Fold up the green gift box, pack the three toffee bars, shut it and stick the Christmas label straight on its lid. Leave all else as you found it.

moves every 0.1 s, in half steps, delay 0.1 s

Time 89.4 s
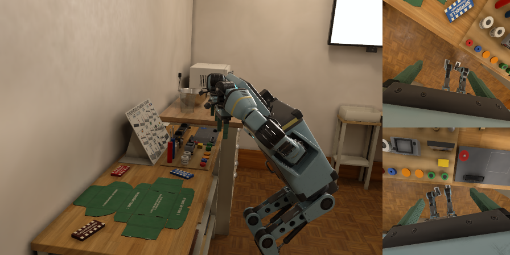C516 R539626748500600500485500599110e548601818 L541622652499600500485500599110e584603600

hold
R500494500e490508497 L500496500
R502482500e476518486 L502482500e504482501
R502470500e474510484 L502468500e506468503
R502458500e490482488 L502456500500500502500e507458505
R502448500500500502500e503460492 L502446500e505454507
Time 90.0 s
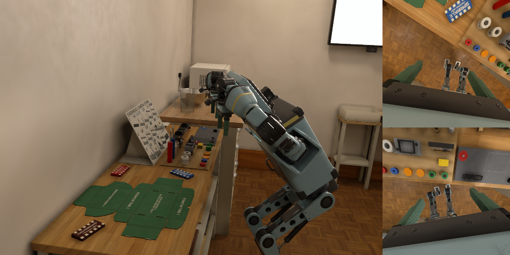C516 R539620748500600500485500599110e544603816 L541616652499600500485500599110e585599600

R500448500e508454497 L500448500e505454507
R500454500e508454497 L500454500e505454507
R498460500e506458499 L498460500e505458505
R498460500e506460499 L500460500e503460505
R500462500e506460499 L500462500e503460505
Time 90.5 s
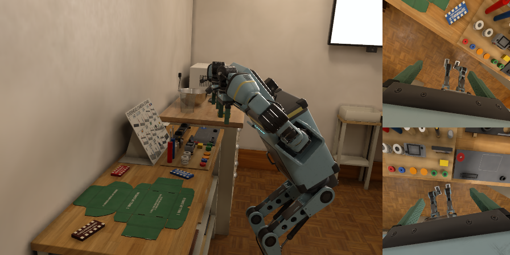C516 R539607748499600500485500599110e546592815 L541603652499600500485500599110e586587602

R500460500e506460499 L500460500e503460505
R500462500e506462499 L498464500e504462503
R498466500e506462501 L498466500e504462503
R498478500500500498500e504468503 L498476500500500498500e504466499
R498492500 L498492500
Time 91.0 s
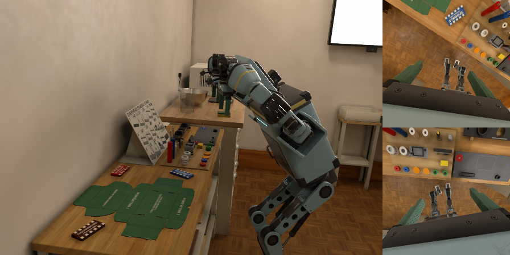C516 R539597748499600500485500599110e548581815 L541593652499600500485500599110e587576603

hold
hold
hold
hold
hold
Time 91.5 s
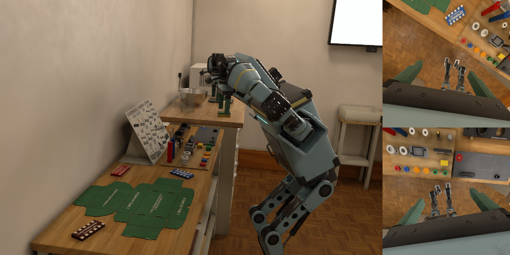C516 R539597748500600500485500599110e548579815 L541593652500600500485500599110e588574602

B500501500
B501503499
B502505498
B503507498
B504510498
B505512497
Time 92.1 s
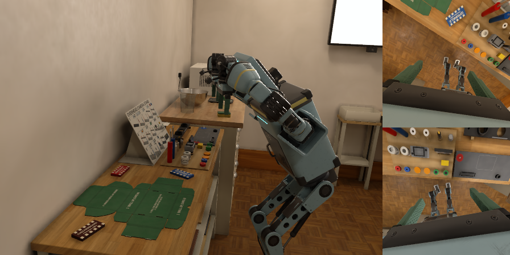C516 R538597746500600500486500599110e548579814 L540593650499600500486500599110e587574601

B505514496
B506516495
B507518495
B508519495
B509521494
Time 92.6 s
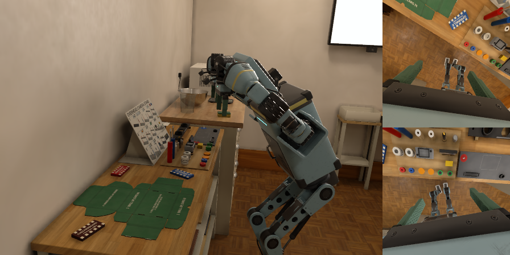C516 R537597739500600500487500599110e547579807 L537593643499600500487500599110e583574593

B509523493
B510526493
B511527493
B512529492
R498500500 B512530491
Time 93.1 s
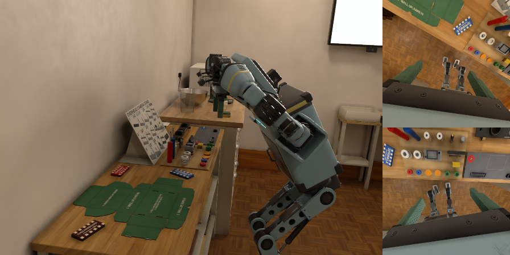C516 R534597728500600500490500599110e546579795 L532593632499600500490500599110e576574581

B512531491
B513533491
B514534491
B514535490
B515536489
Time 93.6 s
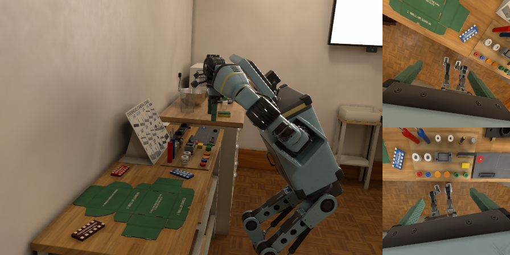C516 R530597714500600500493500600110e544579781 L524593618499600500493500600110e567574565

B515537489
B515538490
B515539490
B516540489
B516540488
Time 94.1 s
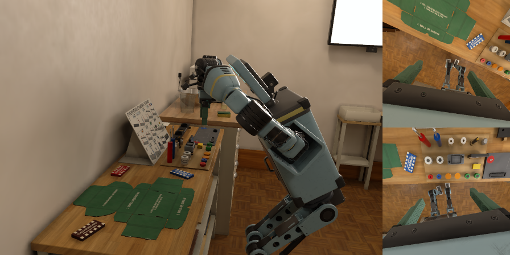C516 R524597697500600500497500600110e541579763 L515593602499600500497500600110e556574547

B516540488
B517540489
B517541489
B516541489
B516540488
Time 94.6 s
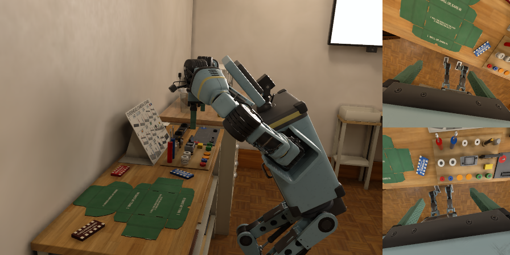C516 R517597679500600500501500600110e537579745 L504593584499600500502500600110e542574528

B516540488
B516539489
B516539489
B516539489
B515539489
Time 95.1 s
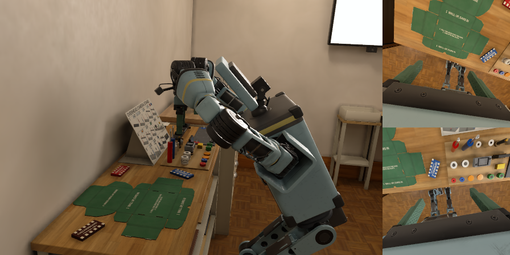C516 R510597662500600500506500600110e532579727 L493593568500600500506500600110e528574510

B515538490
B515536490
B514535490
B513534490
B513533491
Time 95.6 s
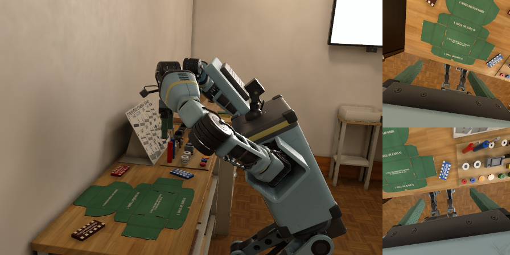C516 R502597646500600500510500600110e527579710 L481593553500600500510500600110e515574494

B513531492
B512530492
B511528492
B511527492
B510525493
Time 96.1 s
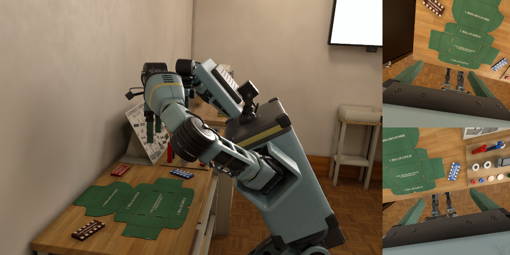C516 R495597633500600500513500599110e523579696 L471593540500600500513500599110e503574480

B509523493
B508521494
B508519495
B507518495
B506516495
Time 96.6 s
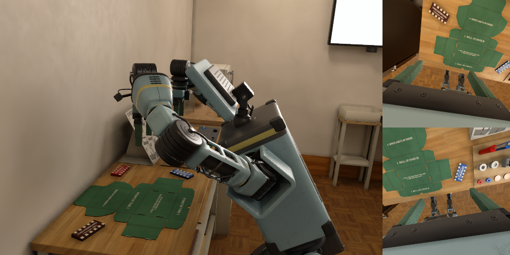C516 R490597624500600500515500599110e519579686 L464593532500600500515500599110e494574471

B505514496
B505511497
B504509498
B503507498
B502505499
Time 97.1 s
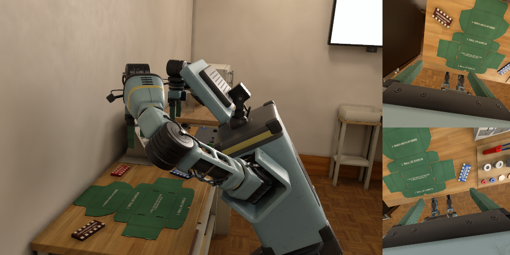C516 R487597619500600500517500599110e517579680 L460593527500600500517500599110e489574466

hold
hold
hold
hold
hold
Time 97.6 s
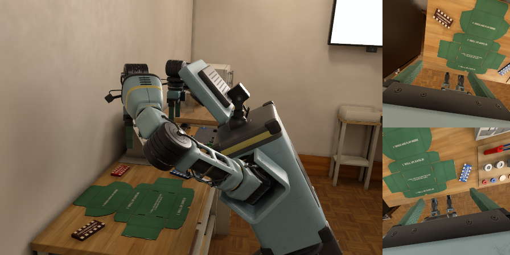C516 R487597618500600500517500599110e516579679 L459593526500600500517500599110e488574465

R469562504500500500460e506510513 L483568506500500500460
R438624511500500500460e505524521 L466634513500500500460
R427644516500500500460e491546519 L457656516500500498460
R431636514500498500460e480558511 L461642517500500500460
R442620510500498502460 L470626514500500500460
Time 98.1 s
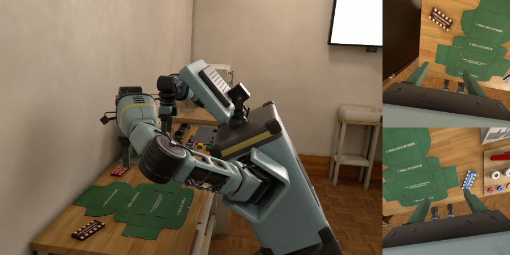C516 R476617620501600500517500598074e516584682 L453615528500600500517500599075e484584462

R450610509500500502460 L474616510500500500460
R456594508500500502460 L474600510502500500460e486540502
R461586507500500500469 L479592509500500500469
R469572506 L483576508
R475562505 L487564506
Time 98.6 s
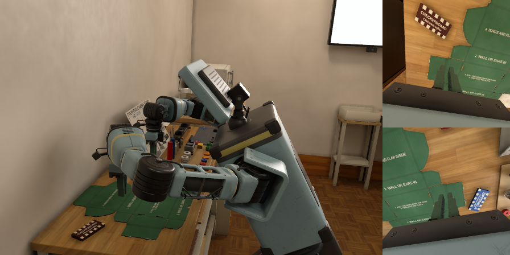C516 R463645622501600500517500599002e510598683 L445645531500600500517500599003e479597463

R485546504 L492548503
R492536501500498502500 L496536501
R496524499 L498524500
R498516500 L500516500
R500508500
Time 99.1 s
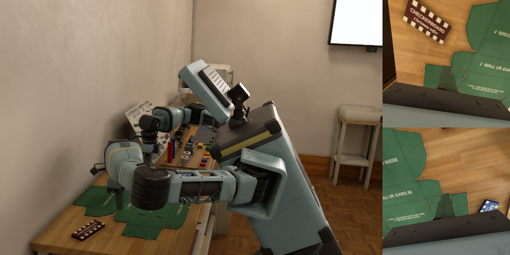C516 R458658623500600500516500599000e508605682 L443658532500600500517500599000e477603464

L500502500
hold
hold
hold
R500528500e500502500 L498530500
R500554500e498516500 L494558499
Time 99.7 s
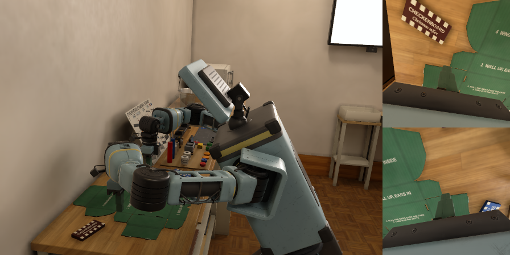C516 R458659623500600500516500599000e508605682 L443659532500600500517500599000e477603464

R498558498 L494562501
R498544498 L496546501
R500530498 L500532500
R500522498 L502524500
R500514498 L500516500
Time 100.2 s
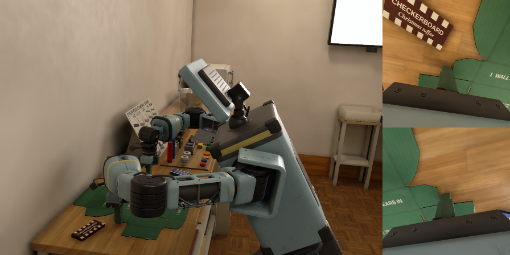C516 R458671623500600500516500599000e508610682 L442672532500600500517500599000e476609464

R500508500 L500510500
hold
hold
R497504493 L501506508
R494500487 L502500512
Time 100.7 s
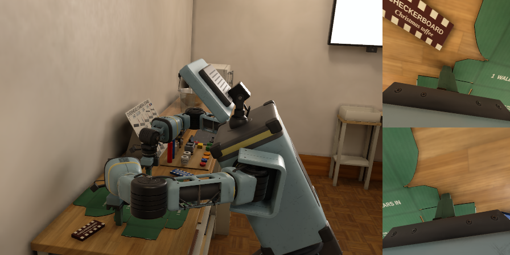C516 R458672623500600500516500599000e508611682 L442673532500600500517500599000e476610464

R494496485 L502496514
R497490492 L501490508e497490506
R499478494 L501478506e500484502
R499468492 L503466508e499480504
R496460485 L502460514
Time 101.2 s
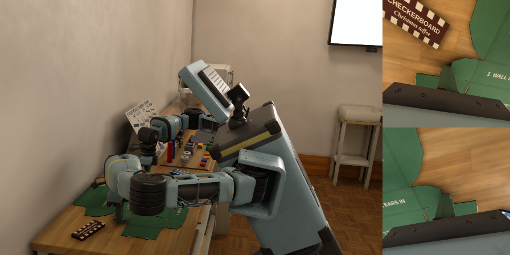C516 R457669621500600501516499599000e506611680 L443670534500600499517501599000e476608466

R497462481 L501462518
R496474483 L502476516
R499494494 L501492506
R501510510 L497510492
R503524521 L497524479
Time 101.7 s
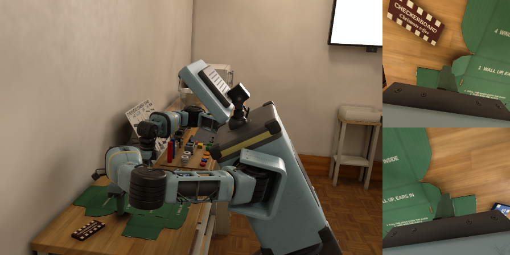C516 R457663618500600500516500599000e505607679 L443664536500600499517501599000e475605467

R503534519e510510514 L497536481
R503538508 L499538492502500500500
R500522498498502500500 L500522502504500501500
R498500488492502501500 L502498512508500499500
R496476483481500503500 L503476519519500497500
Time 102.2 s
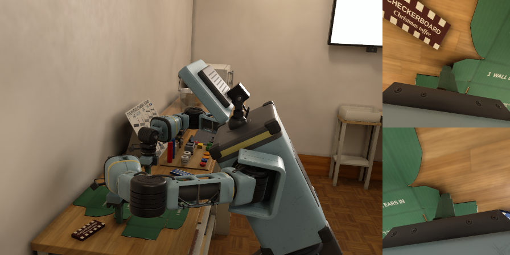C516 R457670621500600499517501599000e507610681 L442671534500600502517498599000e476609465

R497464477475500505500 L505466523525500495500
R495462465477500505500 L507462535523500495500
R493468452483498504500 L509468548517500496500
R490482440 L512480560e486486528
R488494440 L510494560
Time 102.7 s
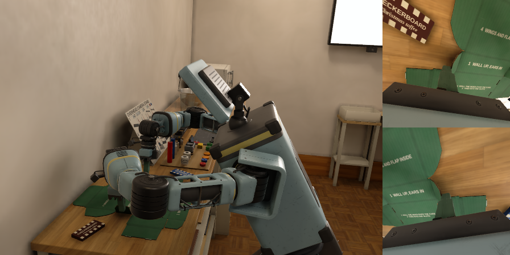C516 R456662612497598482516518597000e508610683 L444663542503598519516481597000e477609463

R490502442 L510502558
R490514444 L510514556
R493528452498500500500 L507528548
R493538463 L507538537
R495536477 L505536523
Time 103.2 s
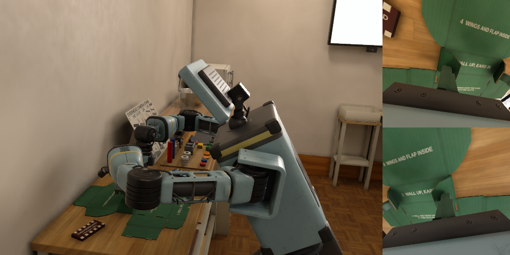C516 R454665598497598481516519597000e501611672 L446666557503598519516481597000e472608474

R498528488e493506489 L502528512
R501514496
R500498502502500500500 L498498498
R502466514508500499500 L496466485492500501500
R506432529517500496500 L494434471483500504500
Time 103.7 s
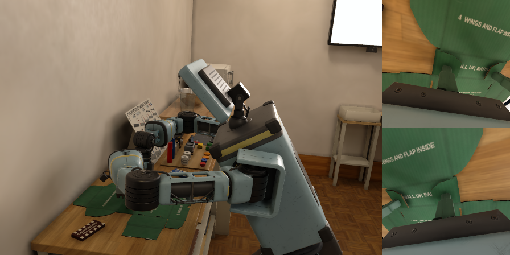C516 R453669596497598482516518597000e499613670 L447670559503598518516482597000e471611477

R520422547523502495500e500468498 L505422450477500505500e509440491
R538434558525500495500e517448521 L520434432475500505500
R565466554516500498500 L543464425484500502500
R587492543 L565494426492502501500
R604516533502500498500 L585518431
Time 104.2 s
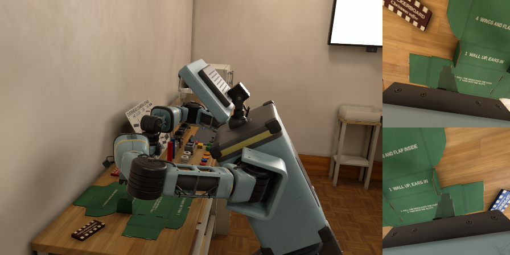C516 R464654609499600499517501599000e503601674 L453655543500600501516499599000e474599471

R611522528e548504557 L596524437
R614528520e545508551 L603530444
R615534514e540512542 L602534448e541510439
R598544508e526516530 L591542458
R576550503 L570550474
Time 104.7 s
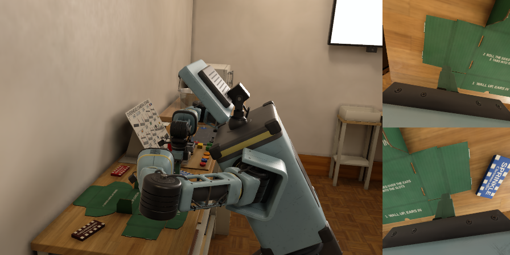C516 R494662615499600500517500599000e515603689 L478662527499600501517500599000e485603452

R545550498 L542552488
R517540496 L516540498
R503528496 L504528501
R500516498 L500516500
hold
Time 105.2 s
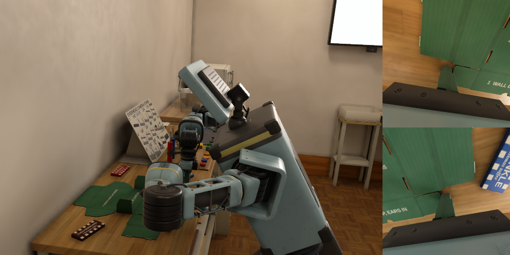C516 R501672615500600501517500599000e516609690 L486673525500600500517500599000e487608449

R500502500 L500504500
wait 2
R501498496 L503502508
R501496490 L506502515500498498500
R499490492 L506496513
R499484496 L503490508
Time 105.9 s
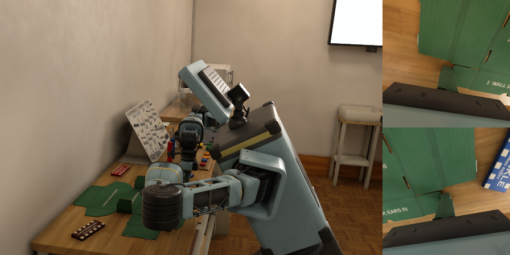C516 R502672614500600501517499599000e515609690 L487673526500600500516500599000e486608450

R499474496498498500500 L501480508
R497468490 L501470510
R496466485 L500462514
R496470483 L502464516
R498482488 L502476514
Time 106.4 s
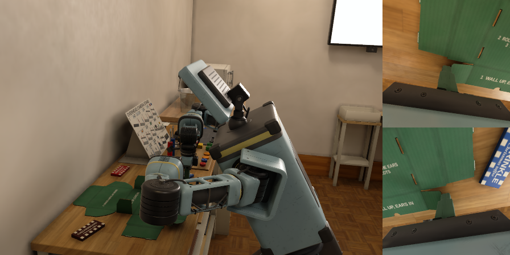C516 R501665613500600501516499599000e514606688 L487667528500600500516500599000e485606452

R499496496 L501492506
R501512510e509500509 L497508492
R503526523 L495524479
R503536519 L497534481e510514483
R503538508 L499538490
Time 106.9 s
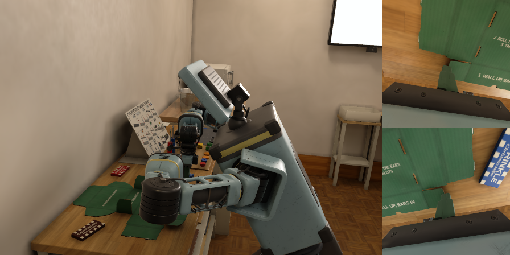C516 R501666614500600500516500599000e516605689 L487667527500600500516500599000e486606451

R500520498498500502500 L500520502504500501500
R498496488492500503500 L502498512508500499500
R497476481481500503500 L503478519516500498500
R495464479475500505500 L503466523525500495500
R495462465477500503500 L505462537525500495500
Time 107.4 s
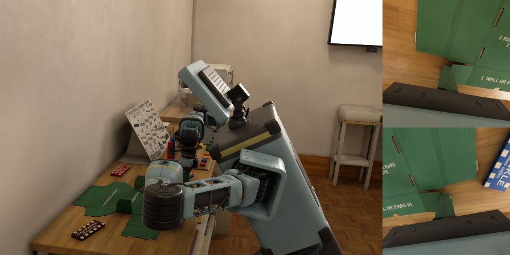C516 R501668613499600493516507598000e518608692 L487669528501600506516494598000e488608448

R493468452484500502500 L507466549517500496500
R490482442490500501500 L510480560508500499500
R488492440e450488454 L508492560e456484554
R490502440e449490448 L510504558502500500500e459488559
R492514444e454500453 L511514554e460496557
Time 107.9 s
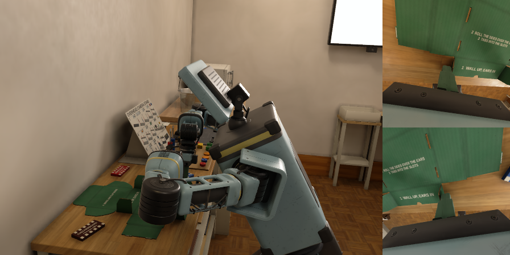C516 R499662601497598481516519597000e513606687 L489662540503598518516482597000e483605454

R493530452 L509530548
R493538463 L507538537
R497534477 L505534523
R499524490 L501524510
L500512502
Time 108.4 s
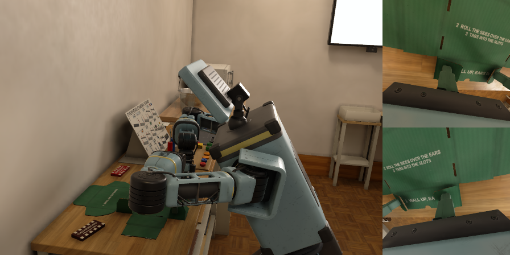C516 R498669589497598482516519597000e504609677 L491669552503598519516481597000e475607466

R500498502502500500500 L498498498498500500500
R502466516508500497500 L496464483490500501500
R504432531517500496500 L494432469483500504500
R505420533516500498500 L497420467483500504500
R509430521512504498540e512446500 L500430472490504503540e516448490
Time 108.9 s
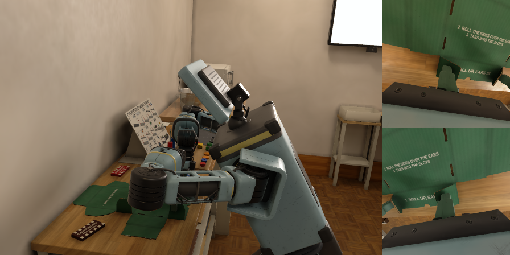C516 R498663592498599488517513598000e504605676 L490663549502599513516487598000e476603466

R505458495503528490540e498464484 L501454482497530504540
R499484465498554486540e484478469 L503478490503556507540
R497498451494568483540 L503490494505568509540
R497500451494570483540 L503492494507570509540
R497500451494570483535 L505494497507572509533
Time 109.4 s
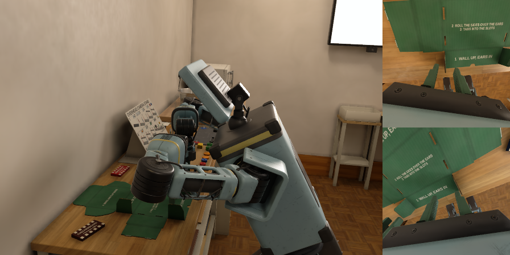C516 R499653589504599490549507587049e502596672 L491652544500599510548491587043e479597463

R497502449494570483500e484492469 L503496496507570509500
R496508445494570483500e484492469 L502496498507570509500
R494512443494570483500e483498465 L503498496507570509500
R494516443494570483500e482504467 L502498498507570509500
R495518449492570483500e488504474 L502500498507570509500
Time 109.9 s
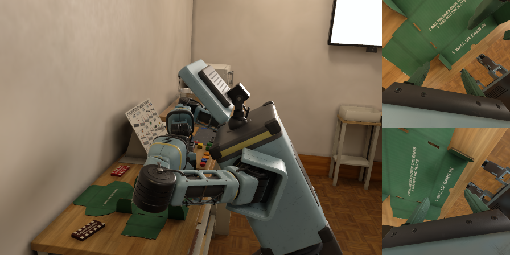C516 R498654575510598481592498538084e497595662 L492651543500599516592494538076e481601458

R495520461492568483500 L502500498507568509500
R497518475494562485500 L504502499507560507500
R500516488497538492500 L504506501503536505500e503504494
R501514496 L502510500
R500510500500502500500 L500506500500502500500
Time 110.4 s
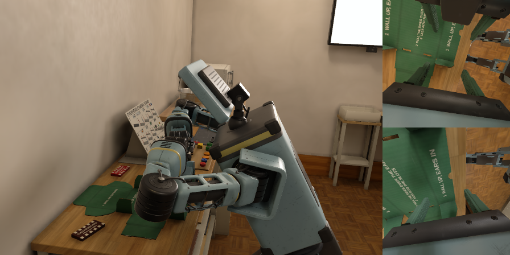C516 R497659565509595471598486485084e495597658 L493652543503598521599500485076e482605455

R500504502
hold
hold
R496526499
R494550497500502500500 L500504502
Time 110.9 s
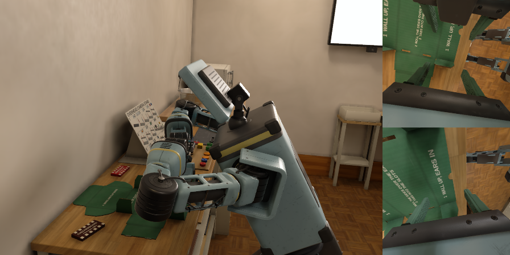C516 R497661565508595471598486484084e495597658 L493652543504598521599500484076e482605455

R496548497 L497522506
R498532500 L496542512500502500500
R500522500e496502497 L497548510
R502518500 L499544504
R504520499 L500540500
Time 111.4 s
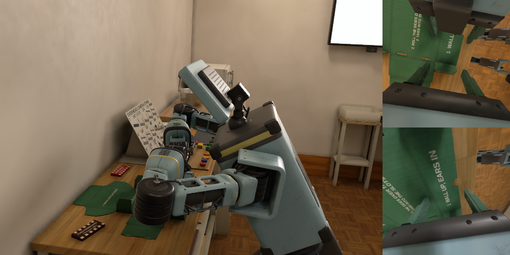C516 R496670565508595470598487483083e494602657 L492661545504598521599500483076e481609457

R506524499 L496536499
R508526499 L490522501
R510524497 L488508502
R512524498 L486500502
L486498502
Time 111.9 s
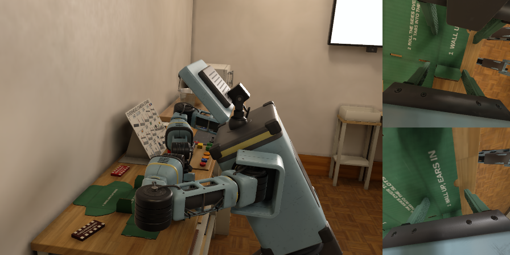C516 R496671565504596471598491482084e494601656 L490667545504598521599500483076e480613457

L486496502
L481496503
L479492503
L477490503
L475488503
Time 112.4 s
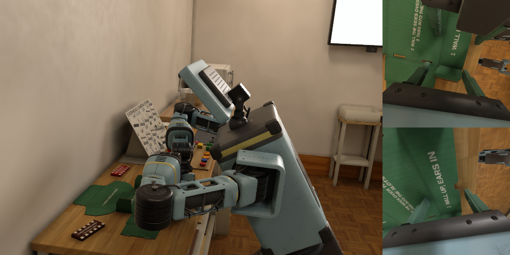C516 R496671565503596471598492482085e494600656 L489665545505598520598498482078e480613457

L475488503e500486500
L475486503
L475486505
L471484504
L469486504
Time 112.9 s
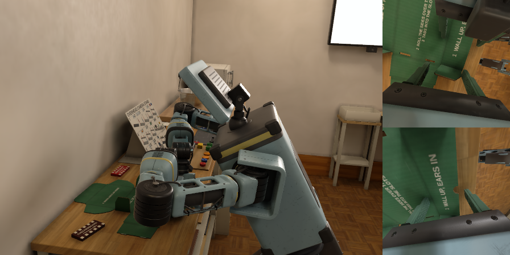C516 R496671565503596471598492482085e494600656 L485662546506598520598498483078e480611458

L465486505
L461488507
L456490508
L456492508
L457500506
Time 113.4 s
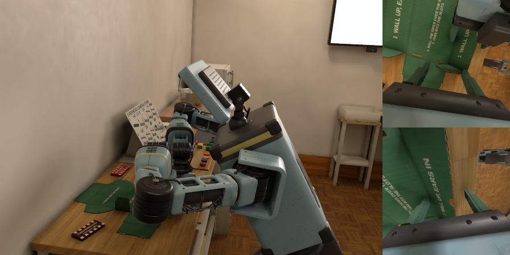C516 R496671565503596471598492482085e494601656 L478657547506598520598498483078e479609459

L459506506
L461512505
L463518503
L467522501e497502506
L473526502
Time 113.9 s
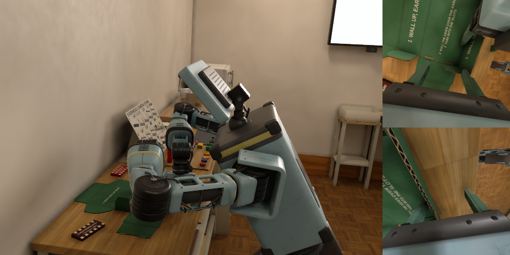C516 R496671565503596471598492482085e494601656 L469656549506598521599498483076e478609461

L484524500
hold
hold
hold
R506508499
R502494498
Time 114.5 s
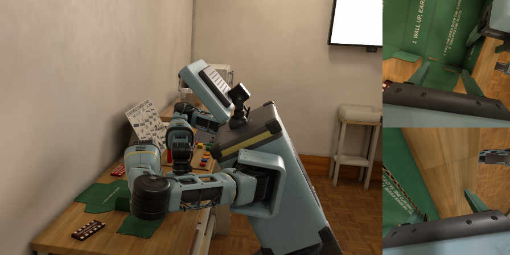C516 R496671565503596471598491482085e494600656 L467657549506598521599498483076e477609462

R500486498
R498484500
R490490503
R479498503500500498478
R475504505
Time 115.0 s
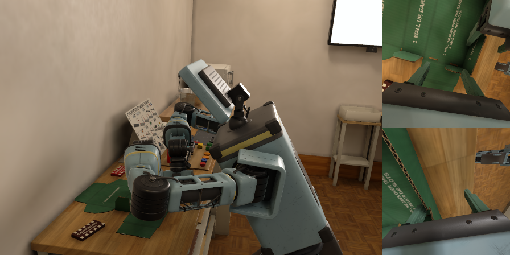C516 R495668565508595471598487483084e494601657 L466657549505598521599498483076e477609462

R473506504500500500460
R475506505500500500471
R477504503
R486502502
hold
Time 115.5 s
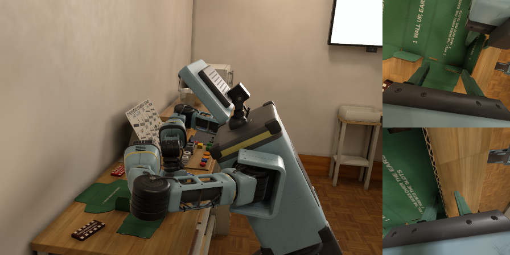C516 R488669566508595471598486483040e494603658 L466657549505598521599498483076e477609462

hold
R498500500500500500479
hold
hold
hold
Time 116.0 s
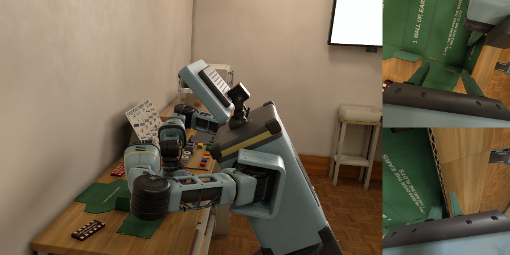C516 R488669567508595471598486483019e494603658 L466657549505598521599498483076e477609462

R500502500
R500508498
R500514498 L500516498
R498518500 L498498498
R498520500 L490480501
R498520500 L456472508
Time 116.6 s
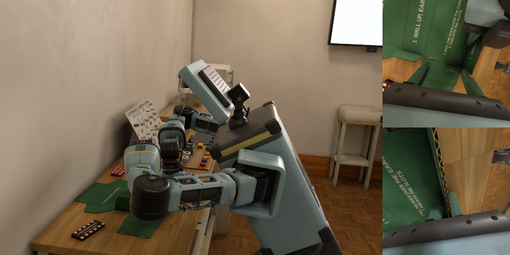C516 R488671566508595471598486483018e494604658 L466656549505598521599498483076e477609462

R496528501 L423478513
R494528501 L401490516e480496542
R492528501 L399500516e479496546
L428504512
L463508507
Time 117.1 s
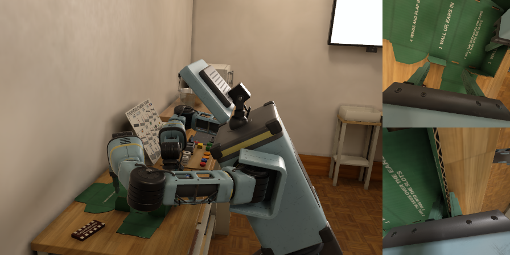C516 R488671566507595470598487483017e494604658 L446652553504598521599499483076e474607470

hold
hold
L496502499
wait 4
L492504499
hold
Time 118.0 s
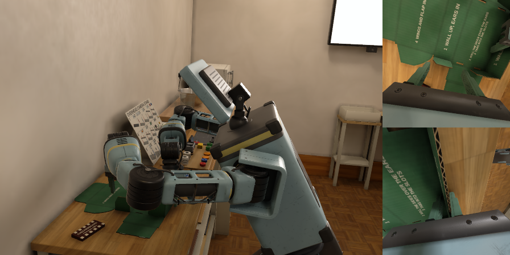C516 R488671566508595470598487483017e494604658 L443652553504598521599500483076e473607472

hold
hold
L484522510500506500500
L475542517500510500500
L480552513500508500500
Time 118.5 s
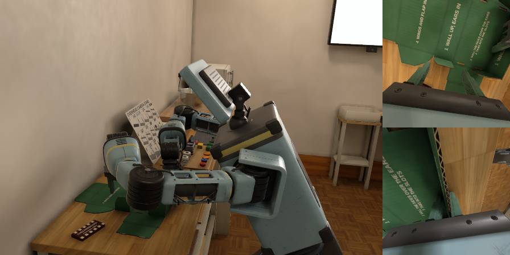C516 R488671566507595470598487483017e494604658 L442654554504598521598500481076e472608473

L489548505500504500500
L496544499
L498540498
L505526497e503504492
L510512497
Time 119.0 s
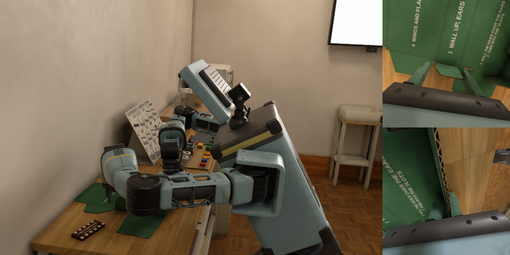C516 R488671566508595470598487483017e494604658 L440666555504598520597500477076e471615475

L510502497
L511502495
L509500495
L508498497
L510496497500502498500
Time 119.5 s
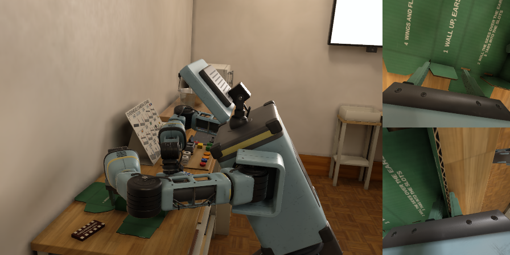C516 R488671566508595470598487483017e494604658 L443667555504598521597501478077e472614473

L513494496
L517492496
L519492497
L519494495
L523494493
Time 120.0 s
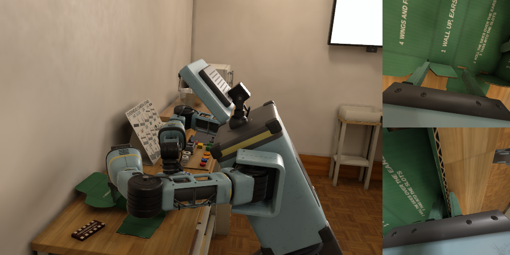C516 R488671566508595470598487483017e494604658 L445663554502598522597503478079e473613471

L527494494
L529494492
L531494492495502489500
L534494491494502485500
L538496491495502481500
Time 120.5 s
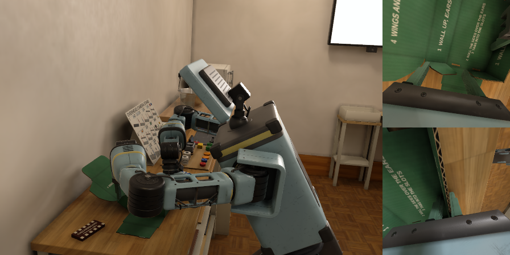C516 R488671566508595470598487483017e494604658 L450659553502598521597503478078e474611469

L538498489495502479500
L536504489495500481500
L536510489e503496494
L534514489
L530518490497502492500
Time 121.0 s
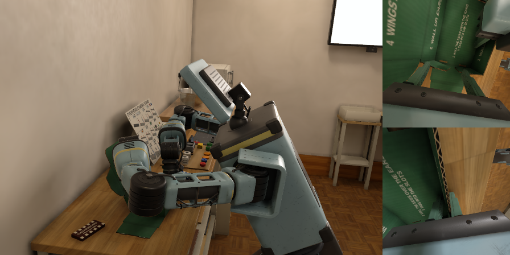C516 R488671566508595470598487483017e494604658 L458655551511597520597494478077e475609468

L527522492
L523524493497500493500
L513526494499500504500
L505526497502500512500
hold
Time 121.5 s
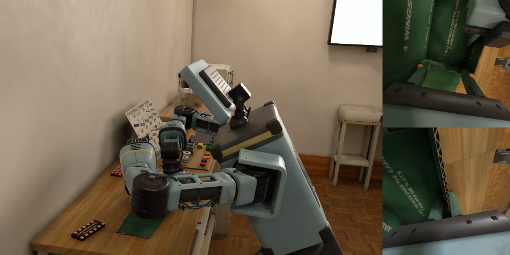C516 R488671566507595470598487483017e494604658 L465656550509598520597496477076e476609464

L500522498498500500500
hold
hold
R492514497500506498500
R495500493500512498500
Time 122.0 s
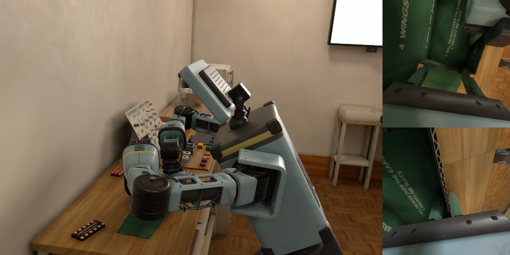C516 R488671566508595470598487483016e494604658 L464657550505598521597500477076e477609463

R499486492500510500500
R505470497500504500518e504474501
R511448522 L503520496
R509430550
R510424572
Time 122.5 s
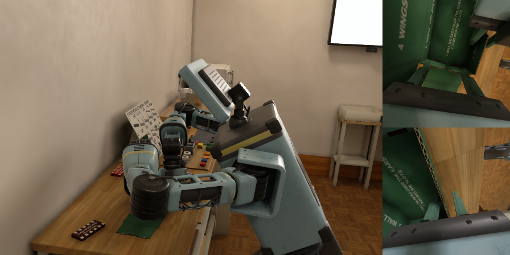C516 R489664567507595471596486477036e495599659 L464657550505598522597500477076e477609463

R511430582500496502500
R504454583503476507500
R498480583507454511540 L502522498496500497500
R492494584506438513540 L500522498488500500500
R490500583508430515540e536514546 L500524498477500503500
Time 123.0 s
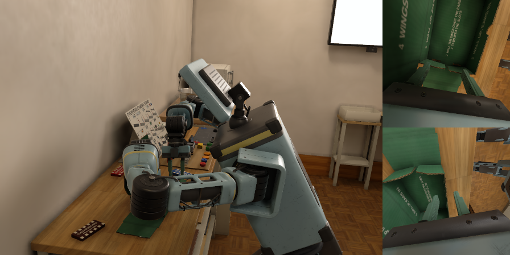C516 R491649588507596473599491494041e507595678 L464657550505598521597500477076e477609463

R488500583508426517540e535512539 L498524500471500504500
R487502579508428517530e533512535 L498526500473500504500
R484510581508428515500e535518537 L498526500484500502500
R486524581508428515500e537520536
R486534573508428517500 L500526498497500495500
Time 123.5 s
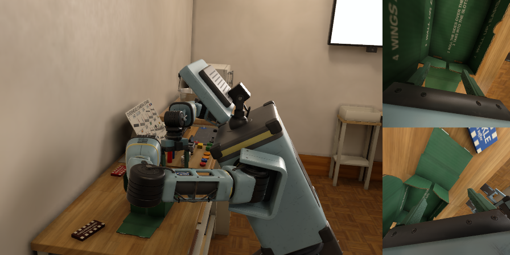C516 R489650610507598484582504557100e517600690 L464657550499600503597502477076e473605472

R485544563508428517500
R479556548508428517500
R473562533508434515500
R480548515505458509500
R491526505
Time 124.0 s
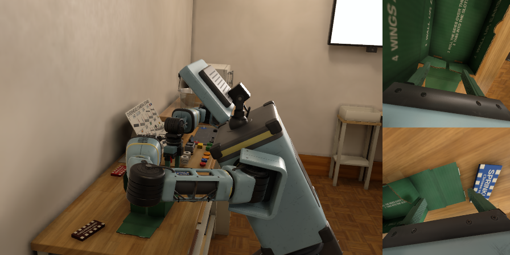C516 R484662626499600492529508595100e524608696 L464657550499600503597502477076e473605472

hold
R498504500
hold
R496502499500500500500
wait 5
R496502499
hold
R496502501
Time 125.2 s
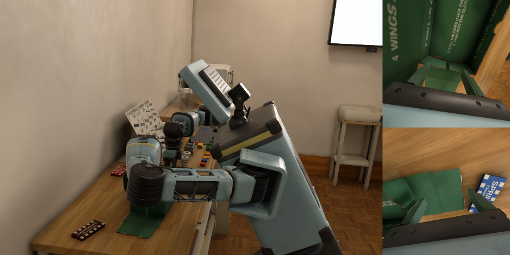C516 R483666626498600492523508597100e524610697 L464657550499600503597502477076e473605472

hold
hold
R497522495 L500526498497502495496
R493540491e489508492
R493534489e487508490 L500526500499500494500
R495516489
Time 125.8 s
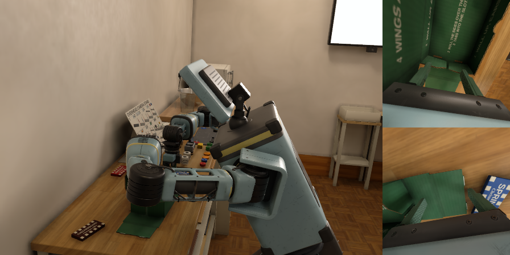C516 R482671625498600492523508597100e523611696 L464657550499600502597502477071e473605472

R495506491
R495500491
R495492491
R495482493
R493470489
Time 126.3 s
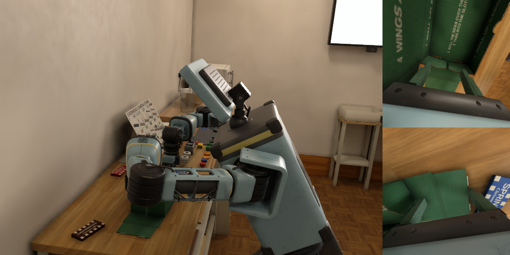C516 R482670624498600493523507597101e521611694 L464657550499600503597502477071e473605472

R492464485
R491464479
R491468479
R495482495
R500502514
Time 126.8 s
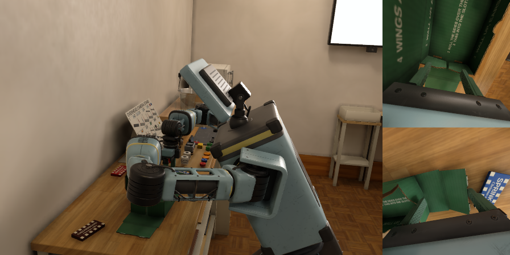C516 R481661621499600494523507597101e519607693 L464657550499600503597502478071e473605472

R503528523
R503546521
R499546510e507516507 L498526498
R496536499e498508500
R495518491
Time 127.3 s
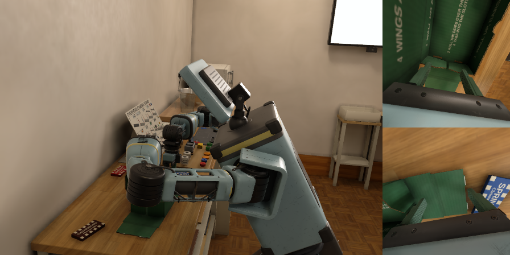C516 R482670625498600492523508597100e523611696 L464657550499600503597502478071e473605472

R494502487
R495488489
R493474489498500502500
R492466485494500501500
R491462480488498502500
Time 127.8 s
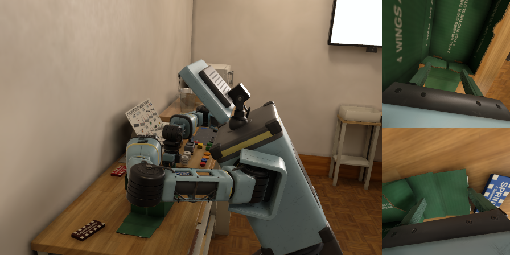C516 R482668623498600493524508597102e521610694 L464657550499600503597502477071e473605472

R490460472483498504500
R487462462481500505500
R482472443483500504500
R480484430490498503500
R477498422e446488452
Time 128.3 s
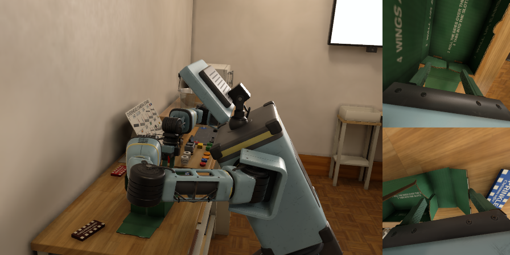C516 R480658614495598482523519595100e520608693 L464657550499600503597502478071e473605472

R477508420500500500500
R482512439502500498500
R490512468504500499500
R503508523504500499500
R512508560507500497500
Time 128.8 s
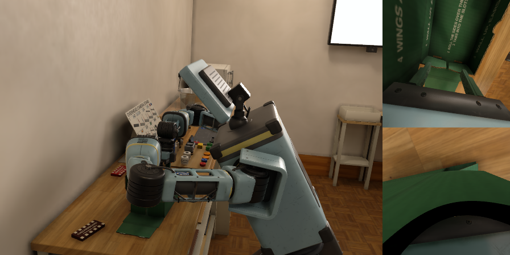C516 R477659600496599485523516596100e507606681 L464657550499600503597501477071e473605472

R510532556508500497500
R503558525510498497500
R498558502508498497500
R497544493504500499500e489512490
R497522495
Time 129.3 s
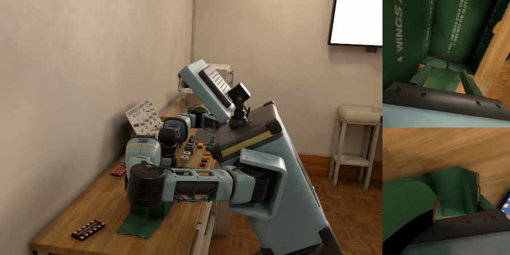C516 R478669609498600492523508597100e510610685 L464657550499600503597502477071e473605472

R496508499
hold
R496502499
hold
R499498496500502500500
R501494492500504500500
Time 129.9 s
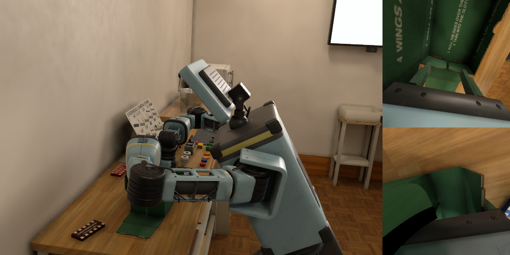C516 R478671609498600492523508597100e509610684 L464657550499600503597502477071e473605472

R499484492
R497478493
R495472491496500499500
R493468489490500501500
R492464485483500504500
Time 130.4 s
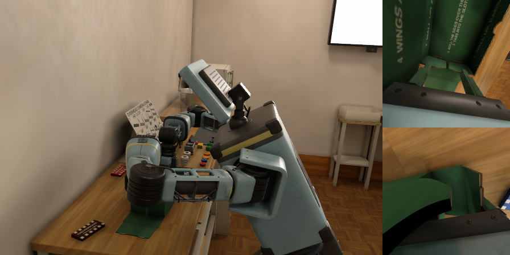C516 R479666607498600491525509596101e509608683 L464657550500600503597501477072e473605472

R492462483475500507500
R492462483466500509500
R492464483462500511500
R490470482460500510500
R492478483460500510500e543524536
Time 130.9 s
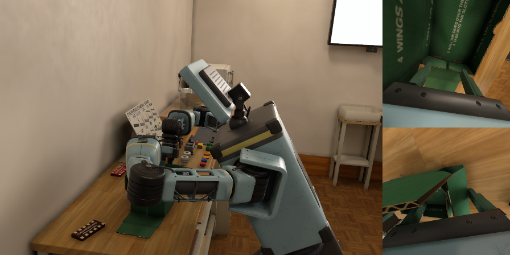C516 R478656603490593465523537590100e516610690 L464657550499600503597501477071e473605472

R492482485460498510500e544522532
R492484485460498510500e544528531
R492484487458500510500e546534529
R495490489460500509500
R495490489460500509500
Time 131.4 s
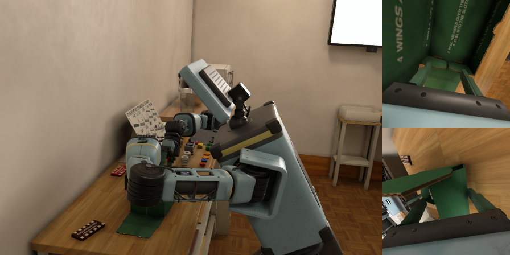C516 R477650599483573433518569570100e528617699 L464657550499600503597502477071e473605472

R495492491462500509500
R496504497477500507500
R497514504494500501480
R498518502508500497500
R496520499519500495474
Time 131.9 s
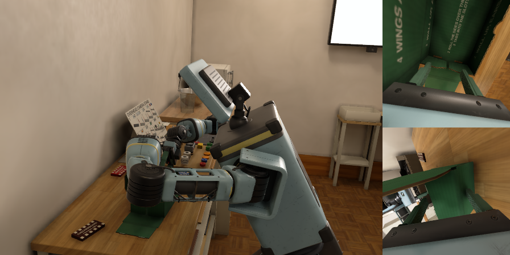C516 R476651599479557421514582556085e536624703 L464657550499600503597502477071e473605472

R496518497529500492500
R496516497536500489491
R495514495538500489500
R495514495540500490494e441460463
R496514497540500490500e441454457
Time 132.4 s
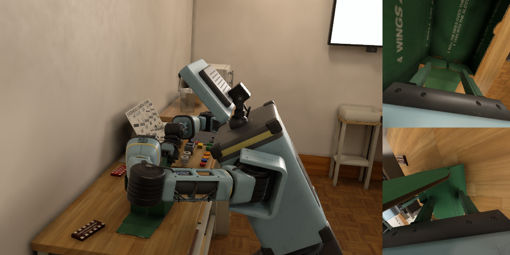C516 R476655598485580441520561577053e525619698 L464657550499600503597502477071e473605472

R496514499540500490495
R496514499540500490500
R496516499540500491500
R496516501539502495500
R496516501538502501494
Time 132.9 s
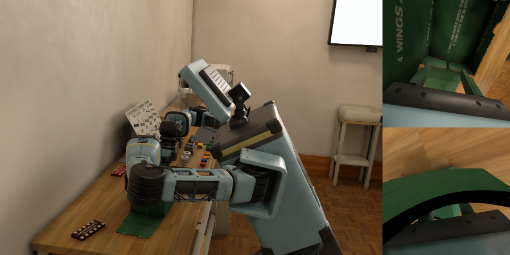C516 R476658598492596475523526594047e511608685 L464657550499600503597502477071e473605472

R493516503535502509500
R491516507532502517493
R489518508527502524500
R484520510520502531492e489478476
R482520510515502536500e493486489
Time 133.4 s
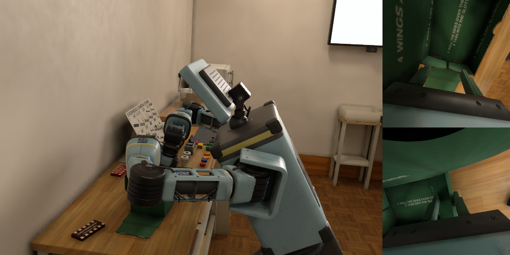C516 R475662600477597505525501597030e502602673 L464657550499600503597501477071e473605472

R480518509511500538491
R480514511509500536500
R480512509507498533493
R484510510506498529500
R487506506503500523495
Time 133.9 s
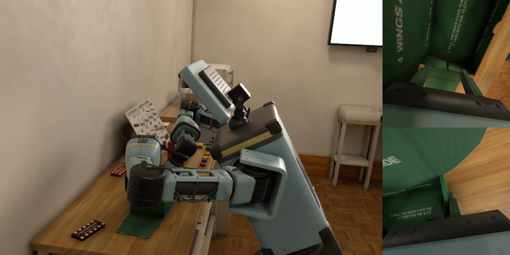C516 R471665603447583514524500597013e501600670 L464657550499600503597501478071e473605472

R493502505502500512500
R495500503
R497500504
R497500504500502500497
hold
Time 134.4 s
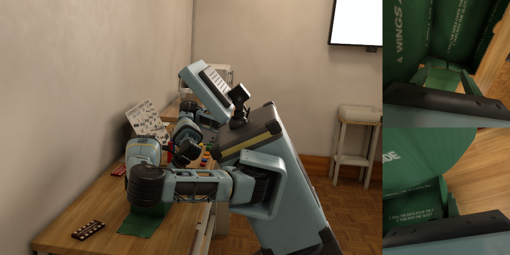C516 R470665603440579515524500597009e500601670 L464657550499600503598501478071e473605472

hold
R495510503
R493520505
R493528505500500498500
R493536507
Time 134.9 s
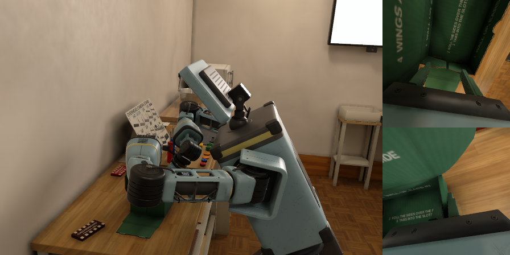C516 R470665603439578515524501597009e500601670 L464657550499600503597502478071e473605472

R495540507
R497538508 L500526500497502495500
R497534506
hold
hold
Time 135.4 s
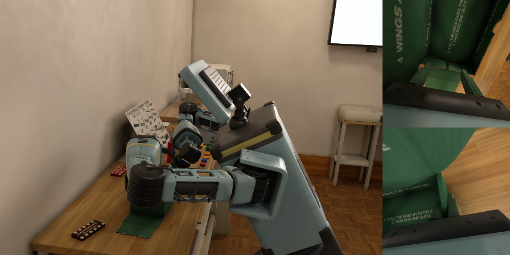C516 R470668604439578515524500597009e499603669 L464657550499600503597502478071e473605472

hold
R495530507
R495534507
hold
hold
hold
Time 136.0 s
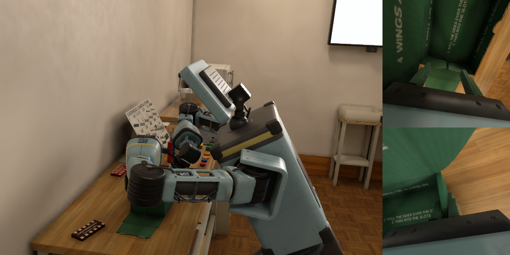C516 R470668604440579515525500597009e500604670 L464657550499600503597502478071e473605473

R495534507
R495536507
R495538507
hold
hold
R495512505
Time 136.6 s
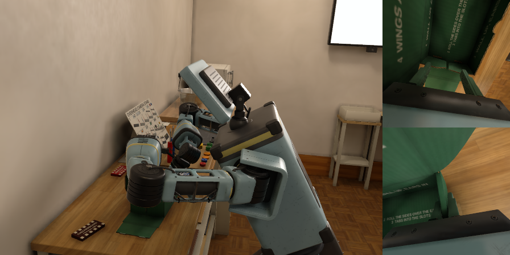C516 R470669604441579515525500597009e500604670 L464657550499600503597502478071e473605473

R495492503e500486500 L500526498499502496504
R493486503 L502526498
L504526499
hold
R495498503
R495508503
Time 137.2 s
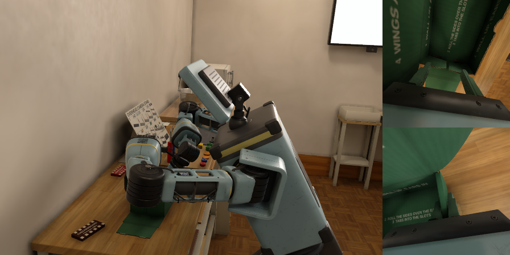C516 R470667604442580516524499597009e500602669 L464657550499600503597502478072e473605472

R495518505
R495522505
R495522505
R495524505
hold
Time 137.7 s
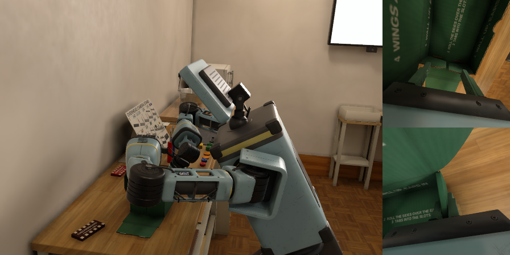C516 R470669604441580514524500597009e500603670 L464657550499600503597502477074e473605472

hold
hold
hold
hold
hold
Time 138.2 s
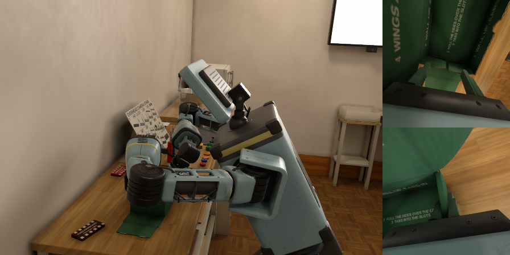C516 R470669604441580514524500597009e500603670 L464657550500600503597501477074e473605472

R495526505502500502503
R495530505
R495532505
R495536505501502504496
hold
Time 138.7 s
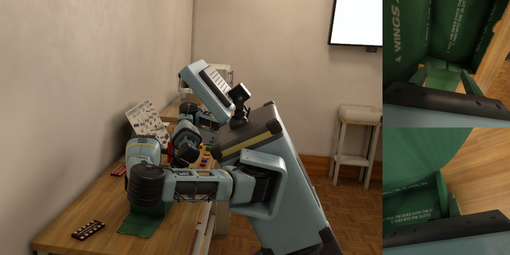C516 R470669604442580514524501597012e500603670 L464657550500600503597501477074e473605472

hold
hold
hold
hold
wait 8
R493518503
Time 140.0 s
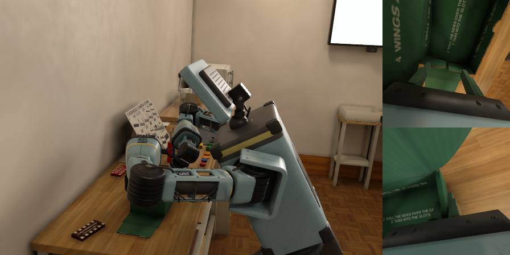C516 R470670604443581514525501597009e500604670 L464657550500600503597501477074e473605472

R496504501503500507508
R494490501
R496478499
R496480499
hold
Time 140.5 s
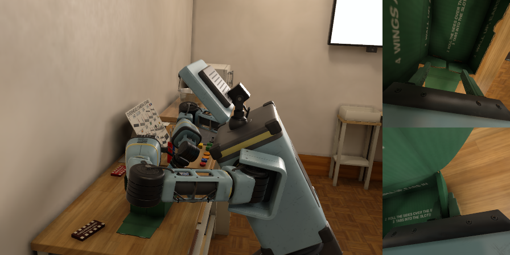C516 R470667604442580515525500597017e500602670 L464657550500600503597501477074e473605472

hold
hold
hold
hold
R498512502
R495524503500500500491
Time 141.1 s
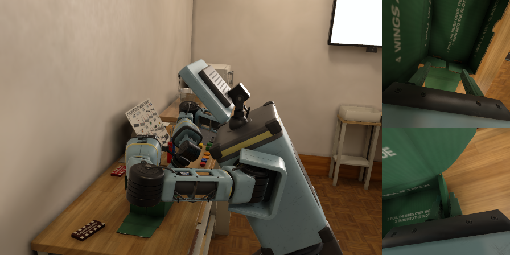C516 R470666604440579515524500597017e500602670 L464657550500600503597501477074e473605472

R495528503
R498526502
R498526502
hold
R497524504502502502497
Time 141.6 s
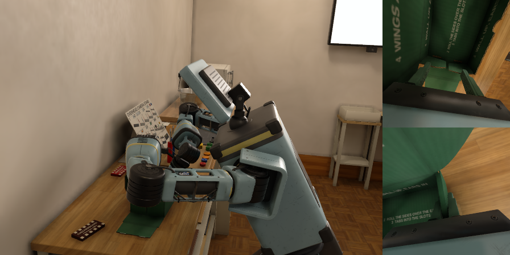C516 R470669604441579514524501597010e500604670 L464657550500600503597501477074e473605472

hold
hold
L505508497
L507490493499498496526
L515474482499484496500
L519464468500468498500e519476466
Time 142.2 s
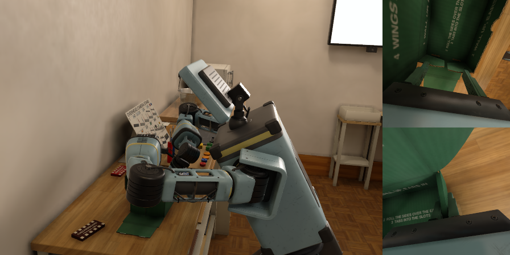C516 R470669604441580514524500597009e500604670 L465655549501600502598499479089e473605472

L521474454500448498500e527476451
L518488448501432496500
L502502446501426494500
L481512447501424494500
L465520451501424496500
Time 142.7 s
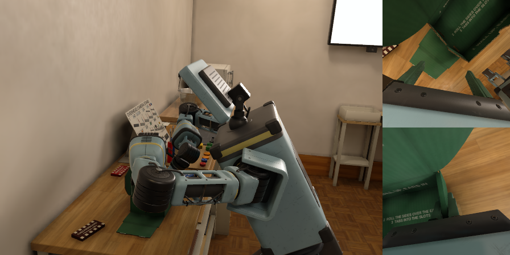C516 R470669604441580514524501597009e500604670 L469651536503600504594496535100e480601460

L458526458501424496500
L458536468501424496500e515514478
L463544479501426496500e510508485
L472548486501428496500
L479548491501434496500
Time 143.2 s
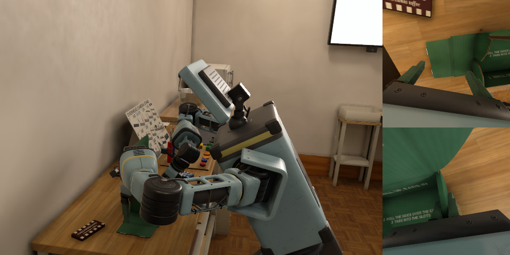C516 R470669604441580514524501597009e500604670 L459660526502600507548492587100e485605451

L488538496500458498500
L494524499
hold
L498504502
hold
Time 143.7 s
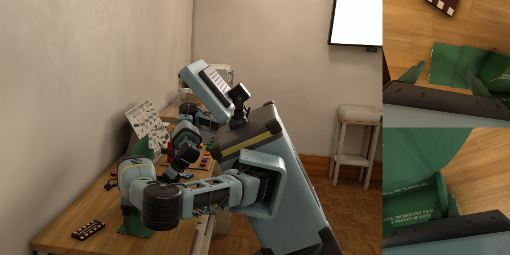C516 R470669604441580514524500597009e500604670 L457667525502600508525492597100e486609450

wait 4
L500500502
hold
hold
hold
L499522508500498498500
L502538514500496498500
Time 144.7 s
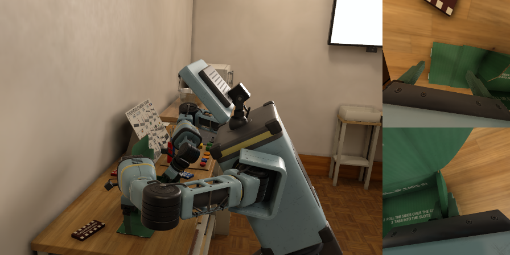C516 R470669604441580514524501597009e500604670 L458666526501600508525492597100e486609450

L502534514
L500518512
L501506510
L500502512
L500494512
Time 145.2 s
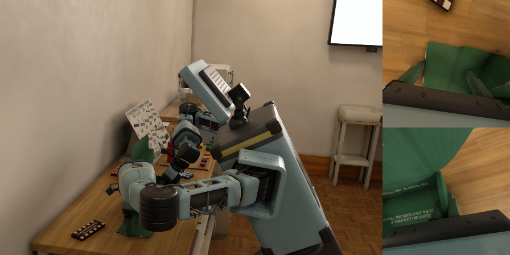C516 R470669604441580514524500597009e500604670 L458672528502600507523493597100e484611453

L501484510502500500500
L502470512
L501464518
L505462525e495476509
L505468523
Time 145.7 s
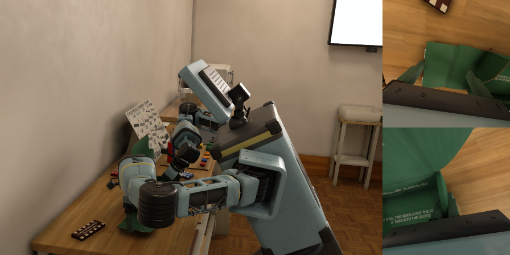C516 R470669604441580515524500597009e500604670 L458666529501600506522494597101e483609454

L501482506
L496504487
L493528479
L494546483
L495546491
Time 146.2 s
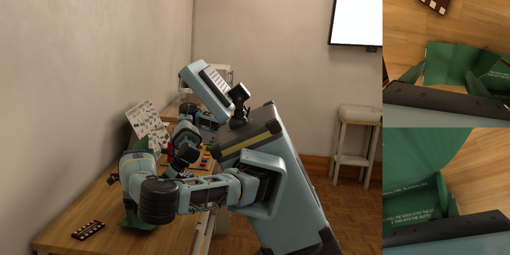C516 R470669604441580514524500597009e500604670 L458665529501600507523492597100e484607453

L498536502
L499520508
L500504512
L500488512
L500474512504500499500
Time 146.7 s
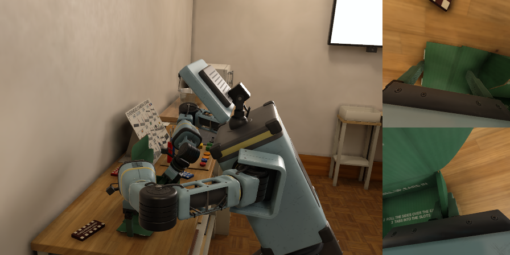C516 R470669604441580514524500597009e500604670 L458672529501600507523493597101e483611453

L502464516508500497500
L503462521510500497500
L506460529515500496500
L507462537519502495500e500488502
L511470554517502496500e490488517
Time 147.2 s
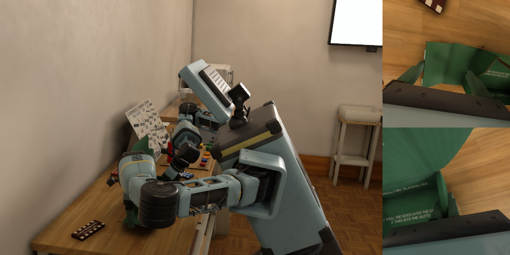C516 R470669604441580515524500597009e500604670 L459663532503599513522487597101e484608453

L515482567e477486535
L517494579
L517508581498500500500
L514512561496500499500
L506512531496500499500
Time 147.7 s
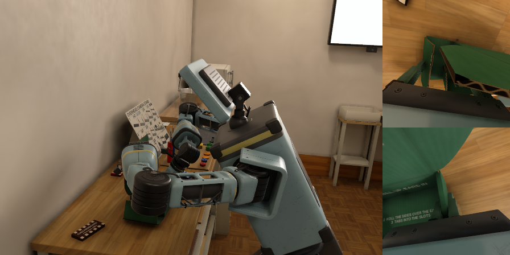C516 R470669604441580515524500597009e500604670 L463659549504598518523481596100e477605464

L493508479496500501500
L484510441494500501500
L485532447492500503500
L493558477490500503500e501512496
L498558500492500501500e492512511
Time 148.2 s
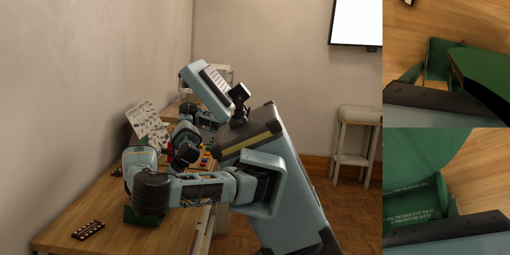C516 R470669604441580515524500597009e500604670 L462663544502599512523488597100e477607463

L499542508e492514513
L499522506498500500500e495510505
L498508502e497504504
hold
hold
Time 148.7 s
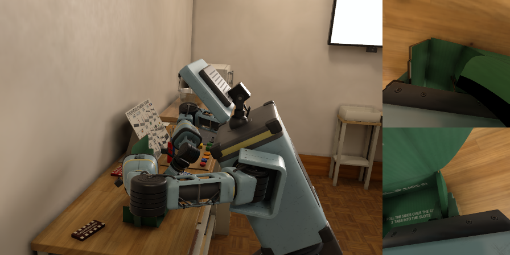C516 R470669604441580514524500597009e500604670 L462672544502600508523492597099e476609465

L499498504
L499492508
L499484510
L500476512
L500470514506500499500
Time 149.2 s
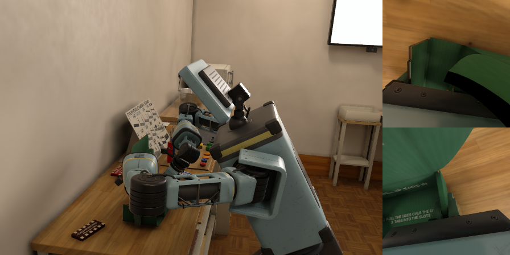C516 R470669604441580515524500597009e500604670 L462670545502600507523492597101e476608466

L502468516512500498500
L501464518521500495500
L503460521527500494500
L503464523533500493500
L503468523540502491500
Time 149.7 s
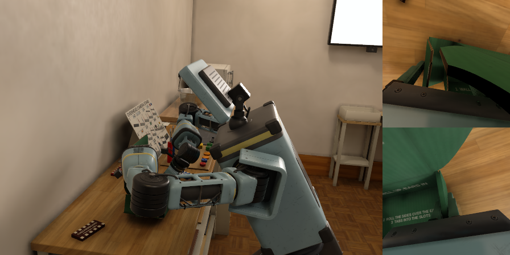C516 R470669604441580515525500597009e500604670 L463661547504598520522480595101e478607462

L501472520542500490500
R495524503502500502500 L501476518542500490500e528520458
L502480516540500490500
L502482514540500490500
L500484514540500490500
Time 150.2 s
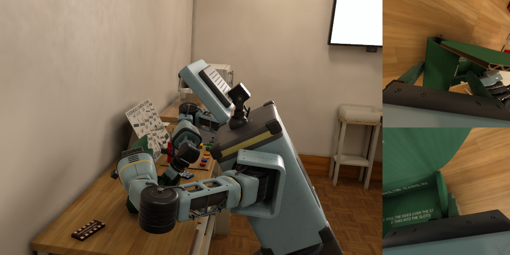C516 R470669604441580515524500597009e500604670 L464653552512584552520446582100e484613452

L500486512540500490500
L499488510540500490500
L499492508538500491500
L497502504523500493500
L496514499507500497480
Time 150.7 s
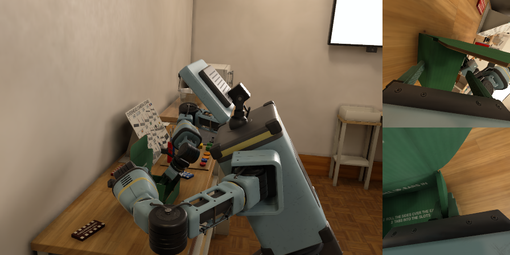C516 R470669604441580515524500597009e500604670 L464650554518559579514419557100e491622444

L496520499492500503500
L498520500481500505476
L499518504471500506500
L499516506463500507491e467464532
L497514506460500509500e464458537
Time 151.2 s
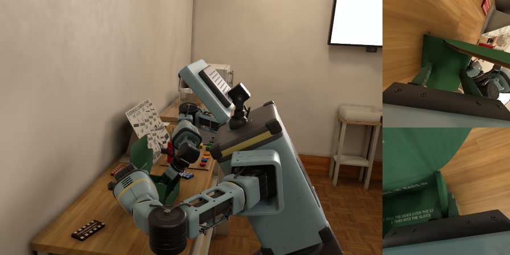C516 R470669604441580515524500597009e500604670 L464654554517567573515425565066e489621446

L497514504460500510494e466460540
L498516502460500510500e465466548
L498514502460500509495e467464548
L498516502460500509500
L498514502460500510500
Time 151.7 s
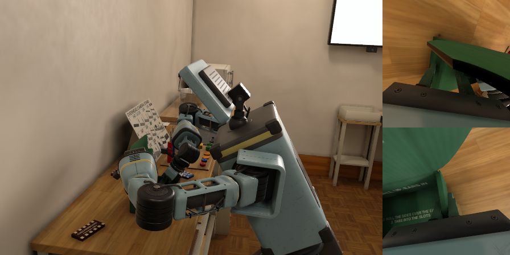C516 R470669604441580515524500597009e500604670 L465657555510589544520455587047e480611457

L496516499462500515500
L494516497467500520494
L492516497472498524500
L490518499480498529493
L484520498489498535500
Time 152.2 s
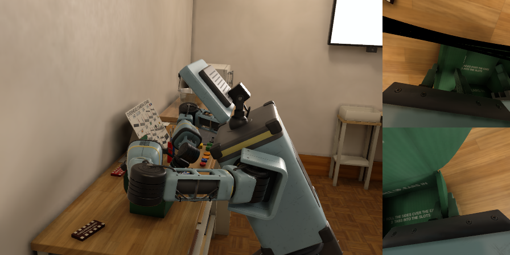C516 R470669604441580515524500597009e500604670 L464660554494599513523489597041e474603471

L480520499497498538492e499486510
L478520497502498541500
L478518499509500540490
L476516497511500536500
L478516499510500532493
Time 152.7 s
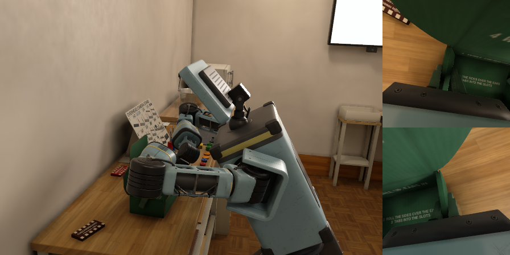C516 R470669604441580515525500597009e500604670 L460664553459591509523501597019e473601473

L480510499506500527500
R496522501 L486506500505500521496
L492502497504500513500
L496500497501500504497
hold
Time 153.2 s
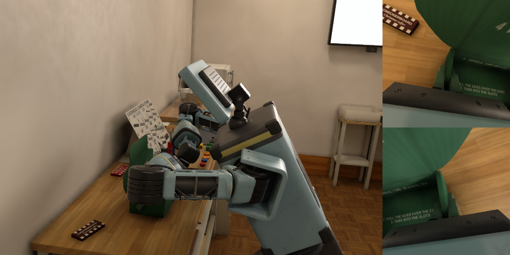C516 R470669604442580515525500597009e500604670 L457666553440579515523500597009e473605472

L496500497
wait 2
L494510497
L492520497
L492530497
L491538495e498514498
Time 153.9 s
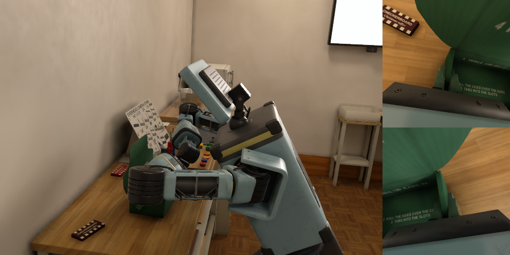C516 R470669604442580515525500597009e500604670 L457666553439578514523500597009e473605472

L493542495
L493540495501500496503
L493538495501500496497
L493534495499500496497
hold
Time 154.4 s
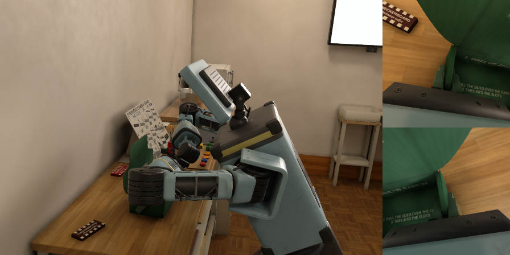C516 R470669604442580515525500597009e500604670 L456669553440579515523500597010e473606472

hold
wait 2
L491536495
L491542495
L491542495
hold
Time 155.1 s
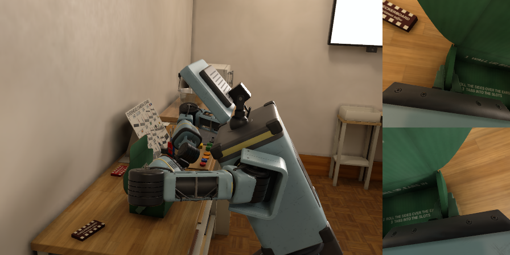C516 R470669604442580515525500597009e500604670 L457669553442580514523500597010e473607472

hold
hold
hold
hold
R496510499501500504517 L492518499501500506516
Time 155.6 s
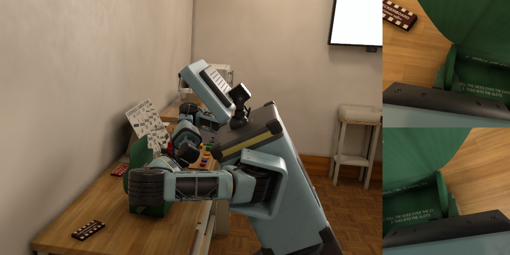C516 R470669604442580515525500597009e500604670 L457670552442580514523500597009e473606472

R498496498 L498498502
R511474495 L510474499e501484506
R527452492500500502500e499488496 L527454496501500506500e504470501
R548432487499500494500e509448493 L548434491499500496500e509456495
R556428488496500485538 L554430488496502487539e514450486
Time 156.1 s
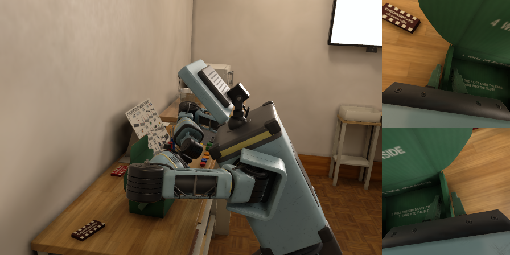C516 R474662603442580515525500597026e500602670 L461663552442580514523500597025e473603472

R546434501493504479500 L544438478493512481500e525456465
R533452525492510473500 L527452465489526478500e539468439
R513468566491514475500 L499466447488542484500e560480407
R498484601493518481500 L475482432487552490500
R498496613492520483500 L460490428489556494500
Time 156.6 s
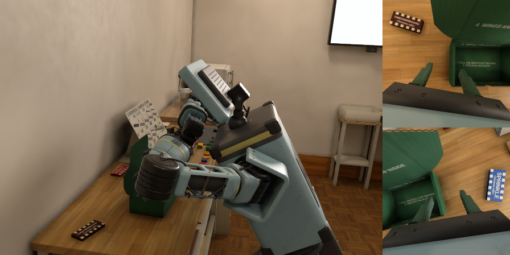C516 R483648611460591513532501595064e509592678 L467649542458589518545504589064e482593459

R509506606492520483500 L453494433489558494500
R524520602492520483500e589528569 L448498436489558494500
R544534603494520483500 L441502443488560496500
R555544597494520483500 L436504451486562496500
R552548578493522481500 L428504455486564496500
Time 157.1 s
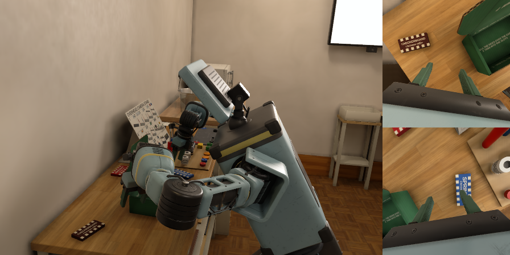C516 R489653639477597511549502587064e534600701 L454648525475593527585508552064e497601440

R539544554492520483500 L421506458486566496500e477498521
R519530525 L418510468484566496500
R505518507 L415516484484566496500
R500508500 L413532504487566494500
L413546516486566496500
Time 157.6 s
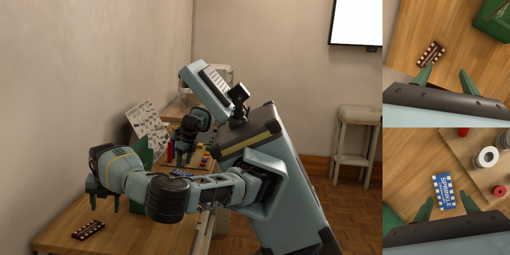C516 R496661649487599509559500581064e548607707 L432651517496597524600506494064e490601447

L428550520486566496500e435514590
L453544518488556498500e451510578
R500500500 L477532509492532499500
L494518501
hold
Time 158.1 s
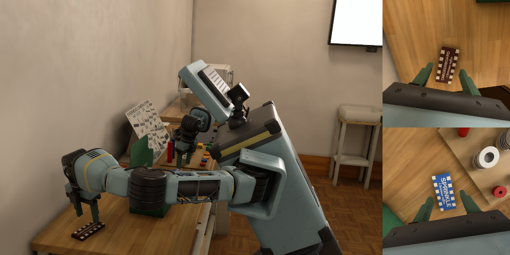C516 R496661649487599509559500581064e547607707 L418661520509599514587499451064e476605467

L500502500500500502500
hold
hold
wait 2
R502500500 L502500498
hold
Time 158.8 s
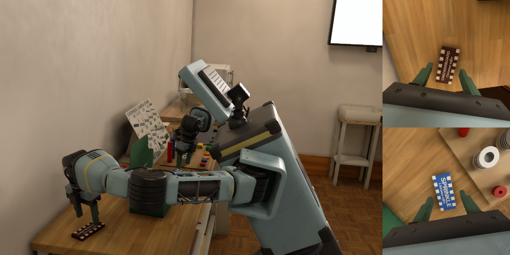C516 R496661649487599509559500581064e547607707 L418662520508599514587500451064e475605467

hold
hold
R497524493500502500500
R495544489500504500500
R497546492
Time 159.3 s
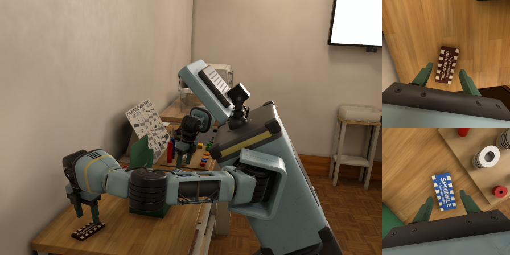C516 R496663648487599509559500581064e547608707 L419662520508599514587500451064e476605466

R500534498
R502522500
R500512500500500500482
hold
hold
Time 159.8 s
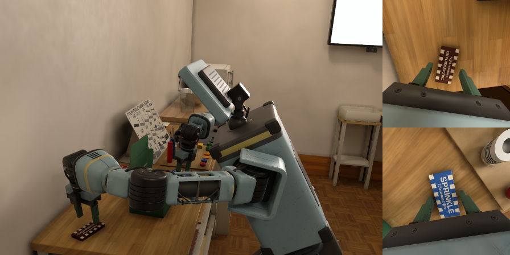C516 R496671647487599509560500580055e545611707 L419662520508599514587500451064e476605466

hold
R500496500
R500480500e500484500
R500458500
R500426500
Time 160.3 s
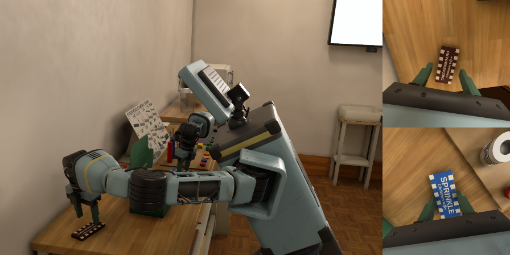C516 R496669647487599510560500580049e545610707 L419662520508599514587500451064e476605466

R498404498500498500500
R490418484500486500500
R479448465500472498500
R457470431500462498500e424464463
R441480403500458500500
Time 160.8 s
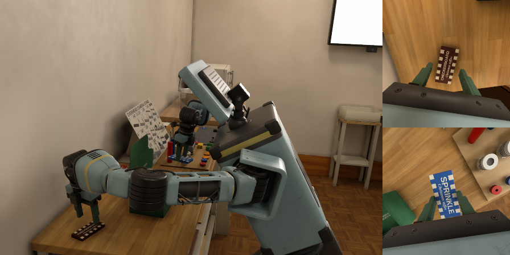C516 R493650642487599507548500588049e542602705 L419662520508599514587500451064e476605466

R443488389500462502500
R454494386500468502500
R464498386498482502500e409480418
R473500389498494500500e419478414
R479502392e426482407
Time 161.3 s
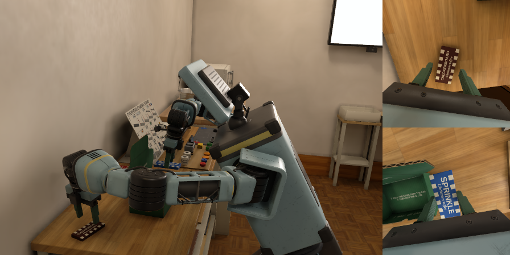C516 R480647612485599504523500597049e515595686 L419662520508599514587500451064e476605466

R481504392e435488406
R479506392
R478510400
R480514410
R484518429
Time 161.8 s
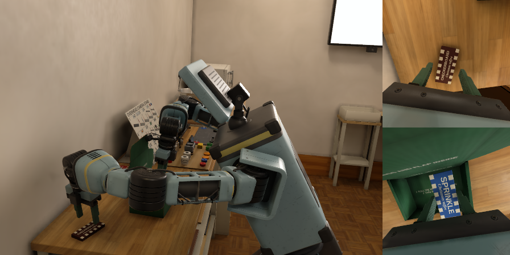C516 R474649584485599504523499597049e497592660 L419662520508599514587500451064e476605466

R490518458
R496514485
R500508498
hold
hold
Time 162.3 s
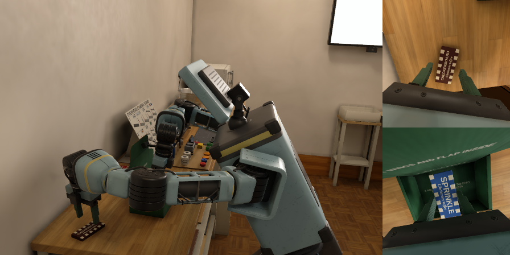C516 R473653576485599504523500597049e493595650 L419662520508599514587500451064e476605466

hold
R495504503500502500500
R492514503500504500500
R493534503
R498550500e494520497
R500560500e494522497
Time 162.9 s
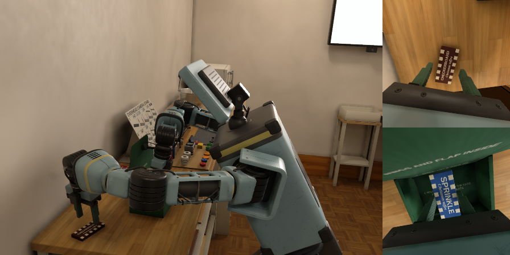C516 R472656576485599504525500597049e493597650 L419662520508599514587500451064e476605466

R502560500e492528497
R502548500
R500530500
R500516500
R500508498500500500514
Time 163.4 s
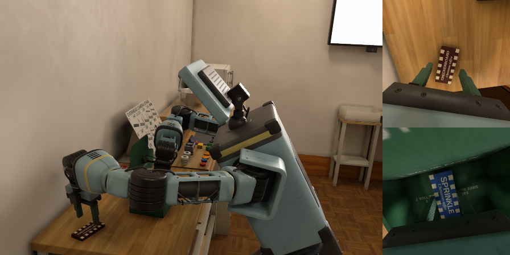C516 R471670577485599504525500597049e491603650 L419662520508599514587500451064e476605466

hold
hold
hold
hold
hold
R500480500 L499522494500498500500
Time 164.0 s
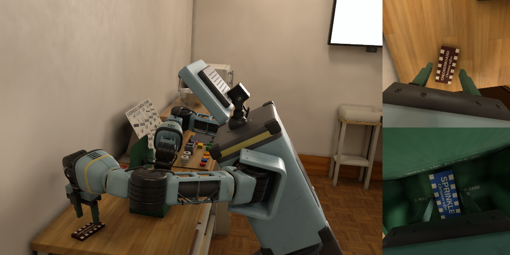C516 R471671576485599504525500597063e491604650 L419662520508599514587500451064e476605466

R502454502 L499544490500496500500
R503424508 L501548492
R507410521 L500534498
R513420548 L500520500
R520446576 L500512500500500500482
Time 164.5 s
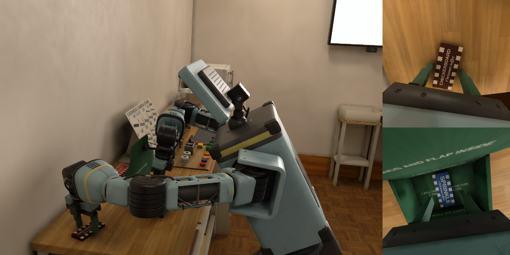C516 R473654580485599504524500597063e493596653 L419671519507599514588500453064e476610465

R525470596500500500500e548484592
R527484609e558494601 L500498502
R529492611e565504598 L500480502
R531496611e573510595 L500460500498498500500
R523498608 L500434500498496500500e504464501
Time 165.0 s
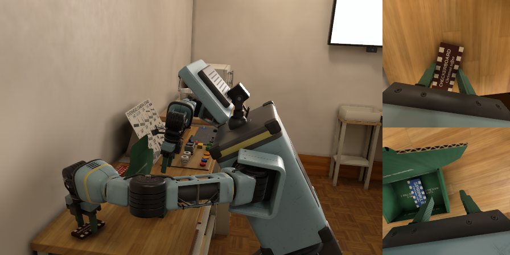C516 R480648607485599503524500597063e507593677 L419669519507599514588500453049e476610465

R509500606502506500500 L504418501500490500500e507460497
R487502605502530500500 L517428496500466500500e517462480
R465504606500554500500 L534450491500440500500
R446504597500568502500 L550466489500428500500
R431506585499570504500 L562470491500426500500
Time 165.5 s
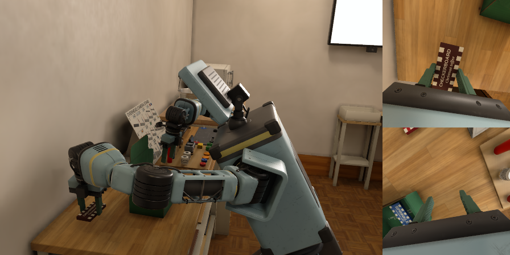C516 R477648636486599507550501587063e526598696 L424652518502599515599501483049e479601461

R419510559500570502500e480498487 L565482495500426498500
R410514534500570502500 L562488503500428498500
R397518516499570504500 L559494510500428498500
R390524509499568504500 L556498516500428498500e519488482
R384528508499564504500 L553496522500430500500e513480492
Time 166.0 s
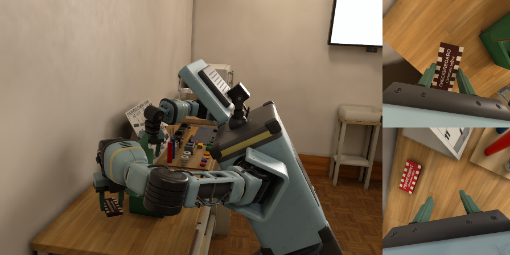C516 R453651647491599514592503538063e519599691 L441649519492599513587500549049e489598449

R384532508501562504500 L551496525500432500500e506482499
R400534508501562504500 L550498529500434500500e496482512
R417534504499564504500 L552498536500430498500e489478521
R447528501499546504500 L548498543500438500500e484474530
R476522497 L546500549500452500500e478474539
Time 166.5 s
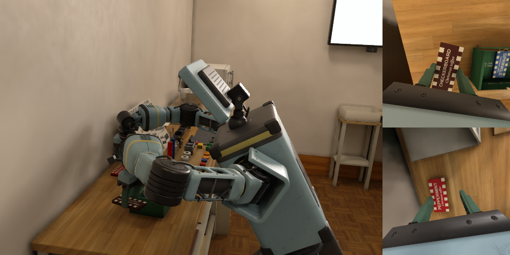C516 R427659650498599516598505481063e501604672 L455648527486599506541500591049e489592450

R494512497 L541500568500472500500e468474556
L534500590502488498500e461472577
R498502498500500500500 L529504607
L526502615500500500500
R500500498 L526504615
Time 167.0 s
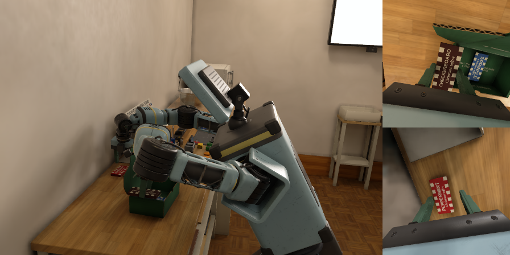C516 R425661650498599517597506477063e499606668 L464648550485599504524500597049e480585469

L525508607e473490607
L523512592e483492593
L518516573e489498577
L511520548
L505518521
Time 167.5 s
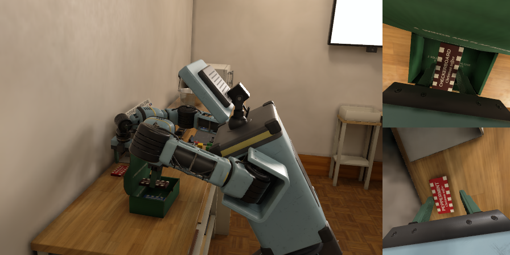C516 R425661650498599517597506477063e499606668 L470651574485599503524500597049e473583496

L501510504
hold
hold
L502506500
L506518503500498500500
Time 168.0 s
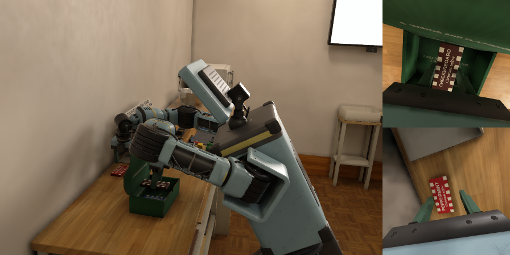C516 R425661649498599517597506477063e499606668 L470653576485599504524500597049e472584499

L504544503
L502564500
L500560500
L500542500e495516507
L500524500
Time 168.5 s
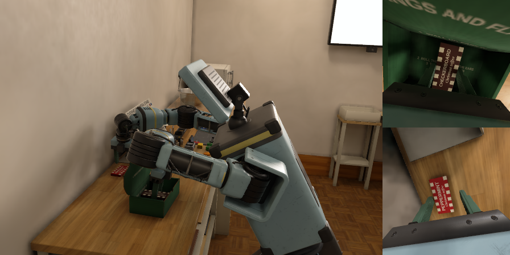C516 R425661649498599517597506477063e499606668 L471666576485599504523500597049e470590501

L502512500500500500514
hold
hold
hold
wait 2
R482498495488498510460 L500478498
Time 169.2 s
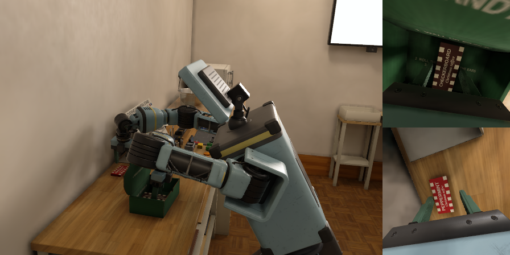C516 R425661650498599517597506477063e499606668 L471668576485599503523500597063e470591502

R469496490479496521460 L501456496
R469494490474496525460 L496432487
R475496492474496525460 L490420470
R480498495476496525469 L482432439e521466426
R488500496479496521500 L476454410e524482402
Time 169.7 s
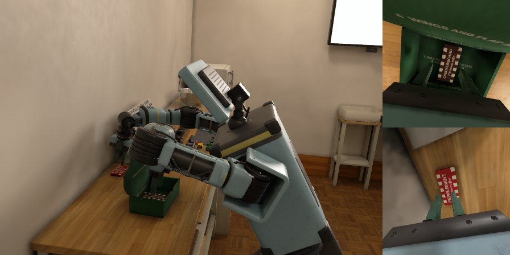C516 R419660648481598499596518478016e502608675 L470655573485599504523500597063e472585496

R496506497488498512500 L478472396499500496500e527498395
R500512498 L485482393497500492500e531508395
R500508498 L489488393496500487500e534514402
L493490394496500485500
L499492391496500485500
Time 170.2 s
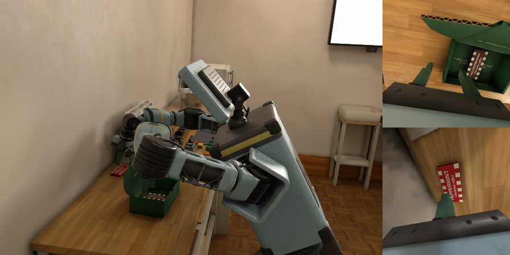C516 R418662647471595489594526477000e506611680 L466647546490599503524500597063e480585469

L503496395496500485500
L503498436
L501500480
L500500502498500500500
hold
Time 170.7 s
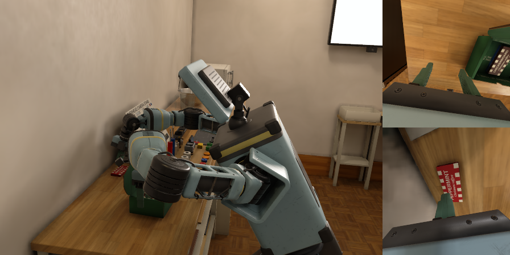C516 R418662647471595490594526477000e506611680 L466646526500600501524499597063e489590452

hold
hold
R498526500 L500500500
R500548498
R513542496
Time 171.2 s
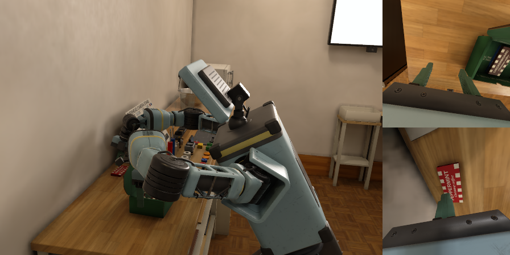C516 R418664647471595490594526477000e506612680 L466646526500600500524500597063e488590452

R525518495
R537506495500500500500
R541498496500500498540
R527482498506500489540
R514470500515502480540
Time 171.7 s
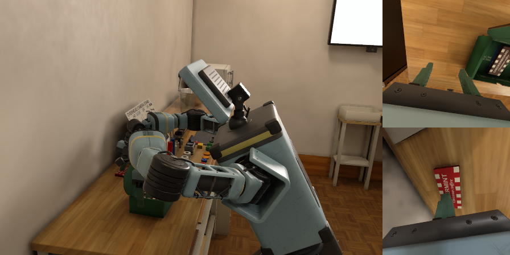C516 R424668646471595490594526477004e510613685 L466646526500600500524500597063e488590452

R508466503522504473540
R511472508525504469531
R511480508525504467500
R509488505523506469500
R504500503515504482500
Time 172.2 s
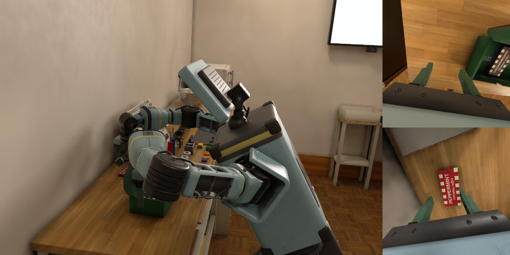C516 R428661647495600509597506478064e501606673 L466646526500600500524500597063e488590452

R502508500
R502510502
R500504502500500500500
hold
hold
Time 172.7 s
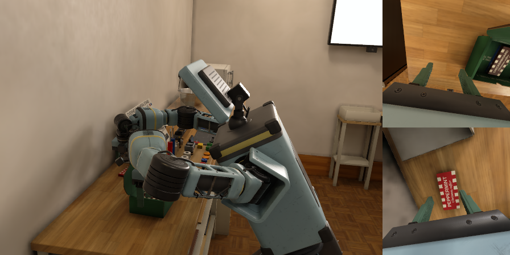C516 R429661647504599515597500476064e498606668 L466646526500600500524500597063e488590452

R508524501500504500500
R514544502500510500500e505512511
R510546503
R502534500
R500524498
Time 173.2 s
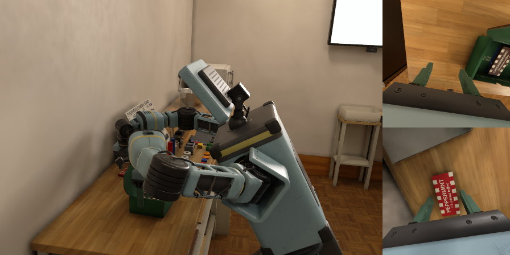C516 R430668648505599515596500472064e499608669 L466646526500600500524500597063e488590452

R500512498500500500482
R500504500
hold
hold
R500500500
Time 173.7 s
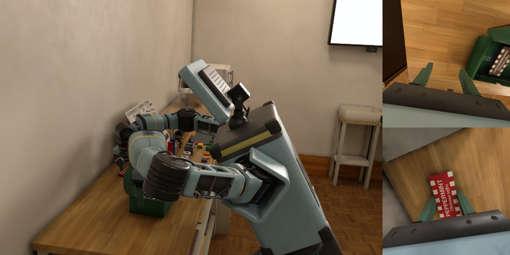C516 R430671648504599515596500472049e499610669 L466646526500600500524500597063e488590452

R500482500
R500460500
R500430500500496500500
R508418499500488500500
R536434501500468500500
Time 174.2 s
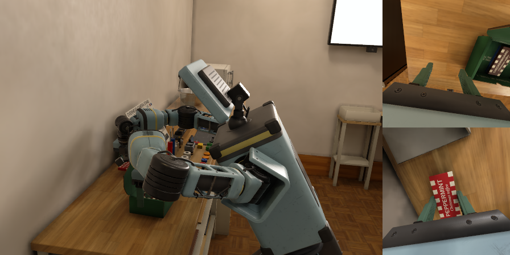C516 R430661647504599515597500474049e499606669 L466646526500600500524500597063e488590452

R568460502500448500500
R591474501500436500500
R603476499498430500500
R610478495498426498500e578488574
R611480489500424498500e574490561 Le502494502
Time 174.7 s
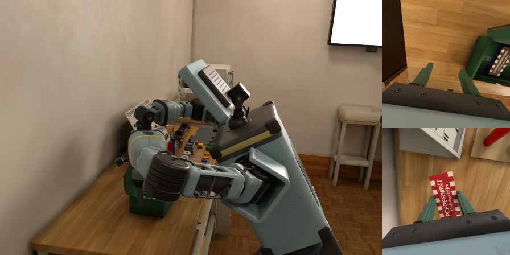C516 R452651648495599515596501527049e513600686 L466646526500600500524500597063e488590452

R600484478500424498500e562496547
R582488463498426498500e542500530
R571494441498426498500e520498513
R566496418500424498500e497492495
R554496405500432500500
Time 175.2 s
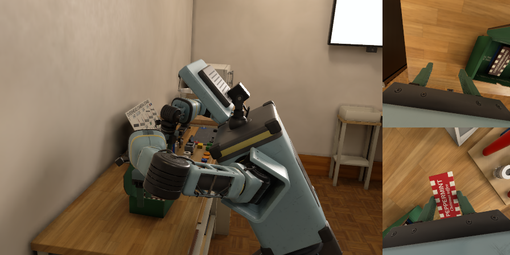C516 R475648638487599509556500583049e527598696 L466646526500600500524500597063e489589453

R537496396500442500500
R513500393498462498500
R491502392e424482425
R477504392e424480412
R471502389
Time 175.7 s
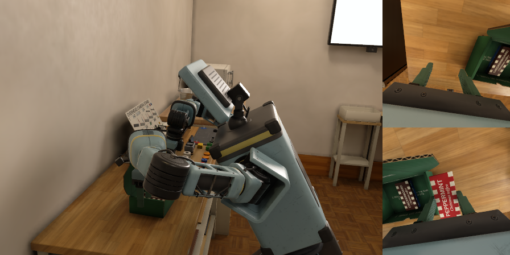C516 R480648610485599504524500597049e513595684 L466646526500600500524500597063e489589453

R471504393
R471508395
R475512406
R481516421e468502425
R487518448e482500453
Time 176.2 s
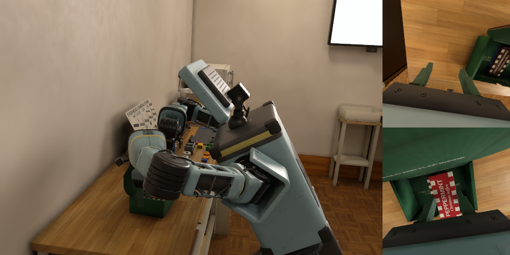C516 R473650582485599504524499597049e496594658 L466646526500600500524500597063e489589453

R493516477e491508479
R497510495e497508495
R500504500
hold
R502502500500498500500
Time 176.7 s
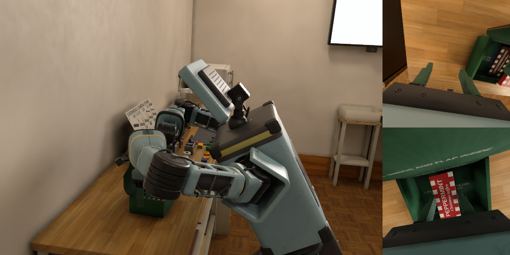C516 R472653577485599504524500597049e493595651 L466646526500600500524500597063e489589453

hold
hold
R498502500
R494506497
R494524497500502500500
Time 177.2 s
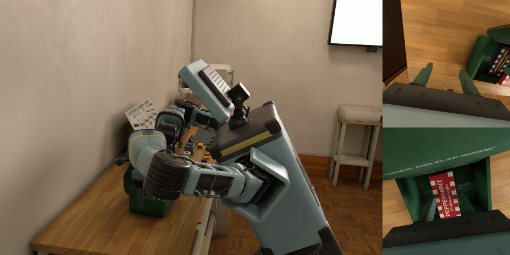C516 R472654577485599504523500597049e493595651 L466646526500600500524500597063e489589453

R498546500
R500550500
R502538500
R502524500
R500512500500500502514
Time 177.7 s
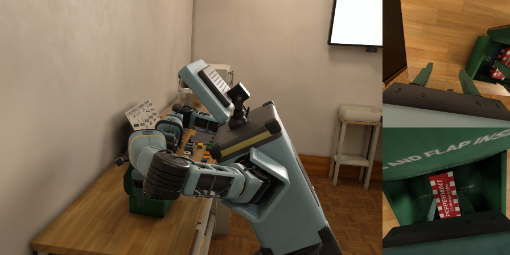C516 R471664577485599504524500597049e492601651 L466646526500600500524500597063e489589453

hold
R500502500
hold
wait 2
R500484500 L500500500500500500460
R501470504 L500500500500500500460
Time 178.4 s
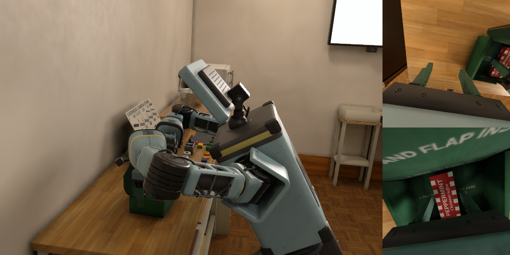C516 R471665577484599504524500597063e492601651 L466646526500600500524500597063e489589453

R514470518 L500500500500500500460
R528482532499500504460 L492500501502500498460
R540496548501500506460e521484549 L451498501517500494470
R543510553503500507460 L409496501531500492500
R533532537501500504460 L400498506540500491500
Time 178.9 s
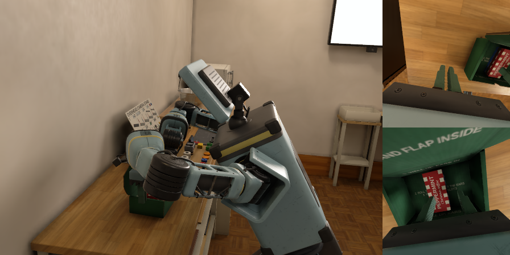C516 R476660583482598504524501597047e495597658 L462646526502600505524494597001e489591452

R520552515500500502467 L417498518540500491500
R512554504 L433498529542500490500
R506542501 L451498535542500490500e489528505
R504530499 L468498540538500491500e491522505
R502522498 L483498546533500493500
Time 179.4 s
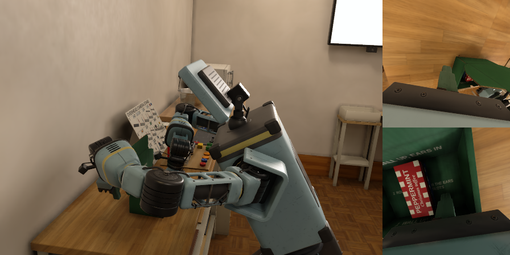C516 R481671589479598505524501597000e496603662 L441645531511590542521457588000e486600452

R502518498 L504500557521500495500
L522502560508498499500
L542500542
L554500518
L555498510501500504500e520494477
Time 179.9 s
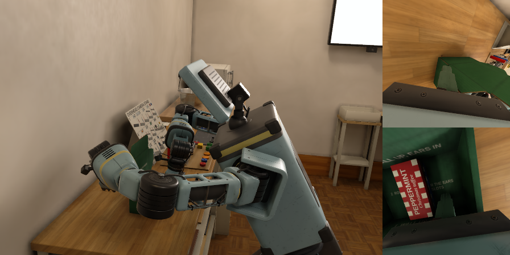C516 R482671589478598505524501597000e496603662 L444645545514582556519443580000e484603454

L555500514503502508500e519490478
L555502524503502519500
R500518500500500498500 L552502532506500529500
L540500542509500536500
L523500550511502538500
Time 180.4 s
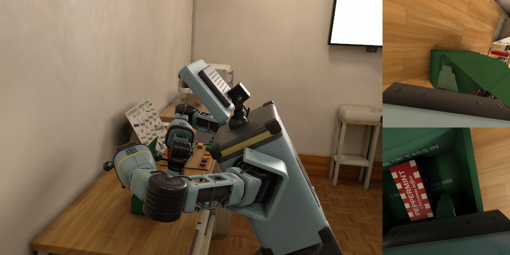C516 R482671588479598505524500597000e496603662 L458645550501581558528444578000e489601448

L504498559511504538500
L486500559509502534500
L470500542509500525500e483492522
L462502527506500517500
L462500515502500512500
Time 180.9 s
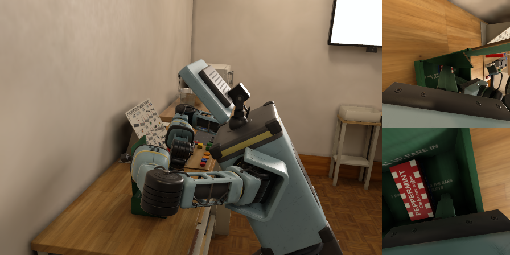C516 R482671588479598505524501597000e496603662 L458645563477573564545449573000e486599452

L469500508503500508500
L479500505
hold
R500518502
L500500498498500498500
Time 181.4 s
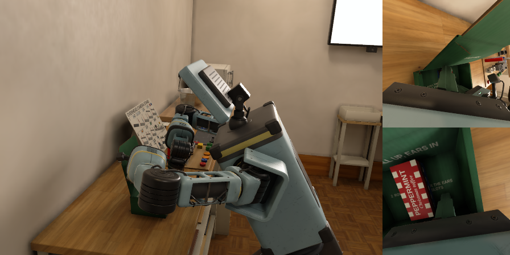C516 R482671588479598505524501597000e495604662 L452645565473570566548451572000e484600454

L528500488496500487500
L556500474493498477500
L569500457492498469500
L568500451493500465500e531496466
L541500465493502477500
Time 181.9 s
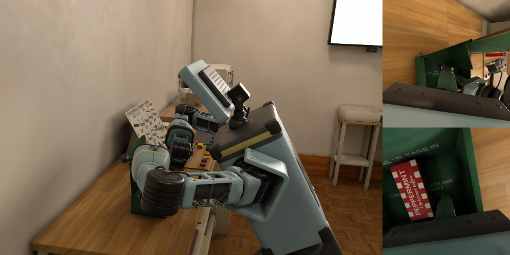C516 R482671588479598504524501597000e496604662 L462645560483576563540447575000e487600450

hold
L502502500
L500502500500500498500
hold
R500504502 L501502496494498499500
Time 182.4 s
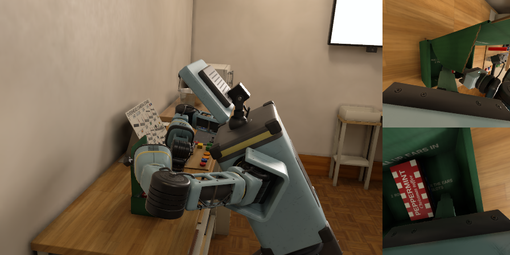C516 R482671588479598504524501597000e496603662 L468645556492579561535445576000e490599447

R499474504 L505502493478494501500
R499436506498500500500 L511502493467492503500
R501402510494498499500e524448528 L516502500463490505500
R502402527486496498500e541458554 L517510506463490505500
R503422549476496499500e562486592 L518516517463490505500
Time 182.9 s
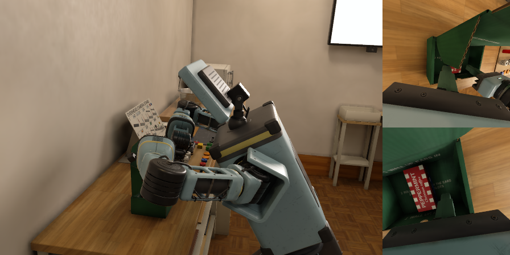C516 R482660589480598503524502597000e498597665 L470645554487589543531462587000e486592455

R504450573468496497500e586518623 L515526522465492507500
R503470595466496497500e608542633 L511534522467494505500
R495482608464496497500e626554623 L510548518471494504500
R474490609462496495500e622556596 L506560513477494503500
R453494600463498493500e600548565 L503570508484496502500
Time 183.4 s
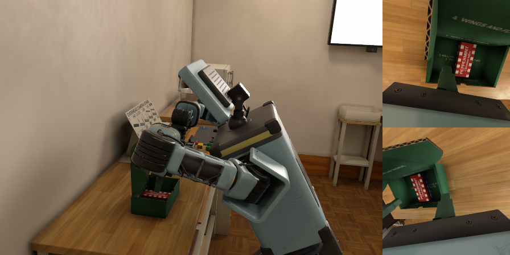C516 R482646610483595473520530593000e523602695 L473653559481597513526493596000e477582478

R432498577464498495500e552536530 L499570504
R421498545470498498500 L500562500
R418500511480500499500 L505550497
R430502478490500501500 L504536499
R465500449496500501500 L502526500
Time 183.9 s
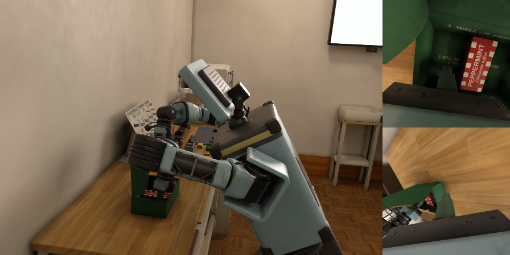C516 R465644626487583446520556580000e533611702 L474670561480598505524500597000e472588488

R501500437 L500520500
R530500448
R544500462502500502500e511490508
R544498458501498508500 L502522500e497508506
R538498449502498514500
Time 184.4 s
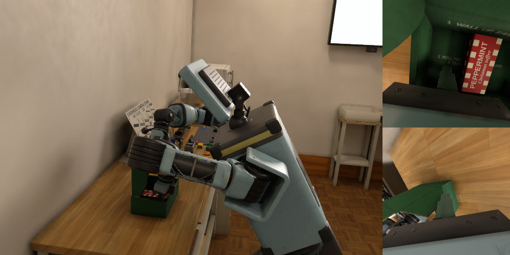C516 R466644615486582445520557580000e528611699 L474672560479598505524500597000e472589488

R530500446505500525500
R522500447507500535500
R506498446509498540500
R487496448509498540500
R468498457507500535500e465492477
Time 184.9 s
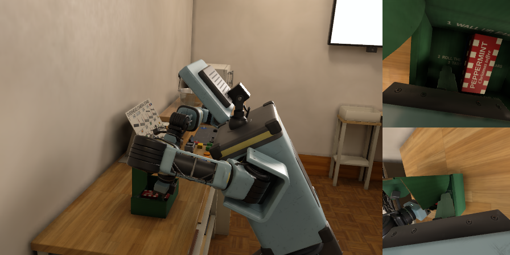C516 R473645601465579450505555583000e526609698 L474672560479598505524500597000e472589488

R456498471506500529500
R453500487505500521500
R458502500504500515500
R465502507503500508500
R473502508501500504500
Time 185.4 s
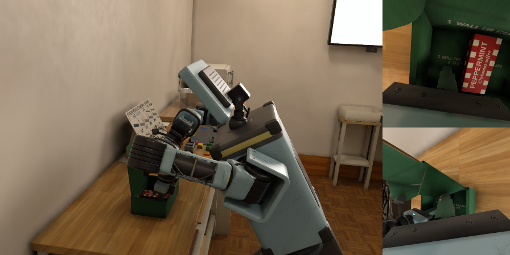C516 R463644594447571454492550586000e519608692 L474672560479598505524500597000e472589488

hold
hold
hold
R508502499499500496500
R539502495496500485500
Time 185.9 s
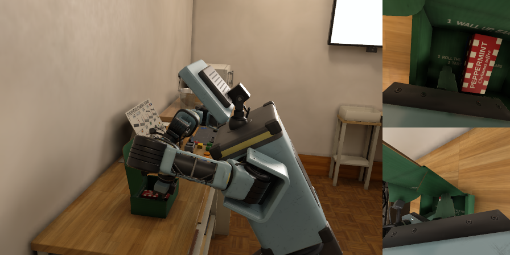C516 R460644595445570454491549587000e518609692 L474672560479598505524500597000e472589488

R567500495493500475500
R580500503491500466500e526488518
R575500511491500466500e531486521
R543502508e520494513
R512502504499500494500e505504505
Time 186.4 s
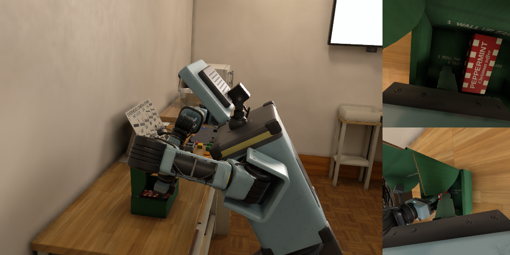C516 R476644596462578450503555583000e524607696 L474672560479598505524500597000e472589488

Re500500500
hold
hold
R500502500
R500502500500500498540 L502520500
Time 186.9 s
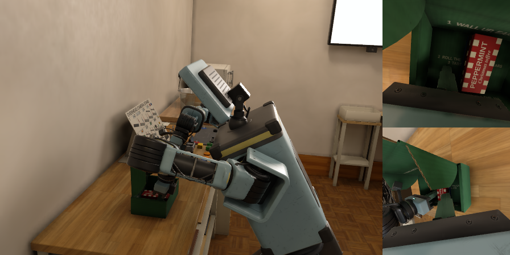C516 R478644596464578450504555583000e524607696 L474672560479598505524500597000e472589488

R517504510496516485540 L502498500
R541508526489540466540 L502468498
R550508533486554456531 L500428498
R546508533485558451540 L500400498e527446480
R526508530482558453536 L498394500498514500500e529446480
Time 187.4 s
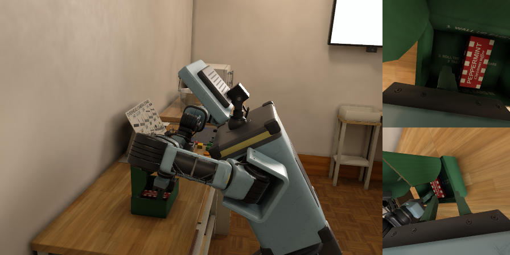C516 R485645601469582453536556575047e529607699 L474664560480598505524500597000e474585486

R506510529480558453500 L498396502494534497500e525460477
R494510531480558453500 L497400506493552495500e521472483
R490506531478560454500 L495398509491566495500e514480490
R486506524478560456500 L492402513491574493500e506488501
R482510512482560457500 L490404515491574493500e504486513
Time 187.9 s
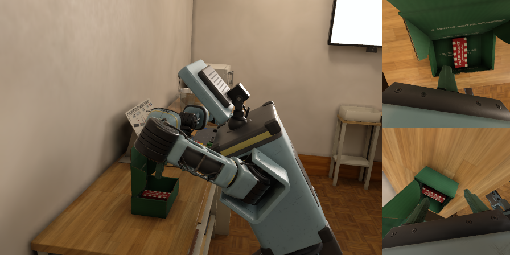C516 R487647609480585451588538530083e536608703 L474636561484599507556503583000e480575481

R467518491486560454500 L479402517491576495500e501486524
R452524469493560452500 L471398520491576495500e498486540
R460520470497542467500 L458416524491576495500e492492553
R482508487500518488500 L445440529491574495500e487500563
R498500500500504498500 L430462535491574495500e483510574
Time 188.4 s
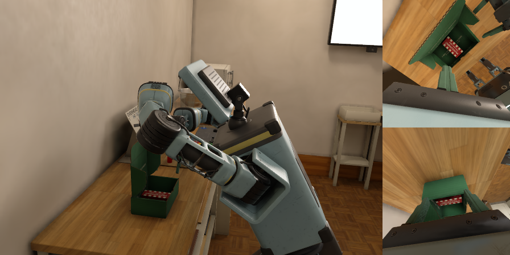C516 R479652606488586451598501478083e527609698 L467610566495600506596503527000e480572489

L420484537490572497500e482518582
L434500527492550497500e489516563
L460508514496522499500
L483508504
L496504499
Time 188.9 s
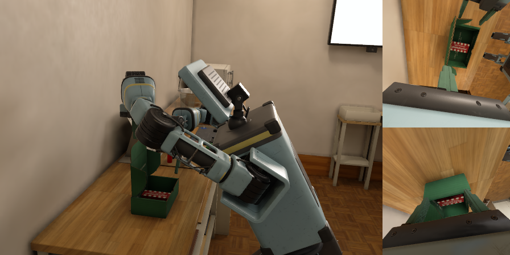C516 R478652606488587451597500476083e526608698 L451605573501600500597499476000e477575505

hold
hold
hold
hold
R492512489500492500500 L497508493502492500500
R483524479500486500500 L492516489500486500500
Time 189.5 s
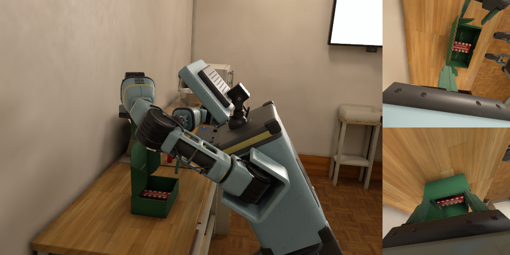C516 R478652606488586451597500476083e526608698 L451605573500600500597500476000e476575505

R487528480500490500500 L491520491500490500500
R495522491 L499518496
R502520500 L512510498
R502528500 L519510497
Re498500498 L523512497
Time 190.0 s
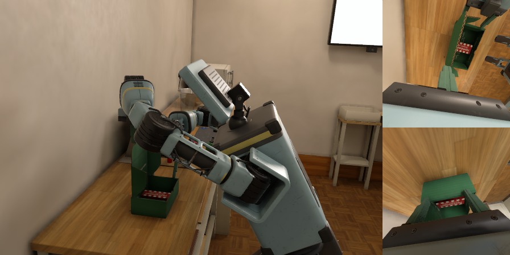C516 R476655602491586450598500483083e522611695 L451608571500600500599500483000e476576502

L527512496
L533512495
R502528502 L537514495
L529518496
L521528497500500500520
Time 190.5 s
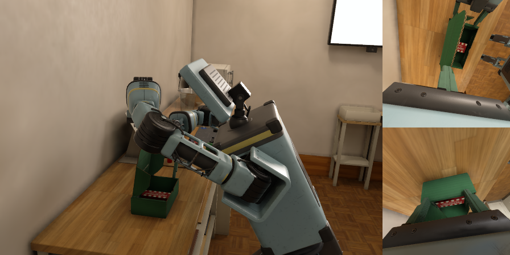C516 R476655602491585448598500483083e523610696 L459609570500600500599500483000e476576498

L510540499
L506540499500500500538e497512492
L500544500e495516493
L494546501498502498531e492518497
L492532503
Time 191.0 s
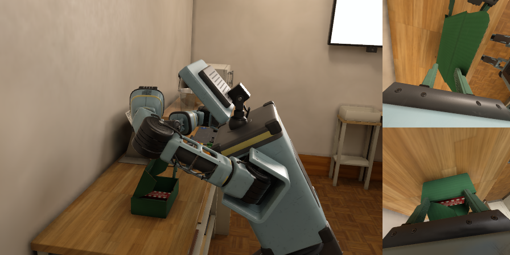C516 R476655602491585448598500482083e523611696 L463618569499600500599501483042e475579495

L494520501500500500500
hold
hold
hold
L502528500
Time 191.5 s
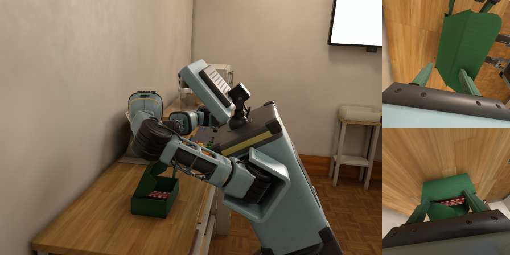C516 R476656602491585448598500482083e523611696 L462621569501600500599499483064e474580495

R500526500 L510548497500500502495
R500524500 L521558495
L527554494499500504491
L535556495
L533556495
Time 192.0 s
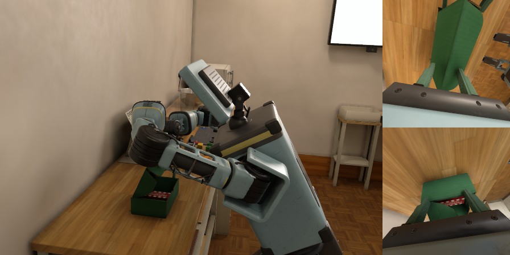C516 R476656602491585449598500482083e523611696 L468632568500600500599500483054e473584492

L529552494502500512500e500506486
L533560493501500520500e502500488
R500524498 L533560495503502525500e501500496
L531558496503504525495
L524552499503504523500
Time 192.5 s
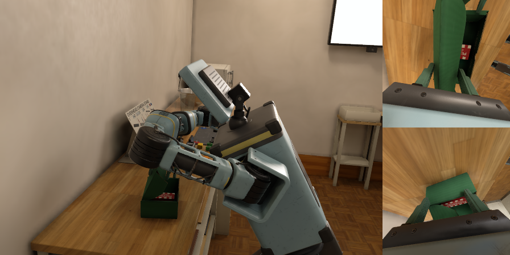C516 R476656602493586449599498483083e523611696 L474641567478597504596522485058e474584489

L527554498500506512500
L527556498497506504500
L531560498495506495500
L528544500493506479500
L539538497491508460509
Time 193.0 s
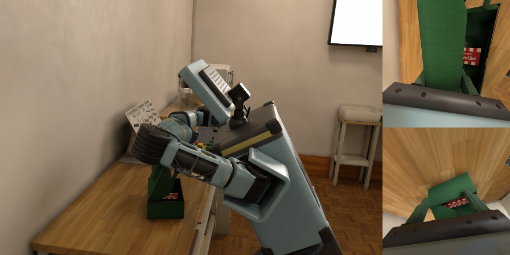C516 R477656603495586449599497484084e522611695 L476646566459591507590542488059e474582491

L535530499491508452500
L528528500489508450500e488534498
L526538500489508448496e486540500
L528548500489508448500
L526556500490510456500
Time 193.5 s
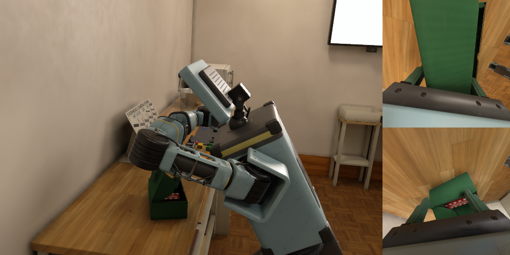C516 R477656602495586449599497484084e522611695 L479647566483598504598517487083e473586489

L526568500
R496502501500500500500 L496502501500500500500
hold
L499506504
hold
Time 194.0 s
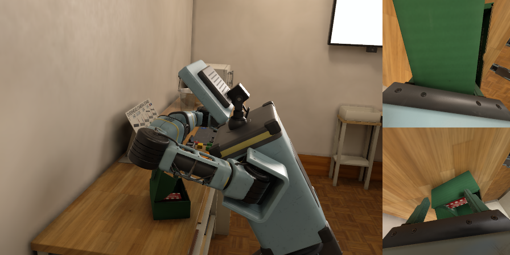C516 R477656603496586449599495485083e522611695 L478646566479598504597521489073e473585489

hold
hold
R500492502 L506508501499504490527
R501482504500498500500 L508504501
R510484501498480502500 L508492501
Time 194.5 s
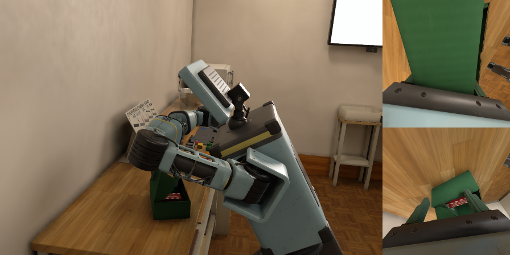C516 R477655603495586449599497485083e522611695 L479646566484599504598516488089e473586489

R519492495495462505500 L508472501
R522498487495456505500 L510434499
R521500483495464503500 L512402498e523450493
R513506480498480502500 L513390496500500500500e529442494
R507512481 L508396497
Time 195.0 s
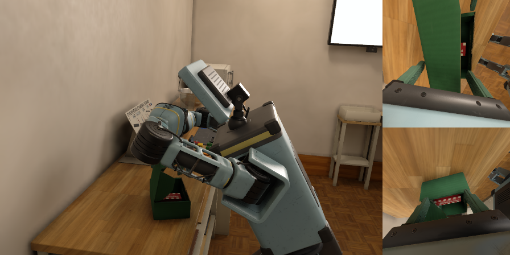C516 R481653600508584446599500515083e521612694 L482630565486599504598515487100e476580488

R504516488500498500500 L483418506497502492500
R501518496 L453442516495506481466
R500520502 L422466523493508475500
R500526502 L404482523493508475500e483518548
R498526502502504502500 L416502508496504483500
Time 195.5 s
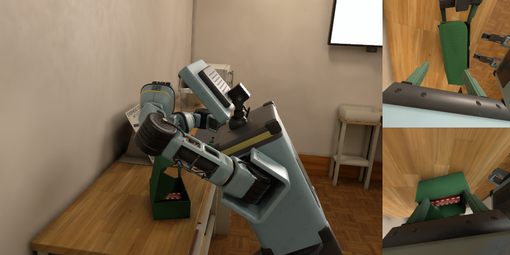C516 R482655598510583446599500517083e519614693 L471612568500600501599500483074e477575492

R496526501502510502500 L442514494
R494524501501516504500 L469516490
R490524501503520507500e509498507
R488522498503524507500e509494507
R484522496501526506500e507498505
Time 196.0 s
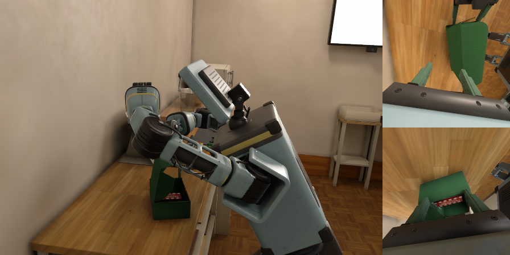C516 R482655599505583445600497506084e520613694 L461614568505600500598495482066e475579496

R484522496501526508500
R486520498503526508500
R486520500503522507500
R486520498503516507500
R488520498503512508500
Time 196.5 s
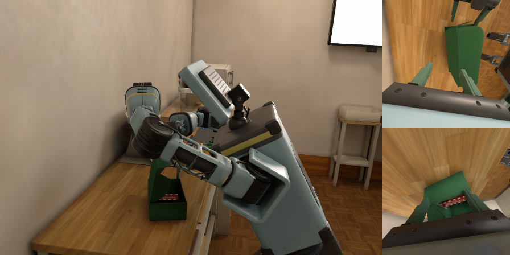C516 R480655599495583445599497487084e522612695 L461613568505600500598495482066e475579496

R492520499
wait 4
L496502499
L494502499
hold
hold
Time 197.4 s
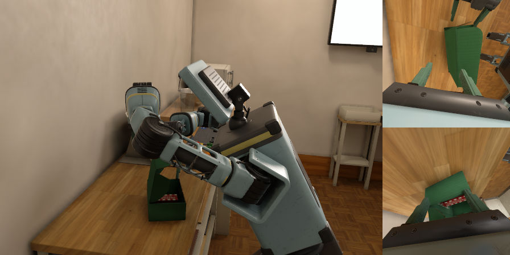C516 R479655599493583445599498484084e523612696 L461614568505600500598495482066e475579496

hold
R495518495504496513500 L531506478500482502496
R495514493505488519500 L562510460499464506500e516482446
R497516490505480519500 L560512460499458506500e519478448
R498518488504474515500 L542514474499460504500
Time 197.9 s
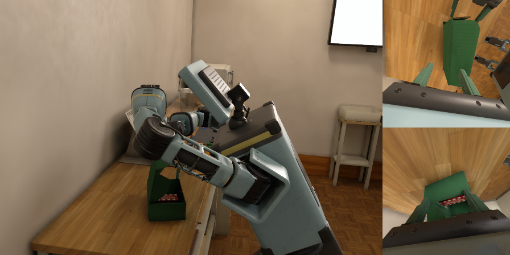C516 R479654598492583445600503491083e522612696 L469615562502600500600498499062e476578490

R498520488505472509500 L520518489500474502500
R497522490505474507500 L507520497
R499522492503482505500
R499524496502490500500 L498504500
R498526498505496497500
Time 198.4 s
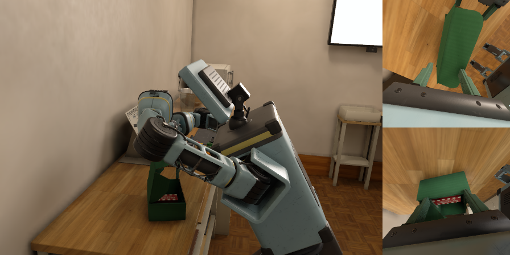C516 R480654595504583444599504513083e518613692 L474619560500600500599500514062e478576485

R498526498505498495500
R498524500504500499500
hold
hold
L502520502
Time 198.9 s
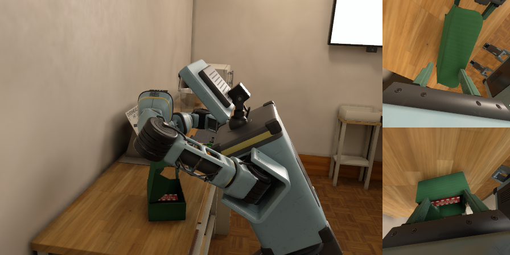C516 R480655595508583445599499514083e516613691 L474618560500600500599500514062e478576484

L510538501498500500497
L518546503
L526546504500500500493
L526546504
L522544503
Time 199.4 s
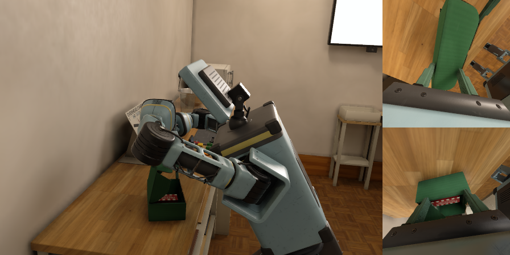C516 R480655595508583445599499514083e516613691 L478628561500600500599500514055e476580485

L518544503e496508501
L516544502
L516538502499500508500
R498522498 L516536500498500514497
L510522499
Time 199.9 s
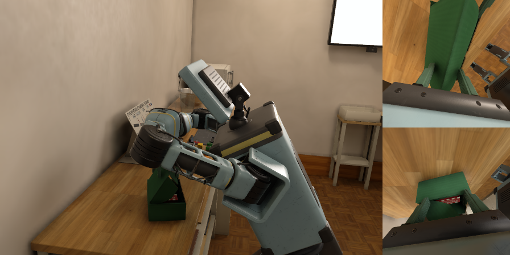C516 R480655595508583445599499513084e516613691 L484638562496600500599504514055e475582486

L502510500
hold
hold
hold
L502516500497500508500
L508528503496500516500
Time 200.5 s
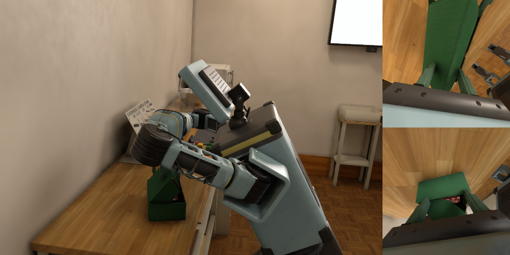C516 R480655595508583445599499513084e516613691 L485640562492600499599508514053e475581487

L512532504497500522500
L512532502497500524497
L510530501497500524496
L506528501497500522508
L504526501497502518500
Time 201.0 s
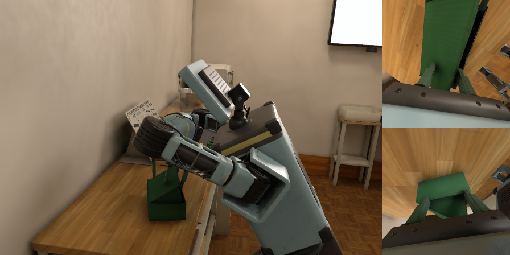C516 R479655595508583445599499514083e516613691 L488648562471596496595529514051e475578494

L502524500498502514500e504490531
L500516500
L498508500
hold
L496504499
hold
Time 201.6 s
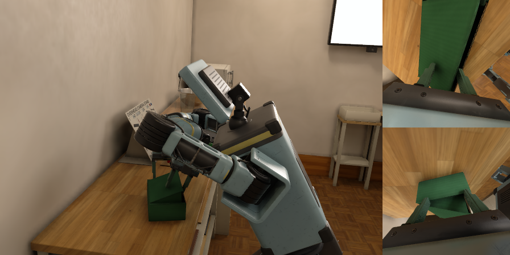C516 R479655596508583445599499514083e516613691 L489651563463593495592537513053e476576500

hold
L506502501500498486500
L516500502502498472515
L518502503505500464500
L514506502505500462514
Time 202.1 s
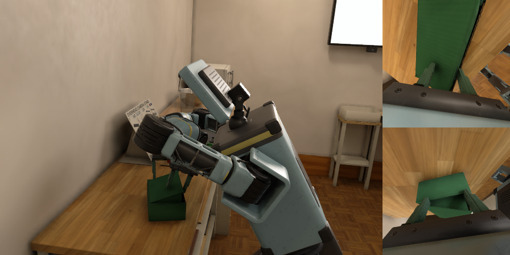C516 R479655596508583445599499514083e516613691 L491651563472596495595528514058e475578498

L510512501505500464500
L506518501505500468500
L504522501503500478500
L502526500
L500524500
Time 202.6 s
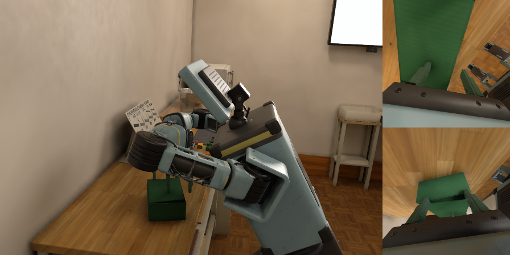C516 R479655596508583445599499514083e516613691 L494654563499600500599501514072e472588491

L500518500
L500516500
R500518498502502502460
R497496508504502503460
R495470521505504505460 L500510500
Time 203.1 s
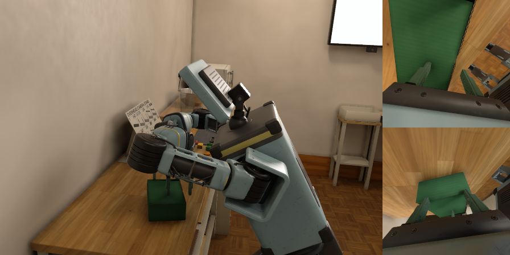C516 R479655596508583445599500514083e516613691 L494656563498600500599502514072e471589491

R491446537510510518462e529460520 L500490500e504492499
R491440551514516528500e544448531 L498466498501502494512
R489442563518518533500 L485450490511506495500
R488446573518518533500 L467452475521508495500
R485448579518520533500 L442458455527510494500
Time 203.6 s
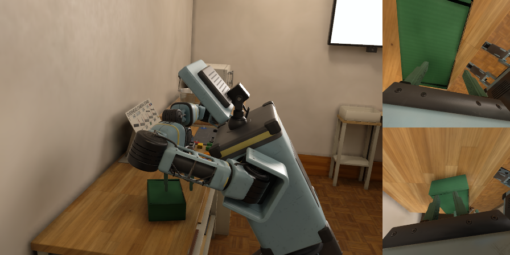C516 R478643607488588454599516505031e525604697 L493650562500600503599499512084e473587487

R483450580520520533500 L424460439529512496500
R483450578520518531500 L415468431527512496500
R483450574518518531500 L417476432527512496500e549542400
R479452574518520531500 L423482432527514496500e548540418
R476452571520520533500 L429486433527514496500e546536432
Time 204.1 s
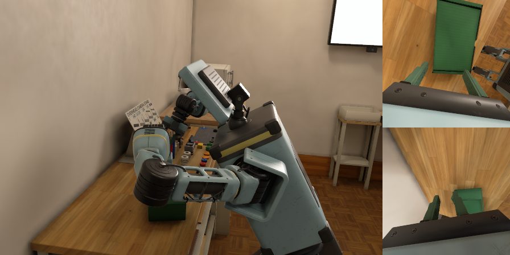C516 R473629628455585474589545493031e541600704 L473641546507596527600493501084e483597456

R472454569520518531500 L433492434527512496500
R470454570520518531500 L431492432527512498500
R468454572518520533500e529502508 L431496430527512498500
R466456572518520533500e527502508 L439498433525512497500
R462458571520518533500e520504505 L462500458516508498500
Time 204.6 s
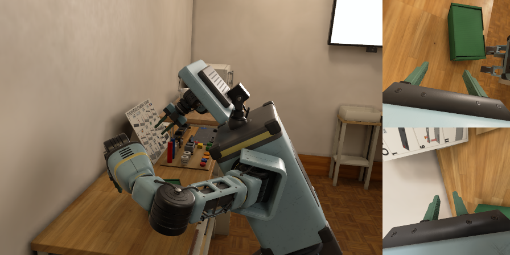C516 R466616647428570498569571489031e550600707 L455638528514586550599491487084e494607442

R464462566518518531500 L486500486
R478476541511512520500
hold
R500500500
hold
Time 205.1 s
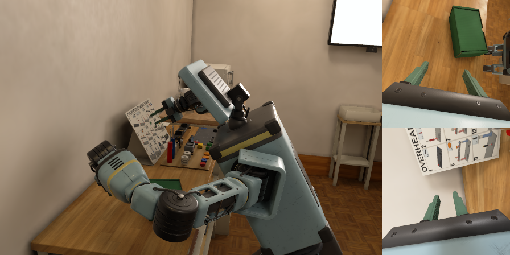C516 R459608660416552515551585491031e553601708 L450637522517582555598491483084e495609440

hold
hold
L502498500
L504498503
hold
hold
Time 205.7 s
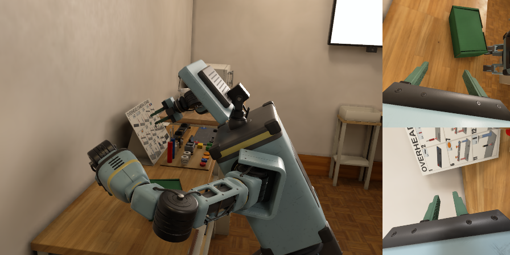C516 R459608660416552515551585491031e553601708 L450637522517582555598491483084e495609440

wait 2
B500498500
B499495500
B498492500
B498489500
B498486500
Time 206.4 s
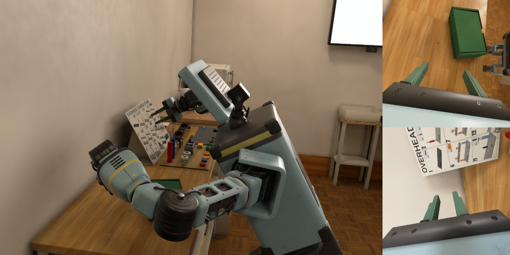C516 R459608661416552515552585491031e554601710 L451637524517582555598491483084e496609442

B497484500
B496481500
B496479500
B496477500
B496475501
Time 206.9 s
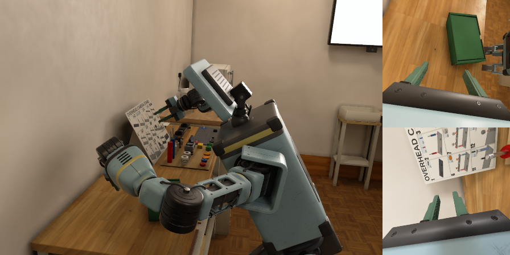C516 R463608670416552515551585491031e557601719 L454637533517582555598491483084e499609451

B495472501
B494470500
B494469500
B494467500
B494466500
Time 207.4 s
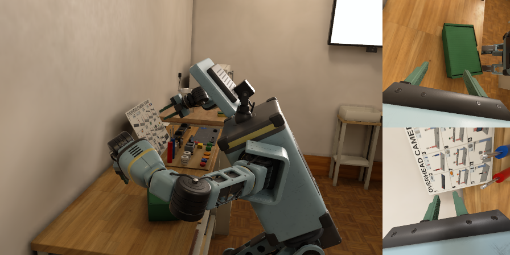C516 R468608685416552515551585491031e562601733 L460637547517582555598491483084e505609466

B494464500
B493463500
L500500500 B493462500
B493462500
B493461501
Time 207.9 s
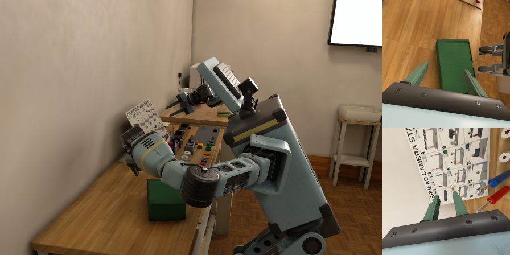C516 R475608704416552515552585491031e569601752 L466637566517582555598491483084e511609484

B493460501
B493460500
B493460500
B493460500
B492460500
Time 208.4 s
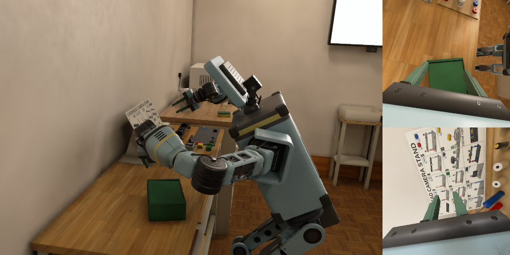C516 R482608724416552515552585491031e576601773 L474637587517582555598491483084e519609505

B492460500
B493462500
B494463500
B494464500
B493465501
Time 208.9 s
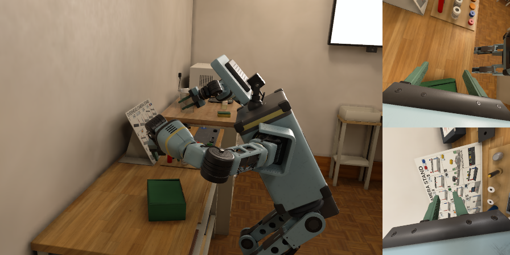C516 R489608744416552515551585491031e583601793 L481637607517582555598491483084e526609525

B493466501
B494468500
B495469500
B495471500
B495473500
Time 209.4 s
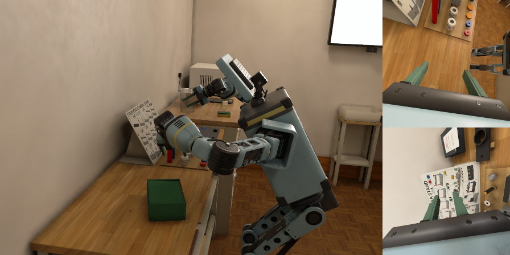C516 R495608762416552515552585491031e589601810 L487637624517582555598491483084e533609542

B496476500
B496478500
B496480500
B497483500
B497485500
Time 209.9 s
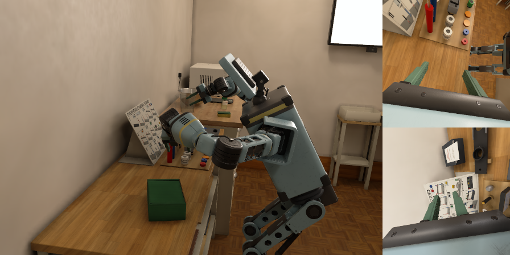C516 R499608774416552515552585491031e594601822 L492637636517582555598491483084e537609555

B498488500
B498491500
B499493500
B499496500
hold
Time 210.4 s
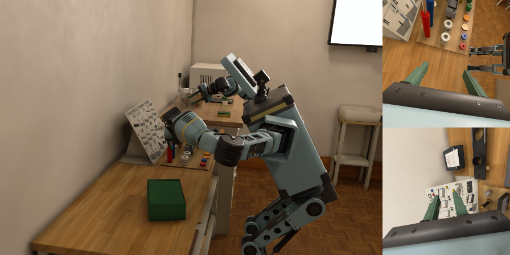C516 R502608780416552515552585491031e596601828 L494637642517582555598491483084e539609560

hold
R495506503
R477546531
R457588563
R449602572500498500500
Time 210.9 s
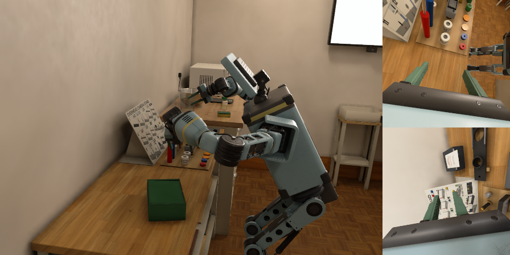C516 R500612782416552515552585491031e597603829 L494637642517582555598491483084e539609561

R450594566
R456582554500498500500
R461572547
R464562541500498498500
R467552532e484504498
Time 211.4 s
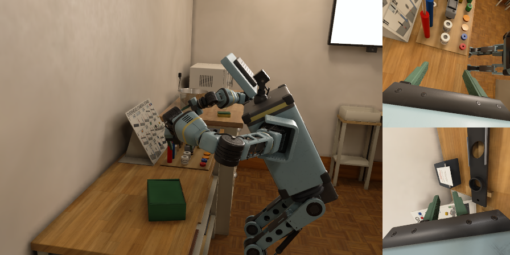C516 R487636799416553514552585491031e600612830 L494637642517582555598491483084e539609561

R473540520
R476530515
R479522507
R483516504
R492506503
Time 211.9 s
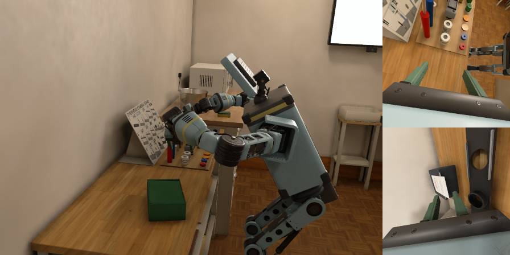C516 R479646805416553513552585491031e595613830 L494637642517582555598491483084e539609561

R498502500
hold
hold
hold
R482510501500500500504
R461520503
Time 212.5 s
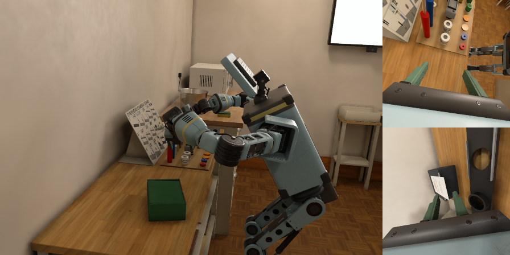C516 R478647805416553513552585491031e595614829 L494637642517582555598491483084e539609561

R455520504
R457514506500502500500
R461508507
R467504505
R473500504
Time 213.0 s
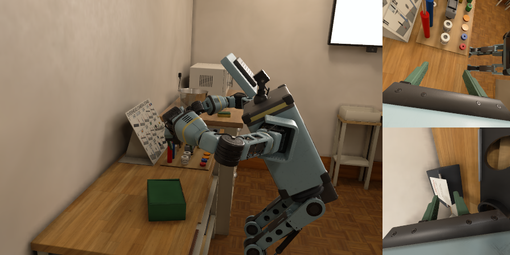C516 R467651806416553514552585491035e585615827 L494637642517582555598491483084e539609561

R479498503
R490496503
R498496502500500500464
hold
hold
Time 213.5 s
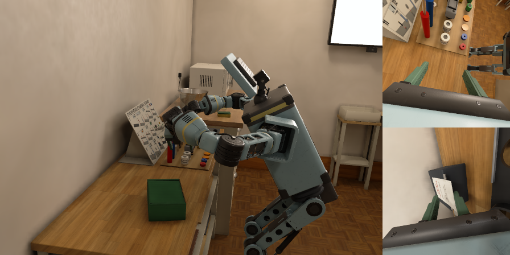C516 R463651807416553514552585491033e581615825 L494637642517582555598491483084e539609561

hold
hold
hold
R498498500
R496488499e494486497
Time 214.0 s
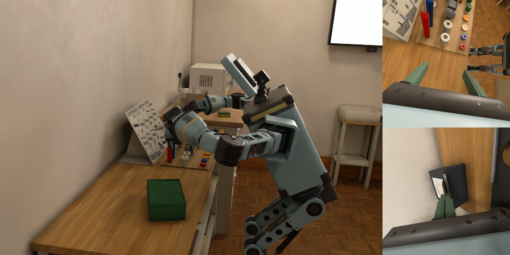C516 R463651807416553514552585490000e581615825 L494637642517582555598491483084e539609561

R492472501
R488460502
R486454502
R486440502
R488434502502500500500
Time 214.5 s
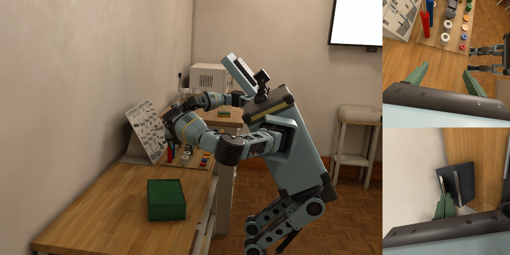C516 R460643807416553514552585491000e580611824 L494637642517582555598491483084e539609561

R504428501
R529424498
R562422493
R583422486
R588430478e558482516
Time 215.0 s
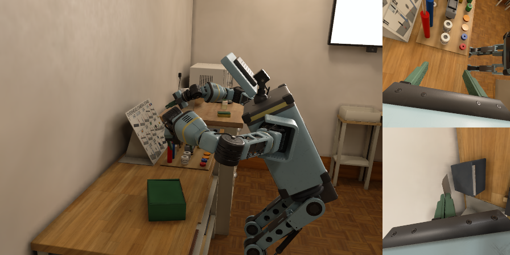C516 R466623807416553514552585492000e584605826 L494637642517582555598491483084e539609561

R583440469e555484514
R579450457
R579452443498502500500
R579460430
R575468428
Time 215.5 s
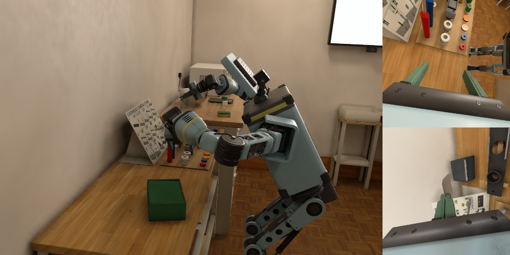C516 R489608797416553514552585491000e597602829 L494637642517582555598491483084e539609561

R547482452
R516496484500500500500
R500502498
hold
hold
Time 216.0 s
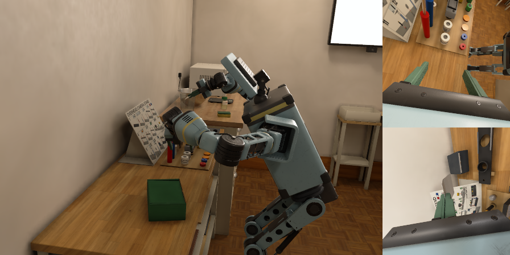C516 R499603787416553515552585491000e598600829 L494637643517582555598491483084e539609561

hold
hold
B500503501
B501506503
B502510505
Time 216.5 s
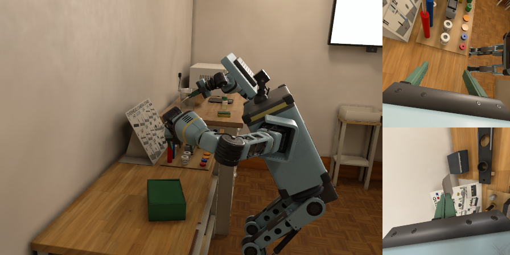C516 R499603787416553514552585491000e598600829 L494637642517582555598491483084e539609560

B502514507
B502517508
B503520509
B503523510
B503525512
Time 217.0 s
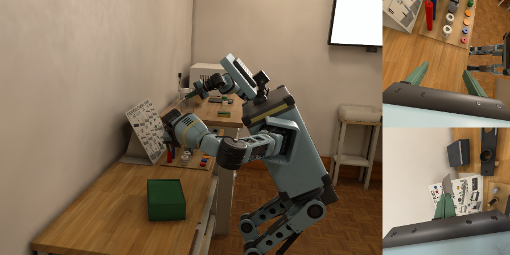C516 R494603776416553512552585493000e592600820 L493637631515582555599491486084e540609551

B504527513
B504530514
B504532515
B504534516
B505536517
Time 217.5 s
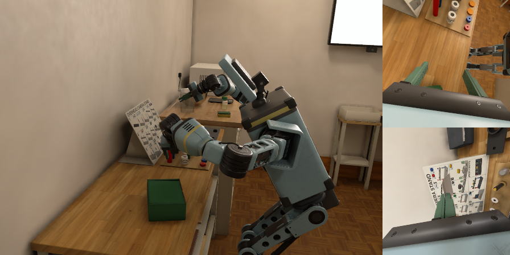C516 R485603754416553508553585495000e581600804 L491637610512582556599491491084e543609532

B505537517
B505539518
B505539518
B505539518
B505539518
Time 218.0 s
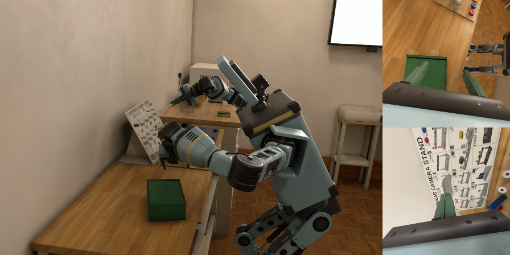C516 R475603725415553502553585499000e567600781 L491637582509582557600491497084e547609507

B505539518
B505539518
B505538518
B505537517
B504535517
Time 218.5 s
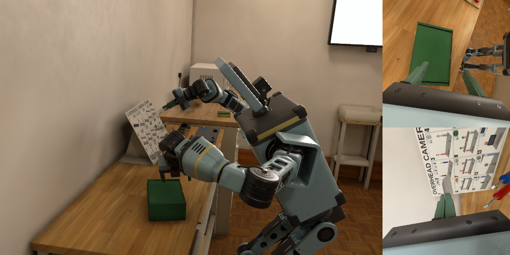C516 R467603695415553497553585503000e555600757 L492637552505582557600491504084e554609482

B504534516
B504531515
B504530514
B504527513
B504525511
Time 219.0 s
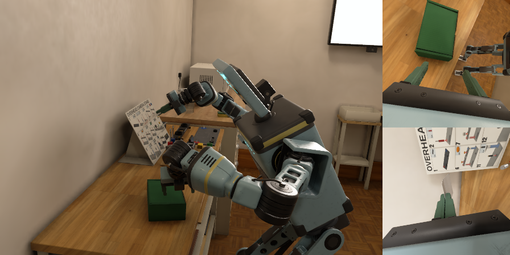C516 R462603668416553492553585506000e546600735 L495637528501582558599491510084e561609461

B503522510
B502519509
B502516508
B502513506
B501509504
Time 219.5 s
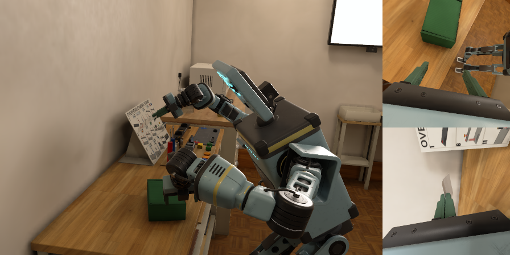C516 R459603651416553489552585508000e541600721 L498637512499582558599491514084e566609448

B501505502
hold
hold
hold
hold
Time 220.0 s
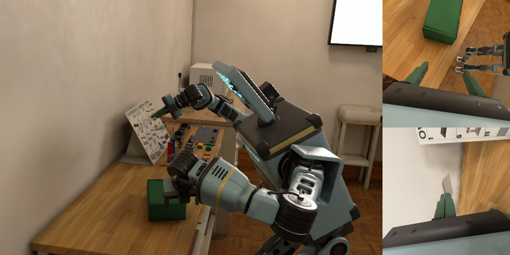C516 R459603647416553488552585508000e540600718 L498637509499582558599491514084e567609445

hold
R515504450 L471500532
R532508402 L445500563
R537514384500500500500e430460440 L433504573
R536520388e433458434 L438504566
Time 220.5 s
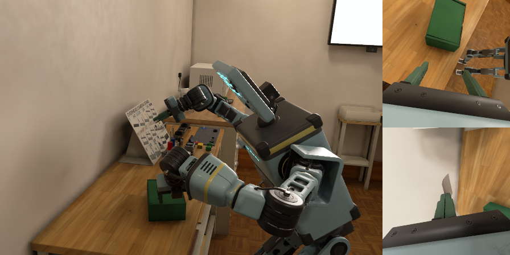C516 R463605634416553488552585508000e533597714 L491637517499582557599491514084e559608449

R538522388e428462421 L447502561
R538526390498500500500e430468411 L452502556
R535532394e437470406 L457506548
R537536394 L461506545
R540548391 L467504536
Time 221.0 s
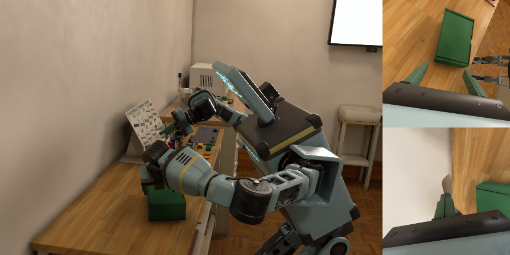C516 R473612605416553488552585507000e515588691 L477638532499582558599491514084e543607460

R540562389 L474504527
R540570389e452510366 L481504520
R537572394498498500500e466518372 L488504512e490496513
R530562415e479522394 L495506505e497496504
R521550436e491508420 L499506504
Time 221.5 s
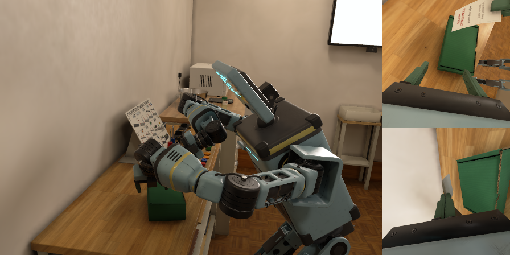C516 R483629576416553488552585507000e501588657 L471639538499582558599491514084e536607467

R512532461e501492450 L502508502
R505516479e504488472 L500508500
R501506490e504490488
Re500498498
L500500500
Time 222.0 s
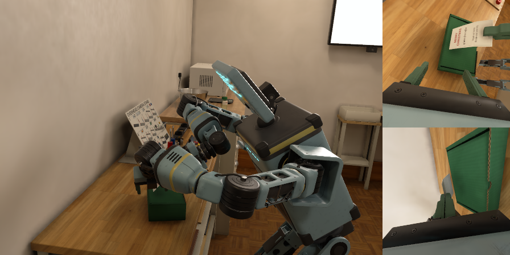C516 R485635568416552488552585507000e501588644 L471641538499582558599491514084e536608467

R500500502
hold
hold
R493512503 L506504513490502497460
R489522507 L514506526479504493460
R491522507 L518508533473504492460
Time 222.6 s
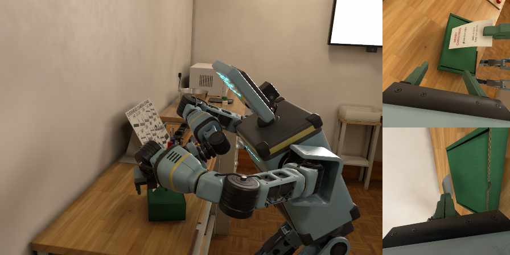C516 R485636569416553488552585507000e500589644 L472642539500583556599491514083e536607468

R497516504 L518510531473504492460
R510518501 L518512529475504492460
R518522501 L518512527477504493460
R520526501e498508486 L518512529477504493500
R518530503e503496480 L518514529477504493500e480478544
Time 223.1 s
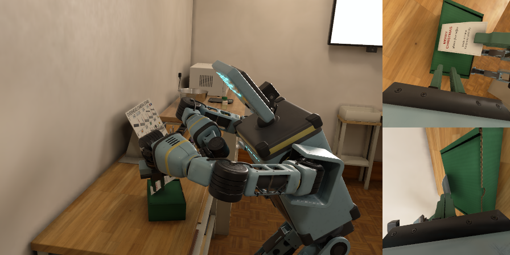C516 R485642570416553488552585507000e499592644 L477644547508594534598487513011e529601478

R516532502e505488479 L518514527479502493500e482478542
R512532500500500498500e503496482 L518516533481502493500
R506534501 L509520564487502494500
R504530501 L501524591
R502518502 L498528574
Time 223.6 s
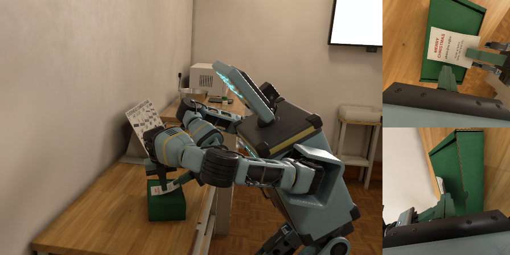C516 R489650570416553488552585507000e500592639 L481649558515597517598483514000e523598492

R500506502500500500511 L499530538e490510527
R500498500 L499528510
R502496498 L500520502
R516490500e508478489 L498512500
R532480503e515458482
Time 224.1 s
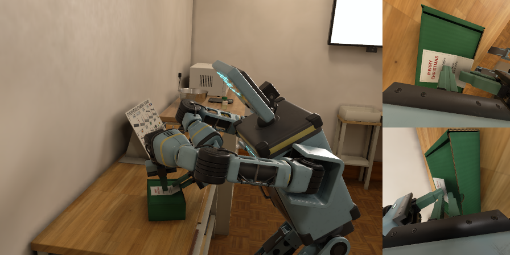C516 R489652570416553488552585507011e499593638 L480655569515597516597482514000e520600500

R534466505e516458488
R530456504e515464496
R516468502
hold
hold
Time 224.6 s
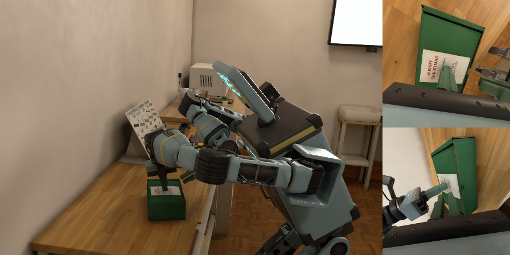C516 R497644571416553488552585507011e503584636 L480655569515598516598483514000e520600500

hold
hold
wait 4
R493488533500500500540 L498500500
R488474567500500500540 L494490499
R486470581500500500540 L472486496
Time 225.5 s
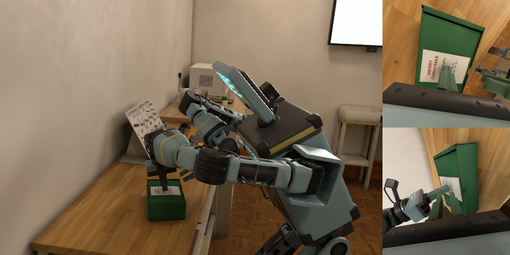C516 R496642576416553488552585507025e503583639 L480655569515597516597482514000e520600500

R488474581500500498528 L452490493
R486478581504502486500e524482618 L454504494
R484480585506502473500 L470514496
R487482589505500466500 L486516498
R493484594505500466500 L496514499
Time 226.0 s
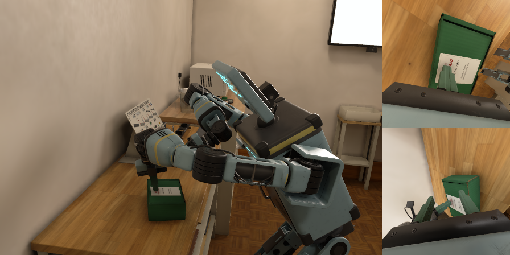C516 R492636598424564490564577509060e508579670 L471655567516597516597482514000e518602505

R492486596505500466500e558542630 L498512500
R489490589505500468500e556548605 L498508500
R490496557503500478500 L500500500
R495500520 L504490501e501488496
R498500500 L526484504e506482485
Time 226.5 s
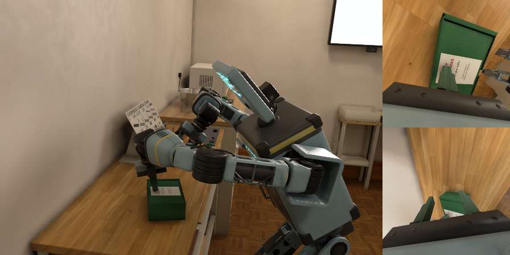C516 R491633619443582491581558511060e522588700 L471655568515597516597482514000e518603505

L554486506e511482467
L572494508e512486461
L572502508e511490465
L553508508
L534514505
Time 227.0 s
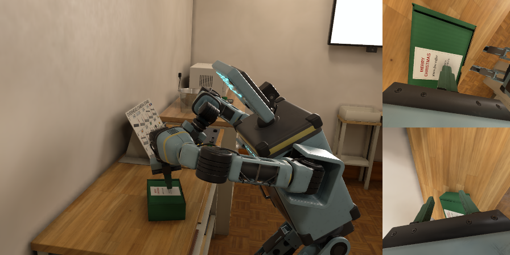C516 R491633618443582491581558511060e522588700 L486653570515598516598483514000e521598498

L518518503
L506518501
L500512500
L500510500
hold
hold
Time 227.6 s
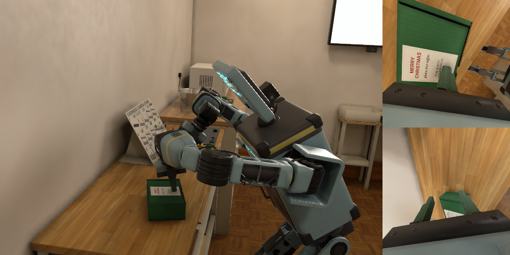C516 R491633618443582492581558511060e522588700 L489656570515598517598483514000e521600496

L500492500
L501474496500500500540
L501456480510500503540
L502448458517498506540e529486435
L498446431523496511540e545488409
L496448415526496514540e560502393
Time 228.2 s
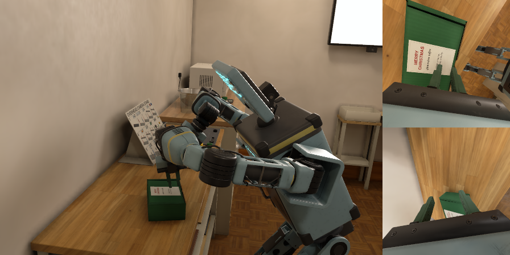C516 R491633619443582491581558511060e522588700 L489648566512597523598484513029e524597489

L490452400528498516540e570512391
L485458393530498518526e577522396
L486468413530498518500
L490480440524498516500
L494496471515498510500
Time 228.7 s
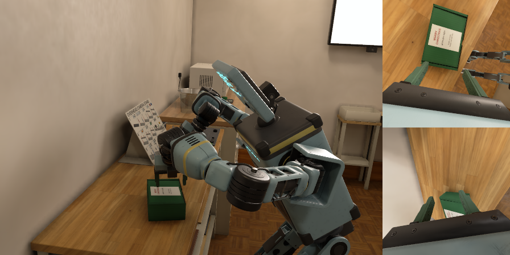C516 R491633618443582491581558511060e522588700 L487636540496588547599497513084e543601462

L497508493506500503500
L498510502
hold
hold
hold
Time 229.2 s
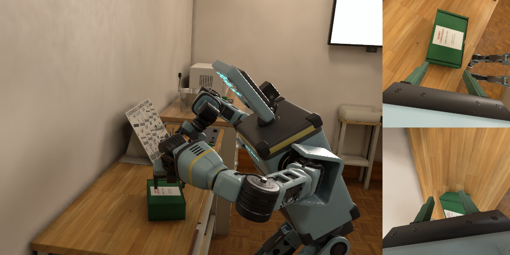C516 R491633618443582492581558511060e522588700 L486636537493584553599500514084e547604458

hold
L500500500
hold
hold
hold
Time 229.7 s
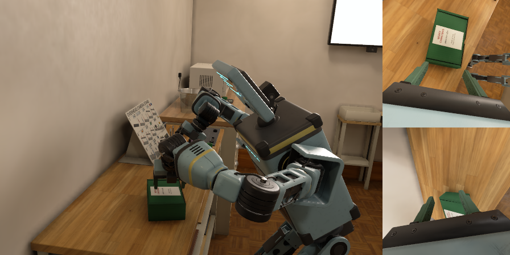C516 R491633618443582492581558511060e522588700 L486636537493585553599500514084e547604458

hold
hold
hold
hold
hold
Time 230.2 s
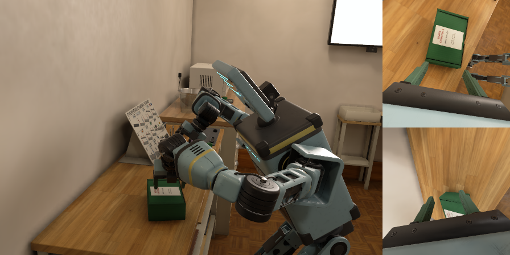C516 R491633618443582492581558511060e522588700 L486636537493585553599500514084e547604458

done
